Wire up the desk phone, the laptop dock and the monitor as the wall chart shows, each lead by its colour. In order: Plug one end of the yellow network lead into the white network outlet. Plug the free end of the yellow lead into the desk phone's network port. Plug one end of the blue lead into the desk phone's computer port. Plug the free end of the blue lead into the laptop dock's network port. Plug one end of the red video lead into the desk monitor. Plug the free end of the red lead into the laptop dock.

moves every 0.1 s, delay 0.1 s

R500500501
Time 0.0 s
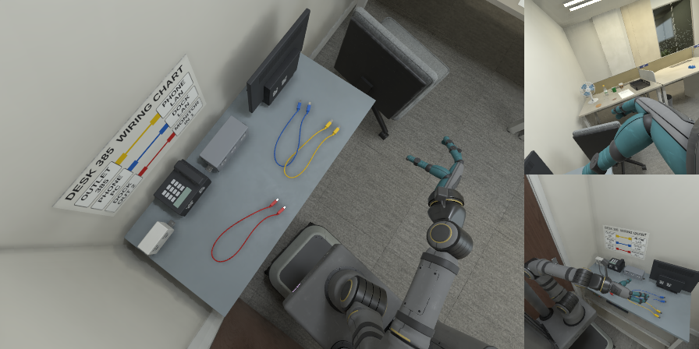C578 R596668303460541582590499544080t513490603i518589604m503589605e556665184

Rm500499500
Ri498500500m500484499
Ri496500500m500463488
Ri496500500m501452468
Ri497500500m502463463
Rm502483472
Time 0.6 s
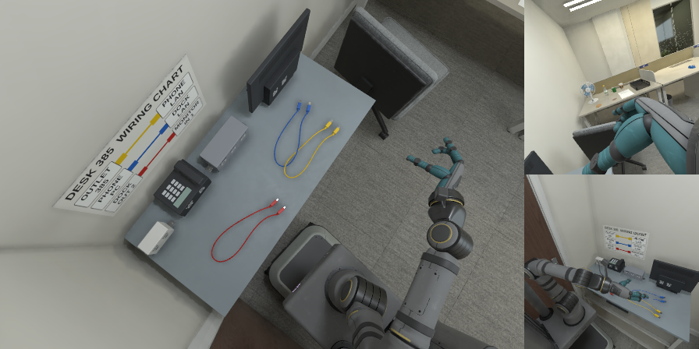C578 R596669303460541582590499544062t513490603i514589604m504541579e556665184

hold
Rm500498494
Rm500500496
hold
Re493500504
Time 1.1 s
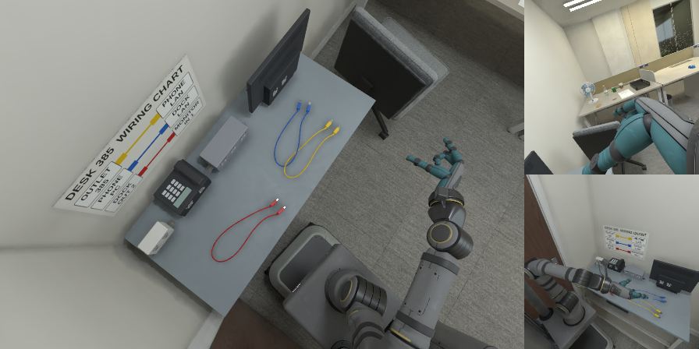C578 R596669303460541582590499544061t513489603i513589604m505537563e556665184

Rm500500499e489500506
hold
hold
hold
hold
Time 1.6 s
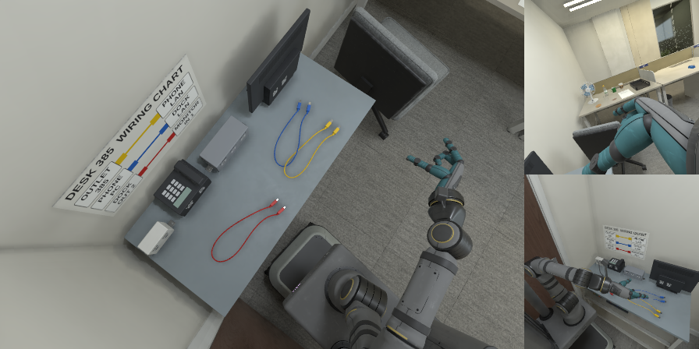C578 R596668303460541582590499544061t513489603i513589604m505537562e553665185

B502499503
B509492514
B519482531
B527475544
B528475545
B521482534
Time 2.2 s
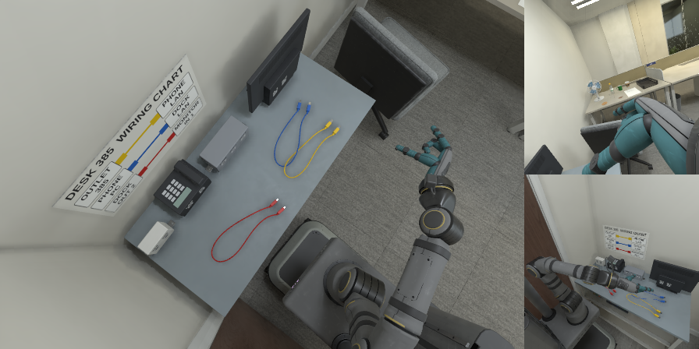C578 R586669315453541578585499552061t513489603i513589604m505537562e554665195

R499499498
hold
hold
hold
hold
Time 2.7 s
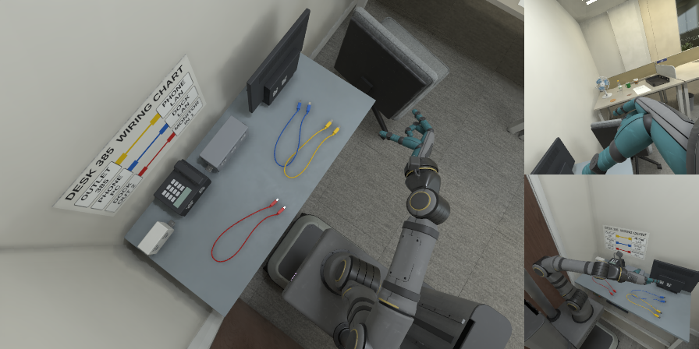C578 R581668320450541576583499556061t513489603i513589604m505537562e554665197

hold
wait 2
R500500504501500499500
R500499511502501498500
R501498520504501497500
R502497531506502495500
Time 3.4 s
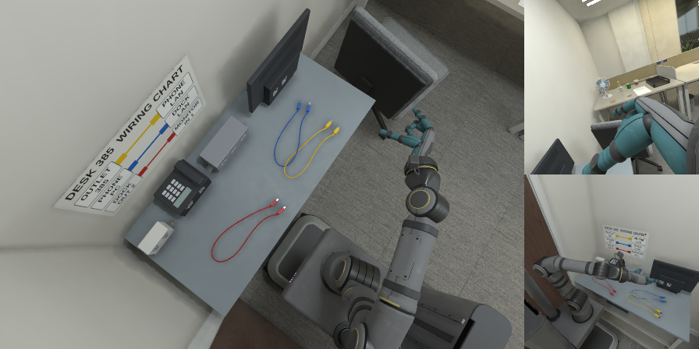C578 R581668322451541577583497555061t513489603i513589604m505537562e555664199

R503498541508503494500e512487528
R504501550509505492500e513486536
R504505557510508491500
R505511561510510491500
R506519563510513491500e521491556
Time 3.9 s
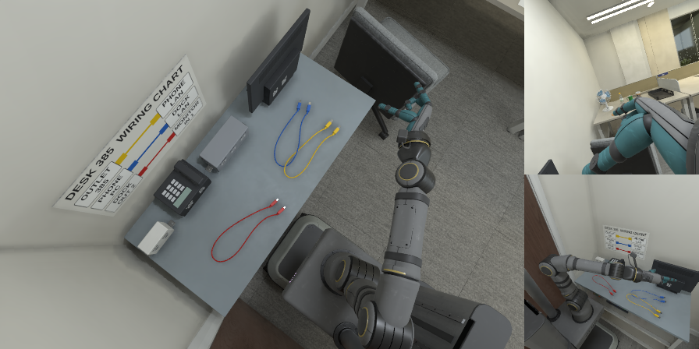C578 R583669342461536585586482548061t513489603i513589604m505537562e560658214

R508530562508517491500e523495562
R508543559504521490500
R509556552500525490500
R509569542495528491500
R507580530491531493500e515522572
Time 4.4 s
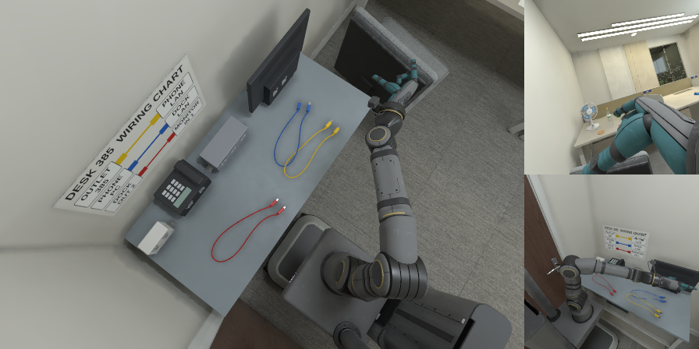C578 R587686365491535593592468521061t513489603i513589604m505537562e569659240

R502587517488533499500e511529570
R492590506488534510500e507535567
R480590497491536521500
R469589487493538527500
R461587477493538528500
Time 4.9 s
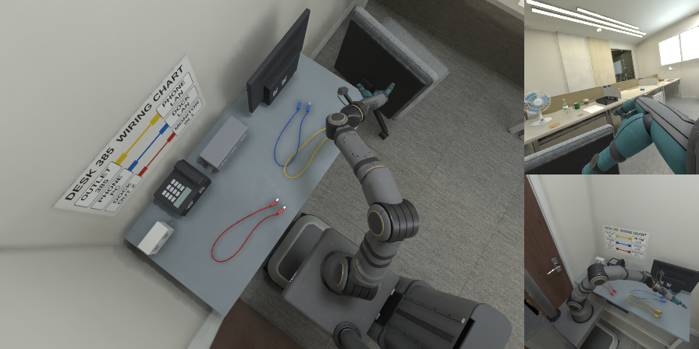C578 R585723368527550582596483479061t513489603i513589604m505537562e570672267

R456582469491536525500
R455573463489533520500
R458561462488529515500
R464549465488524511500
R471536471489518508500
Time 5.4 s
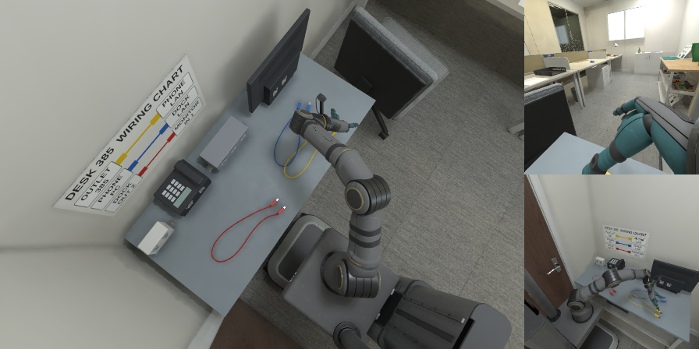C578 R568752353543570557579501439061t513489603i513589604m505537562e563688281

R480524479492512505500
R489512488
R495505494498503501500
hold
hold
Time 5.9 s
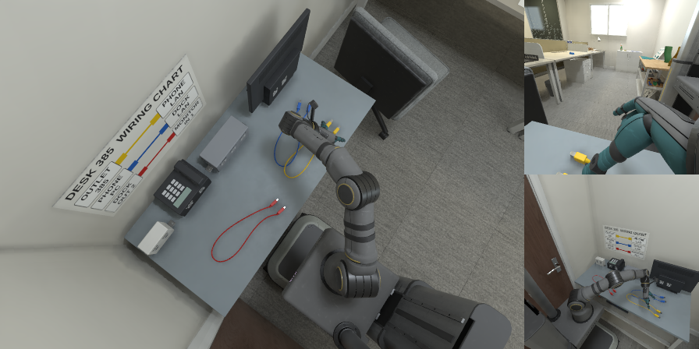C578 R563759347545576547572500431061t513489603i513589604m505537562e560692283

hold
R501505502t500503501i500497501
R502511503t500509501i500492501
R502519505t500511501i500489501
R502524506t500512500i500488500
R503527507t500511500i500488500e500519508
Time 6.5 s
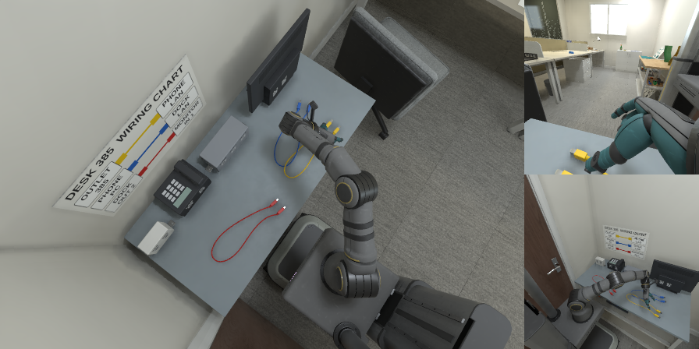C578 R564764349545576547572500431044t513500605i513577605m505537562e560696285

R503529506t500512500i500487500e501522509
R503529506t500514500i500487500
R503528506t500509500i500492500
R503523506i500495500m500500499
R502517504t500498500i500499500m500499500
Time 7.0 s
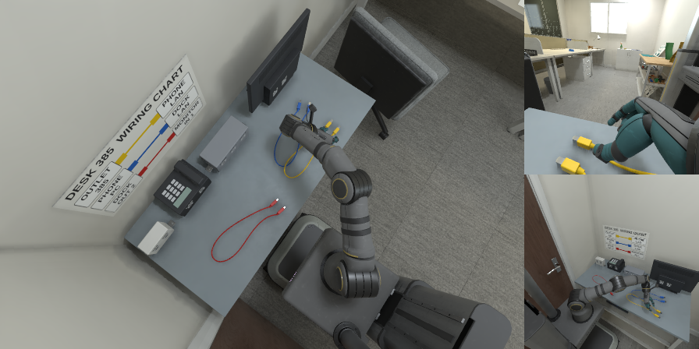C578 R565775351545576547572500430021t513515605i513562605m505537562e559704288

R501510502t500502500i500497500m500500501
R500505501t500501500i500499500m500500501
R500502501500499501500t500510498i500491498m500500499
Rt500502500i500499500m500500499
R500500500t500504500i500497500
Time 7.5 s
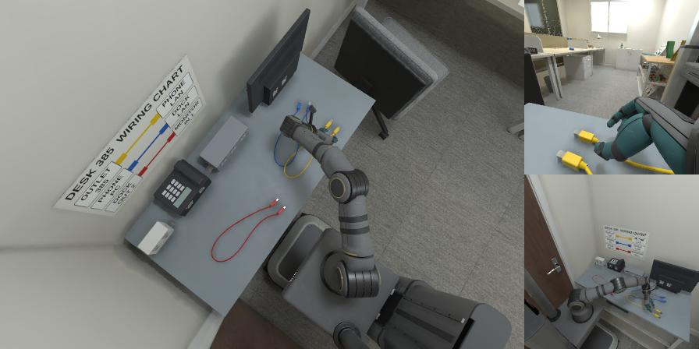C578 R566778352544576547572500431013t513520604i513556604m505536562e559706288

R500500500500500500500t501509498i501492498m500500498
Rt500499500i499502500m500500501
Ri499504501
Rt499495501
hold
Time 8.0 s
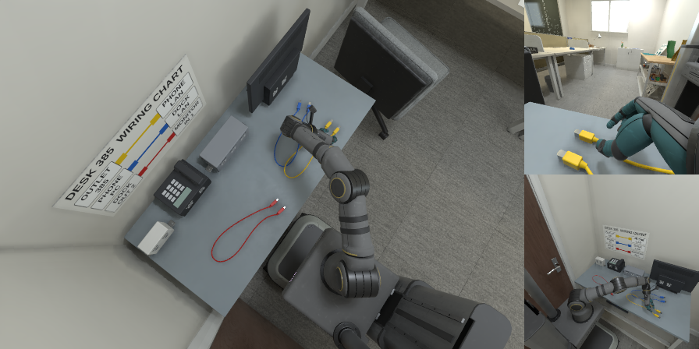C578 R566778352544576547572500431015t513520604i513559605m505536563e559706288

R503501502
R508503506500498500500
R514508510500497500500
R519514514500495500500
R519518513500495500500
R515519511
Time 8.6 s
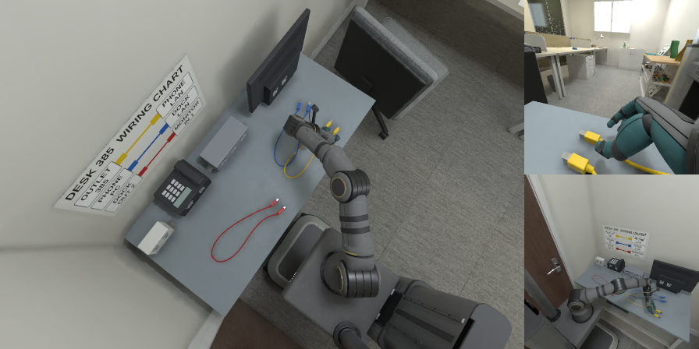C578 R570781355543576548575500433016t513519604i513559606m505536563e561709289

R508516506
R503511503
R501506501
hold
R500501500
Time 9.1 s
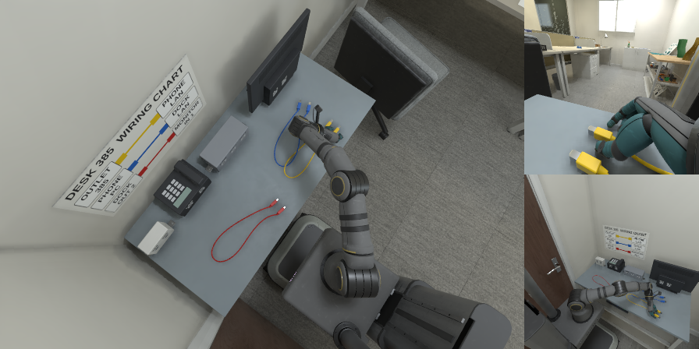C578 R573787358542576549576500435016t513519604i513559606m505536563e561713290

hold
hold
R500501500t500505500i500494500
R500503500
Rt500505500i500493500
Rt500504500i501493499
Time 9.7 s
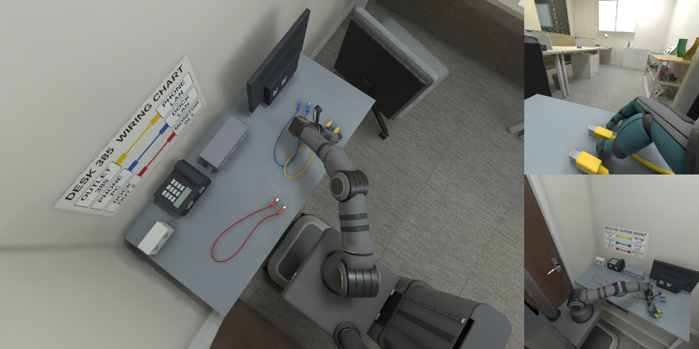C578 R573787358542576549576500435010t513523604i513556606m505536563e561713290

Rt500504500i501493499
Ri501493499
Rt499504500
Rt499503499i500497499
Rt500511496i501490496m500500498
Rt501518493i503482492m500500497
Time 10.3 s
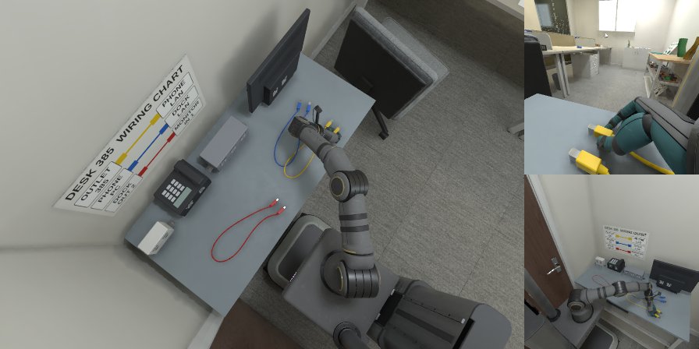C578 R573787358542576550576500435004t514526605i514549605m505536563e561713290

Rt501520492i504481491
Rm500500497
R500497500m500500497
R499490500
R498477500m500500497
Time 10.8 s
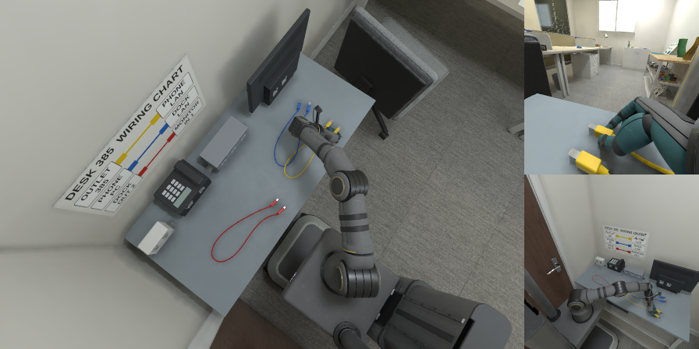C578 R573787358542576549576500435001t514528604i513548605m505537558e561713290

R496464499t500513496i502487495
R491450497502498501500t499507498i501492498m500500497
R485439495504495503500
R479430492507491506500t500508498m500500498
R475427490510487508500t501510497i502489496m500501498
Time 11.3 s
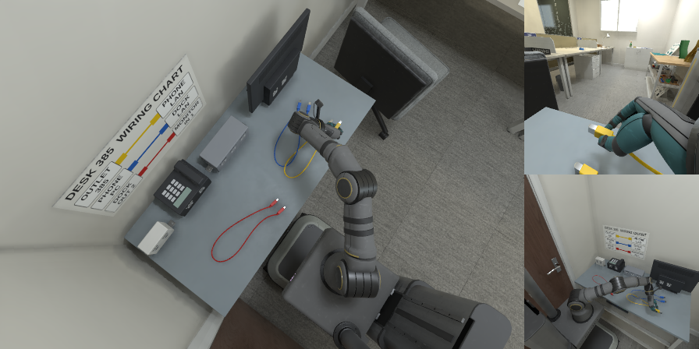C578 R569767357537576554579505439002t512527604i513548605m506537554e563696285

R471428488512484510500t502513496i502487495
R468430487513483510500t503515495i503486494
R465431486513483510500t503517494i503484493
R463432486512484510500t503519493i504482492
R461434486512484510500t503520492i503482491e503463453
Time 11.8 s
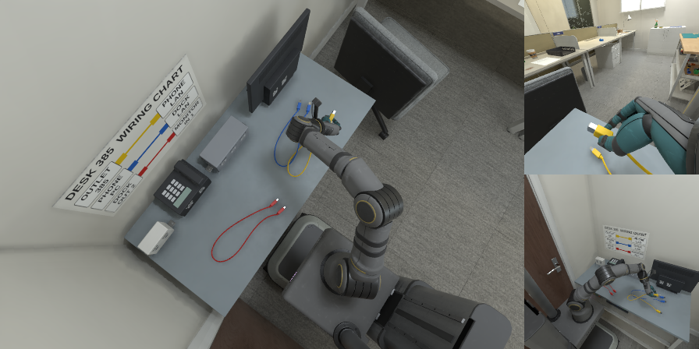C578 R557741352514569571588524459002t513528604i514547605m506538553e567676271

R460435486512484510500i504482491e501469454
R459435486512484510500
R459435486512484510500t502513496i502488495
R458436487512484510500t501508498i501493498m500500499
R459436487512484510500i501492497
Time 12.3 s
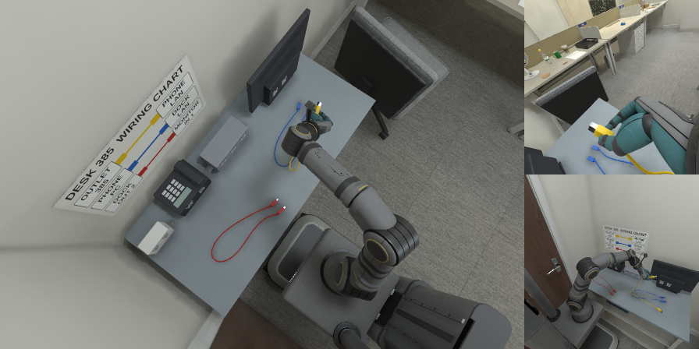C578 R538711346485554583589543488002t513528604i513548605m506538553e566661248

R458436487512484510500
R459435487512484510500
R460435487512484510500
R460435488512483510500
R462434489513483510500
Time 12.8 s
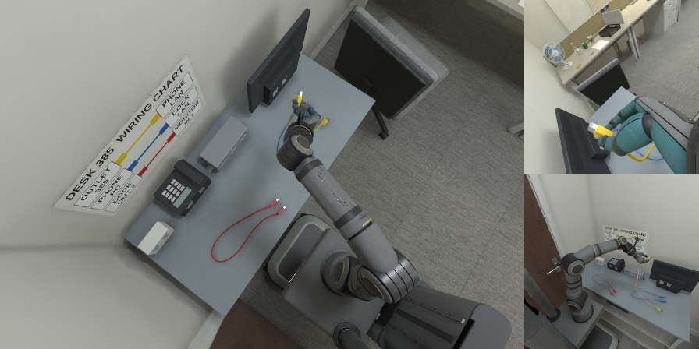C578 R520684341460536584582555516003t513527604i513548605m506538552e562658232

R463433490513483510500
R466431491513484510500
R468430491511486509500
R472431492508489507500t503509497i501492497
R477435494505493504500t503511496i501490496
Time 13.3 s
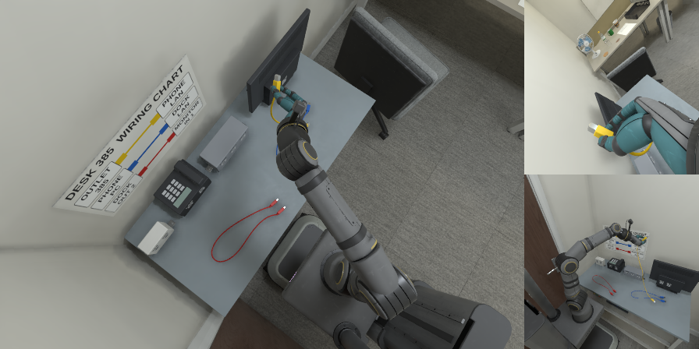C578 R505655336439516578568560541003t512527604i513548605m506538552e561657229

R484442496t503513496i502488496
R490450498t503515495i502486494
R494460500t503517494i503484493
R497469501t503518493i503482492
R498479501t503519492i504481491
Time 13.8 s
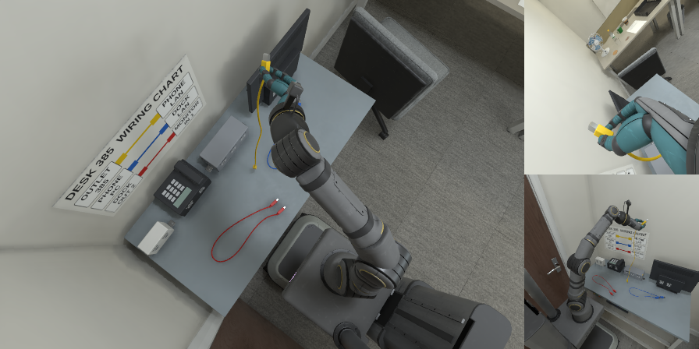C578 R501635335436514576566560545002t514528604i515548605m506538552e560660244

hold
hold
R500499501
hold
hold
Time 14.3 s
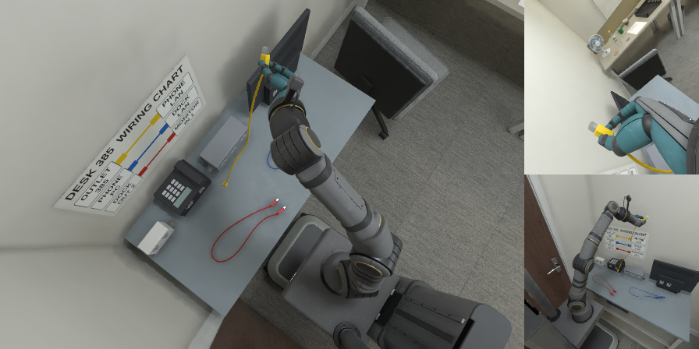C578 R501632335436513576566560545002t514528604i513548605m506538552e558661246

hold
hold
hold
hold
hold
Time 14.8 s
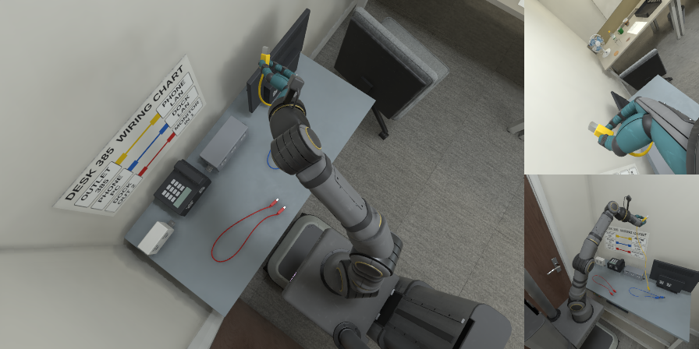C578 R501632335436513576566560545002t514528604i513548605m506538552e558661246

hold
hold
hold
hold
hold
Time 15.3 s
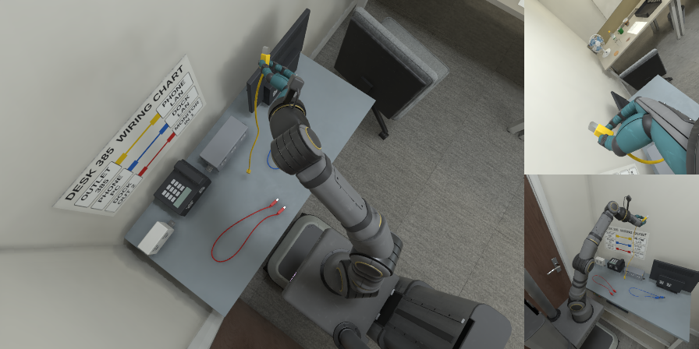C578 R501632335436513576566560545002t514528604i513548605m506538552e558661246

hold
hold
hold
hold
hold
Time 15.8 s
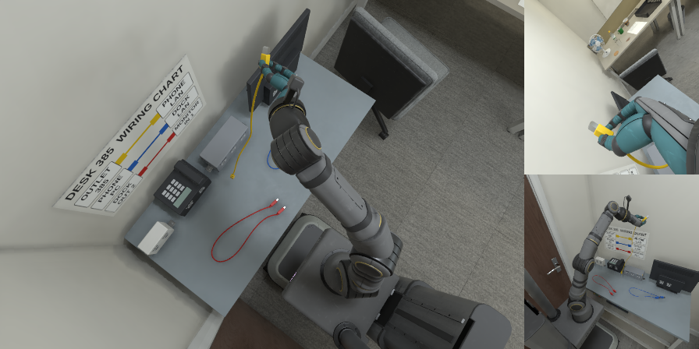C578 R501632335436513576566560545002t514528604i513548605m506538552e558661246

hold
hold
hold
hold
hold
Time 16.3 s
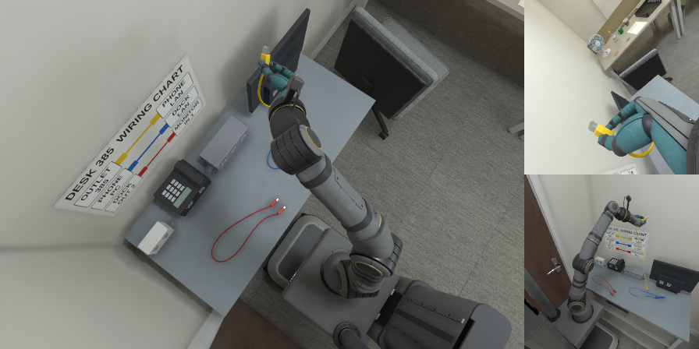C578 R501632335436513576566560545002t514528604i513548605m506538552e558661246

hold
hold
hold
hold
hold
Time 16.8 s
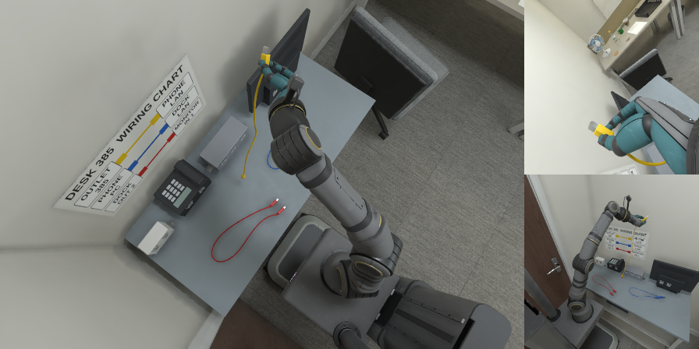C578 R501632335436513576566560545002t514528604i513548605m506538552e558661246

hold
hold
hold
hold
hold
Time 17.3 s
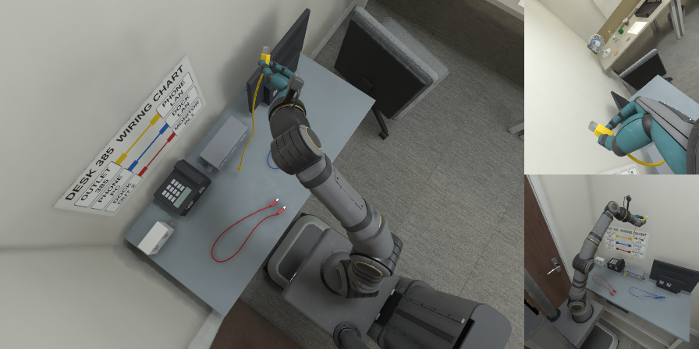C578 R501632335436513576566560545002t514528604i513548605m506538552e558661246

hold
hold
hold
hold
hold
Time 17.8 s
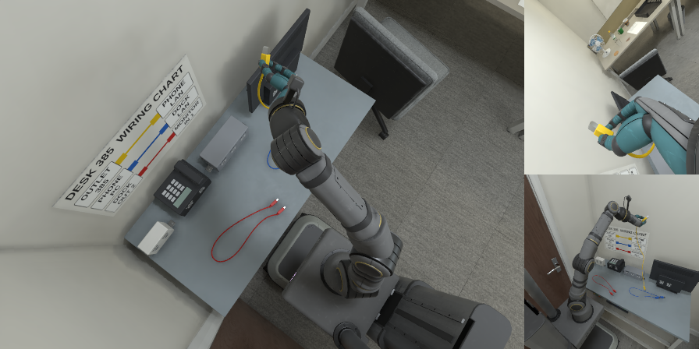C578 R501632335436513576566560545002t514528604i513548605m506538552e558661246

hold
hold
hold
hold
hold
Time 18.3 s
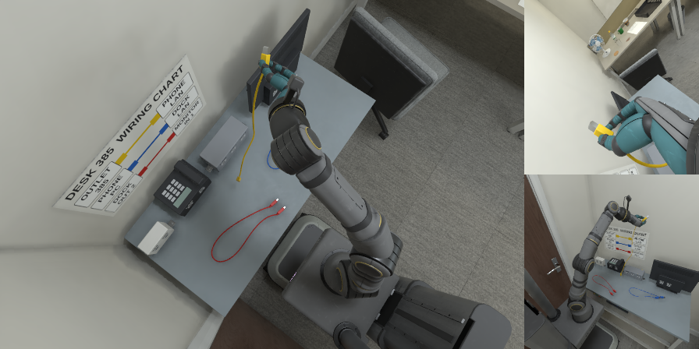C578 R501632335436513576566560545002t514528604i513548605m506538552e558661246

hold
hold
hold
hold
hold
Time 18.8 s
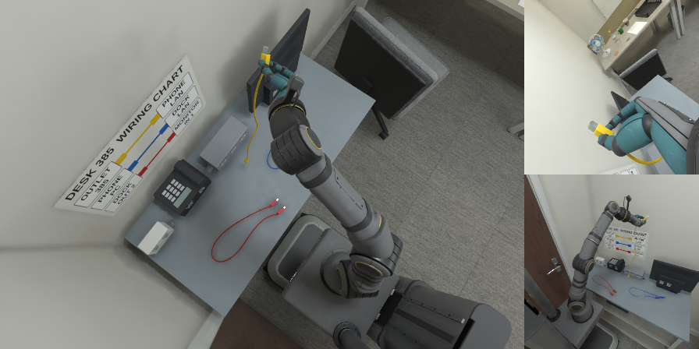C578 R501632335436513576566560545002t514528604i513548605m506538552e558661246

hold
hold
hold
hold
hold
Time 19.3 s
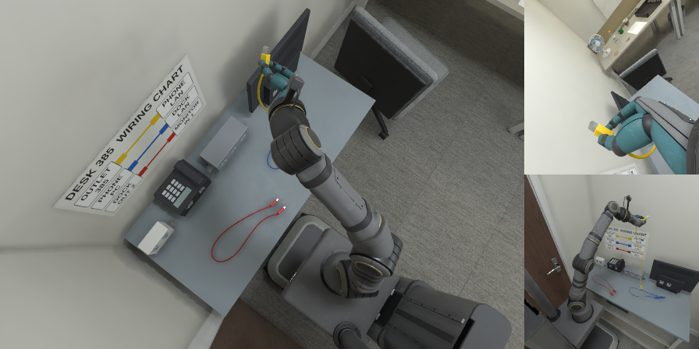C578 R501632335436513576566560545002t514528604i513548605m506538552e558661246

hold
hold
hold
hold
hold
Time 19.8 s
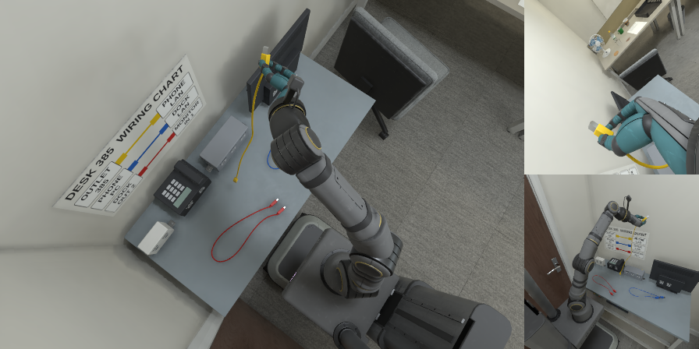C578 R501632335436513576566560545002t514528604i513548605m506538552e558661246

hold
hold
Rt502518494
hold
hold
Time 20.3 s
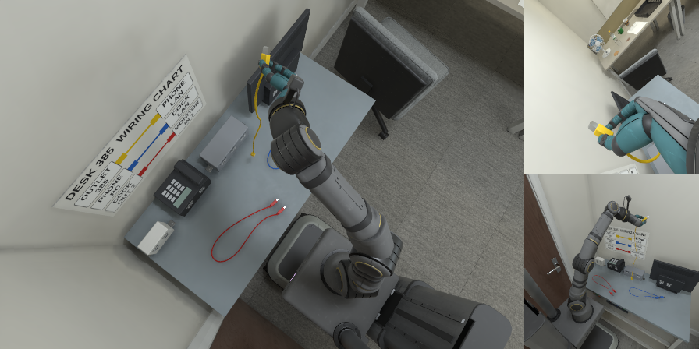C578 R501632335436513576566560545002t514528604i513548605m506538552e558661246

hold
hold
hold
hold
hold
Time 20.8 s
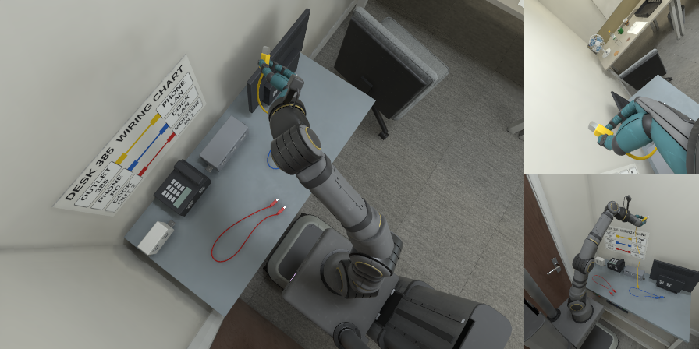C578 R501632335436513576566560545002t514528604i513548605m506538552e558661246

hold
hold
hold
hold
Rt502519492
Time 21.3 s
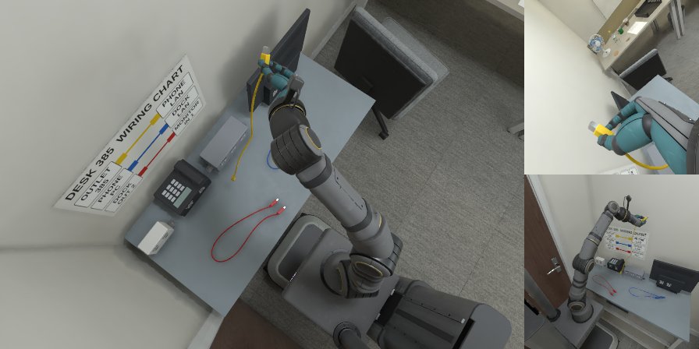C578 R501632335436513576566560545002t514528604i513548605m506538552e558661246

hold
hold
hold
hold
hold
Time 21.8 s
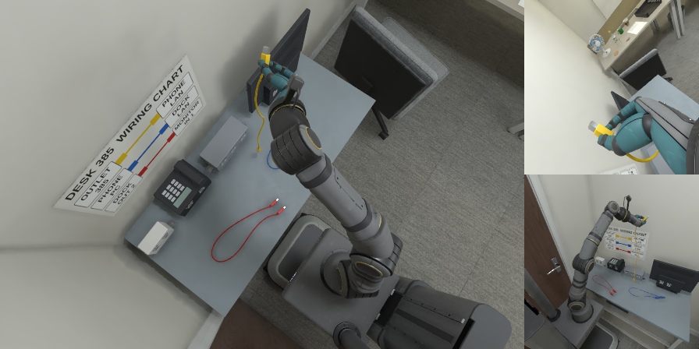C578 R501632335436513576566560545002t514528604i513548605m506538552e558661246

hold
hold
hold
hold
hold
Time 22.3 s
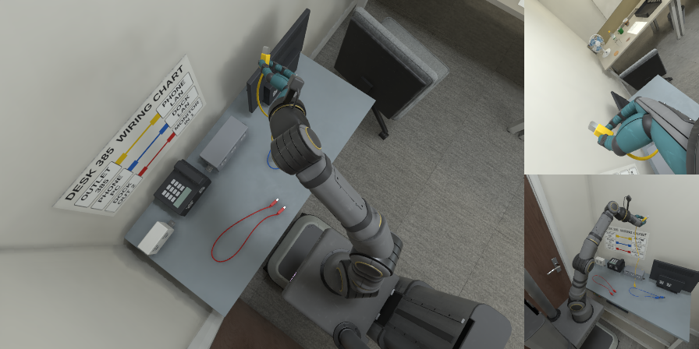C578 R501632335436513576566560545002t514528604i513548605m506538552e558661246

hold
hold
hold
hold
hold
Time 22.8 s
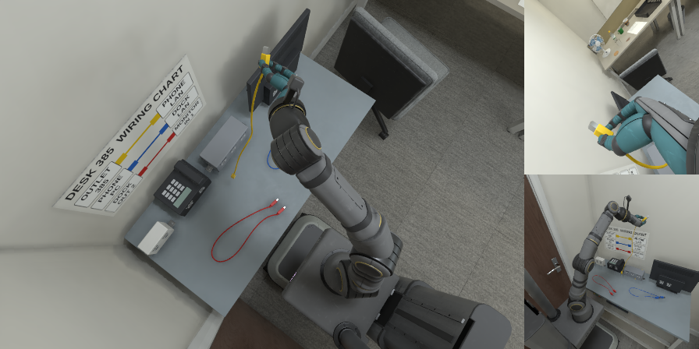C578 R501632335436513576566560545002t514528604i513548605m506538552e558661246

hold
hold
hold
hold
hold
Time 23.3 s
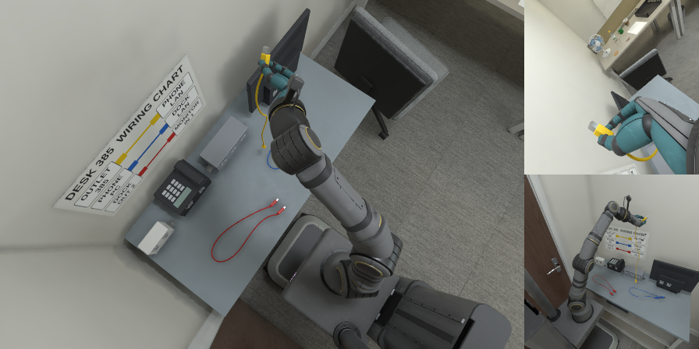C578 R501632335436513576566560545002t514528604i513548605m506538552e558661246

hold
hold
hold
hold
hold
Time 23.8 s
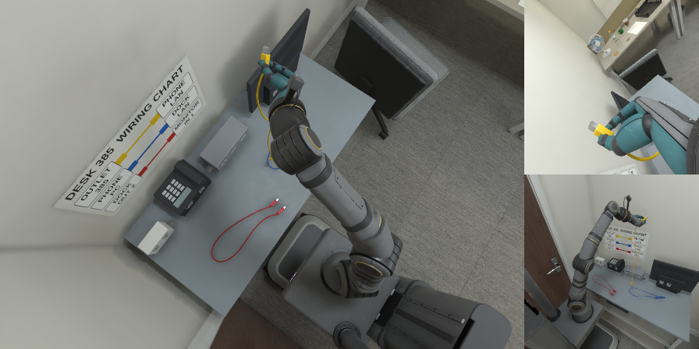C578 R501632335436513576566560545002t514528604i513548605m506538552e558661246

hold
hold
hold
hold
hold
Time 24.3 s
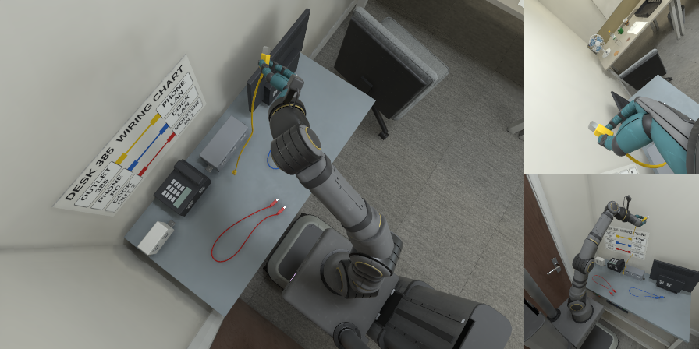C578 R501632335436513576566560545002t514528604i513548605m506538552e558661246

hold
hold
hold
hold
hold
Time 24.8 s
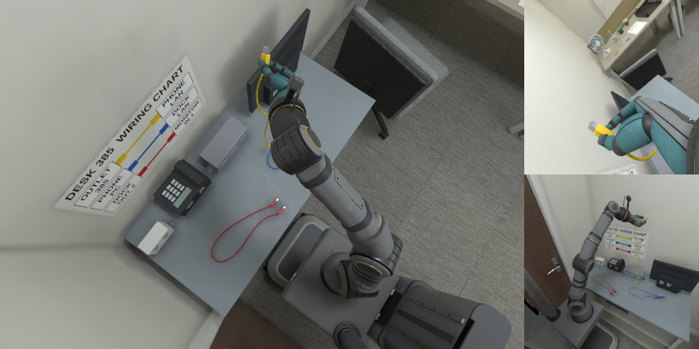C578 R501632335436513576566560545002t514528604i513548605m506538552e558661246

hold
hold
hold
hold
hold
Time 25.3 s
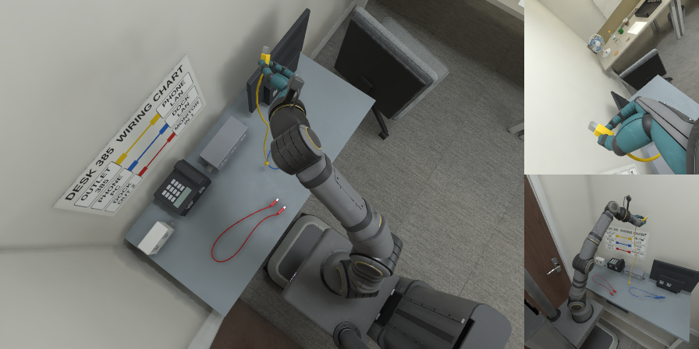C578 R501632335436513576566560545002t514528604i513548605m506538552e558661246

hold
hold
hold
hold
hold
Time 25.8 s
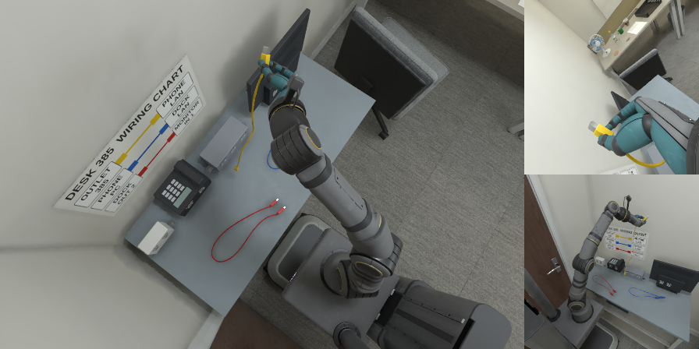C578 R501632335436513576566560545002t514528604i513548605m506538552e558661246

R494500493
R488501485499499501500
R479503472498497501500
R472506463497494500500
R467511456496487494500
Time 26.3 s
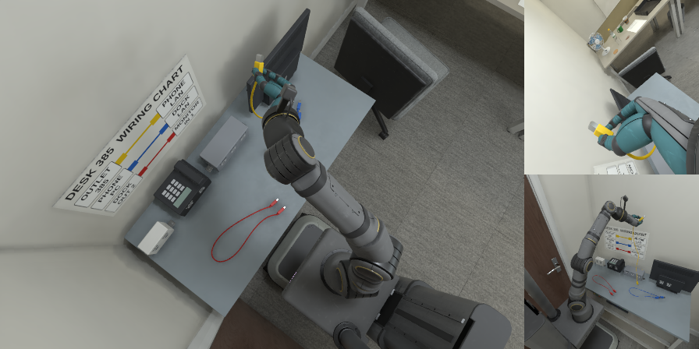C578 R495633328434514574564561546002t514528604i513548605m506538552e558660243

R465515453495480487500
R465521452495474483500
R465525452495471482500
R465531451496469483500
R465534452496469485500
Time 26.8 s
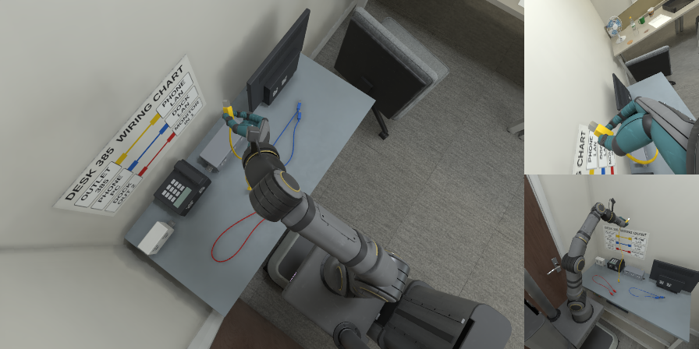C578 R480642307418533548558552563002t514528604i513548605m506538552e559658232

R471533460497474489500
R477529468497479493500
R482525475497483495500
R483524477497484496500
R484524478498485496500
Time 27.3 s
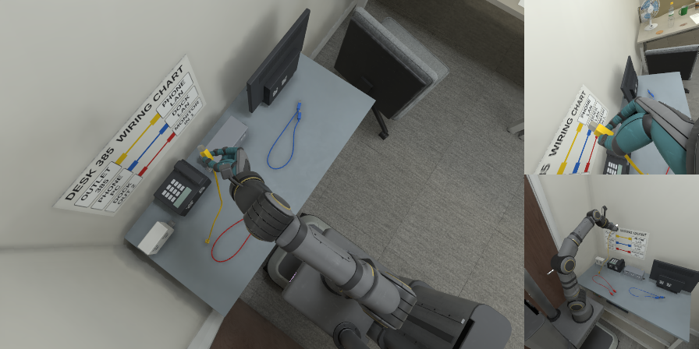C578 R470655292412544520542548577002t514528604i513548605m506538552e561657224

R484526479497485497500
R484527479497486498500
R484528479497486498500
R483531477496486499500t500515495i503483493
R481536474495484500500t500513496i503485494
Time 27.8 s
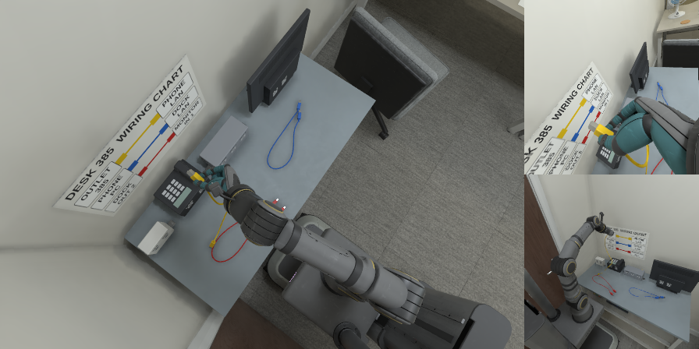C578 R464666282412547501527550582002t514528604i514548605m506538552e566657226

R479542471494483500500t500512496i502486494
R476550469492482501500t502515495i500485493
R475556467489482502500t504515495
R473563465486482503500t505517494i503485493
R473567465484482504500t504519493i503483492
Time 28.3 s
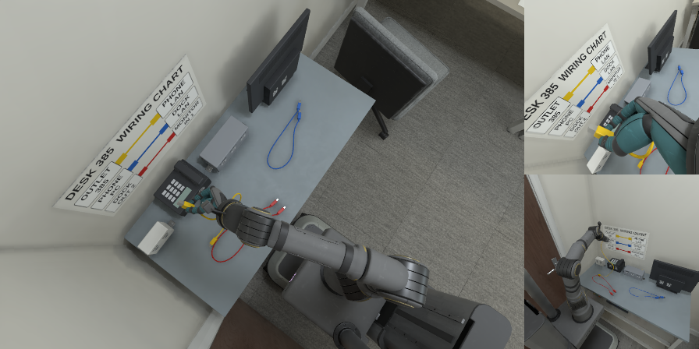C578 R455683270413544477508558581002t512527604i513547605m506538552e569657232

R473571466481484504500t504520492i504482491e491513552
R474573468479486504500i501482491e486521564
R475576470476488502500e480533574
R475579471473489501500e473547579
R476580473471492500500e469561578
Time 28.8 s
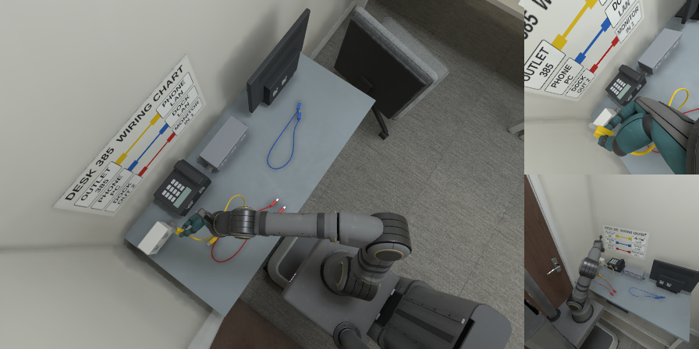C578 R444715254420527446489581558002t513528604i515547605m506538552e563667260

R477581475470494498500e466572570
R479580478471499496500e464570553
R480581480472503494500e463563535
R481581484473509492500
R482581488475513490500
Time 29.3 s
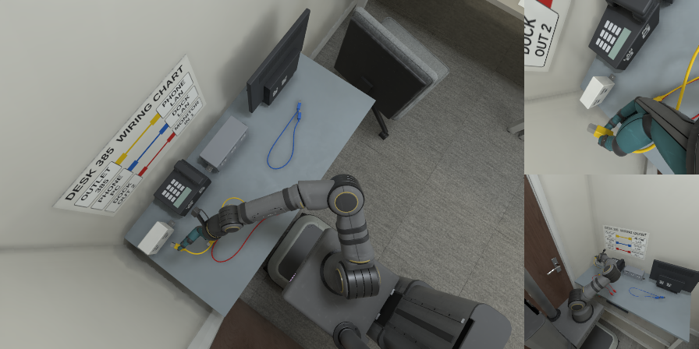C578 R435747244422508438493598521002t513528604i515547605m506538552e548694281

R484575493480513490500
R486567498487510493500t505520492
R489553502493506496500
R492540504
R495525504
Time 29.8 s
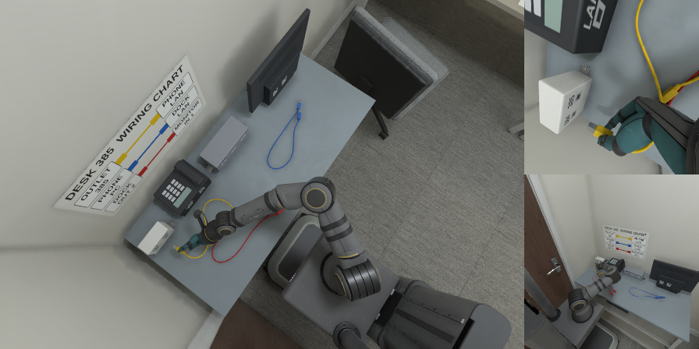C578 R429774242416504447504600502002t514528604i515547605m506538552e537710283

R497514503t503519493i502483492
R499507502t502513496i501489496
Rt502508498i500493498
hold
Ri500492497
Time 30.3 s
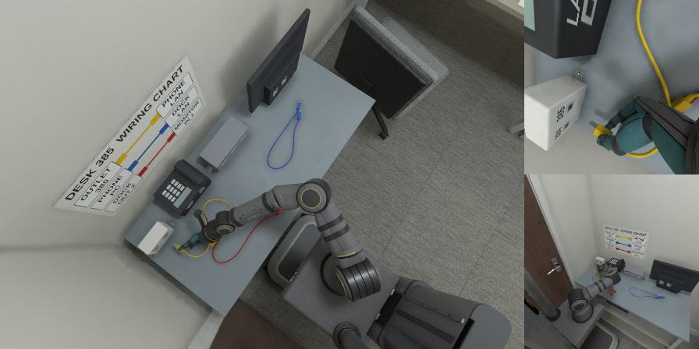C578 R429778243415504447504600502003t516527604i514548605m506538552e536714283

hold
hold
hold
hold
R497502504503501502500t499508497
R493504508506502504500
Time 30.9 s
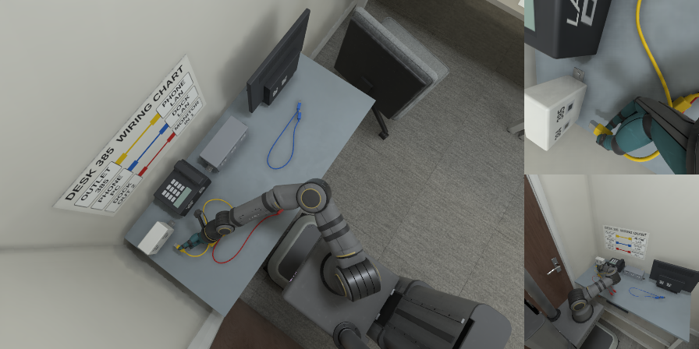C578 R429778243415504447504600502003t516527604i513548605m506538552e536713283

R485505513509502505500
R481504516510502506500
R481502515
R486502512504501503500t500509498i501491497
R491500508t500508498i501492497e495502497
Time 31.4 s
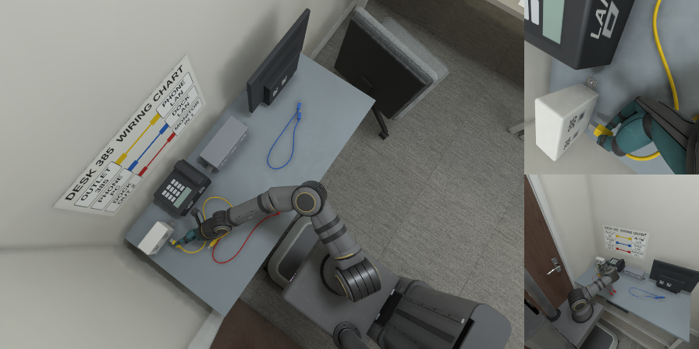C578 R423779248414504449498599513003t515527604i513548605m506538552e532713280

R494500506e495501497
R496499504e497500498
R496499503e497504499
R497499503e499503500
R497500503e499504500
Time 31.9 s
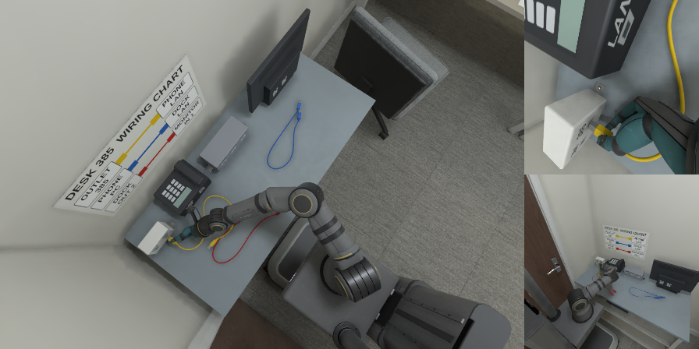C578 R420779250414504450496599514003t515527604i513548605m506538552e531715280

Re499503500
hold
Rt500509497i501491496
Rt501511497i502488496m500500501
Rt501514496i502486495
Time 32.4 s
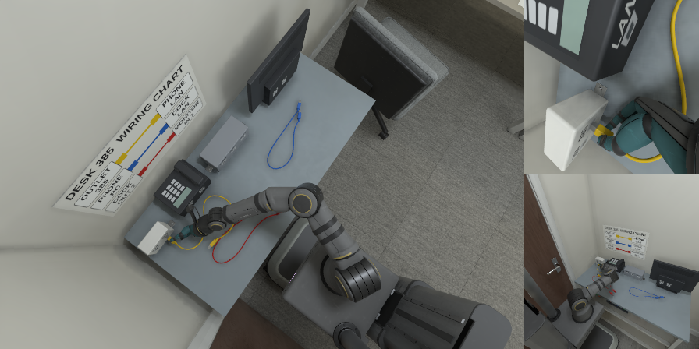C578 R419780251414504450497599514003t514527604i513548605m506538552e531716280

Rt501515495i503484494
Rt501517494i503482492
Rt502519492i504480490
R499498501t503527487i504473484
R497497503t503528486i503471482
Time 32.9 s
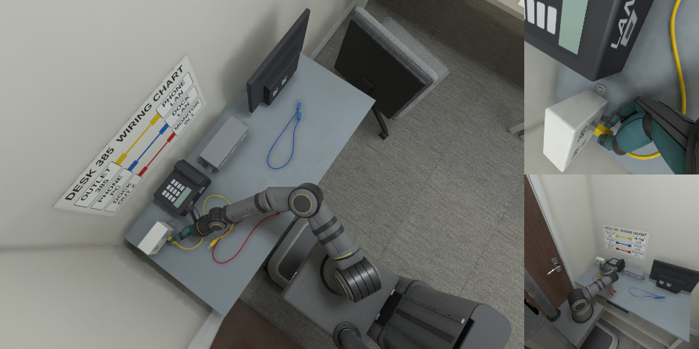C578 R420780250414504450497599514002t515529604i517548605m506538553e531716280

R496497504
R495498505
R494498505
R494498505
R493498505
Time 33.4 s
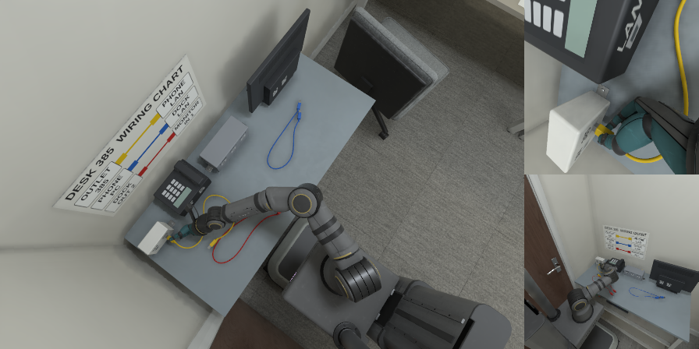C578 R418779251414504449497599514001t514529604i513548605m506538553e530717280

R493498506
R492498507
R491498508
hold
hold
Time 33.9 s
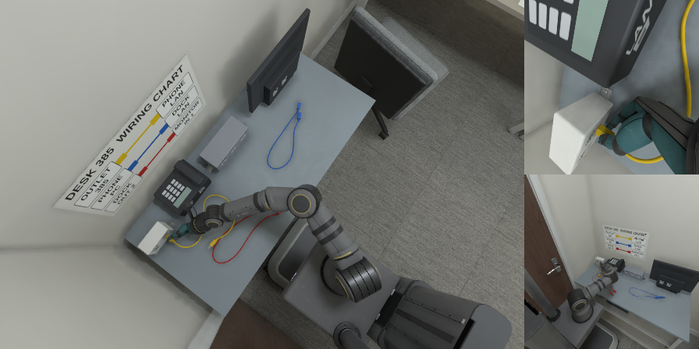C578 R417779252414504449497599514001t513529604i513548605m506538553e530719279

R494498505
Rt504529485
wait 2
R497499503
R500500501
R502500500
R502500499
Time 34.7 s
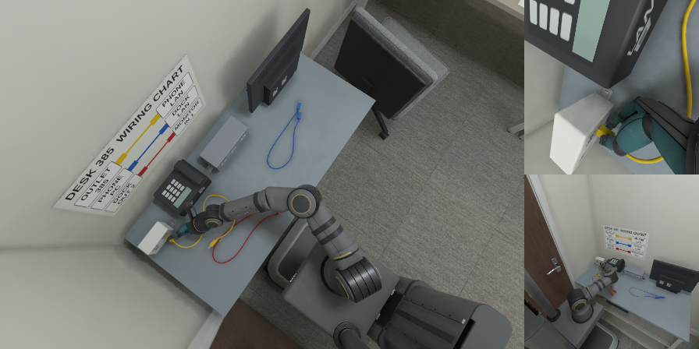C578 R417779252414504449497599514001t512529604i513548605m506538553e530718280

hold
R501500500
Rt502526487i505474485
Rt501519492i504480491m500500499
Rt499512496i502487495
Rt500514495i503485494
Rt500508498i502492497
Rt500501500i500499500m500500501
Rt500500499i499501500
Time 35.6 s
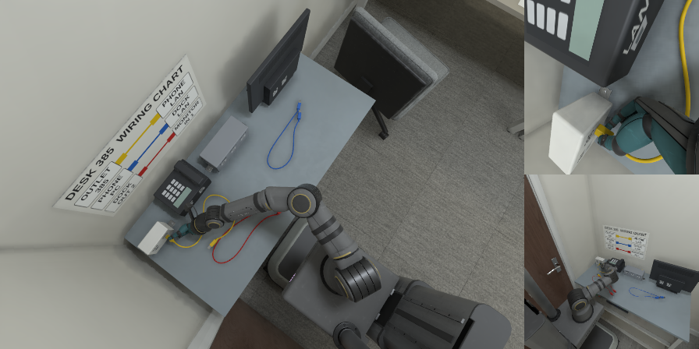C578 R417779252414504450497599514004t514527604i514549605m506538552e530718280

Rt500499500i499501500
Rt500499499i500502499
Rt500498500i500502500
Rt499492500i499509500m500500502
Rm500497504
Rt499495500m500499506
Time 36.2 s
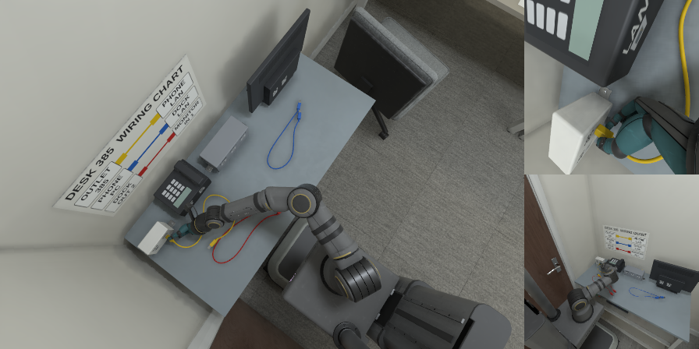C578 R417779252414504450496599514011t513522604i513555605m506538554e530718280

hold
Rm500501505
hold
R504499502
R509499505
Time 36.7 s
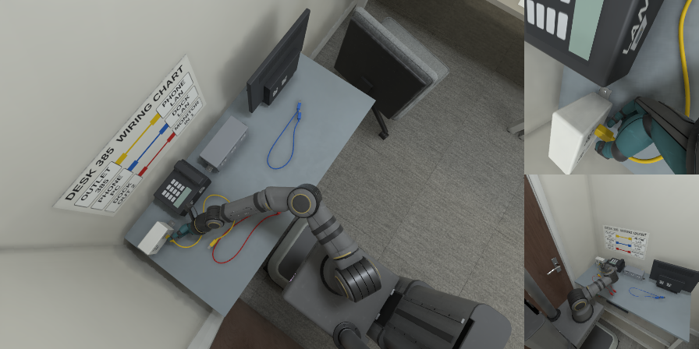C578 R417779252414504450496599514016t513519604i513559605m506536561e530718280

R518496511m499500501
R528491517
R534482520
R535472519500500500500
R528466515
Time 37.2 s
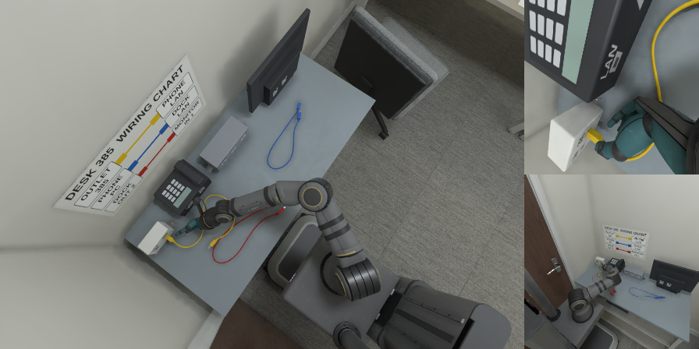C578 R428775258413504450496599514016t513519604i513560605m505536562e541713285

R518466510
R509473505
R503484502
R501493501
hold
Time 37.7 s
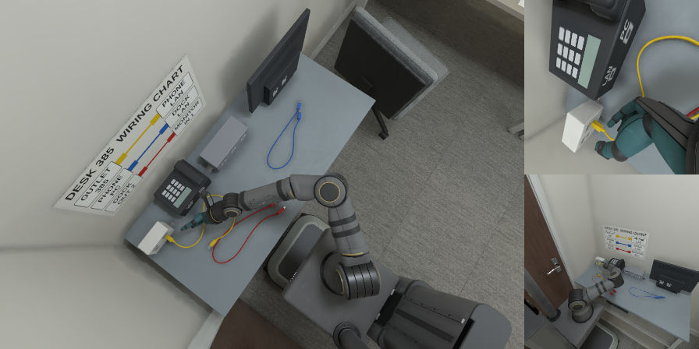C578 R433765261413504450497599514016t513519604i513560605m505536562e547707286

R500499500
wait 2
R500496502501500501500
R501489506503500502500e503490498
R502476513505501504500e507482497
R504463519509501507500
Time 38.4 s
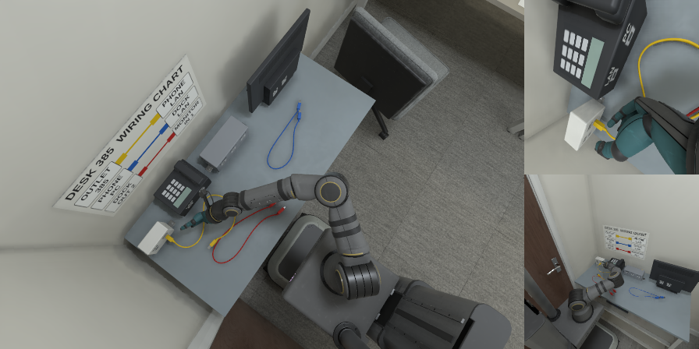C578 R433762262413504450495598516016t513519604i513560605m505536562e548705286

R506449525513502509500
R509438528517501511500
R514429527521501512500e530457486
R518425525524501512500e533452479
R523425518528500511500e533446469
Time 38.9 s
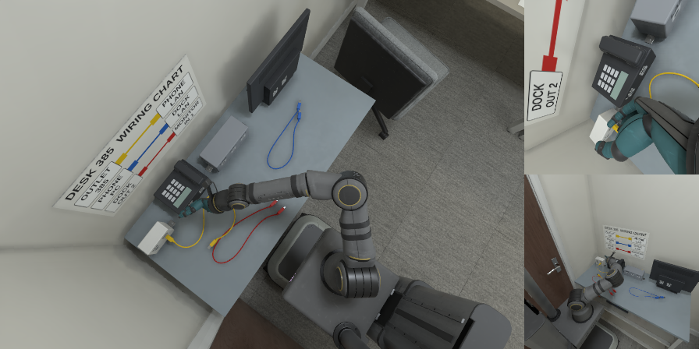C578 R436740272412502452483592536016t513519604i513560605m505536562e556694284

R525430511532499508500
R527440503535498505500
R527454496537497501500
R526471490537497497500
R523487487538496494500
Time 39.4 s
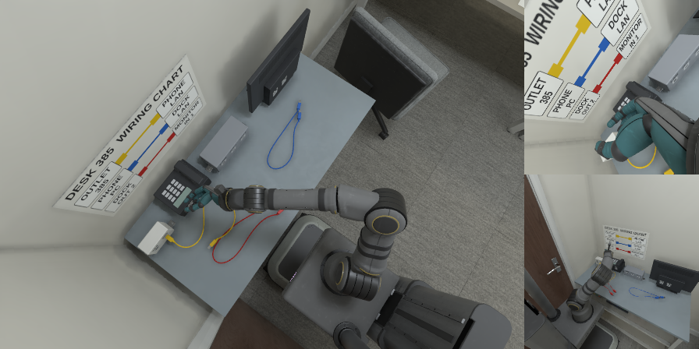C578 R448714275413519455474559576016t513519604i513560605m505536562e570669263

R517498486540494494500
R509504485542489495500e481473427
R502513483542484496500
R498526481539480495500
R499542481534478493500e454499451
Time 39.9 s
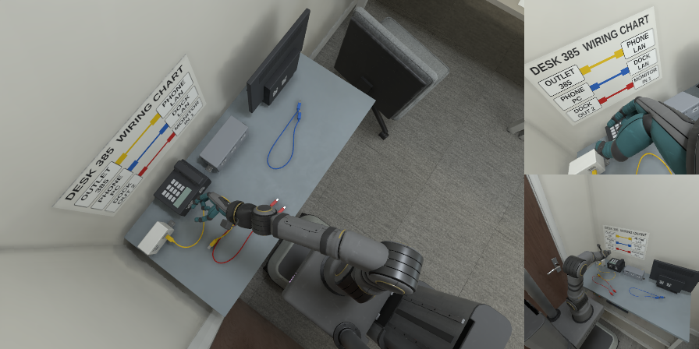C578 R452717268421549463463511592016t513519604i513560605m505536562e563658234

R503556482527477490500e450505461
R510567485520478487500e449510472
R516571487513480486500e451514482
R520568489508483487500e456516490
R521561490504486488500e462516496
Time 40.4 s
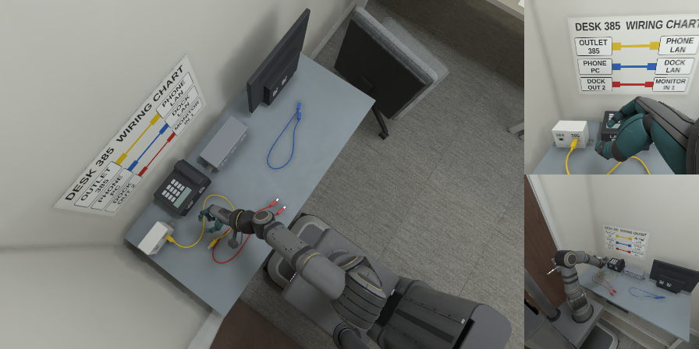C578 R457744262443571459437493577016t513519604i513560605m505536562e543661222

R520550492501489490500e469514500
R517538494499492492500e477511502
R512524496499495495500
R507513498
hold
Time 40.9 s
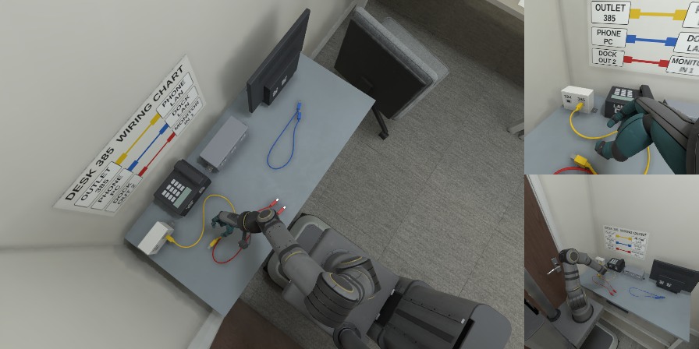C578 R463759259456577454428500569016t513519604i513560605m505536562e534666222

hold
hold
R498510499
R496522497
R494538494500499500500
R492546493
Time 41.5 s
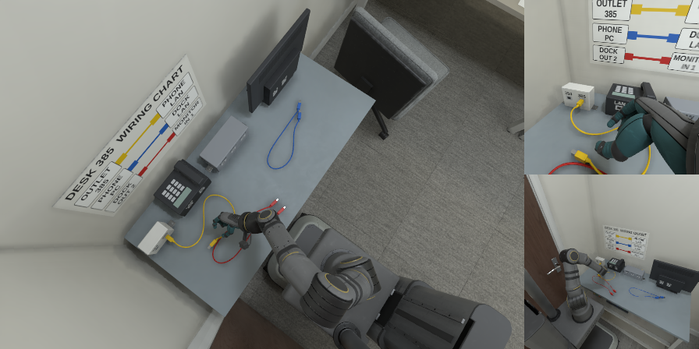C578 R463763258456577454428500569016t513519604i513560605m505536562e528670221

R493543493
R494534495
R497520497
R499511499
R500504500
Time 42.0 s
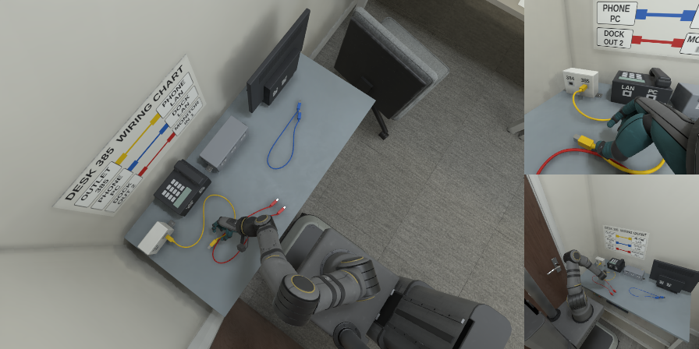C578 R460778256456577454427500569016t513519604i513560605m505536562e517680219

hold
hold
R495501495
R489503489
R482506482
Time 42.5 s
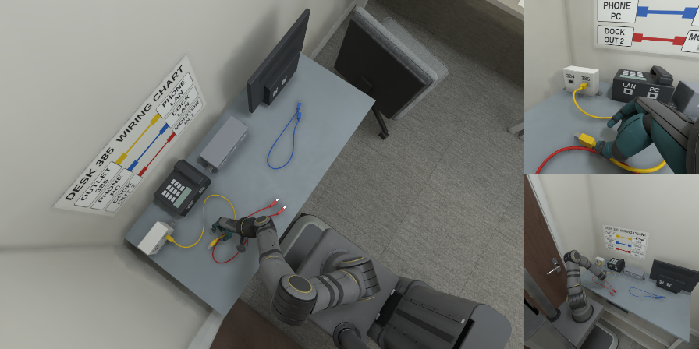C578 R459779254456577454427500569016t513519604i513560605m505536562e517680218

R478509478
R476512476
R476515476500501499500
R481516481
R487516487
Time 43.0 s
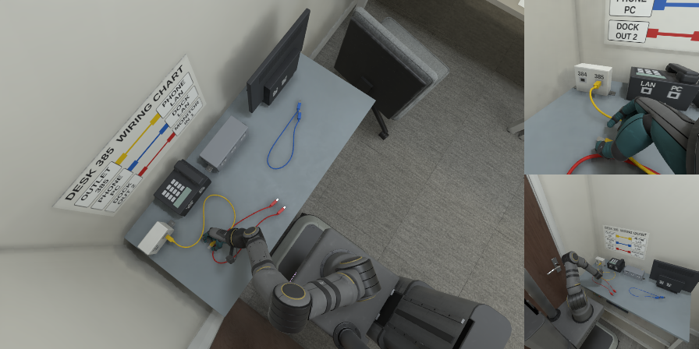C578 R450784245457578454428500569016t513519604i513560605m505536562e515685213

R493512493
R497509497
R503505499
R508503501
R512502503
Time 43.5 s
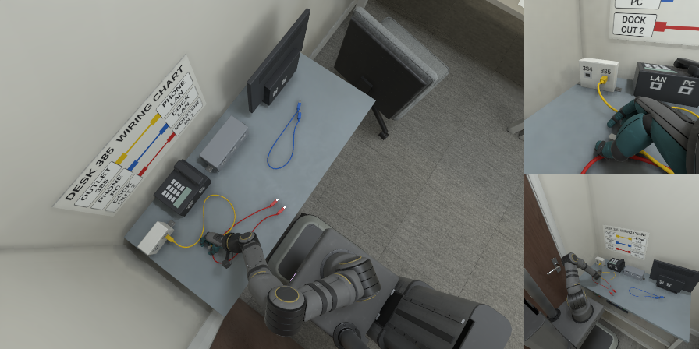C578 R449787243456577454428500569016t513519604i513560605m505536562e513688212

R513501506t499500501
R513501510t500502500i500497499
R512501514t499506499i500493499m500500498
R510501516t499507499i500492499m501500497
R509501515t499504499i500496499
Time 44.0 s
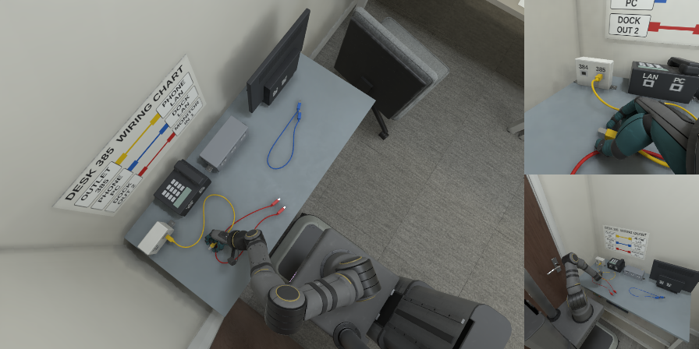C578 R453788246456577454428500569009t514524604i514554604m505536561e513687213

R507500511i500499500m500500497
R504500507t499500500
R502499504t498499501i499502501
Rt498493501i499508501m500500504
Rt498492501i499509501
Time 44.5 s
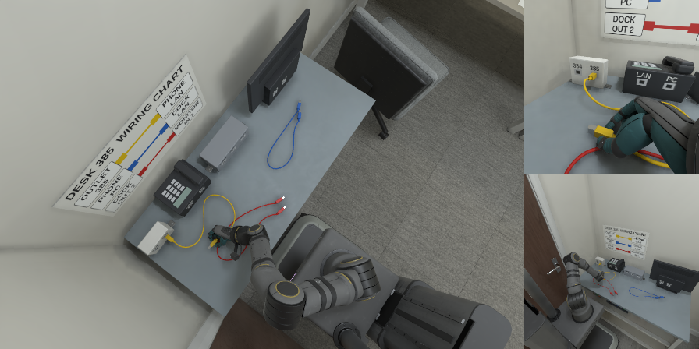C578 R455788249457578454428500569007t514525604i513553604m505536558e512687215

Rt498492501i499509501
Ri499506501
Rt498496500
R500501501t498497500
hold
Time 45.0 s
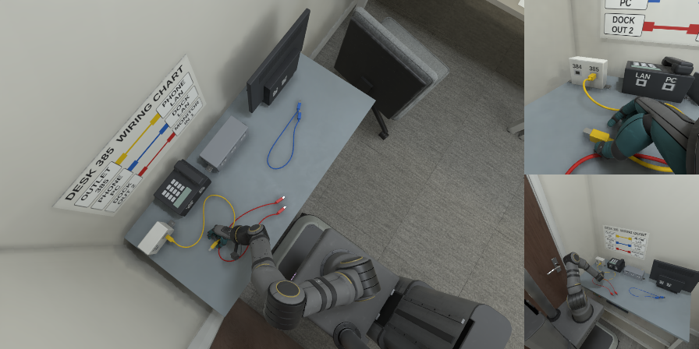C578 R455787249456578454428500569019t513517605i513562606m505536562e512687215

Ri499501500
R501501500499499500500t499504500i500496500
R502502498498495502500t500505500i500494500
R502502496497493502500t500506500
R502502496498493502500t500505500i500493500
Rt499505500i500493500
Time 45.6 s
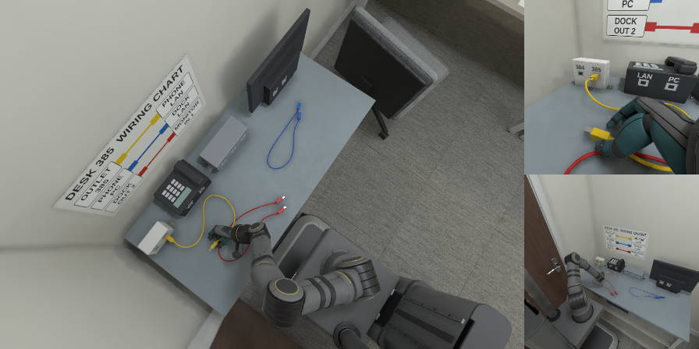C578 R455787249457576450424500565012t513522605i513557606m505536562e511688217

Rt499504500i500493500
Rt499505500i500492499
Rt499505499i500492499
Rt499506499i501492499
Rt499503499i500497499
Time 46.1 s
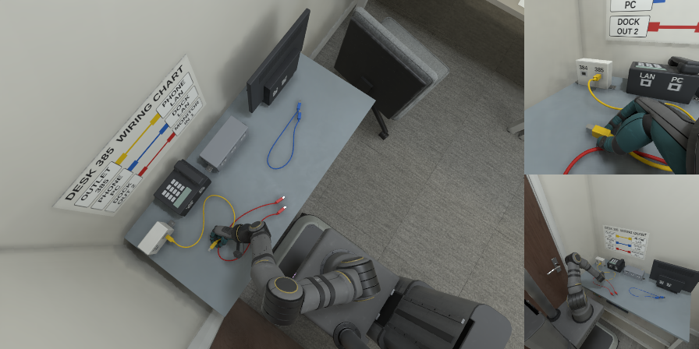C578 R456787248458575449423500564004t514526605i513549606m505536562e511688217

Rt500512497i502488496m500500499
Rt501520493i504481491m500500497
Rt501524491i504477489
R500496500m500500497
R500488500t501523491m500500497
R500477501496501502500t501522491i503479490
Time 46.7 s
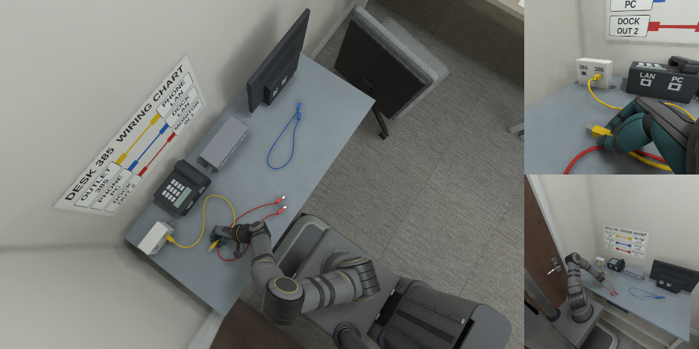C578 R456787248458575449423500564002t514527605i514547605m505537559e511688217

R501467501492502504500t502516495i502485494m500500497
R502462502484503508500t501511497i500489496
R502460502478504511500i500489496m500500498
R503460502473505513500m500500498e510487520
R503461502471506514500t502514495i502486494m500500498
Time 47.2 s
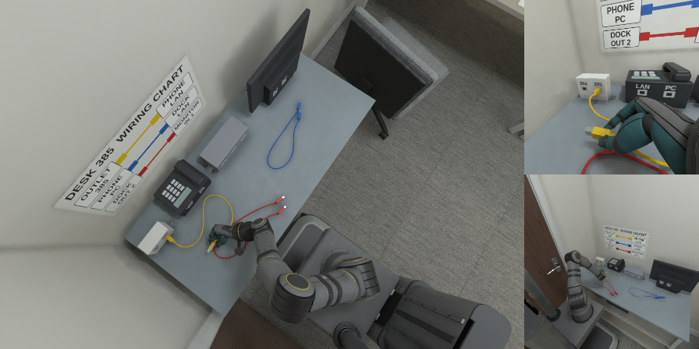C578 R456773248450561439425505566002t512527605i513548606m505537555e518679222

R504461501470506515500t502517494i503484493m500501498
R504461501470506515500t502519493i503482492
R504461500470506515500t503521492i504480491
R503460500470506515500t503523491i502478490
R503461500470506515500t504518494i500482492
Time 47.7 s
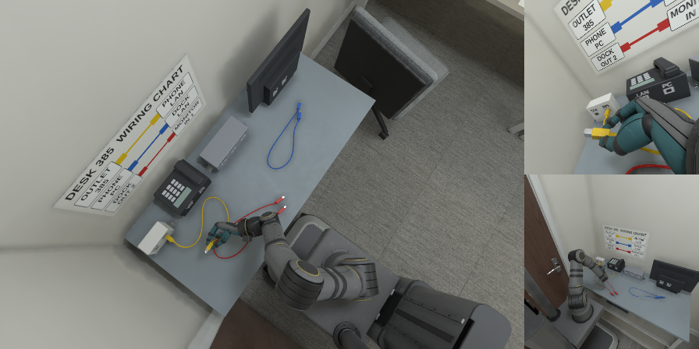C578 R457758248436525427429518568001t510528604i516547606m505538553e520676228

R503461500470506515500t506516495i502483493
R503462499470506515500t506511497i501489496
R502461499471506515500i500489496
R502459499474505513500
R502455499480504510500t503511497
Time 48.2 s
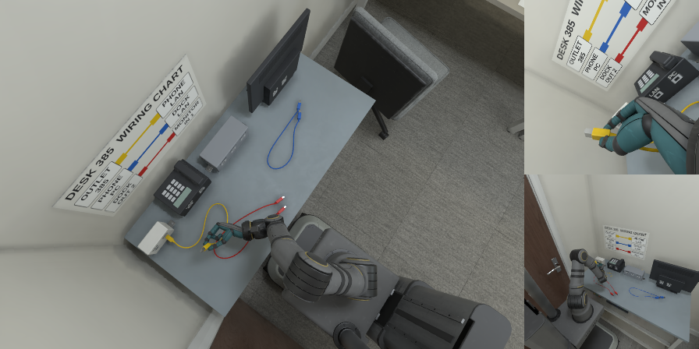C578 R457739247429477433430532563002t511527605i514548606m505538553e526672233

R502457500487503506500
R501463500
R500474501497500502500
R500486501
hold
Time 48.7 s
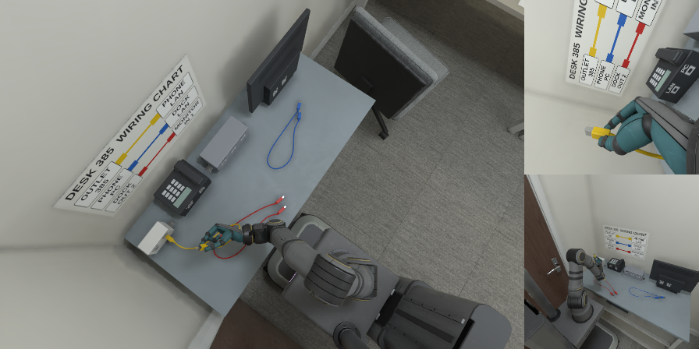C578 R458723247429462440429537560003t512527605i514548606m505538553e536665232

hold
hold
R498501509499501498500
R496502517496501496500e497501500
R495504524492502492500t501511497
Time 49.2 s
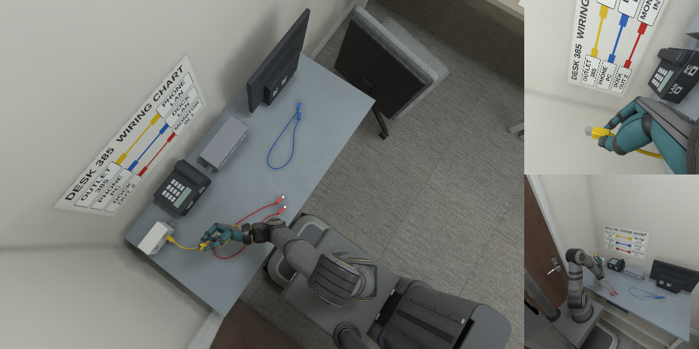C578 R457723249429462441430538560003t512527605i514548606m505538553e536665232

R495507525487503488500
R496512525482504484500
R496515524479505481500
R496519522478505480500t502514496i502486495
R496522520477505479500t502516494i502484493
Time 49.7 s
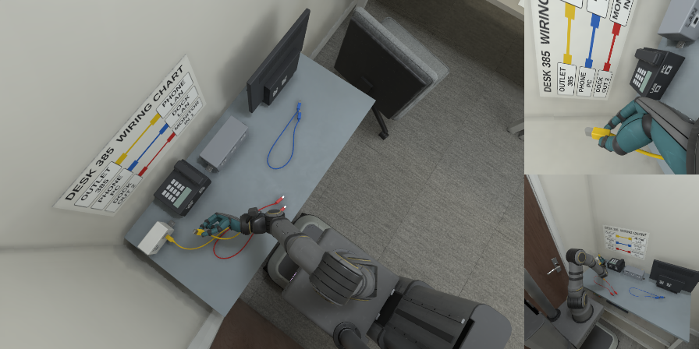C578 R455728259419466453443565551002t511527605i514547606m505538553e538664233

R497526518477505479500t502518494i502482492
R497529516477505479500t503520493i503480491
R497531514477505478500t504522492i504478490
R497533513477505478500t505522491i502478489
R497534511477505478500
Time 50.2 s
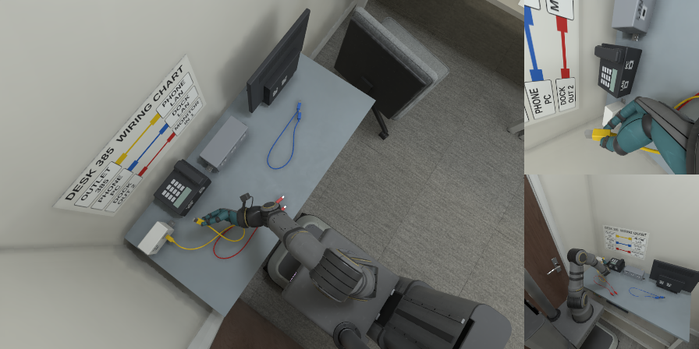C578 R453740266408479468470591527001t509528604i514547606m505538553e537665235

R497536511477505479500
R496537509477505479500
R495539509477505479500
R494545509480504481500t506520492i504480490e471523510
R492552510483504484500t506522491i504478489
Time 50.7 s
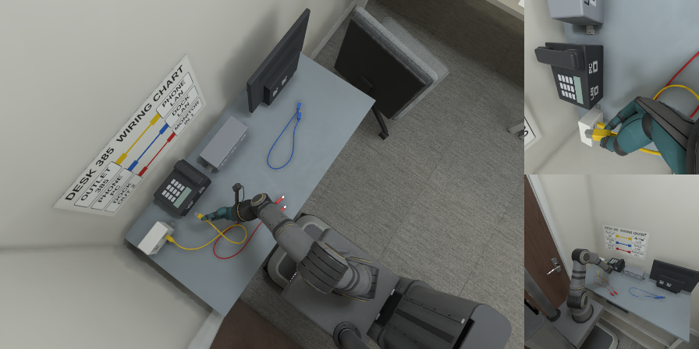C578 R451756270402499478499600497002t509528604i513547606m505538553e529670239

R491554510
R490550509
R492539508
R493528506
R496517504
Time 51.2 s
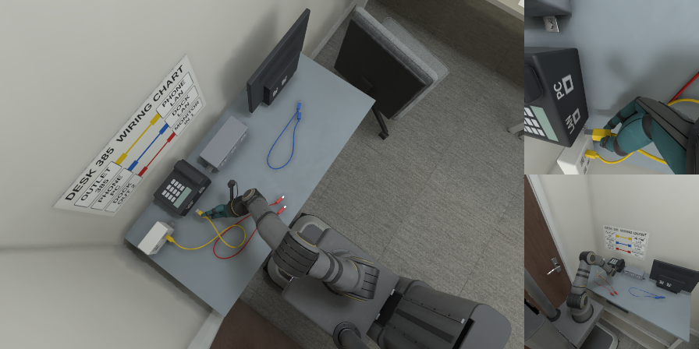C578 R448774273402505480508599488001t509528604i515547606m505538553e519682243

R498510502t506516495i502484493
Rt505511497i501490496
R499501501
hold
hold
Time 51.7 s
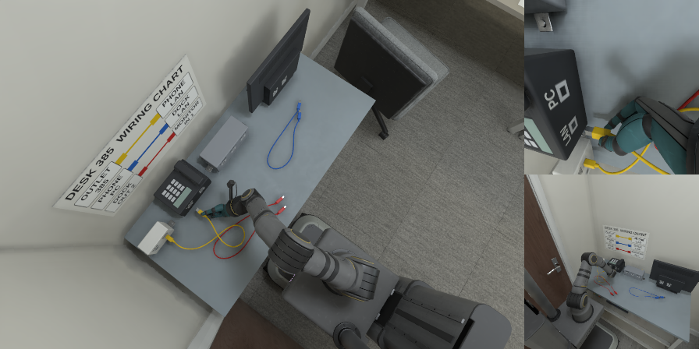C578 R447778274402505480508599488003t512527605i514547606m505538553e516685245

hold
hold
R498501502500499499500
R495503504501497499500
R491504507501496498500
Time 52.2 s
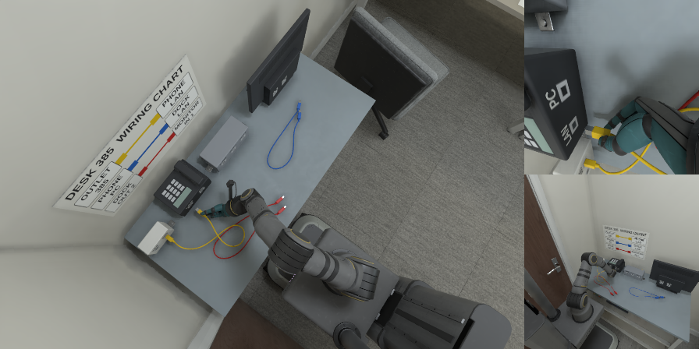C578 R446778274402506479508599489003t512527605i514547606m505538553e516686245

R489503509501496499500t501511497
R490501508501498499500
R492500507
R495500505
R495500504
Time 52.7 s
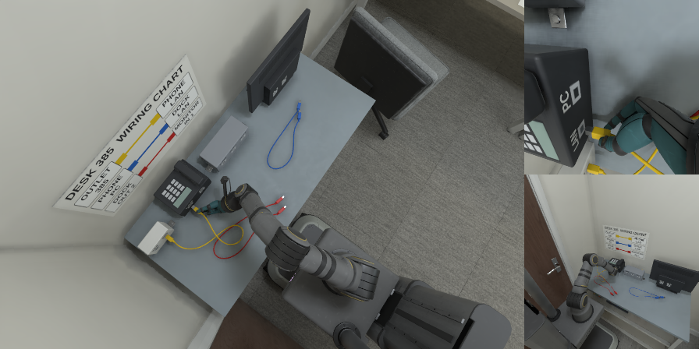C578 R442779277403508476510599490003t511527605i514547606m505538553e514689247

R496500504
R496500503
R497499503
R498499503
R498499502
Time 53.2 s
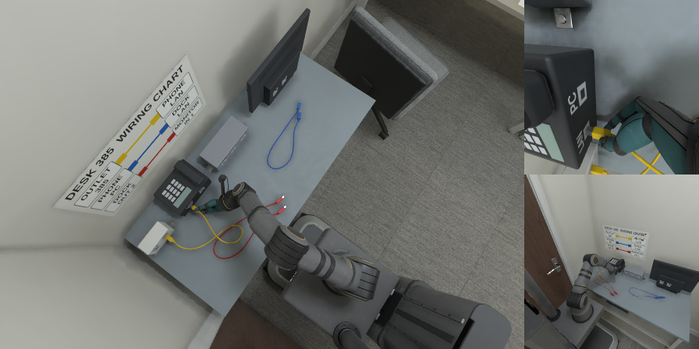C578 R441779278403508476510599490003t511527605i514547606m505538553e514690247

R499500502
Rt502514496i501486495
Rt503516495i502484494
Rt503518494i503482492
Rt504519493i504480491
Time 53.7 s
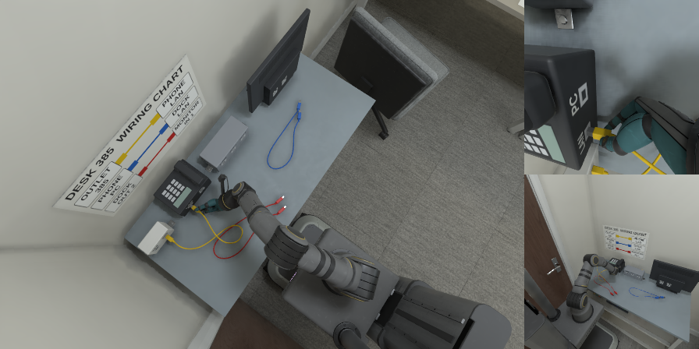C578 R441779278403508476510599490002t510528604i513547606m505538553e514690247

Rt504521492i504478490
Rt504522491i503477489
R499499501
R498499501
R498498502
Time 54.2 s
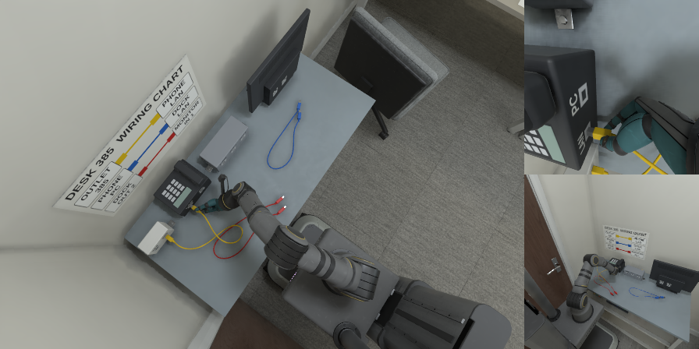C578 R440779278403508476510599490001t510528604i514547606m505538553e514690247

R497498502
hold
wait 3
R500499500
R502499498
R506498495
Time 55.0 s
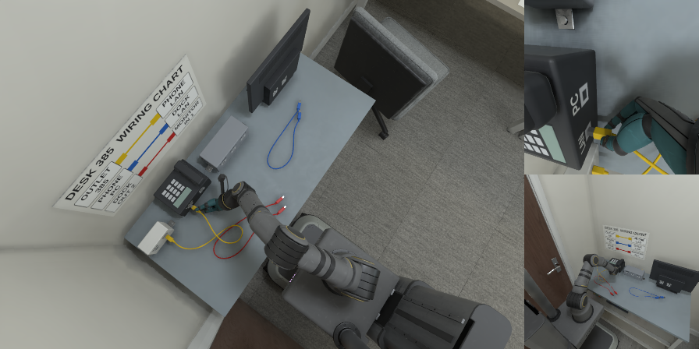C578 R441779278403508476510599490001t510529604i514548606m505538553e514690247

R510498493e502494494
R513498491t503515495i503483492
R514498491t503509497i501488495
R511497492
R509497494t503511497
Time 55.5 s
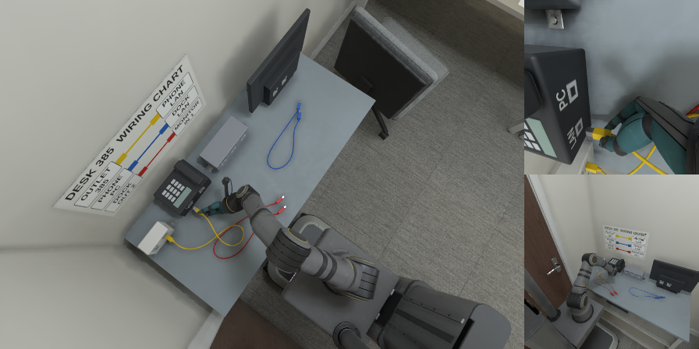C578 R445779275403508476510599490003t511527604i513547605m505538553e515687245

R506497496i502489496
R504498498
R502499499500499500500
hold
hold
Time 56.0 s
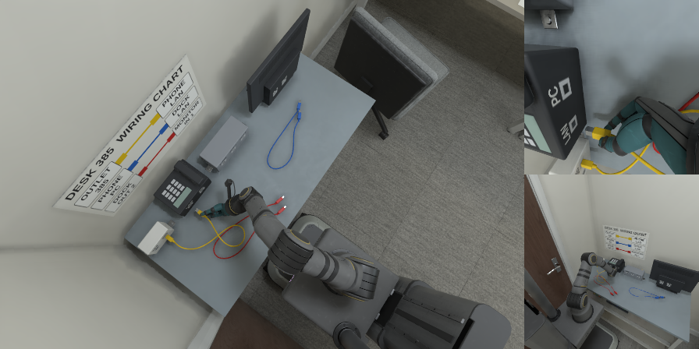C578 R447778274403508476510599490003t511527605i514547606m505538553e516686245

hold
R498502502499500501500
R495504504498499502500
R490505507
R488504508498498502500
R489502508
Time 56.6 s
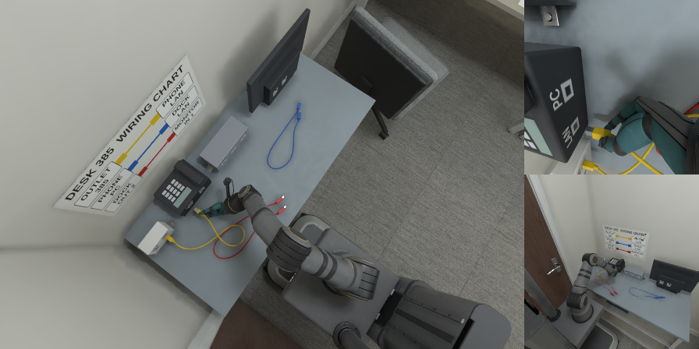C578 R444779275403505474508599489003t511527605i514547606m505538553e515689247

R492501506
R494500505
R495500504
R496500504
R497500504
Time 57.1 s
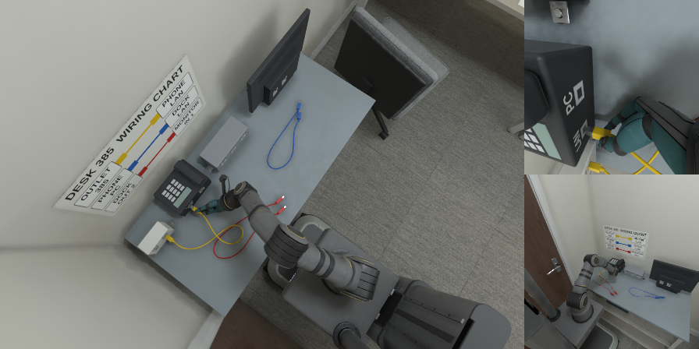C578 R441780277404504474508599488003t511527605i514547606m505538553e514691248

R497499503
R497499503
Rt502514496i502487495
Rt503516495i503484494
Rt503518494i503482492
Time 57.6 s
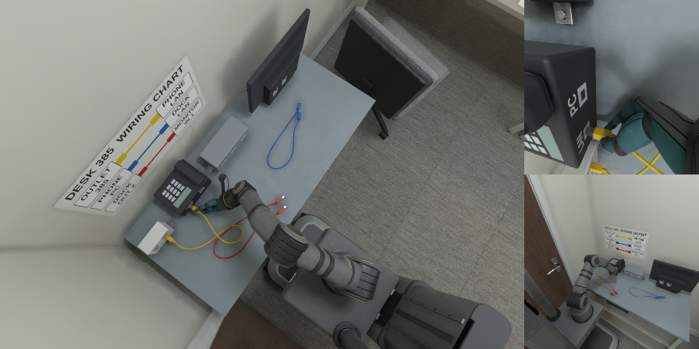C578 R441780278404505473508599488002t509528604i514547606m505538553e514692248

Rt504519493i503480491
Rt506520493i501480490
Rt507520492i501479489
Rt509521492
hold
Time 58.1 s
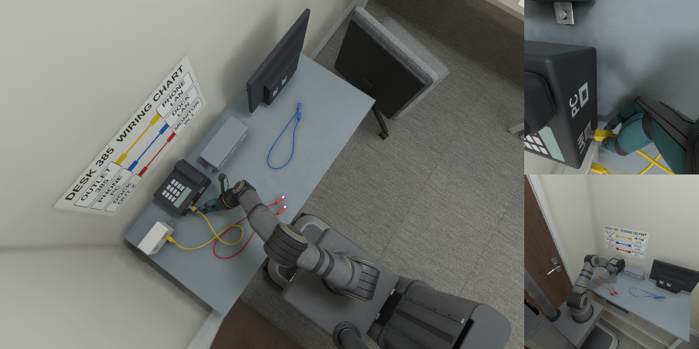C578 R440780278404505474508599488001t507529604i514546605m505538553e514692248

hold
hold
R501499499
R503499497
R507499495
R511499493t509516495i502485494
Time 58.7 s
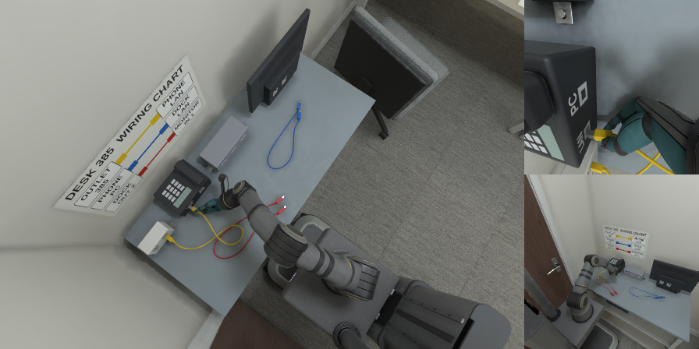C578 R441780277404505474508599488001t507528604i514546605m505538553e514691248

R513498492t509511497i501490496
R513497492
R511497494
R508496496t503511497
R505497498
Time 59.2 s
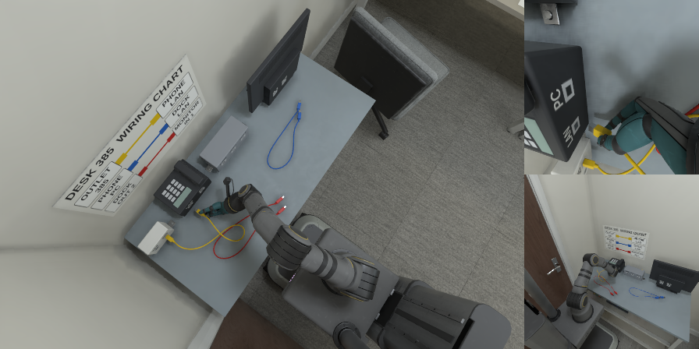C578 R446779275404504474508599488003t514527605i513548606m505538553e516688247

R503498499t500511497
R502498500
hold
hold
Rt500512496
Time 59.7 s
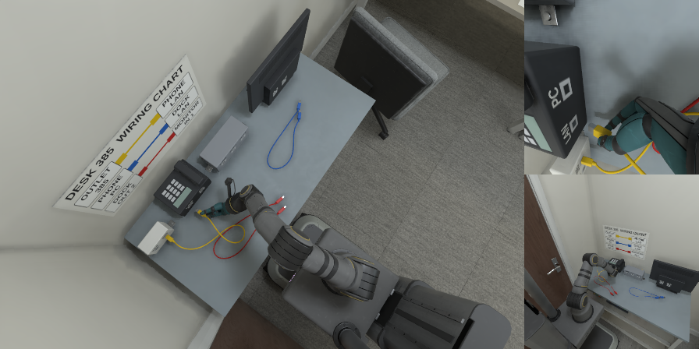C578 R446778274404504474508599488003t513527605i513548606m505538553e516687247

hold
hold
hold
hold
R500500501500500501500
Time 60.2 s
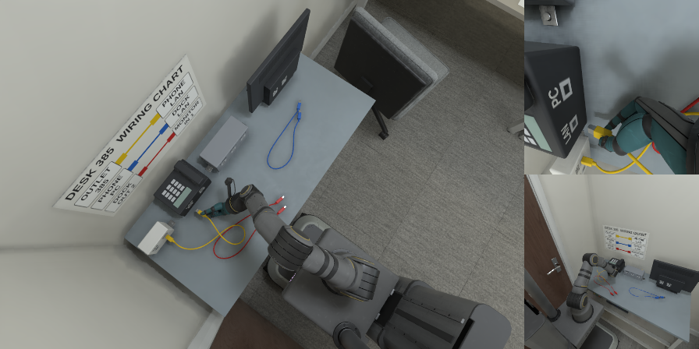C578 R446778274404504474508599488003t511527605i513548606m505538553e516687247

R499501501502500502500
R498503502504501503500
R496503503507501505500e495504497
R494504504509501507500
R491503505510501508500
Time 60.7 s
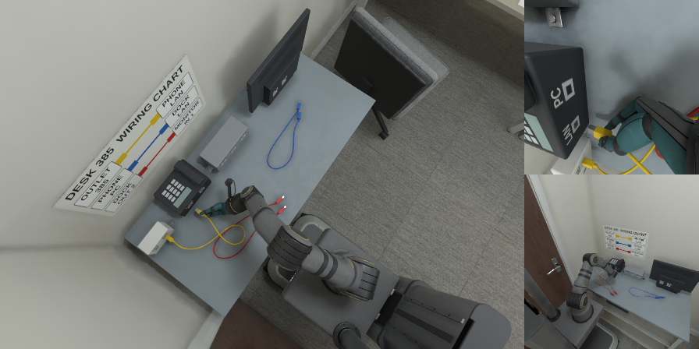C578 R445779275403501474503600494003t511527605i513548606m505538553e515688247

R490503507510502507500
R491502507508501505500
R493501506
R494500505t500511497i502488496
R495499504
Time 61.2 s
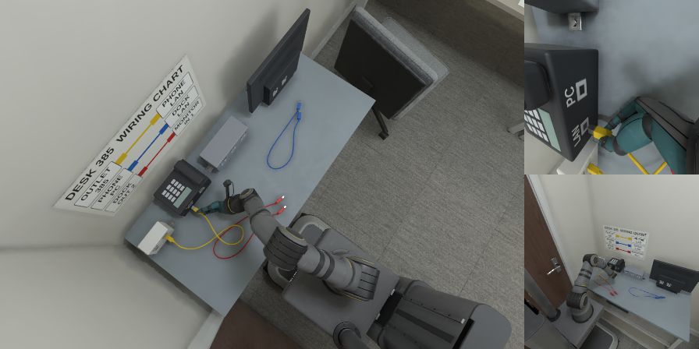C578 R442780277403497475496600504003t511527605i513548606m505538553e513691247

R496499504
R496500504
R497500503
R497500503t504512497
Rt505513496i502488495
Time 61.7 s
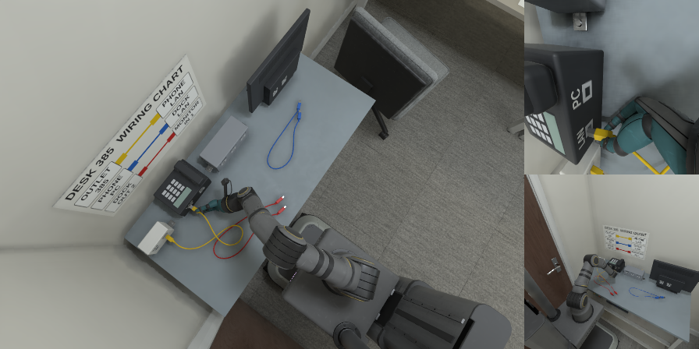C578 R440780278403497475496600504002t508527604i513547606m505538553e513692247

Rt506515496i503485494
Rt506517495i503483493
Rt506518494i503481492
Rt507519493i502479490
Rt508521492i502477489
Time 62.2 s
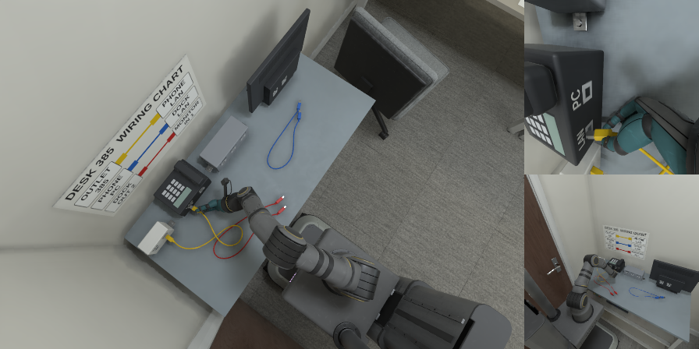C578 R440780279403497475496600504000t507529604i516547606m505538553e513692247

Rt509519493i502480490
Rt510521492i503478489
Rt511521492i504478489
hold
hold
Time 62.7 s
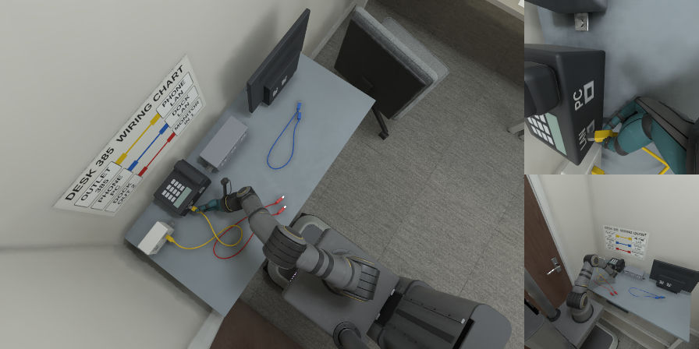C578 R440780279403497475496600504000t506529604i514546606m505538553e513692247

hold
Rt512522491
Rt512521492i503480490
R502500499t513519493i503482491
R504500498t513517494i503483492
R506500496i502484493
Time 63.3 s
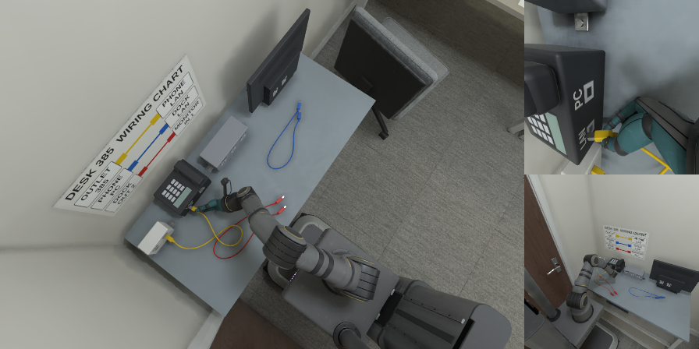C578 R440780278403497475496600504001t508528604i513547605m505538553e513692247

R506500496t510512496i502489496
R506500496t505511497i501491497
R505499497t500508498i500493498
Rm500500501
R502499499t498508498
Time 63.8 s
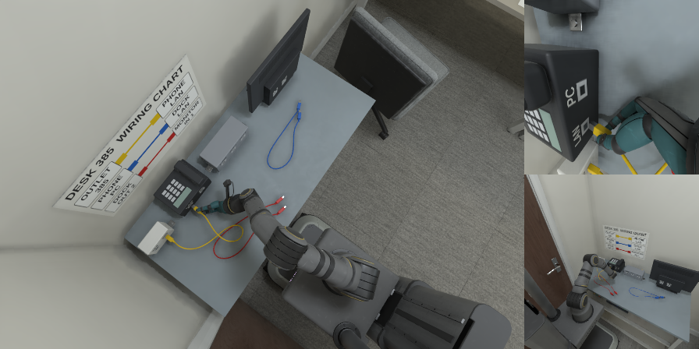C578 R442780277403497476496600504003t515527605i513548606m505538553e514690247

Ri502491497
hold
hold
hold
hold
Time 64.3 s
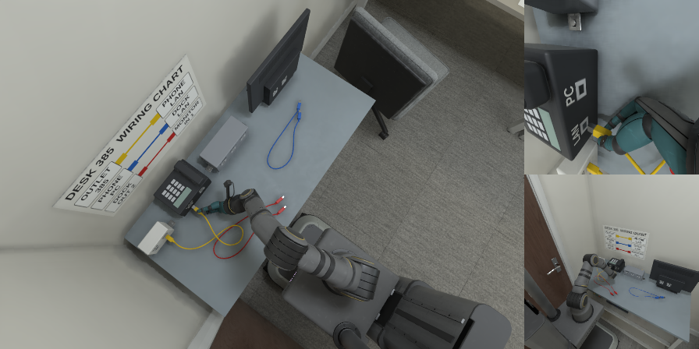C578 R442780277403497475496600504003t513527605i514548606m505538554e514690247

R500499501501499500500
R499499502503498499500
R499498503505496497500
R498498503506494496500t499508498m500500501
R499498503506495496500
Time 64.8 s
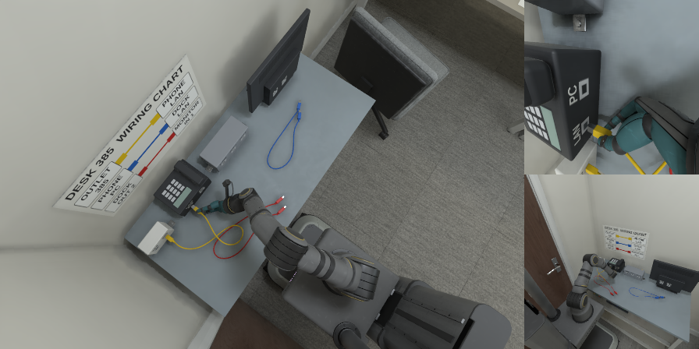C578 R442779277404500473498600508003t513527605i514548606m505538554e514690247

R499499502504496497500
hold
hold
hold
hold
R500500501497501500500
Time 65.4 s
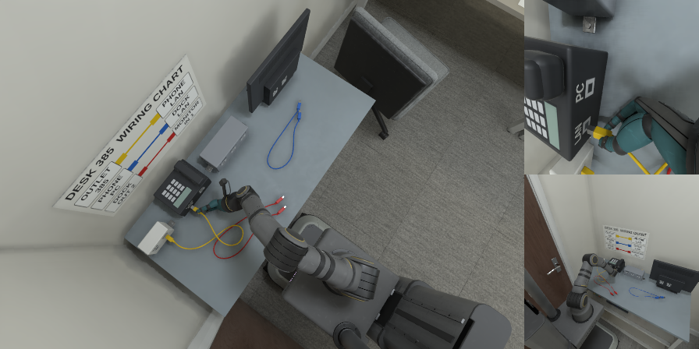C578 R442779277405504469500599512003t511527605i514548606m505538555e514690246

R500500500494501499500
R500500500490502498500
R500500500488503497500
R500500500489503498500
R500500501492502499500
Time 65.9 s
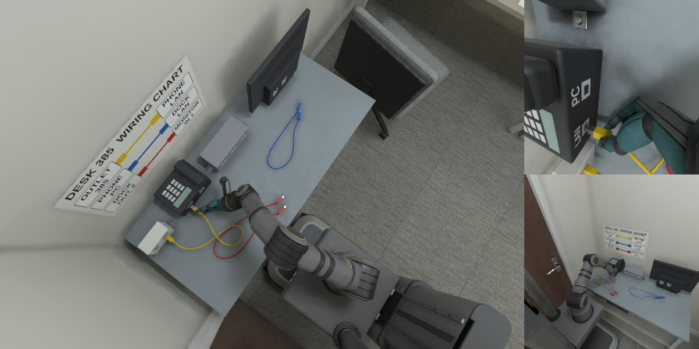C578 R442780277404503471503600500003t511527605i514548606m505538555e514691247

hold
hold
R500499500
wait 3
R500500501497500500500
R499500502495499500500
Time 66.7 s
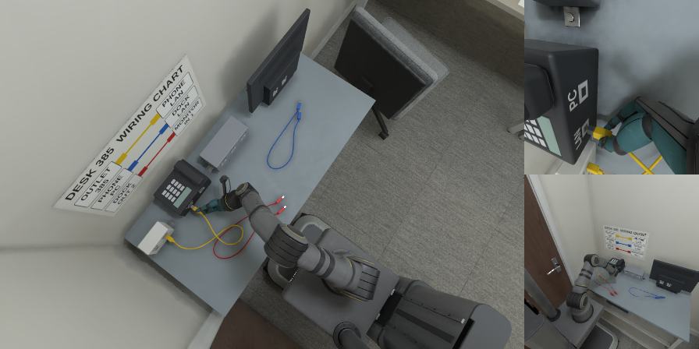C578 R441779277404502472503600496003t511527605i514548606m505538555e514691248

R498500502
R498500503
R497499503
R497499503
hold
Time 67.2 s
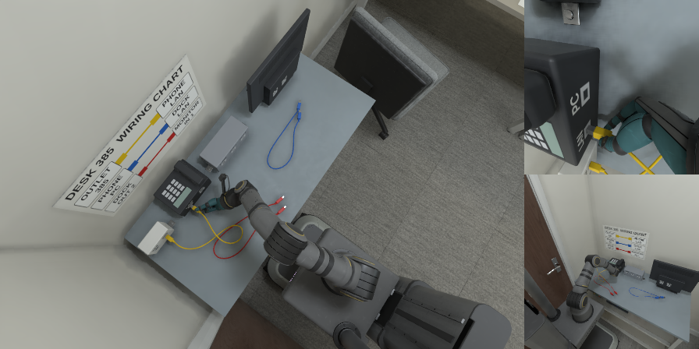C578 R440780278404501471504600492003t511527605i514548606m505538555e514693250

R498500502
hold
hold
Rt503510498i501491497
Rt503511497i501489496m500500499
Rt503512496i501488495
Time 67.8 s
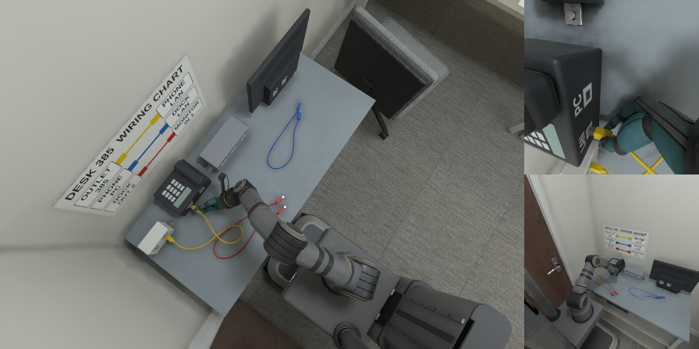C578 R440780279404501471504600492003t510527605i514548606m505538555e513693250

Rt504513496i502487495m500500498
Rt504515495i503486494
Rt503514496i502487495
Rt503515495i501486494
Ri501485494
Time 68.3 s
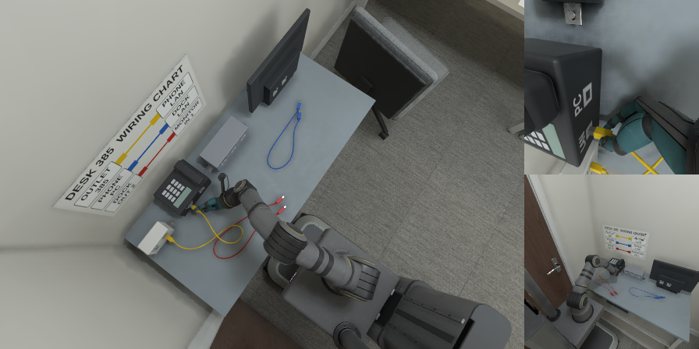C578 R440780279404501471504600492002t510528604i513547606m505538553e513693250

Rt504513496i503487495
Rt504509498i502491497
Rm500500501
R498499502t503515495i501484494
R497498503t504524491i503477489
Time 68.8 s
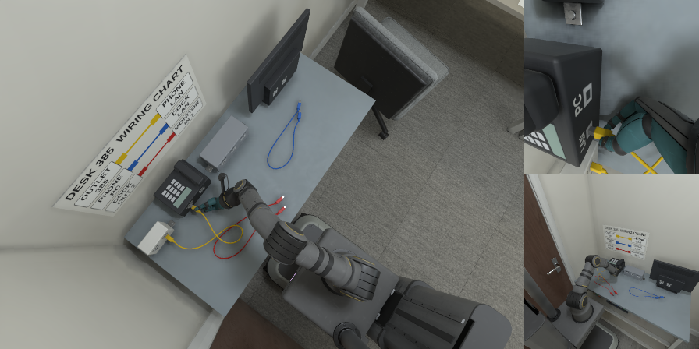C578 R440780279404501471503600492003t510527605i514547606m505538553e513693250

R496498504t506529486i506472484
R495498505t507532484i507469481
R494498505t507532483i507468480m500500499
R494498505t507532484
R493498506t508531484
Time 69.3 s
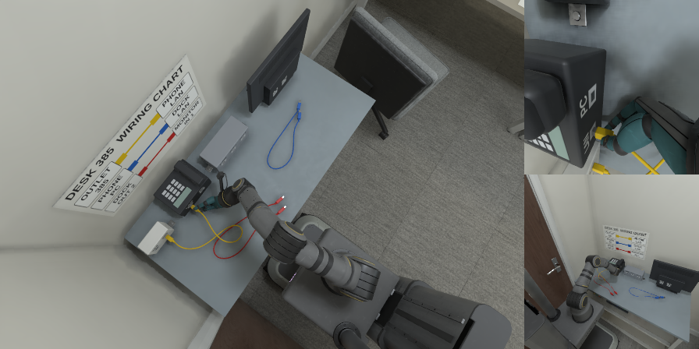C578 R439779280405501470504600492001t509529604i513548606m505538553e513694250

R492498506
R491498507
R491498507
R491499506
hold
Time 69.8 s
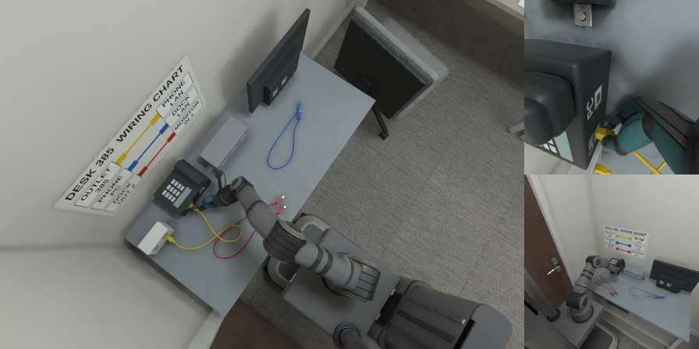C578 R437779281405501470504600492000t507530604i513548606m505538553e513695251

hold
hold
R497499502e498501497
R500499501
R501500500
R502500499
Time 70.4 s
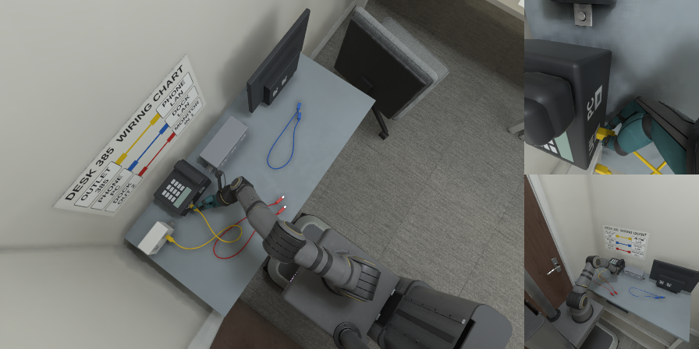C578 R437779281405501470504600492000t507530604i513548606m505538553e513695250

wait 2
Rt506529486i506470483
Rt505522491i504477489
Rt504517494i503482492m500500499
Rt505520492i504479490
Rt502511497i501489496
Rt500501500i499500500m500500501
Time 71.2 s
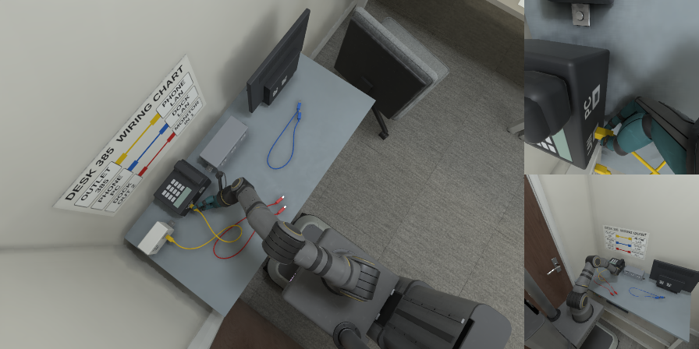C578 R438780280404501471504600492002t509528604i513548606m505538552e513695250

Rt500499500i500501500m500500501
Ri500502500
Rt500499499i500502499
Rt500498499i500502499
Rt502493500i500508500m500499503
Rt504491500i500510500m500498504
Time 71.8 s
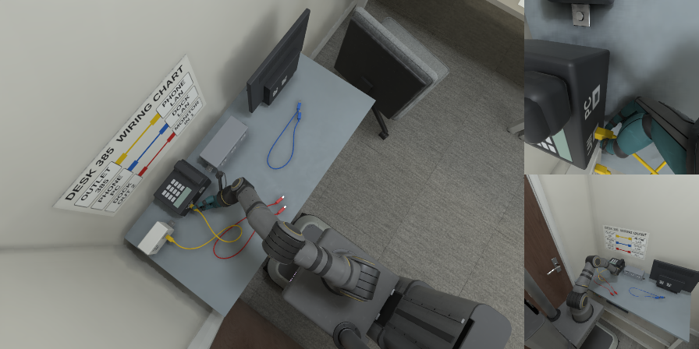C578 R438780280404501471504600492008t508524604i513552605m506537553e513695250

Rt504494501i500508500m500499506
Rm500500506
Rt501500500m500501505
hold
R506500502m500500502
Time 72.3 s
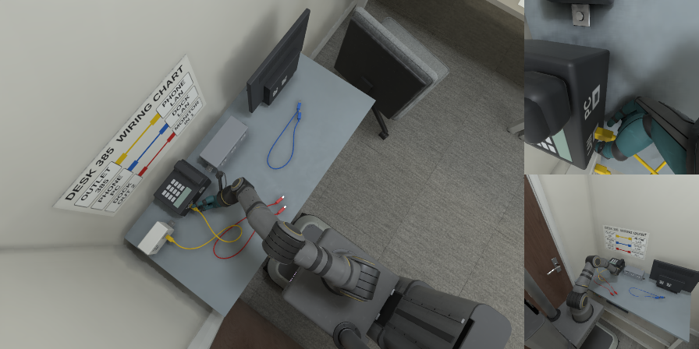C578 R438780280404501471504600492017t512519604i513560605m506537561e513695250

R517499506
R530492512500501499500
R538479518501502498500
R545469524504504492500
R551467532509508484500e521460482
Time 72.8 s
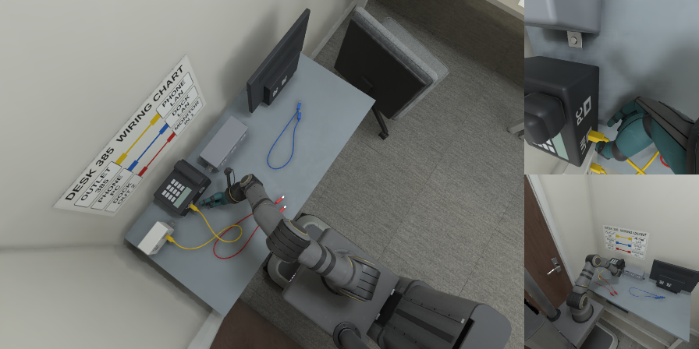C578 R449775286404504473506600493017t512519604i513560605m506536562e517688251

R556470539513512476500e521462475
R559476545516515472500e517468473
R561481549516516471500e513477476
R561486551516516471500e505487481
R561490552516515471500e498497485
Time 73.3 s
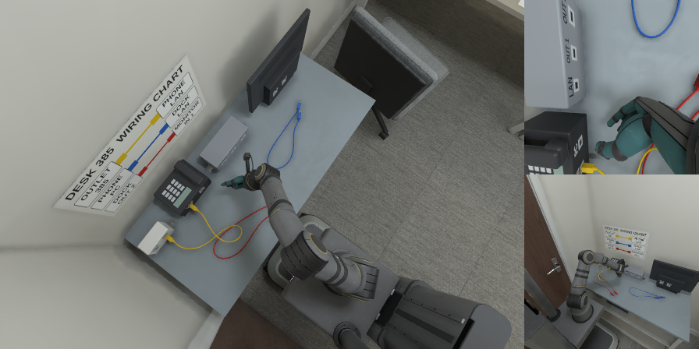C578 R470767302408538492537593507017t512519604i513560605m506536562e523677243

R561493553515515472500e490506489
R560496554515514472500
R560498555515514473500
R558501555516514473500
R558504555516515473500
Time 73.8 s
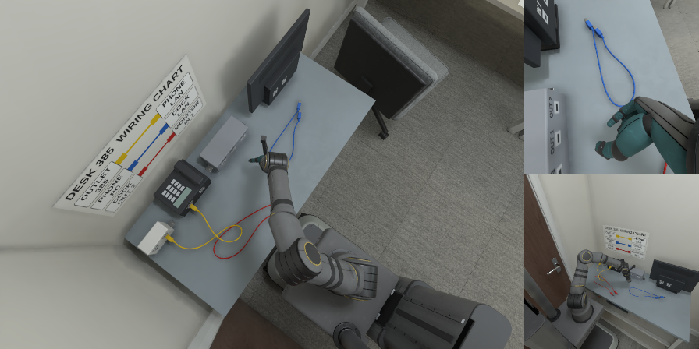C578 R498766326433570523574566513017t512519604i513560605m506536562e518681240

R557507555516515472500
R556509555517516470500
R553512554517516469500
R549515551518516469500
R542518546517515471500
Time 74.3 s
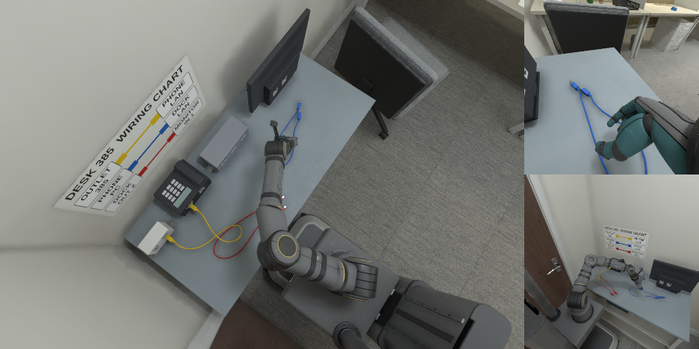C578 R520770347468581548594533507017t512519604i513560605m506536562e509697245

R536520540516514473500
R527521533513511479500
R519521524509507486500
R512517516505504492500
R507512509
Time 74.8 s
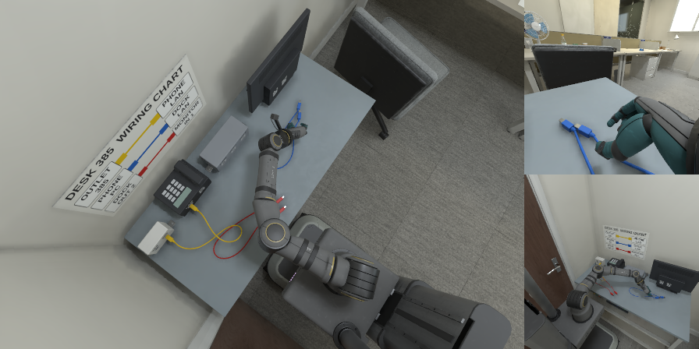C578 R534778363503575566600502494017t512519604i513560605m506536562e508726255

R503507505
hold
hold
hold
R502502505500501500500
R505504510500502500500
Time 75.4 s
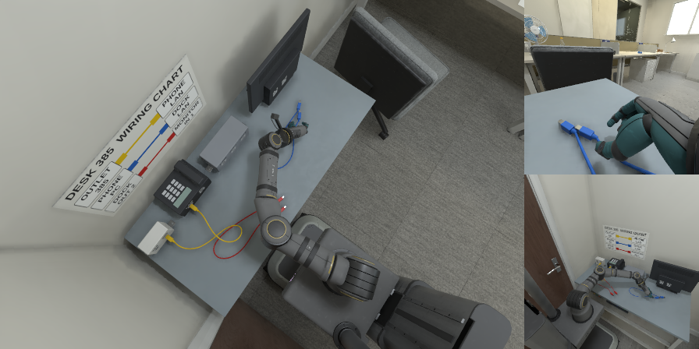C578 R534780364504575566600500493017t512519604i513560605m506536562e509729257

R507509516499504500500
R508513517499505500500
R507515515
R505514510
R503512505500501500500
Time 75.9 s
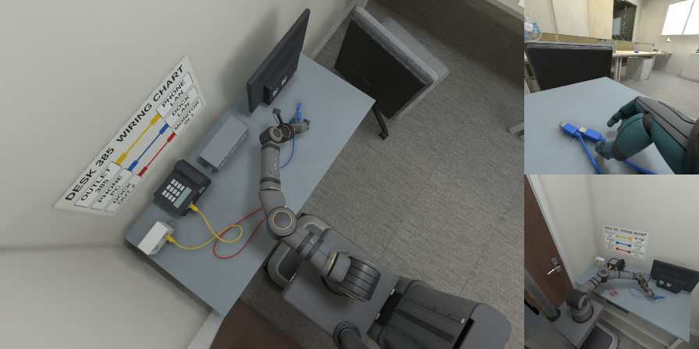C578 R537784369508575565599500488017t512519604i513560605m506536562e515733265

R501508502
R501505504
R501502507
R502501509
R502500508
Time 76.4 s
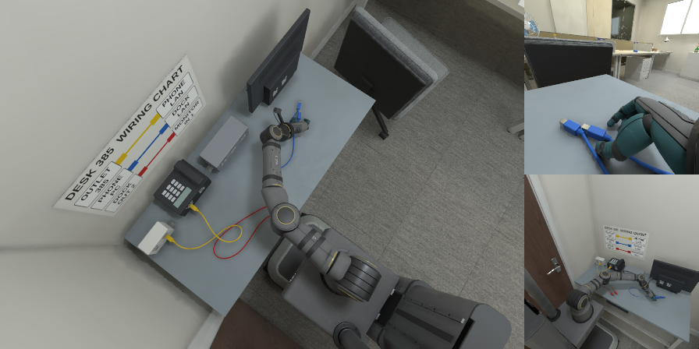C578 R538787371509575565599500487017t512519604i513560605m506536562e517734267

R502500506
hold
R500500502
hold
Rt500500501
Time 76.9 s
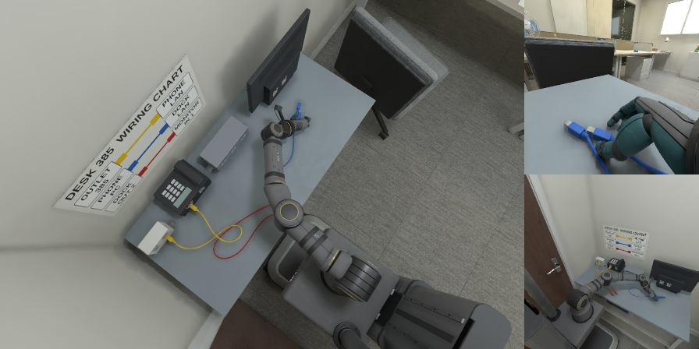C578 R538787373509575565599500487017t513519604i513560605m506536562e520734269

hold
hold
hold
R499500500499501500500t500506500i499495500
R498500500t500507499
Ri500495500
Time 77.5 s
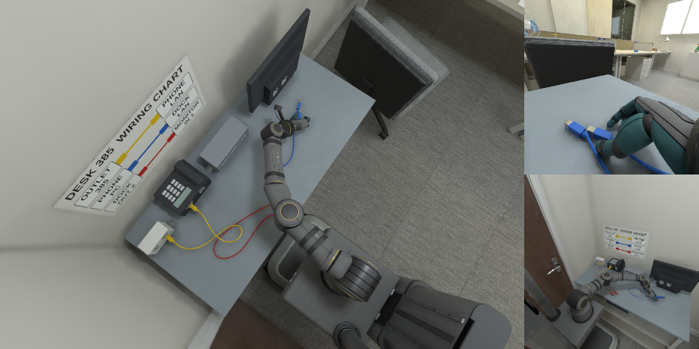C578 R538787373509576565599500486011t513523605i513557605m506536562e520734270

R498500501499501500500t499506500i500495500
Ri501495500
Rt500504500i501495500
Rt500505500i501494500
Rt500503500i500499500
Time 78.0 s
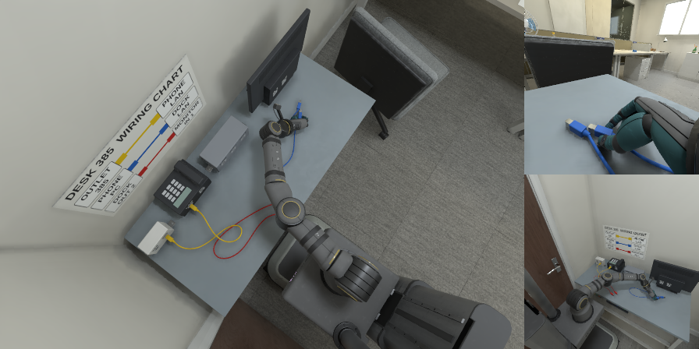C578 R537787374509576564599500486003t513528605i513552606m506536562e521734271

Rt500509497i501492497m500500499
Rt501517493i502484493m500500497
Rt501516494i502485494
Rt500509497i501491497m500500497
R500496499m500500497
R499490498
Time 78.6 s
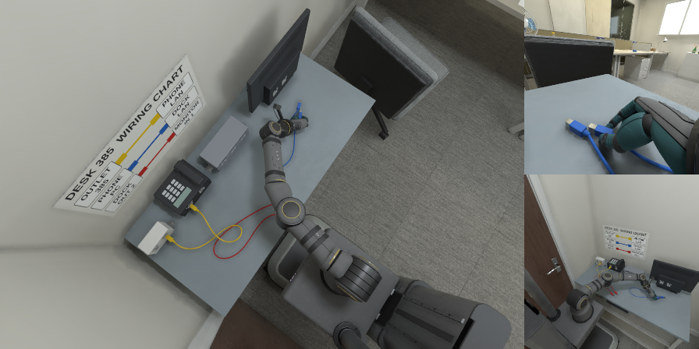C578 R537787374509576564599500486001t513530605i513550605m506537559e521734271

R494481493500499501500m500500497
R488474486499498503500e479483480
R481470475497496508500e471473468
R474470466494492515500t501511496i502490496m500500498
R469474458491488522500t501513495i502488495m500500498
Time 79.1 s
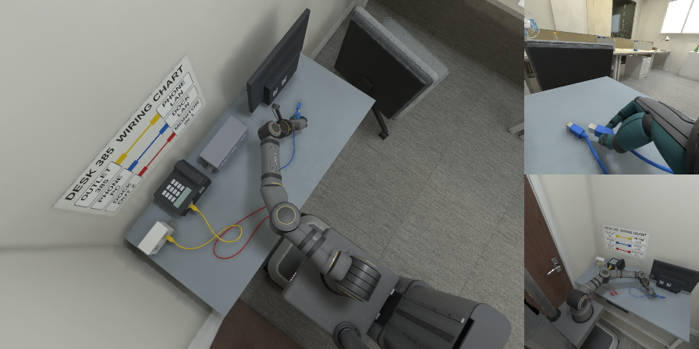C578 R533779368504578563599505488001t513530605i513550605m506537556e512726262

R466480453489486526500t501515495i502486495m500500498
R463485449488485527500t502517494i503484494m500501498
R461489447488485527500t502519493i503482493
R458491446488485527500t503520491i504480491
R457493446489485526500e517442476
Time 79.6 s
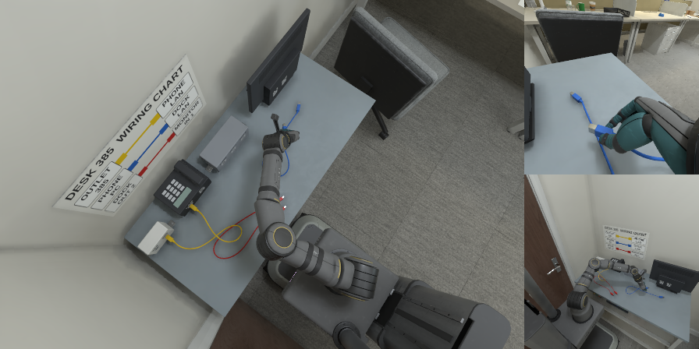C578 R517771348463580548592539505001t513531604i513550605m506538553e510698246

R456495446489486526500
R456497447489486525500
R455500447489486525500
R454501448489486525500
R453502448489486525500
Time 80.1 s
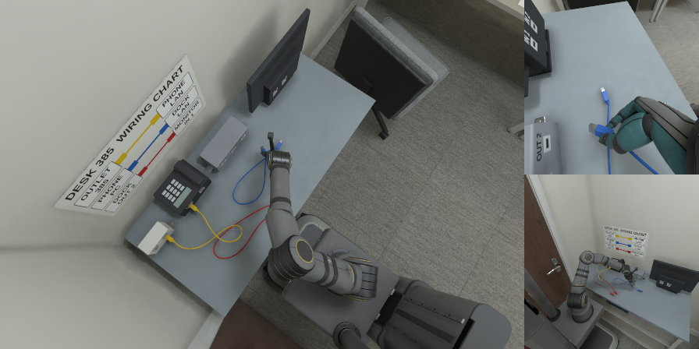C578 R498770325429566526570570513001t513531604i513550605m506538553e520679240

R453503449489486526500e522482506
R453505450489485527500e515491510
R453507452488485528500
R454509456488484528500
R456510461488484529500
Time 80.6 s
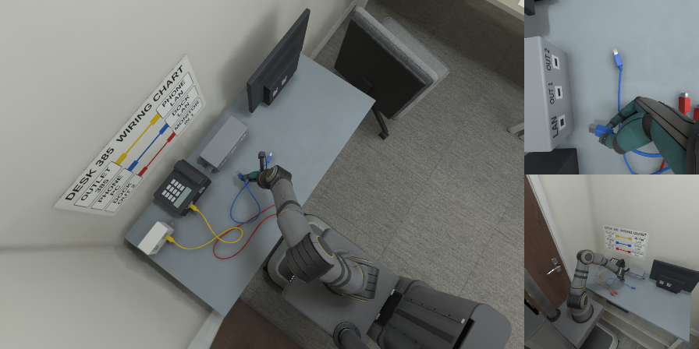C578 R478771303407537500537592511001t513531604i513550605m506538553e526675244

R458512467489485527500
R461513472490487525500
R466513479492490519500
R473513488495494512500
R480510495
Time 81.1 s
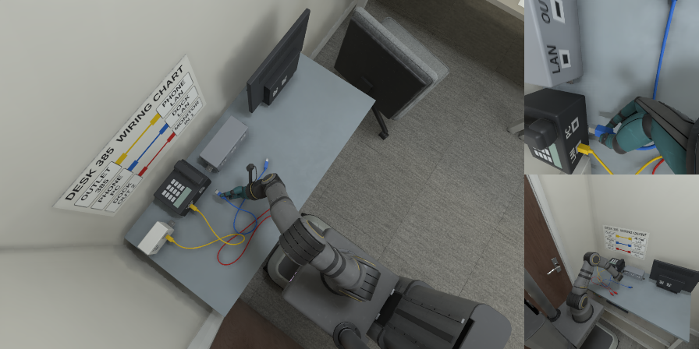C578 R461775289402504479503600501001t513531604i513550605m506538553e521684252

R488507499499499503500
R494504501t501513496i503485495
Rt500508498i501491497
hold
R500500501t501509497i501491497
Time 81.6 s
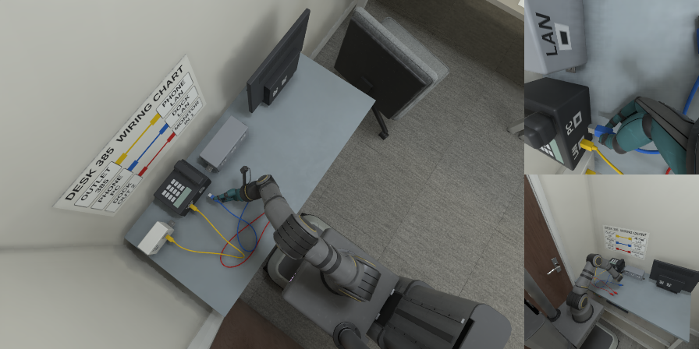C578 R457777288403500477500600500002t512530604i513550605m506538553e520687254

hold
hold
R497501502499501498500
R494503504498501496500
R489503507497501495500
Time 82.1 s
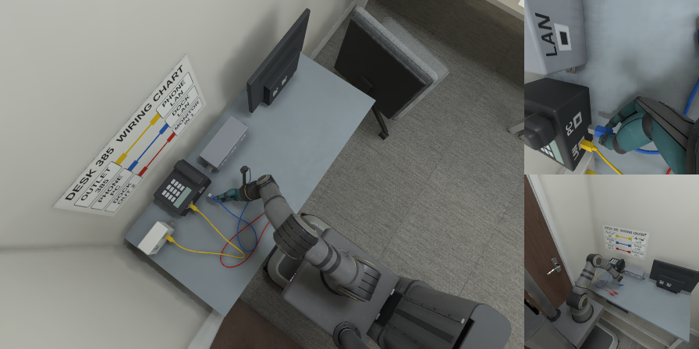C578 R457778288402500478500600500002t512530604i514550605m506538553e519687254

R486503509497501495500e493508498
R487502509
R490501507
R494500506499500499500t502509497
R496500504
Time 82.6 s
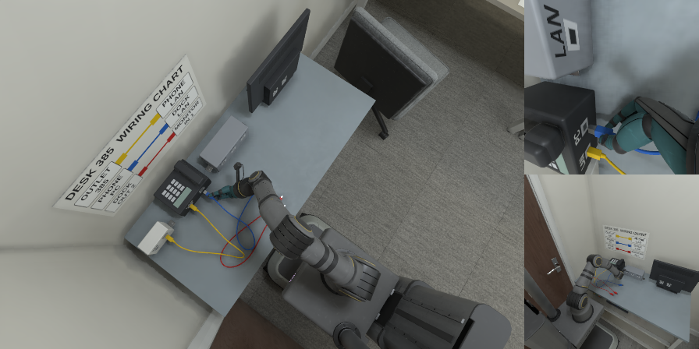C578 R452779291402505479506600497002t512530604i514550605m506538553e517690254

R496500504
R496499503
R497499503
R497499503t502510497i501490497
Rt503512496i502488496
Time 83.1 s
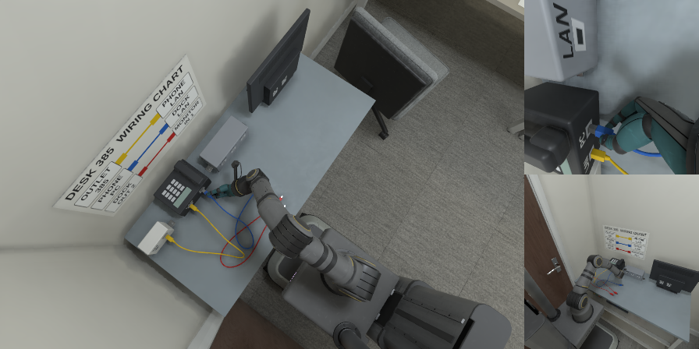C578 R450779292403505478506600496002t512530604i514550605m506538553e517691254

Rt504514495i502485494
Rt505516494i503483493
Rt505518493i504481492
Rt505520492i504480491
hold
hold
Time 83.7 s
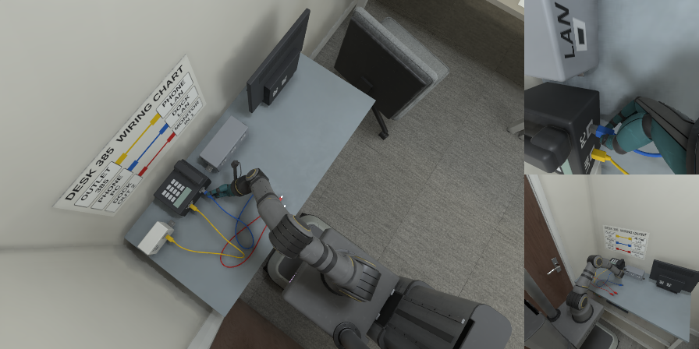C578 R450779292403505478506600496001t512530604i513550605m506538553e517691254

R501500501
R502500500
R504500499
R504499498
Rt504517493i503484493
Rt503511496i502490496
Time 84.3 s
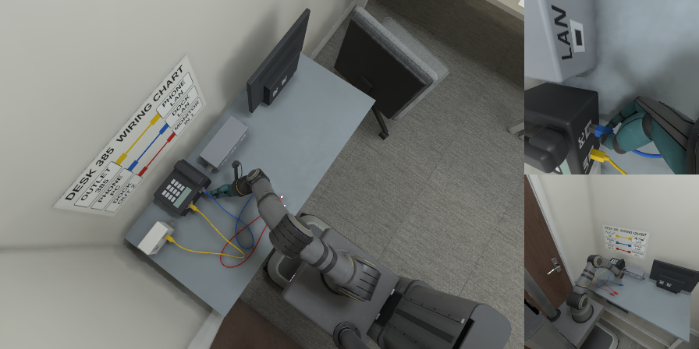C578 R451779292402505479506600496001t513530604i513550605m506538553e517690254

Rt502509497i501492497
hold
Ri501491497
Rt500508497
hold
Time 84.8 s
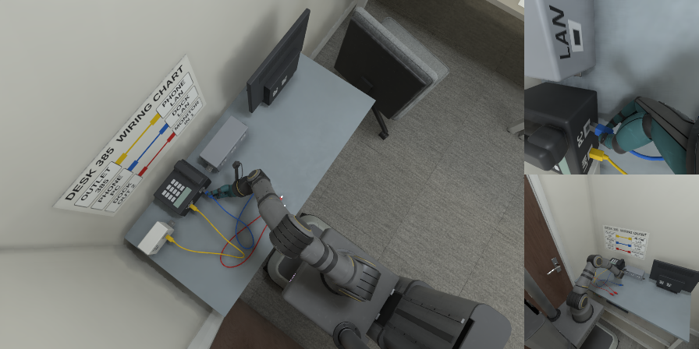C578 R451779292402505479506600496001t515530604i513551605m506538553e517690254

hold
R500500500502499500500
R500500500505497501500
R500500501508494502500
R500499501509493502500
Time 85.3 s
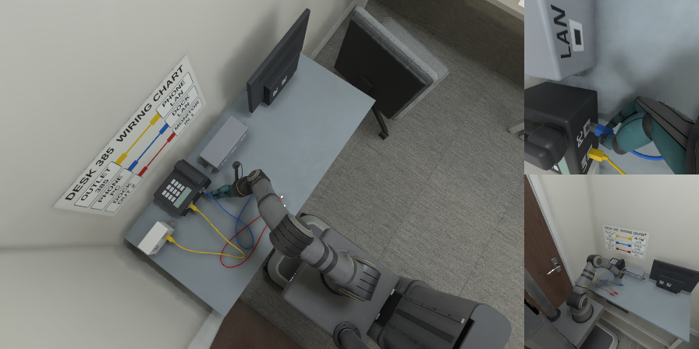C578 R451779292403505477506600499002t514530604i513551605m506538553e517690254

R500499502508494502500
R500499501506496501500
hold
hold
hold
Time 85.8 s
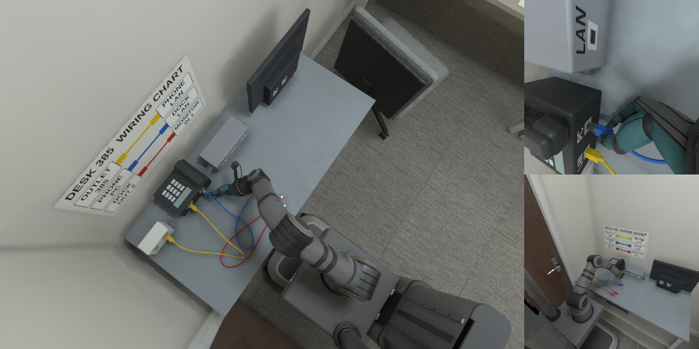C578 R451779292405506471504600509002t514530604i513551605m506538553e517691254

R500499501499499499500
R500499501498498498500
R500499502497498497500
R500499501
R499499502
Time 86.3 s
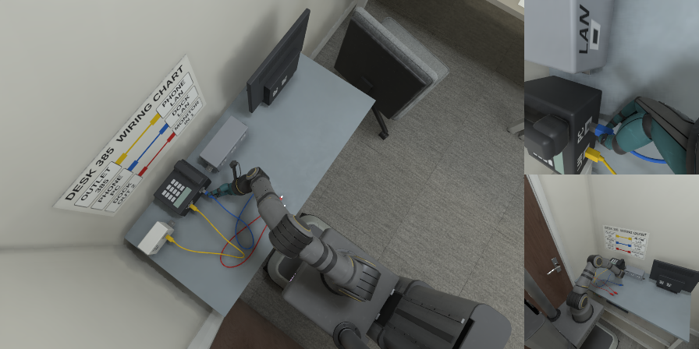C578 R451779292405507469506600507002t514530604i513551605m506538553e517691254

R498499502
R497500503
R497500503t500508498i502490497
R497500502
R498499502
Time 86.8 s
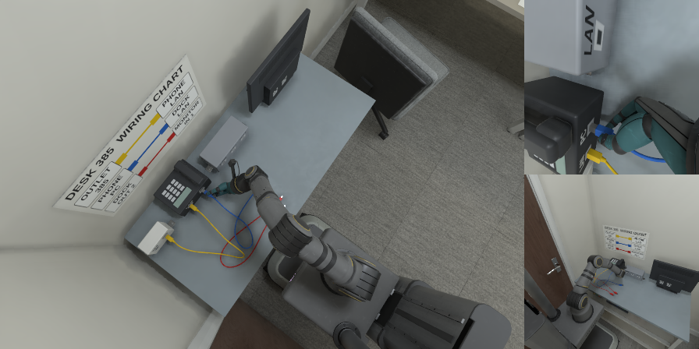C578 R450779293405508469506600506002t513529604i513550605m506538553e517692254

hold
Rt501511497i502488496
Rt501513496i502486495
Rt501515495i502484494
Rt502517494i503482493
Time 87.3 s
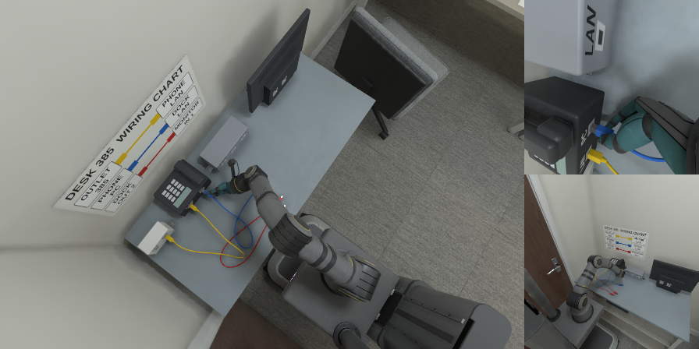C578 R450779293405508469506600506001t512530604i513550605m506538553e517692254

Rt503518492i504480491
Rt503519492i504479490
Ri502478490
R499499501i504479491
hold
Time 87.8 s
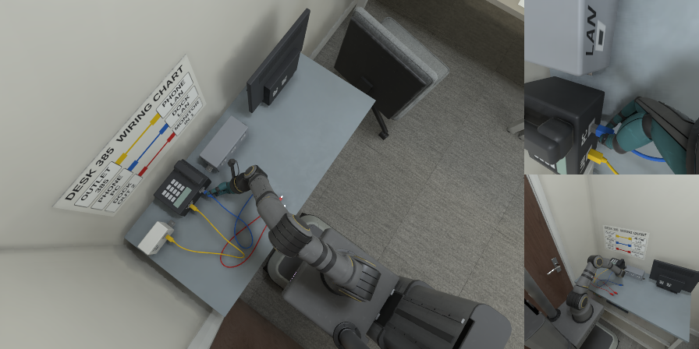C578 R450779293405508469506600506001t513531604i514550605m506538553e517692254

R498499502t504527487i505472485
R496499503t505528485i506470483
R495498504t505529485i506469482
R494498505
R493497505
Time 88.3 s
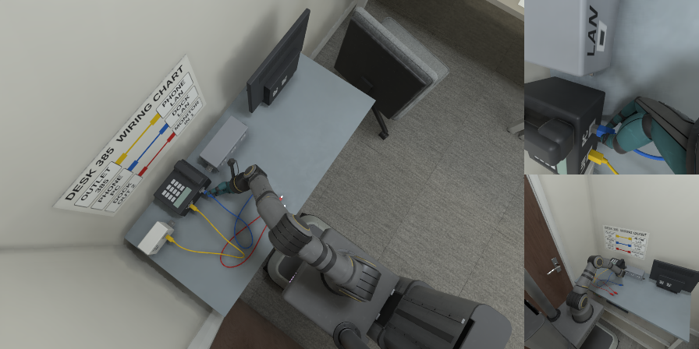C578 R450779294405508469507600506000t512532604i513550605m506538553e516692255

R492498505
R492498505
R491498506
R491498506
R490498507
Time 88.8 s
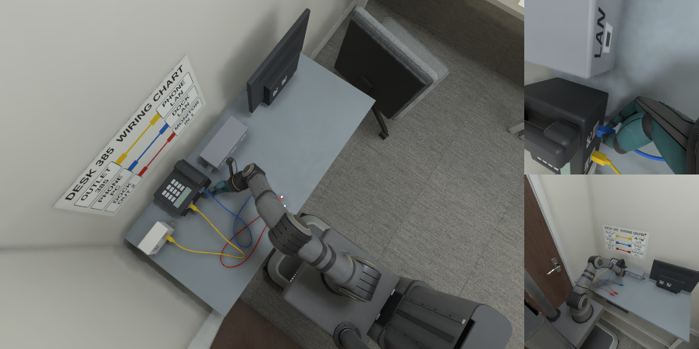C578 R448778295405508468507600506000t510532603i513551605m506538553e516694255

R490498507t506529484i506470483
R490498506
hold
hold
hold
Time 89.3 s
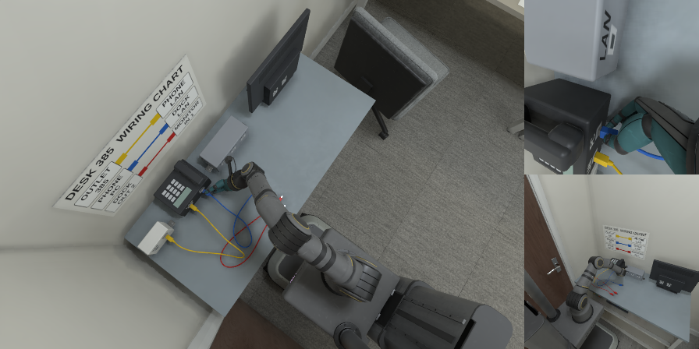C578 R448778295406508468507600505000t507534602i513552605m506538553e516694256

R495499502501500501500
R497500500
R498500499
R498500499
R498500499
hold
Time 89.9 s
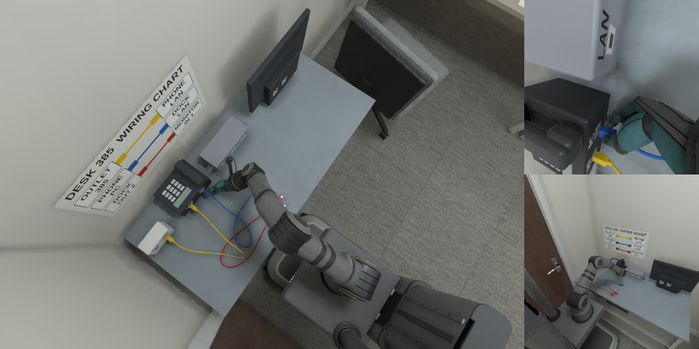C578 R448778295405508468506600506000t509533603i513552605m506538553e516694256

hold
hold
Rt503515494i502483493
Rt499500500i500499500
Rt500499500i500501500
Rt501499500i501501500
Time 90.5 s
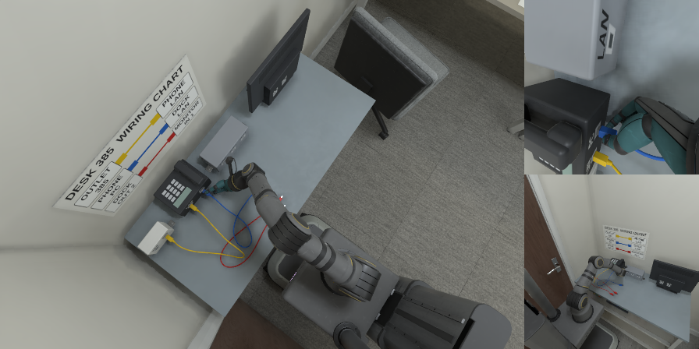C578 R448778295405508468506600506002t508531603i513553606m506538553e516694256

Rt501499500i500502500
Rt501498500i501502500
Rt501497500i500504500
Rt500497500i500502500
Rt501497500i500499500m500500501
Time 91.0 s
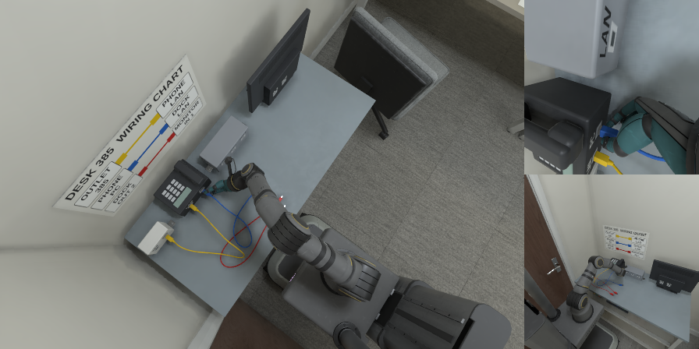C578 R447778295405508468506600506007t509528603i513557606m506538553e516694255

Rt502496501i500498500m500499504
Rt503496501m500500505
Rm500500505
Ri499500500m499500505
hold
R502500500t501499500m500499503
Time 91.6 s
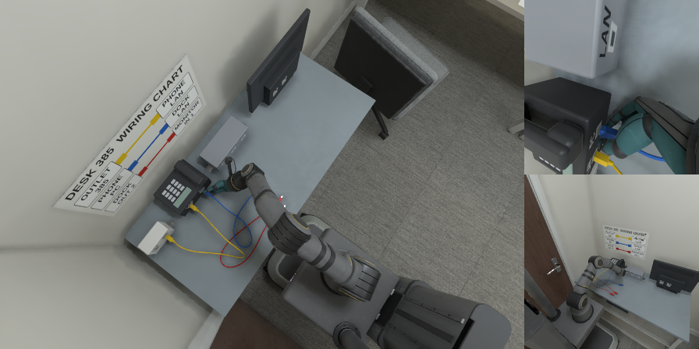C578 R447778295405508468506600506010t512524604i513555606m505537559e516694255

R504500498m500500502
R506500496
R508499495
R507499496e499497496
hold
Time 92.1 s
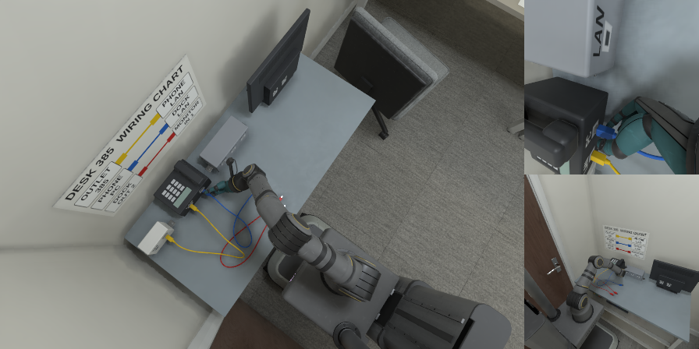C578 R449779294405508468506600506011t512523604i513555606m505537562e517692255

hold
R501500500
hold
hold
Rt500504500i500494500
hold
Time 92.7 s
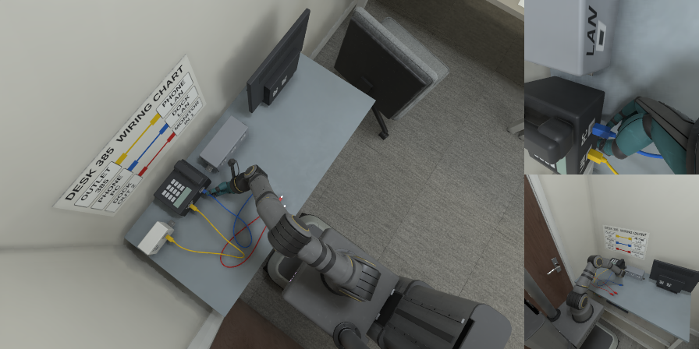C578 R450779293405508468506600506011t512523604i513555606m505537562e516692254

Rt500504500i501493499
Rt500504500i500499499
Rt500504500
hold
Rt501504498i501493498
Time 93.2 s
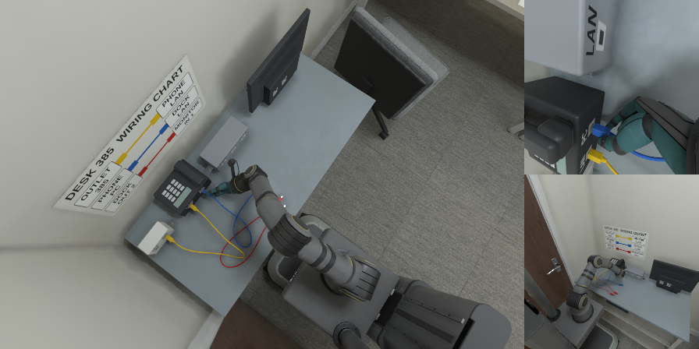C578 R450779293405508468506600506003t513528604i513552605m505537562e516692254

Rt502516494i504481493m500500498
Rt503526487i506471485m500500497
Rt503529485i505470483
Ri503470483m500500497
Rt504528486
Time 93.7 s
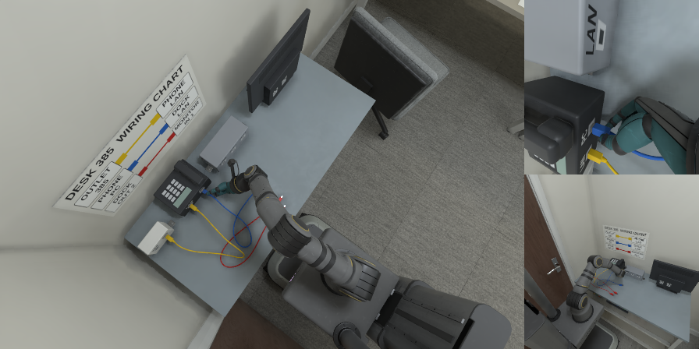C578 R450779293405508468506600506000t513531603i514550605m505537559e516692254

Rm500500497
hold
hold
Rm500500498
hold
hold
R501498501m500500498
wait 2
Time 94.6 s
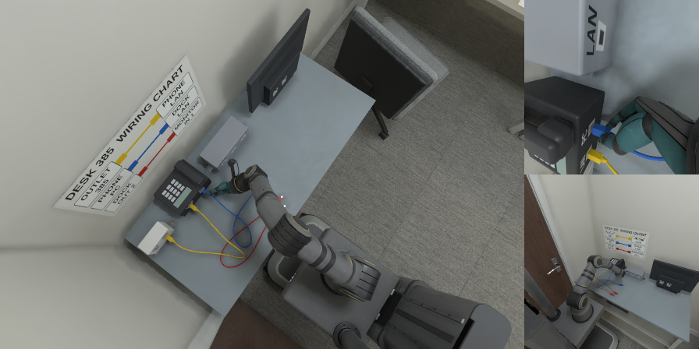C578 R450778293405508468506600506000t513530604i514549605m505537554e516692254

R500499501
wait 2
R498499501
R496498502
R494498503
R493498504
R492498505
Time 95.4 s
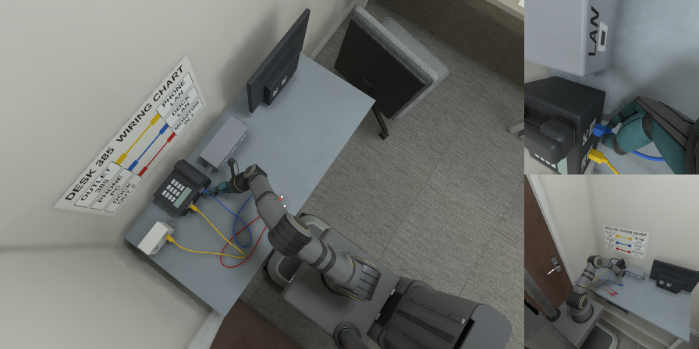C578 R450778293406508468506600506000t512531603i513550605m505537553e516693254

R491498506
R490498507
R490498507
hold
hold
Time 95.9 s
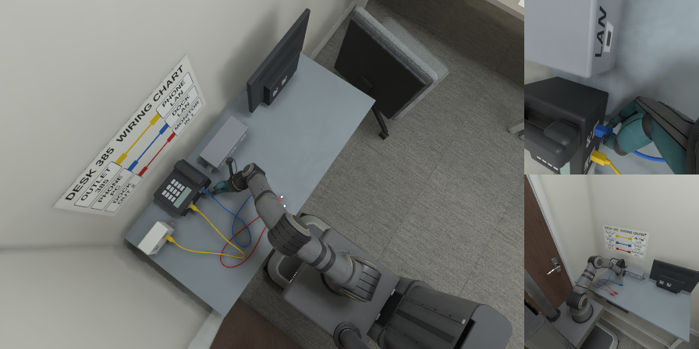C578 R448778294406508468507600506000t509531603i513550605m505537553e516694255

hold
hold
R496498502
R499499500
R500499499
R501499499
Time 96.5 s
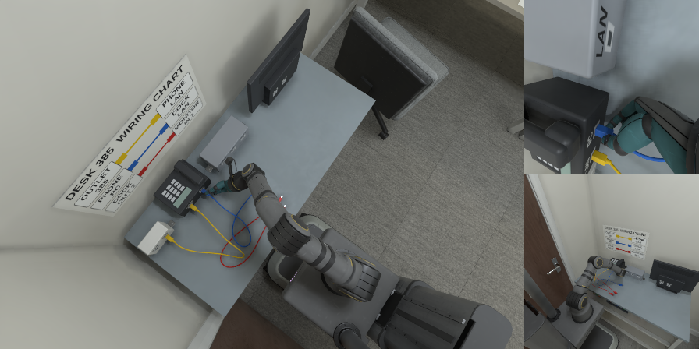C578 R448778294406508468507600506000t509531603i513550605m505537553e516693255

hold
Rt506527486m500501499
hold
R500499501
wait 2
Rt502515494i502483493
Rt500501500i500499500
Rt500499500i500501500
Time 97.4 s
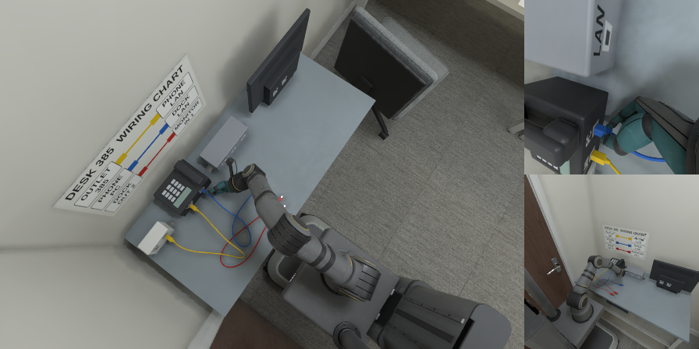C578 R448778294405508468506600506001t510531603i513551605m505538552e516693255

Rt501498500i501501500
Rt501498500i501501500
Rt501497500i501502500
Rt501491500i500508499m500499504
Rt501492501i499508499m500499505
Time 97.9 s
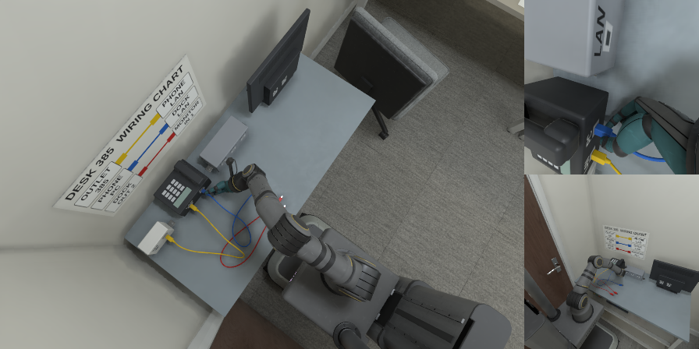C578 R448778294405508468506600506008t511526604i514555606m505538553e516693255

Rt502493501i499505500
Ri499501500m500500505
R506499502m500500505
R517498505
R527490508501498499500m500500503
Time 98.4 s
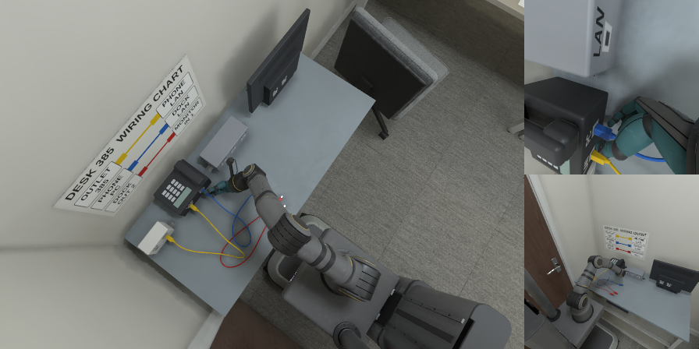C578 R450778294405508468506600506016t513519604i513560605m505537561e517692255

R532476510504495499500
R530468509510489497500
R525468507516482494500
R520475505521477492500
R516481503523474491500e502489487
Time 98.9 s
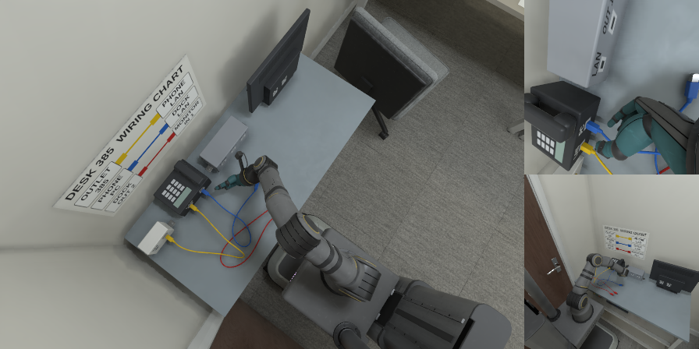C578 R462769297412519455509597522016t513519604i513560605m505537562e521684253

R514485503524473491500e500491486
R514487502524472491500e499492486
R514488502524473491500
R514490501524473491500
R514491500524473491500
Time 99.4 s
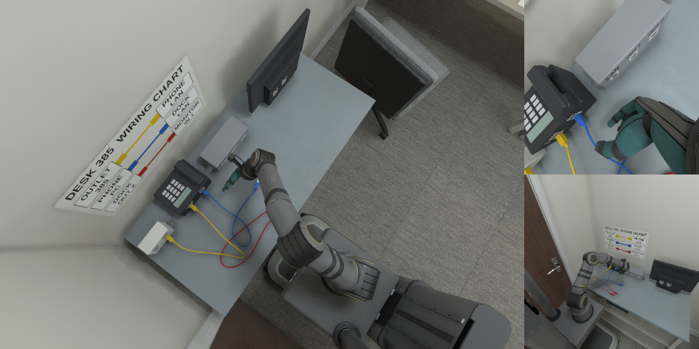C578 R468764297438547437505582557016t513519604i513560605m505537562e522680248

R513493499525473491500
R514494499524473491500
R513495498524473491500
R514496498524473491500
R513498497524472491500
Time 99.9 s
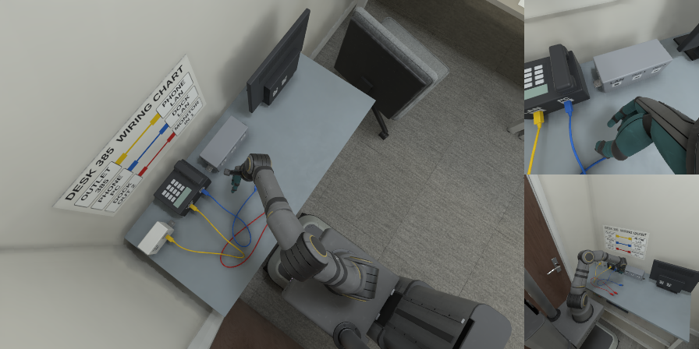C578 R475763297469575441487558580016t513519604i513560605m505537562e523676241

R513499497524473491500
R513501497524473491500
R513502496525473491500e508490479
R513503496525473491500
R512504496525473491500
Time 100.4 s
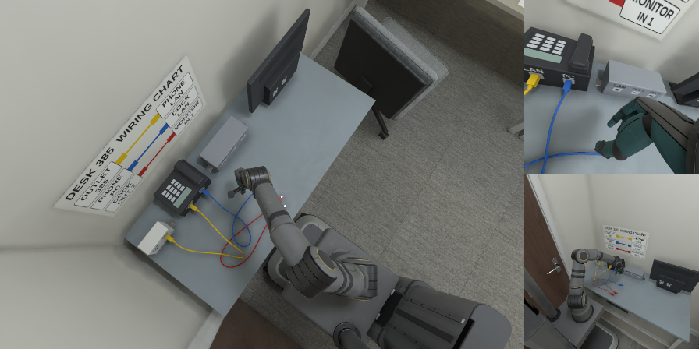C578 R481764296499594465460532586016t513519604i513560605m505537562e527671233

R512505496524473491500
R511507496524473491500
R511508496524473491500
R511509496524473491500
R511509496524473491500
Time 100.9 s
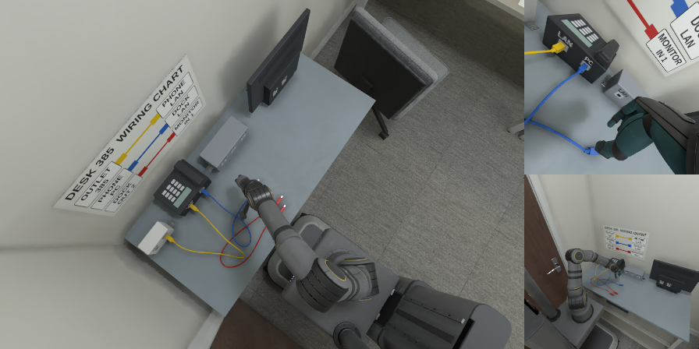C578 R487767296518598502431511572016t513519604i513560605m505537562e532667228

R510510497524473491500
R510512497525473491500
R509513498523475491500
R508514498521477492500
R507516499517482494500
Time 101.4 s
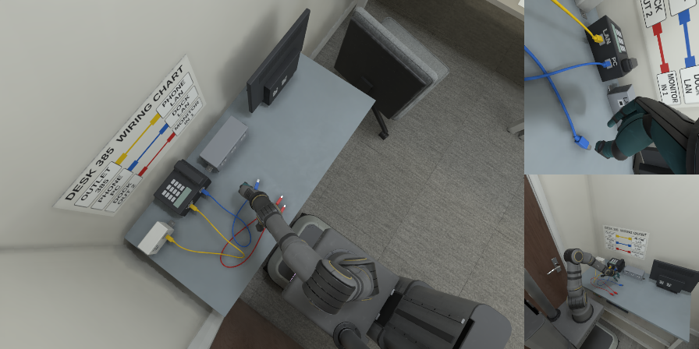C578 R491771296521588542410501544016t513519604i513560605m505537562e533666228

R507517501512487496500
R505515503507492498500
R503511503
R502507502
hold
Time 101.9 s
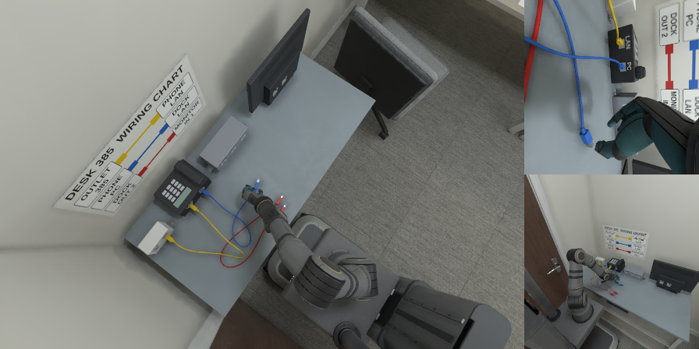C578 R493776297518582554405500532016t513519604i513560605m505537562e529669230

hold
hold
R501505504500499500500
R502510507499497500500
R503517509499496500500
R504522509
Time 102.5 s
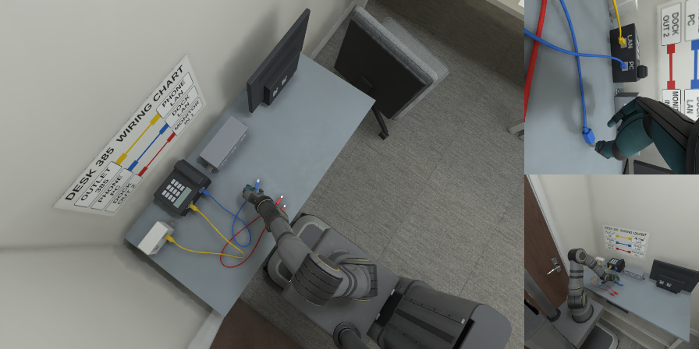C578 R493779298518582554405500531016t513519604i513560605m505537562e528671234

R503522507499498501500
R502519504
R501513502
R500508501
hold
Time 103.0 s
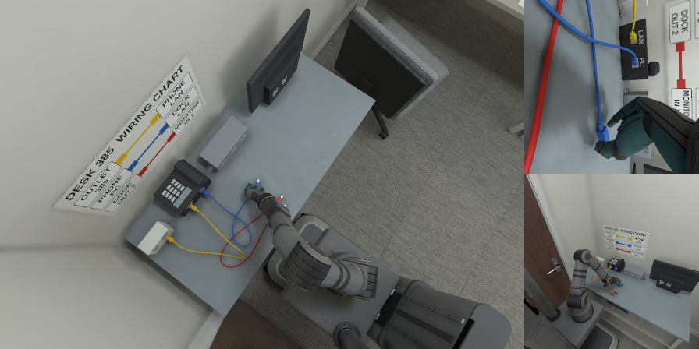C578 R494786300516583553404500528016t513519604i513560605m505537562e523675238

hold
hold
Rt500503500i500498500
Rt500505500i500496500
Rt500505500i500496500
Rt500505500i500495500
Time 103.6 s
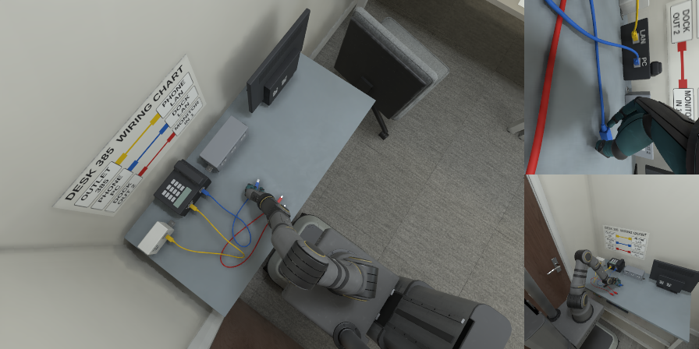C578 R494787300516583553404500528012t513522605i513558605m505537562e523676238

Rt500504500i500495500
Rt500504500i500495500
Rt500504500i501495500
Rt500504500i501495500
Rt500505500
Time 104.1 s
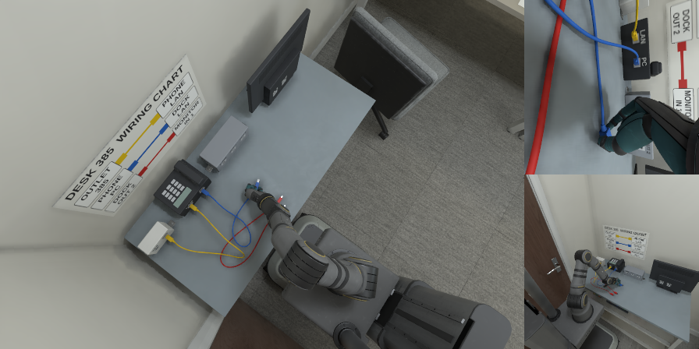C578 R494787300516583553404500528004t513528605i513552606m505537562e523676238

Rt501507498i501493498m500500499
Rt501515494i502485494m500500497
Rt502521490i503479490
Rt502520491m500500497
Rt502521491i503479490m500500497
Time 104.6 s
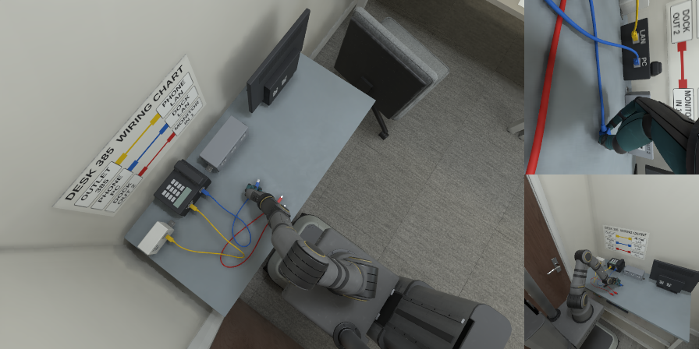C578 R494787300516583553404500528001t513530604i516549605m505537560e523676238

Rt503521492
Rt506520492m500500497
hold
hold
Rt508521491i502480491m500500498
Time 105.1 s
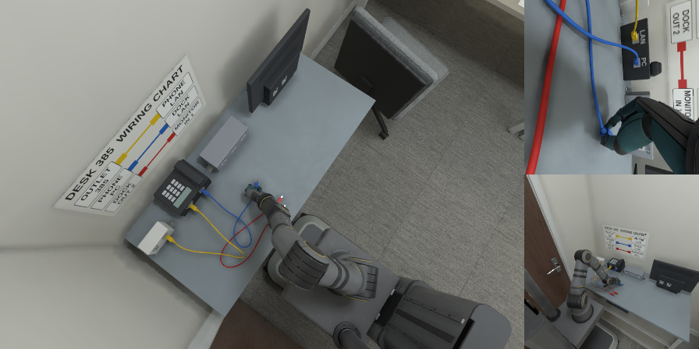C578 R494787300516583553404500528000t510530604i515549605m505537556e523676238

hold
hold
R500500501i504480491m500501498
hold
hold
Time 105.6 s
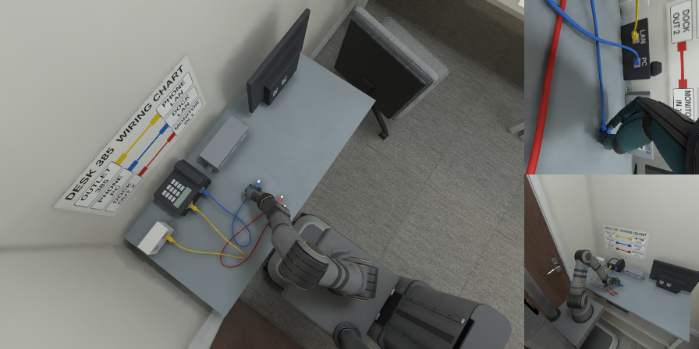C578 R494787300516583553404500528001t515530604i513549605m506538554e523676238

R500494500
R499486501500499499500
R497476501501498496500t502521491
R495470501503495492500
R493471500505491486500
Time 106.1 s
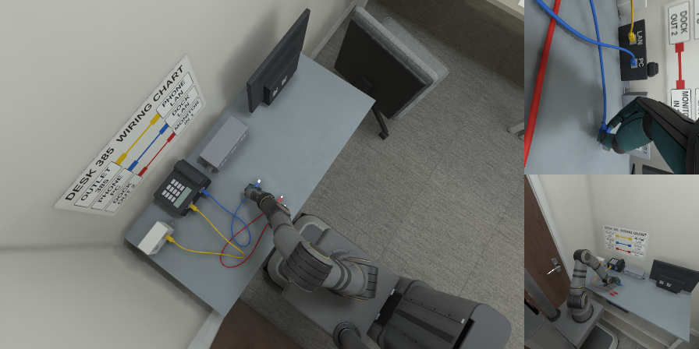C578 R493782300517582554404502527001t516530604i513549605m506538553e527672236

R492476500507487480500
R491482500508485475500t500521492
R490487501509484473500
R489490501510484473500
R488493501510484473500
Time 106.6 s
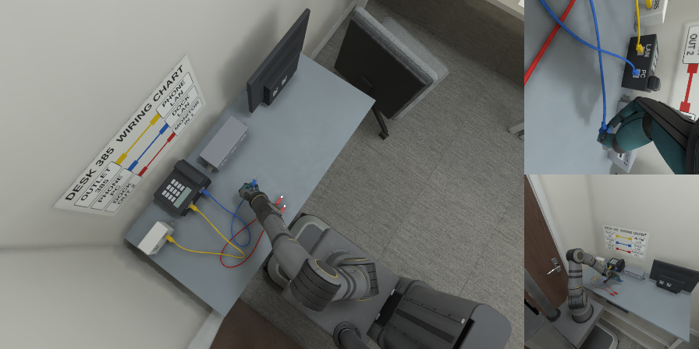C578 R491774301527571565404525512001t516530604i513549605m506538553e527670227

R488495501510483473500
R488497502509483473500
R488499502509484473500
R487501503509484473500
R486503502510484473500t499521491i504479491
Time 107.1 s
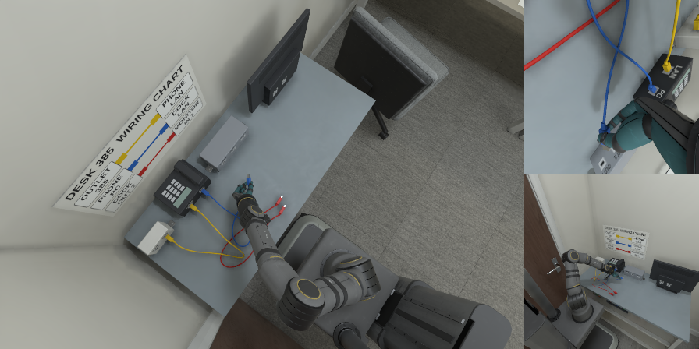C578 R485771302533547582422562496001t515530605i513549605m506538553e518680215

R487504503510483474500
R487506503510483474500
R487507504509483474500
R487509505509484473500
R487509505509484473500
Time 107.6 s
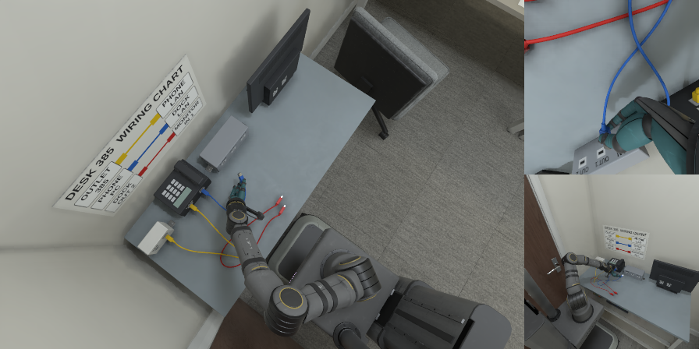C578 R480772303525524594452587491001t514530604i513550605m506538553e511690211

R488510506509484473500
R488511506509483474500
R488512507509485476500
R487512507508487479500
R487512508505491485500
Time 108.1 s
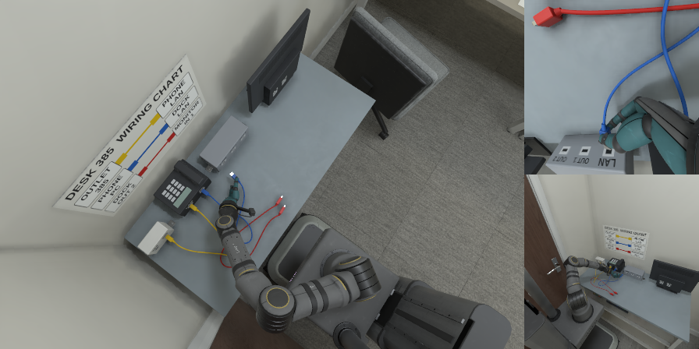C578 R474776306509504600489599497001t513530604i513550606m506538553e506702210

R488512508503494491500
R490509507
R494506505
hold
hold
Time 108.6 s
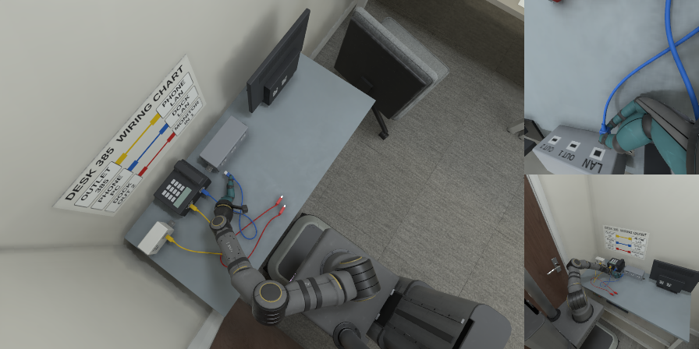C578 R469780308502500600500600500001t513530604i513550606m506538553e504707212

R500500501
R500500501
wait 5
R501500501
R503499505499499500500
R506497510
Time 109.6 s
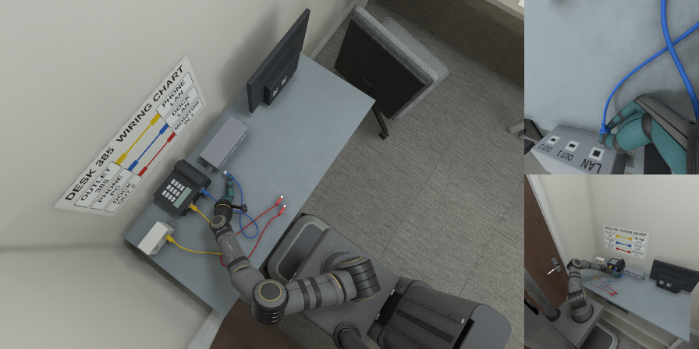C578 R469780309502500600500600500001t513530604i513550606m506538553e504707213

R506495517498498500500
R505495522497497500500
R501496520
R499497515
hold
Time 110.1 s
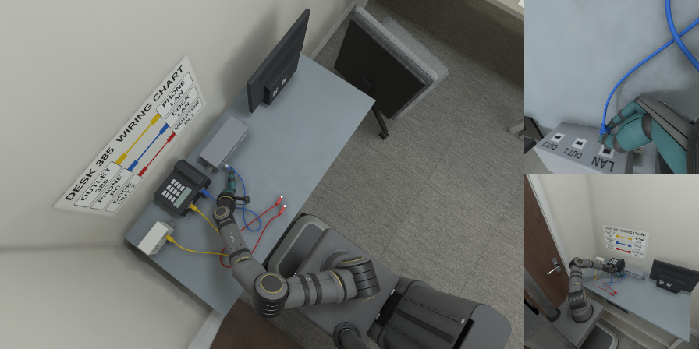C578 R470779316499503600500600497001t513530604i513550606m506538553e504704218

R499499503
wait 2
R500500501
R499500501
hold
R499500502501500499500
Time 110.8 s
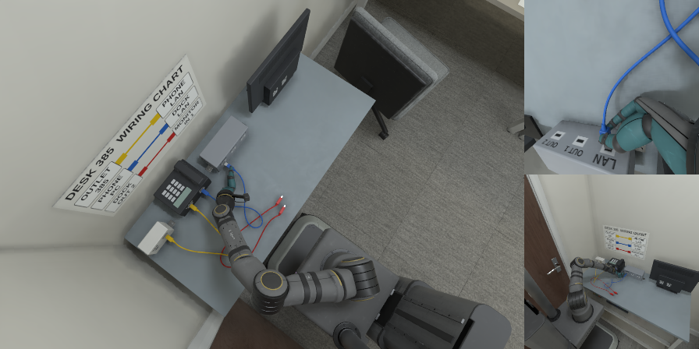C578 R470779316499503600500600497001t513530604i513550606m506538553e504704219

R499500502
R498499503
R498499503
R497500503
R497500503
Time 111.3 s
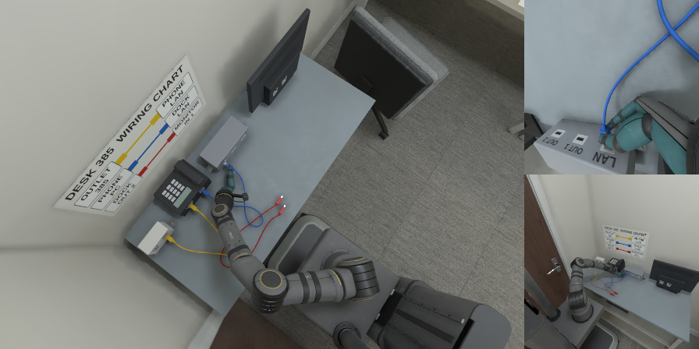C578 R469778317499502600501600498001t513530604i513550606m506538553e504705220

hold
hold
hold
Rt501520492i504478490
hold
hold
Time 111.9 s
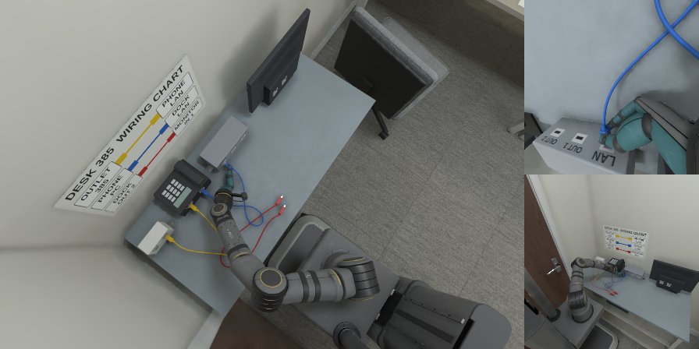C578 R468779317499502600501600498001t513530604i514550606m506538553e504705220

R498499502t503528486i505470483
R496499503t504530484i506469481
R495498504t504531484i506468481
R494498505
R494498506
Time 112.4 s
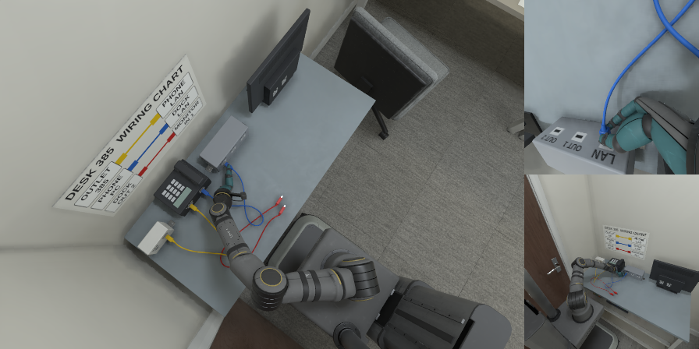C578 R468778318499502600501600498001t513530604i514549605m506538553e504706221

R494499506
R492499507
R491499507
R491498507
R491498507
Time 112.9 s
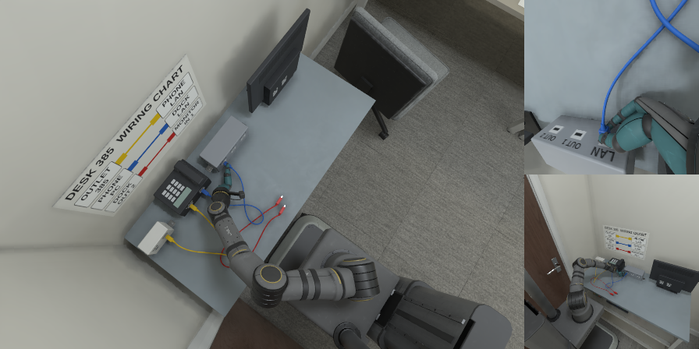C578 R466778319499502600501600498001t514530604i514549605m506538553e503706223

R493498506
R493498506500499501500
hold
hold
hold
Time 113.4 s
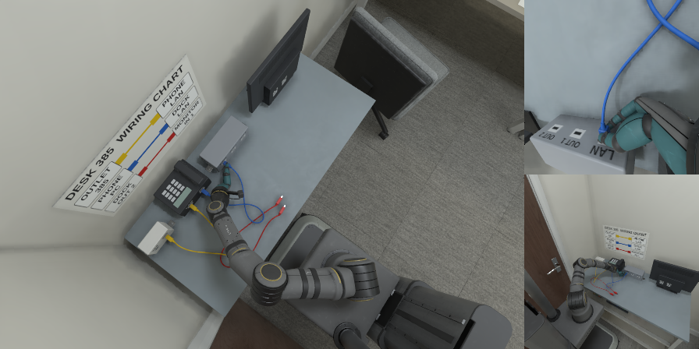C578 R466779319500503600501600497000t515531604i514549605m506538553e503707224

R497498503
R500499501
R502499500
R502500500t502531483i506469482
hold
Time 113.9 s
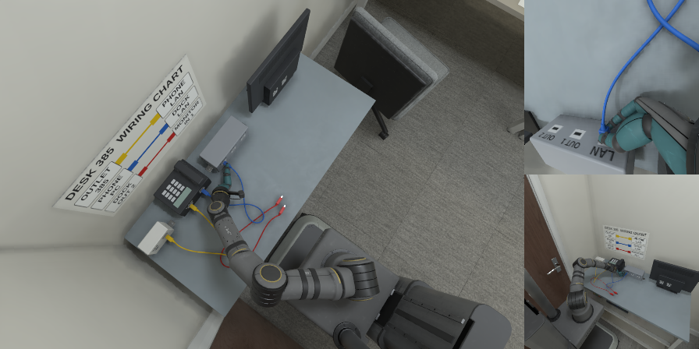C578 R466779319499502600501600498001t514531604i514549605m506538553e503706223

R501500500
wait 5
R501499499
Rt505532482
hold
hold
Rt502517493i503483493
Rt500499500i500499500
Ri500501500
Rt500499500i500501500
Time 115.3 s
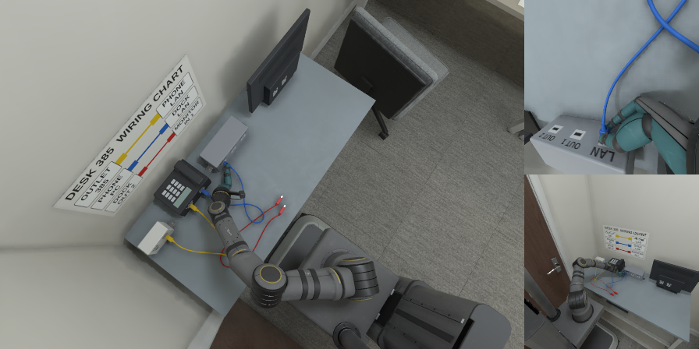C578 R466779319499502600501600498003t513529605i513551606m506538553e503706222

Rt500499500i500501500
Rt500498500i500502500
Rt500490500i500508499m500498503
Ri500509499m500499503
Rt500493500i500506500m500499506
Ri500502500m500500505
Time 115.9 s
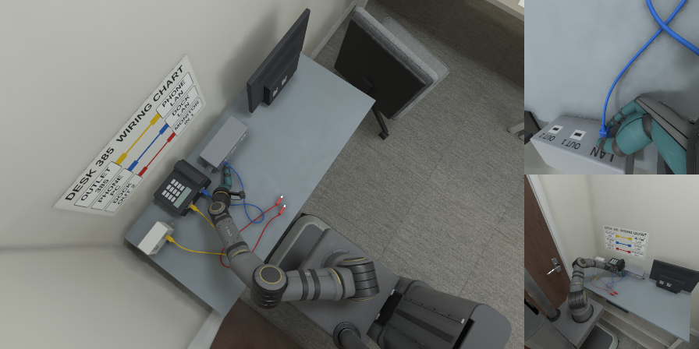C578 R466779319499502600501600498015t513520605i513559605m506537555e503706222

Rm500500505
Ri500499500m500500504
R500499497
R500499491
R500496480e502497482
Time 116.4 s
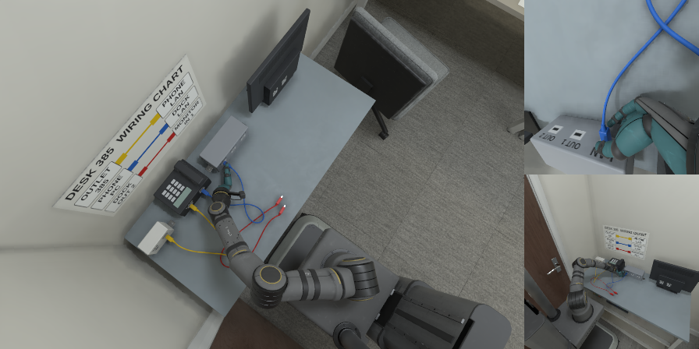C578 R466778318499502600501600498017t513519605i513560605m506536562e503706221

R500492468
R501483462
R501473462
R501468470
R501467480
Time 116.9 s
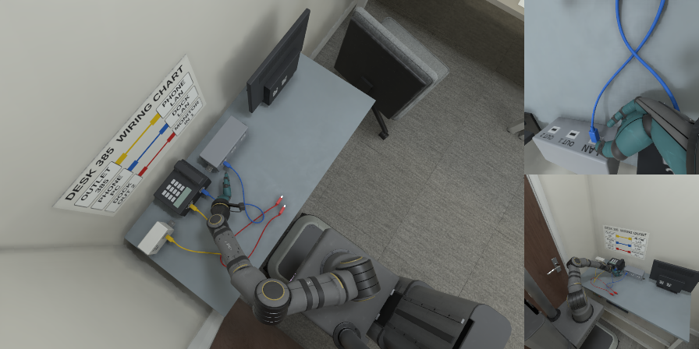C578 R466773305498502600500600498017t513519605i513560605m506536562e507699211

R501473490
hold
hold
R500498501
hold
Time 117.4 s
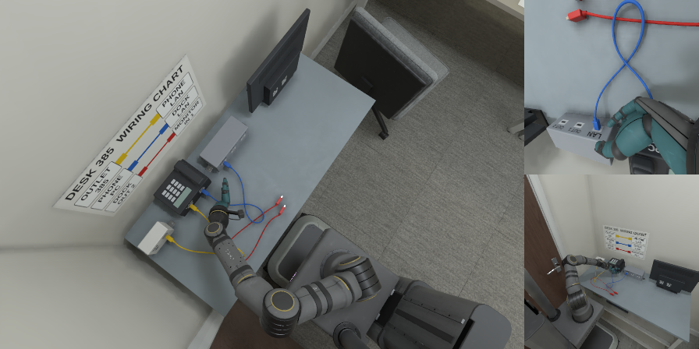C578 R467765301498502600501600498017t513519605i513560605m506536562e510694209

hold
hold
hold
R500499501
R500499502
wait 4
B500494500
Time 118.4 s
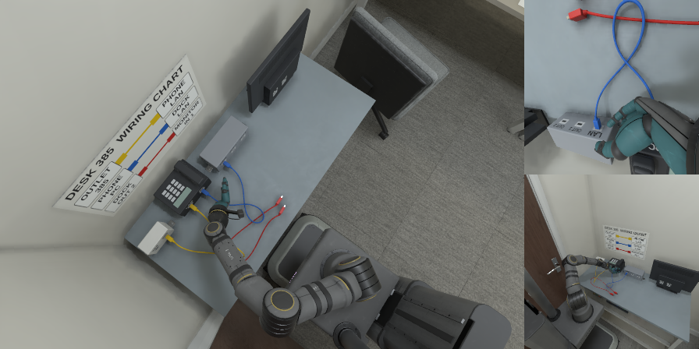C578 R466764301499502600501600498017t513519605i513560605m506536562e510694209

B500483500
B500470500
B501459500
B501449500
B501441500
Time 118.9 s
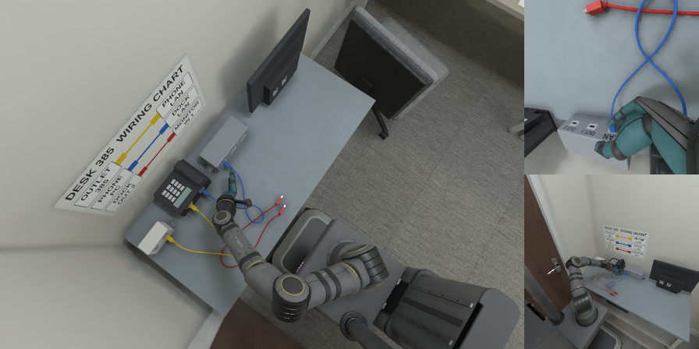C578 R475764314499502600501600498017t513519605i513560605m506536562e519694222

B500435500
B500431500
B500430500
B501431500
R500500500 B501435500
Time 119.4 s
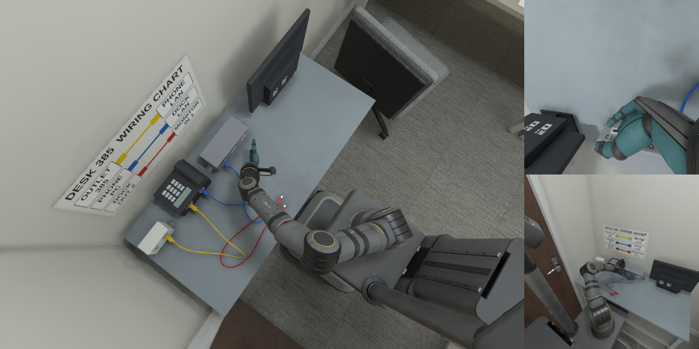C578 R496764342499502600501600498017t513519605i513560605m506536562e539694250

B501441500
B500450500
B500460500
B500472500
B500484500
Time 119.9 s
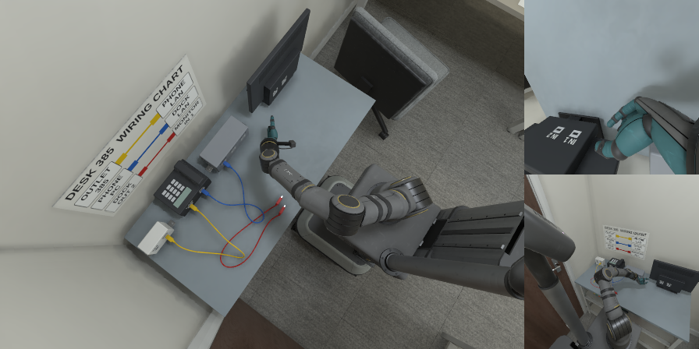C578 R510764362499502600500600498017t513519605i513560605m506536562e553694269

hold
hold
hold
hold
hold
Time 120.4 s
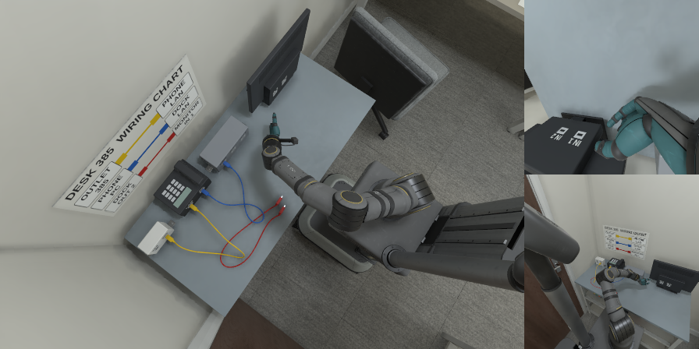C578 R510764362499502600501600498017t513519605i513560605m506536562e554694270

hold
Re501494508
Re503488514
Re504486518
R500497492500502503500e506485511
R501494480499504506500
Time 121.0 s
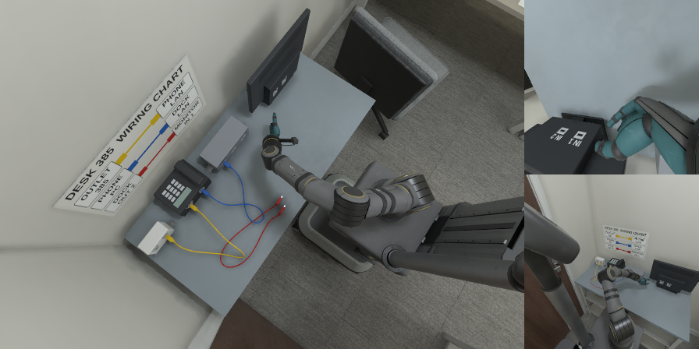C578 R510764363499502600501600498017t513519605i513560605m506536562e554691274

R501492469498509511500
R500492462497513517500
R500493457497518523500
R500494452496520527500
R500496448496522529500
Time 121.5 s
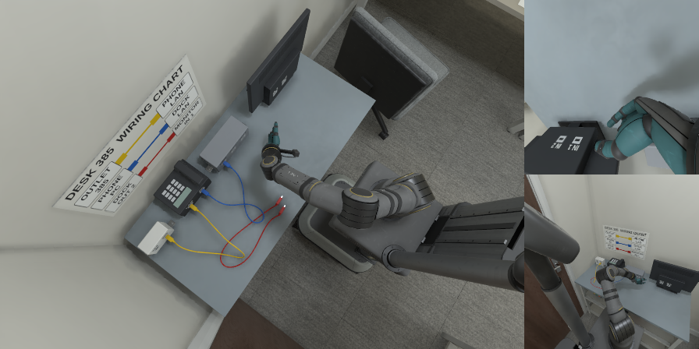C578 R511762349513506599479598496017t513519605i513560605m506536562e560685268

R500496445495523529500
R500498443495523529500
R501499441495523529500
R501501440495523530500
R501502440495523530500
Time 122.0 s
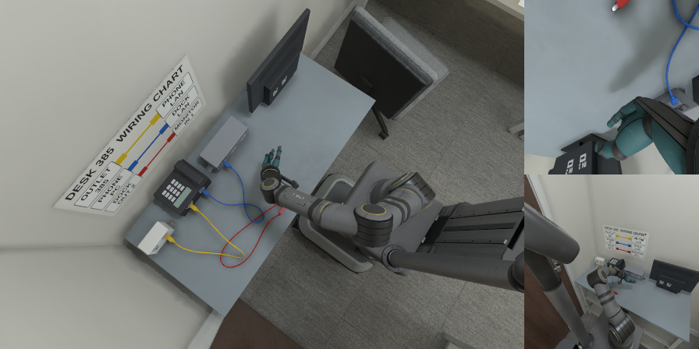C578 R512761325537524590441581503017t513519605i513560605m506536562e567683257

R502503441495523530500
R502504442495523529500e522506470
R503505443495524529500e522508470
R503506445495524530500
R503508449496523530500
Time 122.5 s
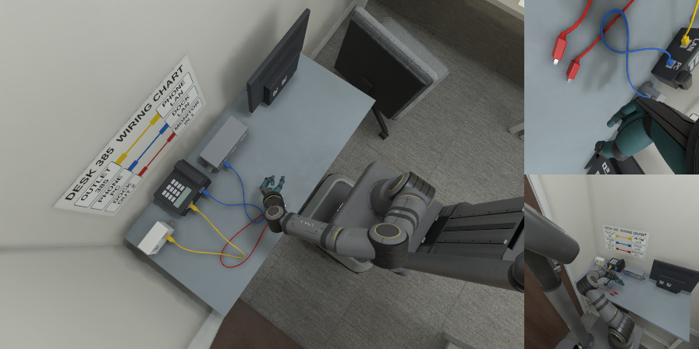C578 R513764300549548572417551523017t513519605i513560605m506536562e576684245

R504510453496523530500
R504511457496523529500
R504512462495523529500
R504513468495521527500
R504515474496519525500
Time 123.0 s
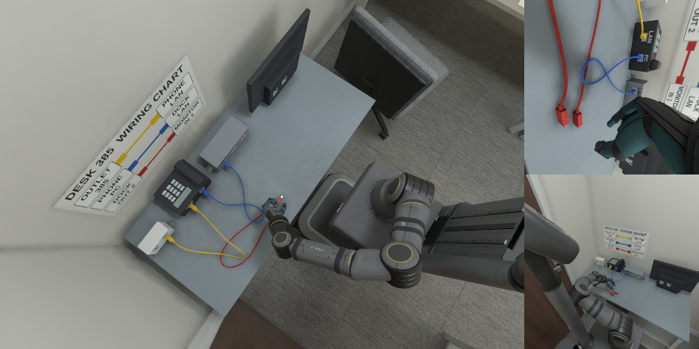C578 R514769281544572553414517549017t513519605i513560605m506536562e585690235

R505516481497514519500
R504517487498510513500
R504515493
R502511498
R501506500
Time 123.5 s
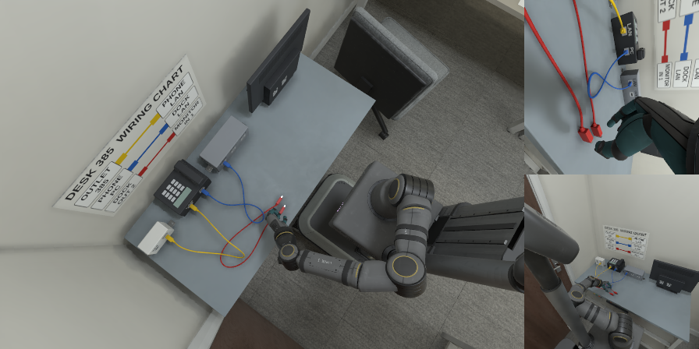C578 R516775274535583544422501562017t513519605i513560605m506536562e588695231

hold
hold
hold
R502504504500497501500e501496502
R505509507500494501500e502495502
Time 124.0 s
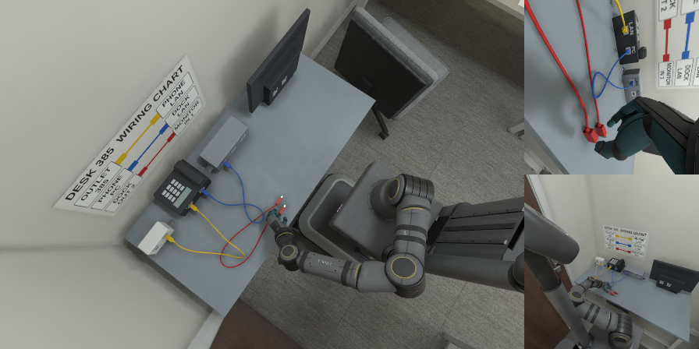C578 R516777273535583544422500562017t513519605i513560605m506536562e588696231

R507516510501492501500e501495502
R507521509501491500500e500499500
R505521507500493500500
R503519505
R502513503
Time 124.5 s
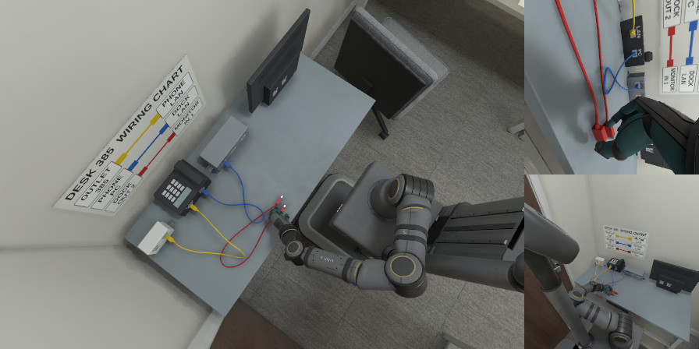C578 R518784276530583548416499554017t513519605i513560605m506536562e588695231

R501509502
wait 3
R500500501
hold
hold
R499500502498496501500t500506500i500495500
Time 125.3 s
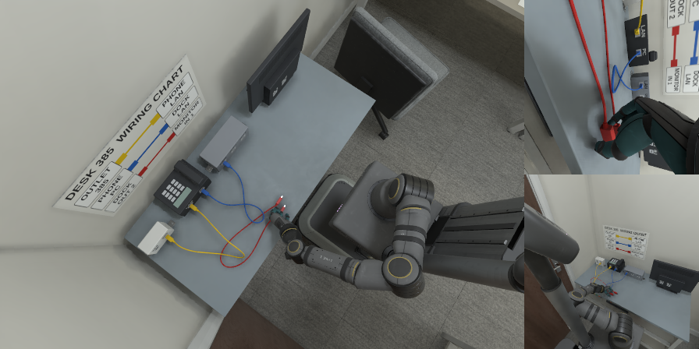C578 R518787277530583548416499554017t513519605i513560605m506536562e588697230

R499499503496493502500
R498499504496493502500i500495500
R499499503497496502500t500505500i500495500
R499500502t500505500i500495500
Ri500494500
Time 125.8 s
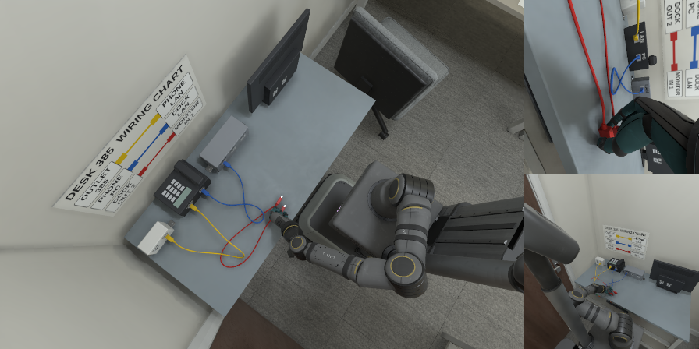C578 R518787277525585546412499548007t513526605i513553606m506536562e588695231

Rt500505500i501494500
Rt500505500i501494500
Rt500504499i501495499
Rt501512496i502488495m500500498
Rt502519492i503481491m500500497
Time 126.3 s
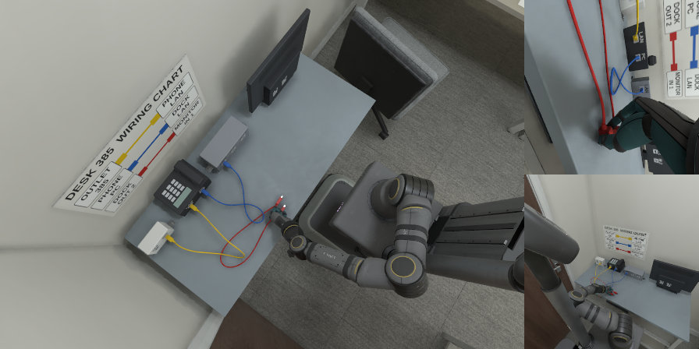C578 R518787277524585546412499548001t513529605i514548606m506537562e589695231

Rt503521490i504479489
Rt502522491i503478490m500500497
Rm500500497
Rt503522491
Rt504522491m500500497
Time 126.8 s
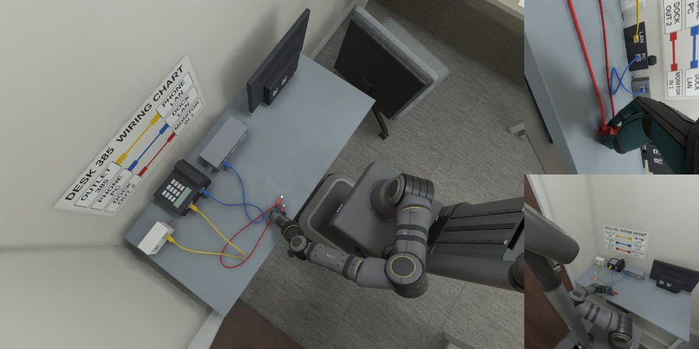C578 R518787277524585546412499548000t512530604i514548606m506537557e589695231

Re495494505
Re492490509
Rm500500498e489486513
R500497502e491485513
R502491505
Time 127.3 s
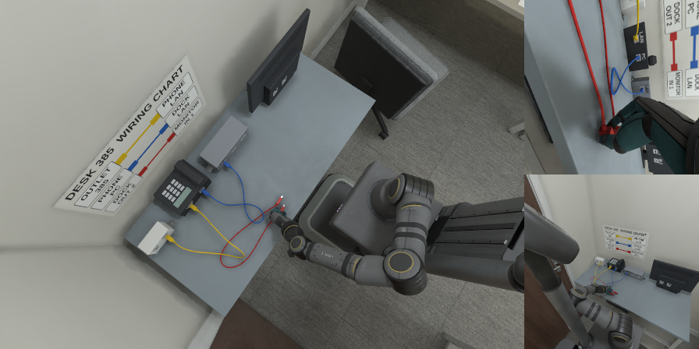C578 R518787277524585546412499548000t512530604i514548606m506537554e586691234

R506484511t505522491m500501499
R511478520500499499500
R516475531501497495500
R521475542503492487500
R523478549505487480500
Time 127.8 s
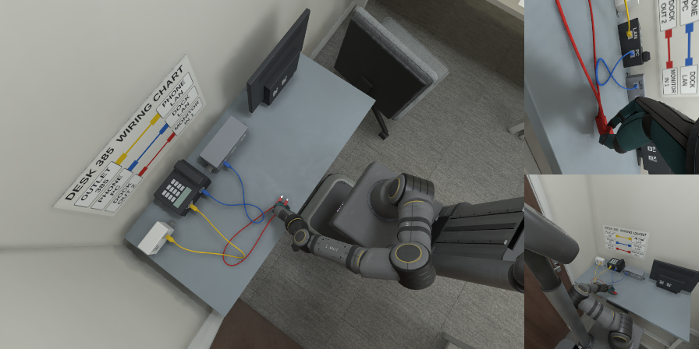C578 R521780284525585547411501546000t513530604i514548606m506538553e588685238

R524483551507483476500
R522487551507482474500
R522490551507481473500
R521491553507482473500
R521493554507481473500
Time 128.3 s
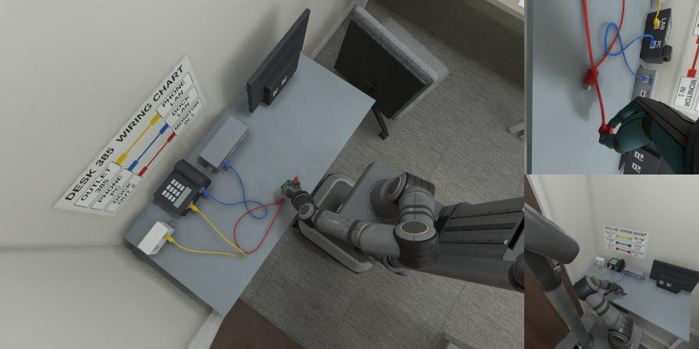C578 R532773307540566563408533523000t513530604i514548606m506538553e585672252

R520494555507481473500
R518496555507481472500
R516497555507482472500
R515498554507482473500
R512499553506481473500
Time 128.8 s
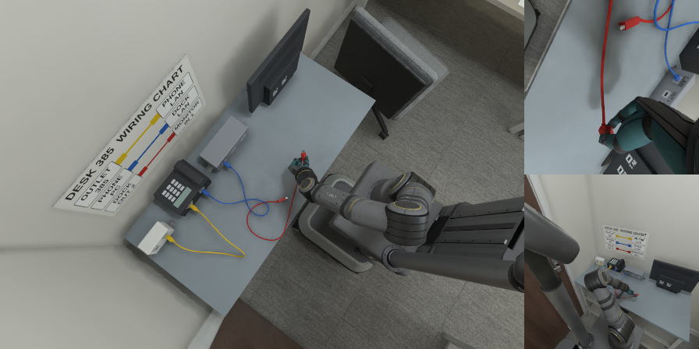C578 R539770330542543580424565506000t513530604i514548606m506538553e577671263

R510499552506481473500
R507500550507481473500
R504500548507481473500
R501501545507481473500
R498502543507481473500
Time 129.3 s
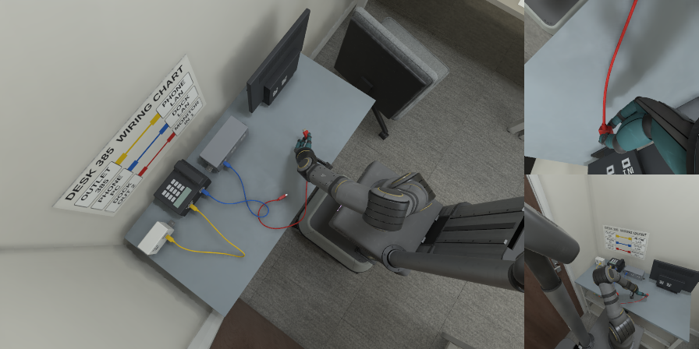C578 R541769351531520593454589496000t513530604i514548606m506538553e568675271

R494502541507481473500t505521491
R490502538507481473500
R483503538506482475500
R473504540505484477500
R464505539504487482500
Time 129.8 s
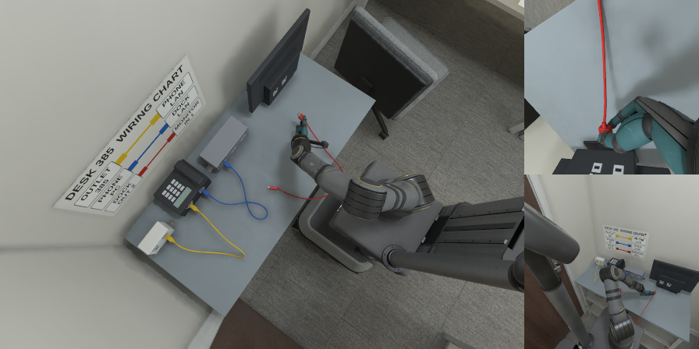C578 R535770367510503599490599498000t516530604i514548606m506538553e559683279

R458506534
R458506526
R464505518
R474504511t500521491
R485502505
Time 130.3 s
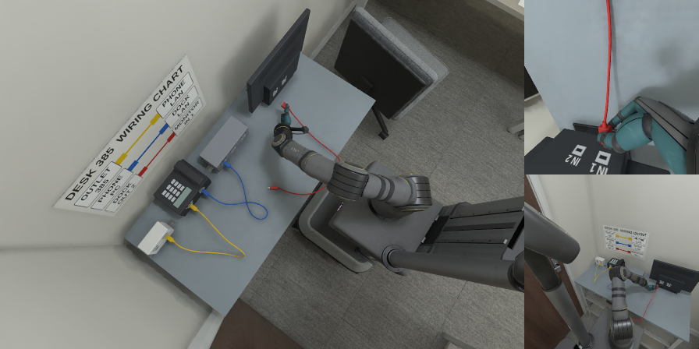C578 R520772377503500600500600500000t516530604i514548606m506538553e553691290

hold
hold
hold
Rt500521491m499498502
hold
Rm499498502
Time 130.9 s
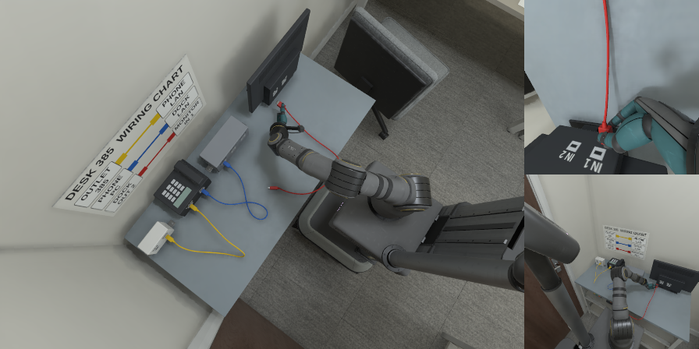C578 R518772378503500600499600500000t516530604i514548606m505537554e553691291

Rm500498502
Rm500498502
Rm500498502
Rm500498502
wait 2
R503499506499500498500
R505498512498500495500
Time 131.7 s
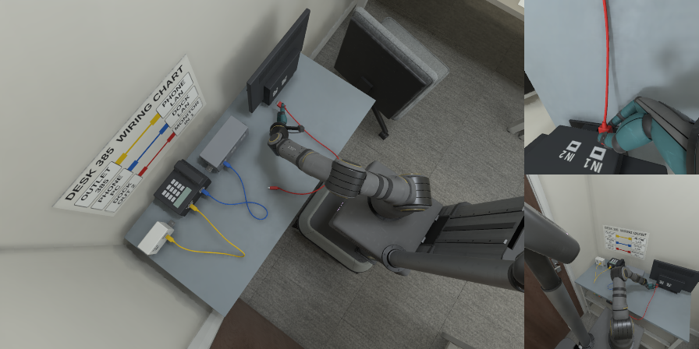C578 R518772378503500600500600500000t516530604i514548606m505532558e553691291

R504496520497500491500
R501496524495500489500
R498497521496500491500
R496498515
R496499508499500498500
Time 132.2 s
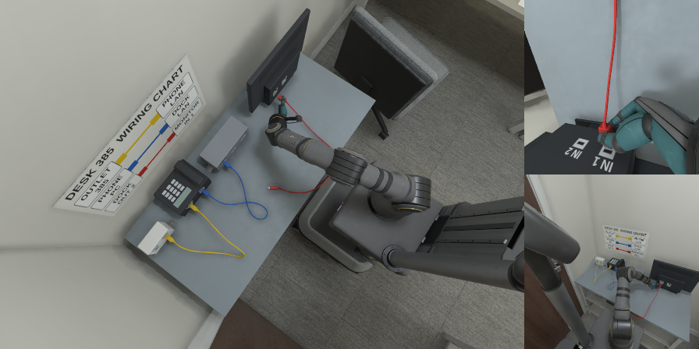C578 R518771386503505600512599495000t516530604i514548606m505532558e554692300

hold
hold
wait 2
R500499501
R500500502
R500500502501500501500
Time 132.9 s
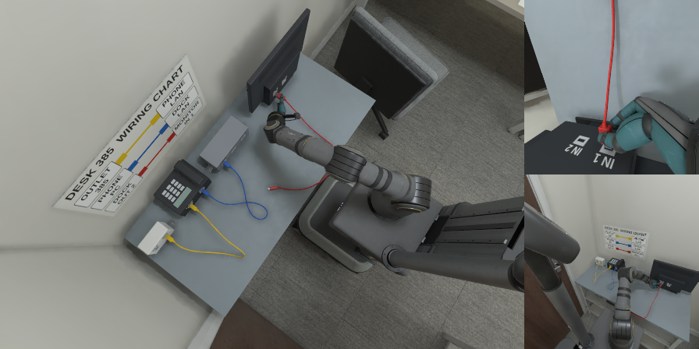C578 R517771387504505600512599494000t516530604i514548606m505532558e554693301

hold
R499500501
R498500502
R497500503
R497500503
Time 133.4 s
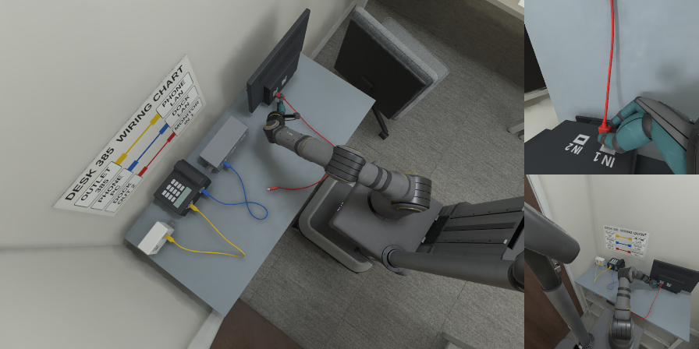C578 R517772387504504600511599495000t516530604i514548606m505532558e553694301

R497499503
hold
R498499502
R498499502
hold
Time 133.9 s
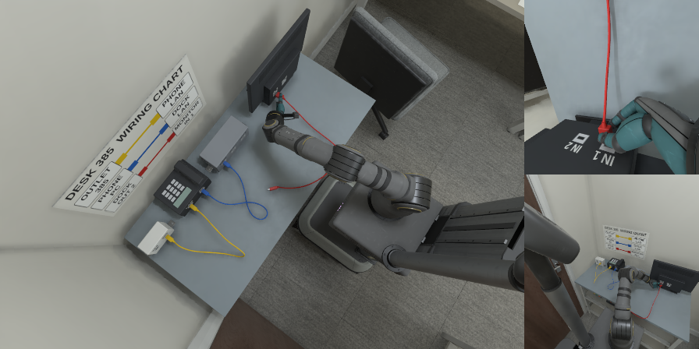C578 R516772388504504600511599495000t515531604i514548606m505532558e553694302

hold
R498499502
R497499503
R496499503
R496499503
hold
R497499503
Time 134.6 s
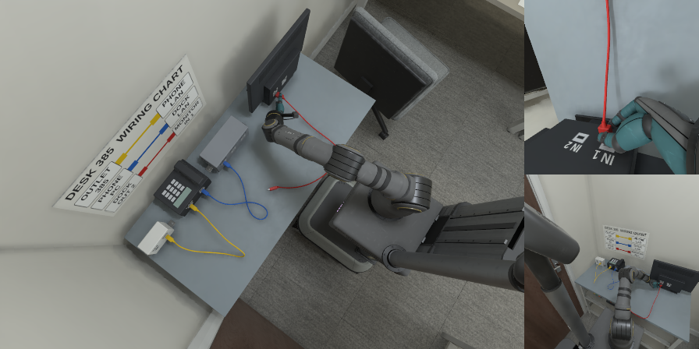C578 R516772388504504600511599495000t516531604i514548606m505532558e553695302

hold
hold
R495498503m500497504
R494497504
R492497505m500497504
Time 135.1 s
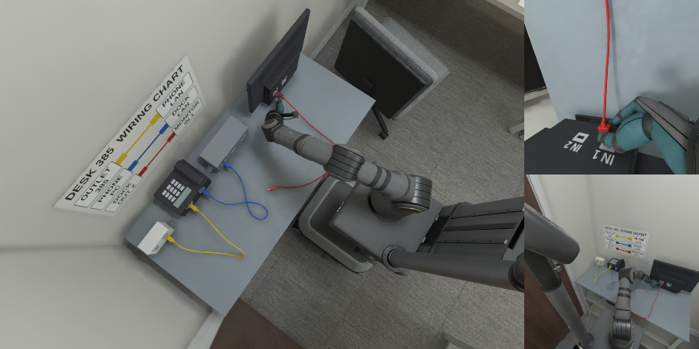C578 R516772388504504600512599495000t516531604i514548606m505531560e553695302

R492498505m500499503
R492499506
R492498505m500500501
R492498506
hold
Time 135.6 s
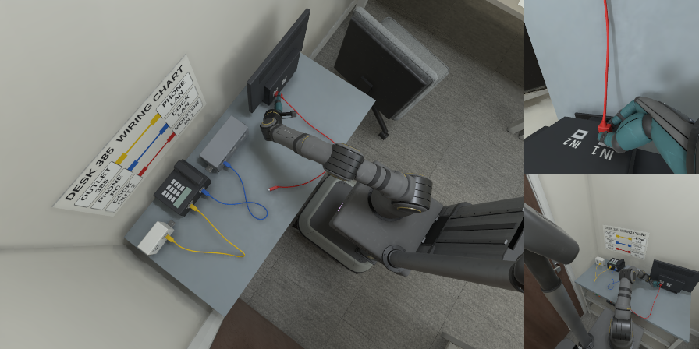C578 R514771389504504600512599495000t517531604i514548606m505529564e553696303

hold
hold
R498499503
R500499501
R501500501
R501500500
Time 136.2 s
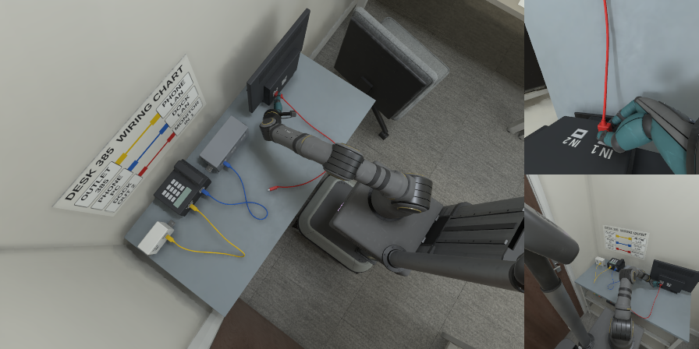C578 R514771389504504600512599495000t518532604i514548606m505529564e553695303

R501500500
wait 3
Rt500510497i502488496
Rt501500500i500499500
Rt500499500i500501500
Rt500499500i500501500
Rt500498499i500502499
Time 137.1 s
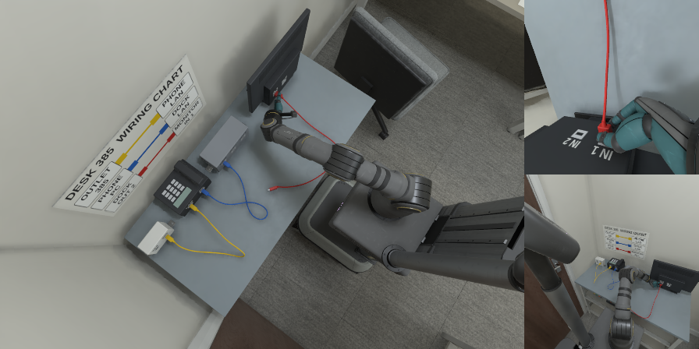C578 R514771388504504600511599495000t517529604i514550606m505529564e553695303

Rt500498499i500502499
Rt498491500i499509499m500502499
Rt497490501i499510500m500503500
Rt496493501i499507500m500505499
Rm500503501
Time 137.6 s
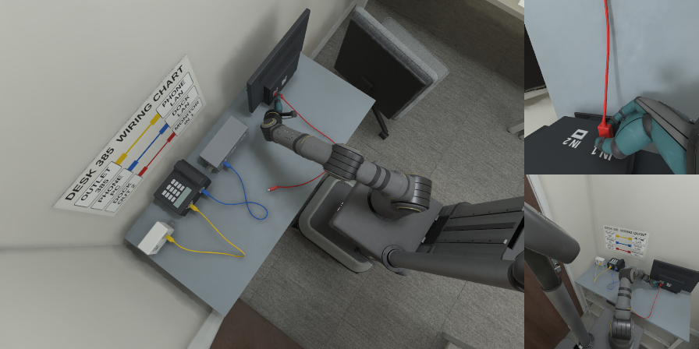C578 R514771389504504600511599495013t515520605i513560606m505532563e553695303

Rt498499500m500503501
Rm500502500
R500499495m500502500
R500499484
R499491471499502504500m500501500
R499478462498505510500
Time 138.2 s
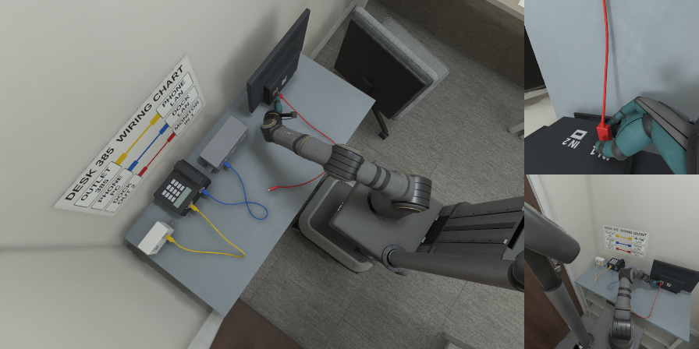C578 R514771386503504600511599495016t513519605i513560605m505535563e553693300

R499469456492506516500m500501499
R500467452483505519500
R501473448475502518500
R502479446469499517500
R502484443467496514500
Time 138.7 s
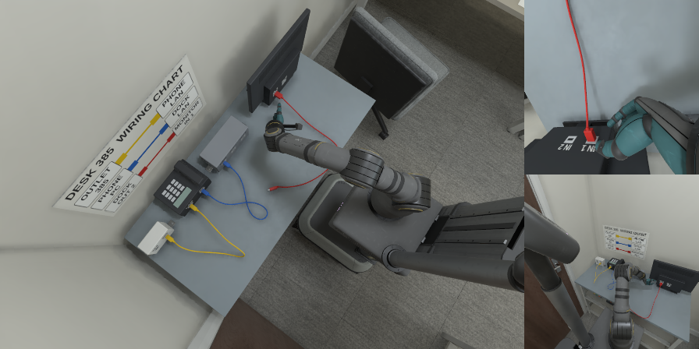C578 R514761367506524597489597476016t513519605i513560605m505536562e566675296

R502488441465494512500
R502492439465491510500
R502496439465489508500
R501500440466487507500
R501504441466484505500
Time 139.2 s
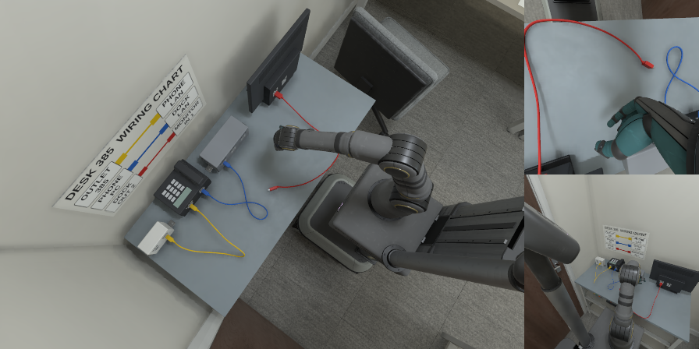C578 R515759341490566575481572434016t513519605i513560605m505536562e583665300

R501508444467482505500
R501511447468479505500
R500513451470478507500
R500515455471476508500e496511524
R499516461472476509500
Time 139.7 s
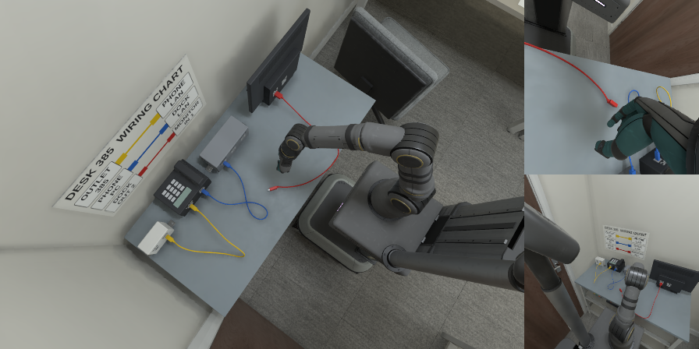C578 R515764317471589535500536407016t513519605i513560605m505536562e586666308

R498517466473475510500
R498518471475476511500
R498519476479478512500e491529540
R498519482484483510500e494530538
R497518486490488507500e497528533
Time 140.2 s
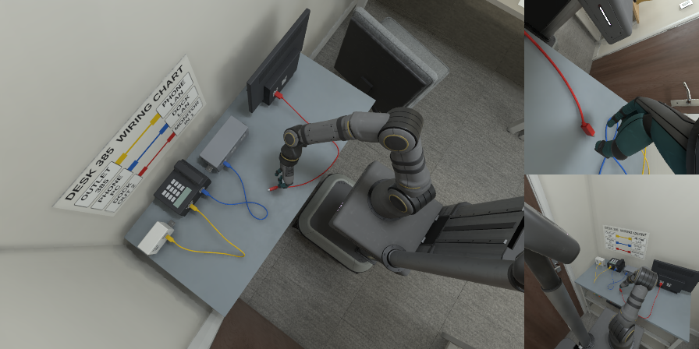C578 R514771303454588491529505404016t513519605i513560605m505536562e581675322

R497515491494494504500e498523524
R498511494e500516516
R499507498e501510510
Re502506508
hold
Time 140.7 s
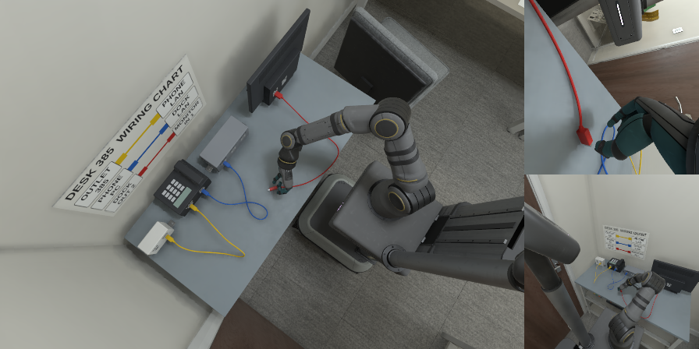C578 R513777299451585481536500407016t513519605i513560605m505536562e581682329

hold
hold
hold
R498509502500501500500e500509507
R497518503500502500500e499518514
R496525504e498525518
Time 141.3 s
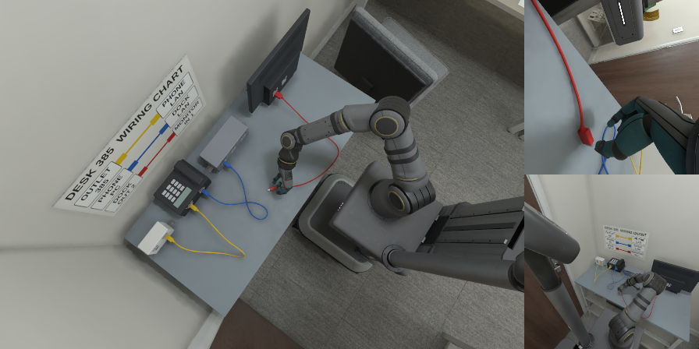C578 R513778299451585481536500407016t513519605i513560605m505536562e581685331

R497524503e499524517
R498518501e499520513
R499512501e501514510
R500506500e502509507
hold
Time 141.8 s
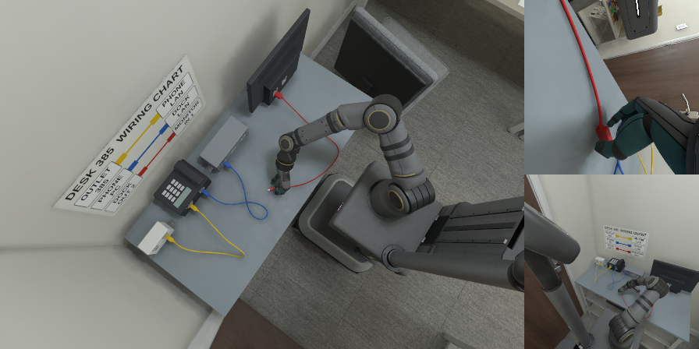C578 R512786300451585482534500406016t513519605i513560605m505536562e581692336

hold
hold
hold
Rt500506500i500495500
R501500501e504503504
Ri500494500
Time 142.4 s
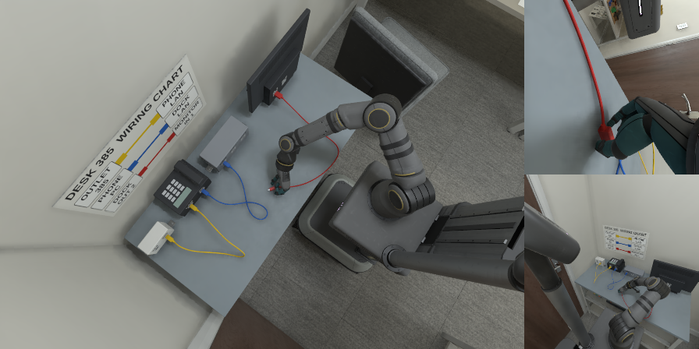C578 R512787300451585482535500406013t513522605i513558606m505536562e581693337

Rt500505500i500494500
Rt500505500i500494500
Ri501494500
Rt500505500i501494500
Rt500505500i501494500
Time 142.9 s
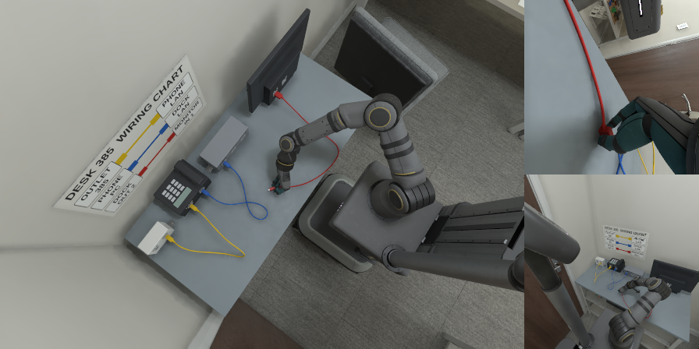C578 R512787300450585482534500406002t513529605i513550606m505536562e582694338

Rt500505498i501494498
Rt501513495i502487494m500500498
Rt502520491i504480490m500500497
Rt503522491i504480490
Ri504480491m500500497
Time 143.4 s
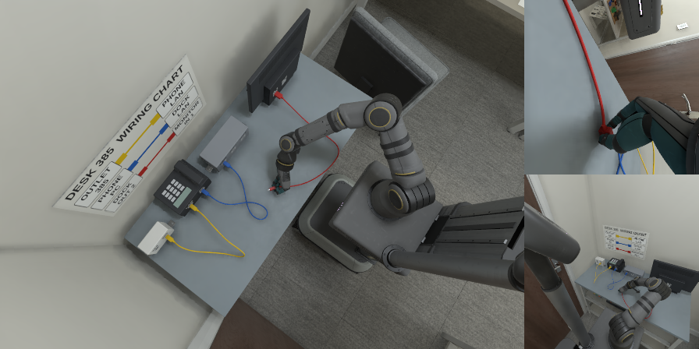C578 R512787300450585482534500406000t513530604i513548605m505537559e582694338

Rm500500497
hold
Rm500500497
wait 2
R500492501m500500498e505499502
R499484501e509495502
R498474504503502500500
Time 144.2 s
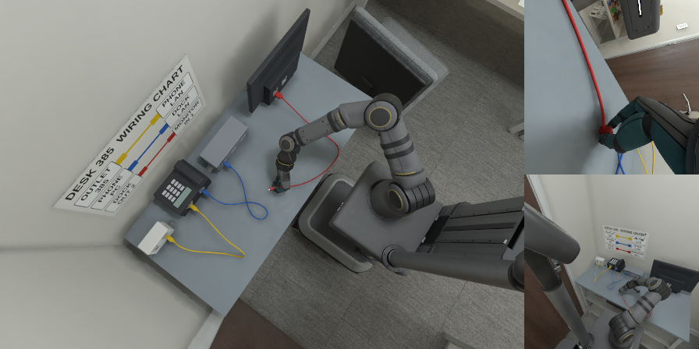C578 R512785300450585482534500406000t513530604i513548605m505537555e583693338

R496468507508504499500m500501498
R493469510516508498500
R492474511523511497500
R490481511528513496500
R489485512530514495500
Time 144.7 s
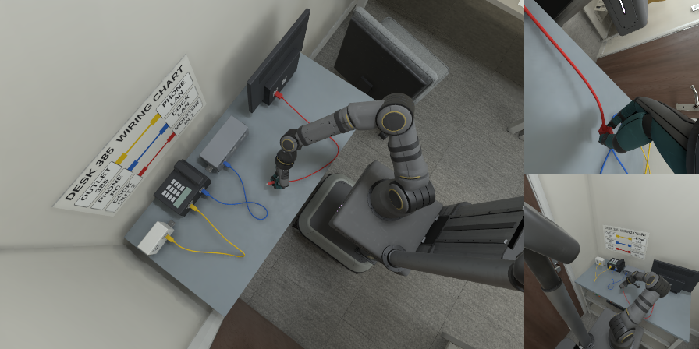C578 R510775304452588502526517405000t513530604i513548605m505538553e585683332

R488489514531515496500
R487491516531515496500
R485494517531515496500
R484496518531514496500
R483499519531514496500
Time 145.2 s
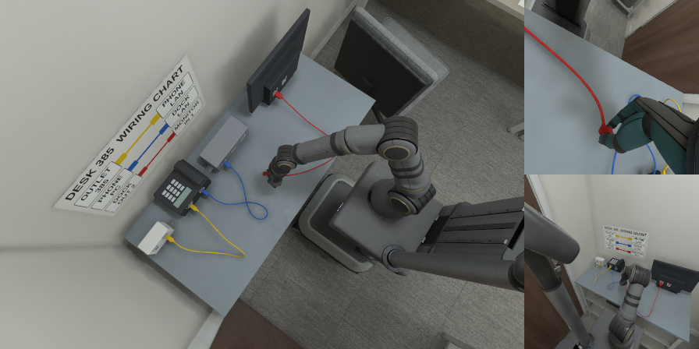C578 R504771313464578552509558419000t513530604i513548605m505538553e577670307

R483501520532515496500
R483505520532515496500
R482507521532515496500
R482509521532515496500
R482510521532515496500
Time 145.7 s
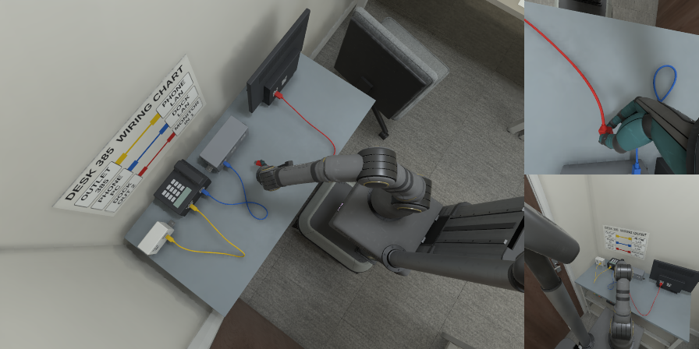C578 R498772321480552583500585447000t513530604i513548605m505538553e567674294

R482512521533514496500
R482514520532514496500
R482515520530513496500
R482516519525511496500
R484516518518508497500
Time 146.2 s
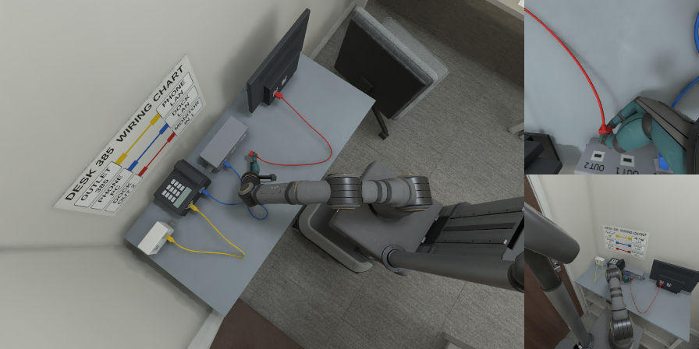C578 R490776330502509600498600491000t513530604i513548605m505538553e549699282

R486516515511504498500
R491511511
hold
hold
hold
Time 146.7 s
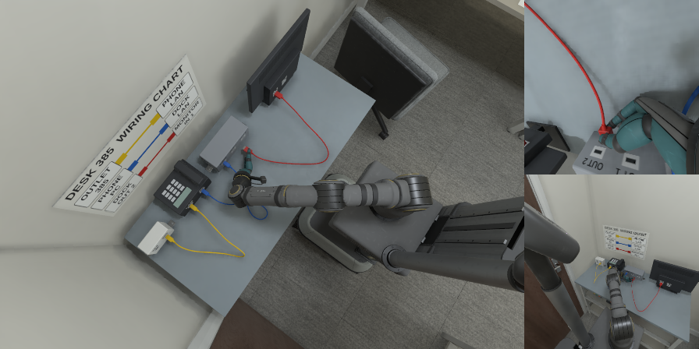C578 R486780334506500600500600500000t513530604i513548605m505538553e546711282

hold
Rt503521491m499498502
hold
Rm499498503
Rm500498502
Rm500498502
Rm500498502
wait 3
R503499506499501500500
R505498512
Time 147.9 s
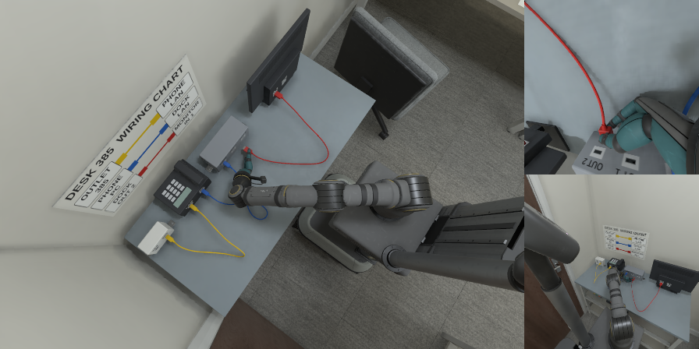C578 R486780334506500600500600500000t513531604i513548605m505533558e546711282

R505497521497503501500
R503497525497504501500
R500497523497504501500
R498499516498502500500
R498499509
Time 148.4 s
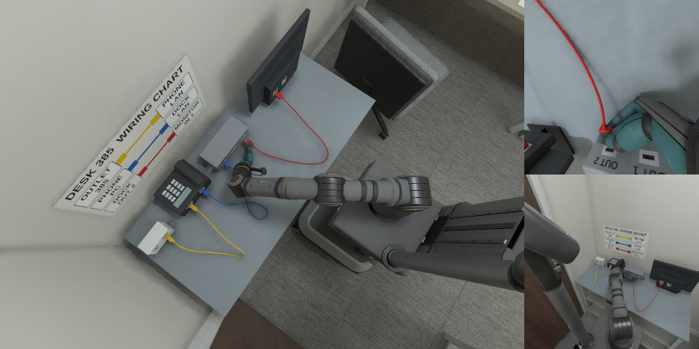C578 R487779342510503599499600497000t513531604i513548605m505533558e546710287

hold
hold
hold
R500499501500500499500
R499499502
hold
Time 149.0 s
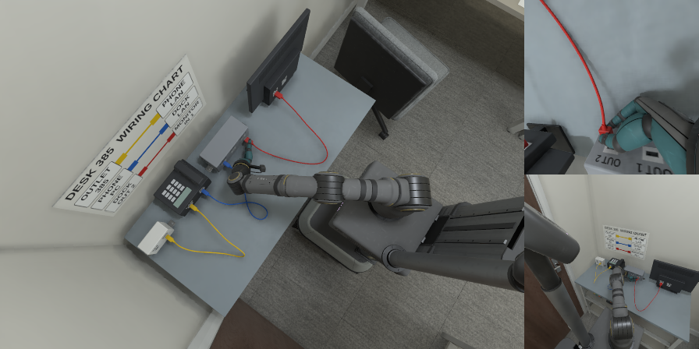C578 R487779343510504599500600496000t513531604i513548605m505533558e546711288

R500500502500500499500
R499499502
R498499503
R497499503
R497500503
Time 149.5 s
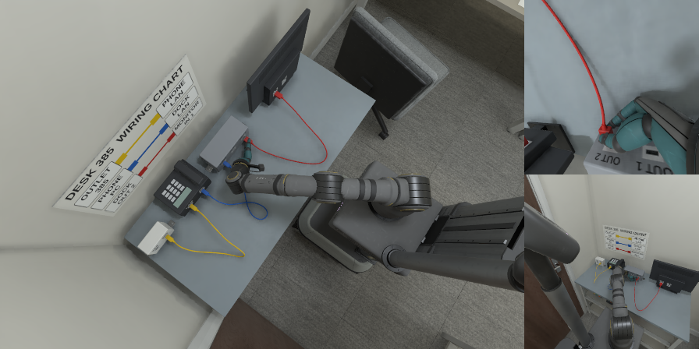C578 R486779344511504599501600496000t513531604i513548605m505533558e546712288

R497499504
hold
hold
R498499503
hold
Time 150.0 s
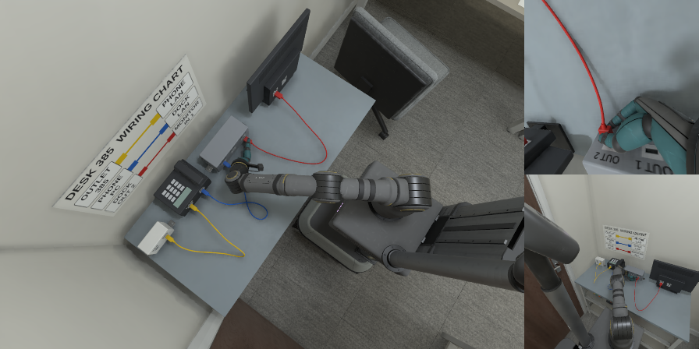C578 R486779344511504599501600496000t514531604i513548605m505533558e545714289

hold
R499499503
hold
hold
hold
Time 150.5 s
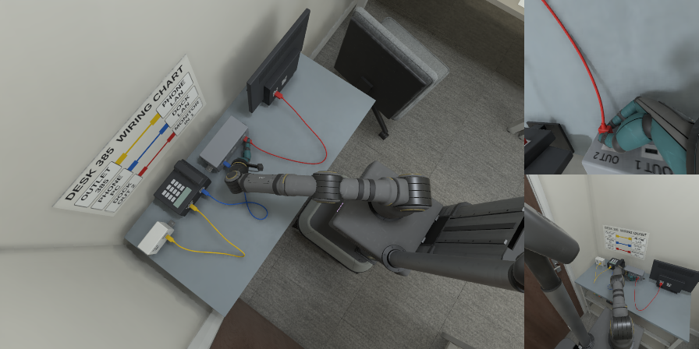C578 R485779344511504599501600496000t515531604i513548605m505533558e545714289

R498498504
R497498504
R497498505
R497499504
hold
hold
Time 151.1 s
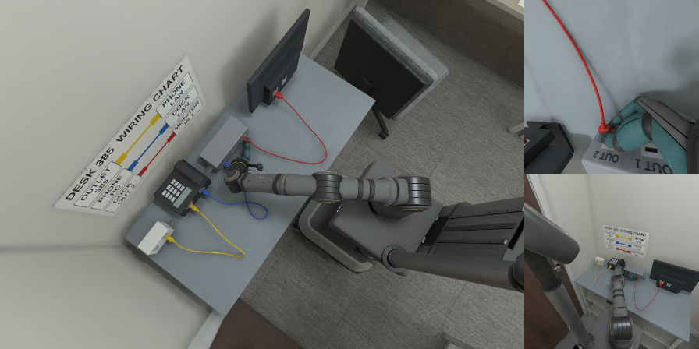C578 R485779344511504599501600496000t515531604i513548605m505533558e545715289

hold
R496498504m500497504
R495497505
R494497506m500497504
R493497507m500498503
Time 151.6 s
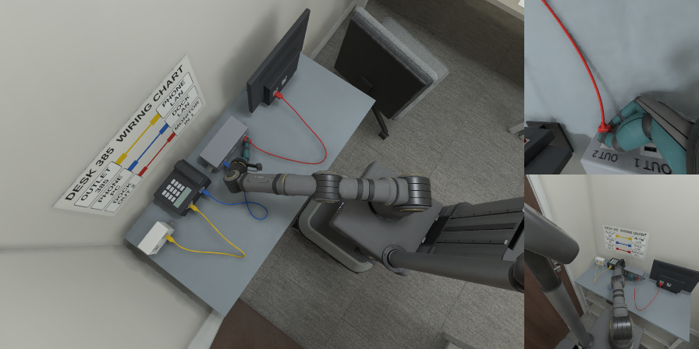C578 R484779345511504599501600496000t515531604i513548605m505530561e545716290

R493498507
R493498507
hold
hold
hold
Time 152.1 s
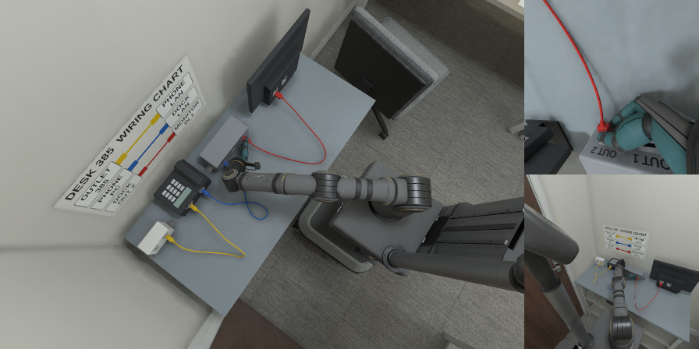C578 R483779345511504599501600496000t518531604i513548605m505529564e545719291

hold
R499499504
R501499502
R502499501
R502499501
hold
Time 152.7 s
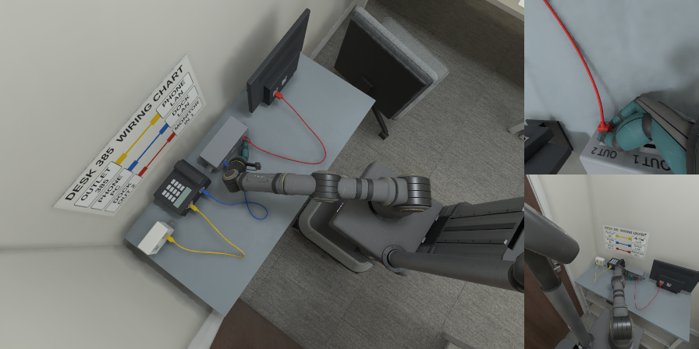C578 R484779345511504599501600496000t517531604i513549606m505529564e545718290

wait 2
Rt500515494i503484494
Rt500505498i501494498
Rt500499500i500501500
Rt500499500
Rt500498500i500502500
Rt500498500
R501500501t499494500i499505499m500501500
Rt498489500i499511499m500503502
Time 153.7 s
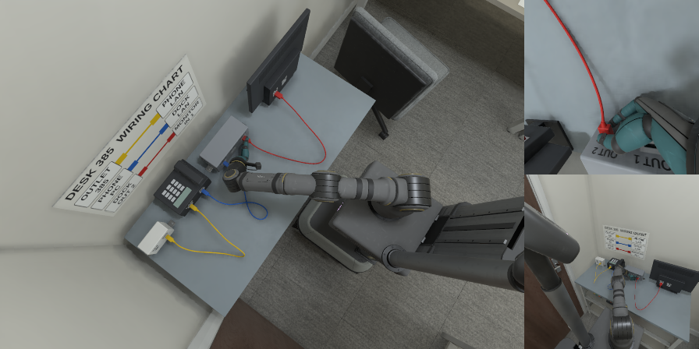C578 R484779345511503599501600496001t516527604i513552606m505529564e545717290

Rt497484500i499515499m501504500
Rt498482500i500517500m501504497
Rt498485500i500514500m500503498
Rt499490500m500503499
Ri500504500m500503501
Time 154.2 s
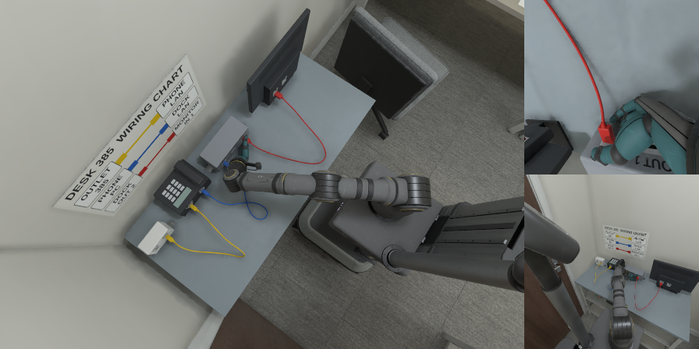C578 R484779345510503599501600496035t513506604i513573605m505534562e545717290

hold
hold
hold
R500499499
R500499493
R499497483
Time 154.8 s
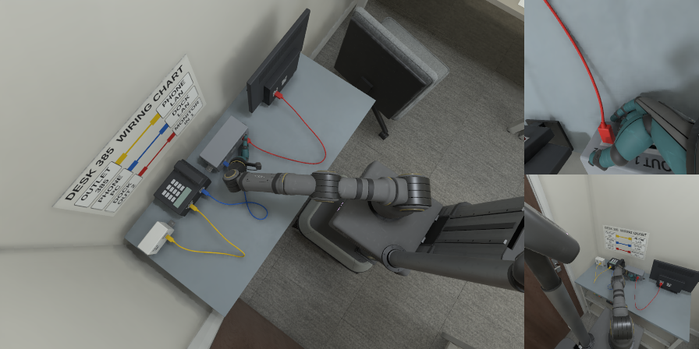C578 R484779345510503599501600496039t513504604i513574605m505537563e545717290

R500491468
R502483456
R505470453
R508458459
R509447472
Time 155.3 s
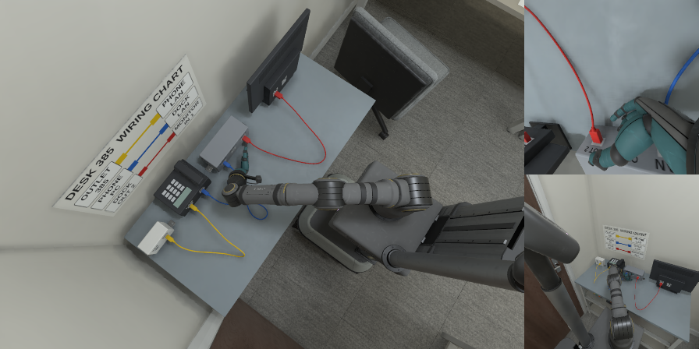C578 R485771329510503599501600497039t513504604i513574605m505537563e547708282

R509442483
R507445492
R504454496
R502470499
hold
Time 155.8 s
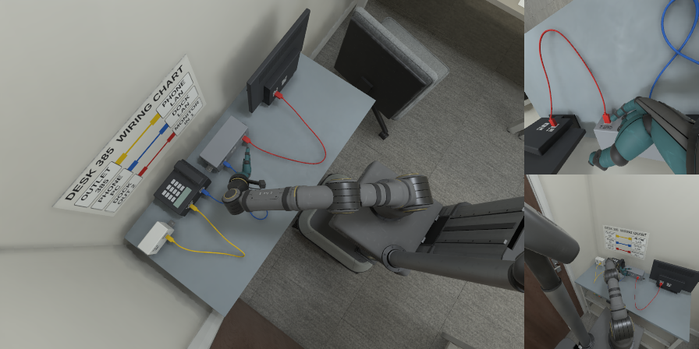C578 R487752324510504599501600496039t513504604i513574605m505537563e551695280

R501495501
hold
hold
hold
hold
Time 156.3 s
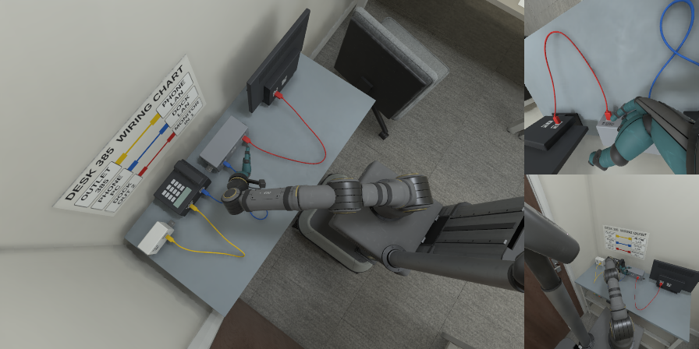C578 R487749324510503599501600496039t513504604i513574605m505537563e552694280

hold
hold
hold
hold
hold
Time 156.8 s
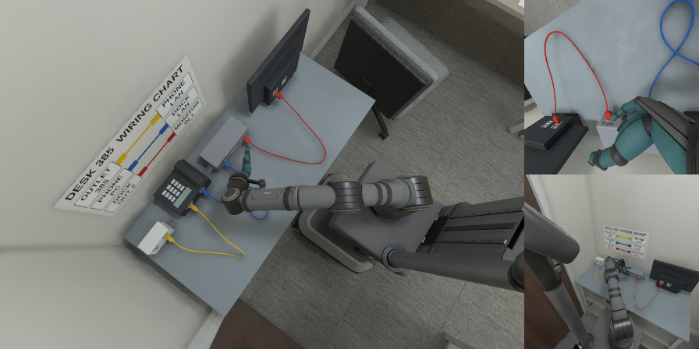C578 R487749324510503599501600496039t513504604i513574605m505537563e552694280

done
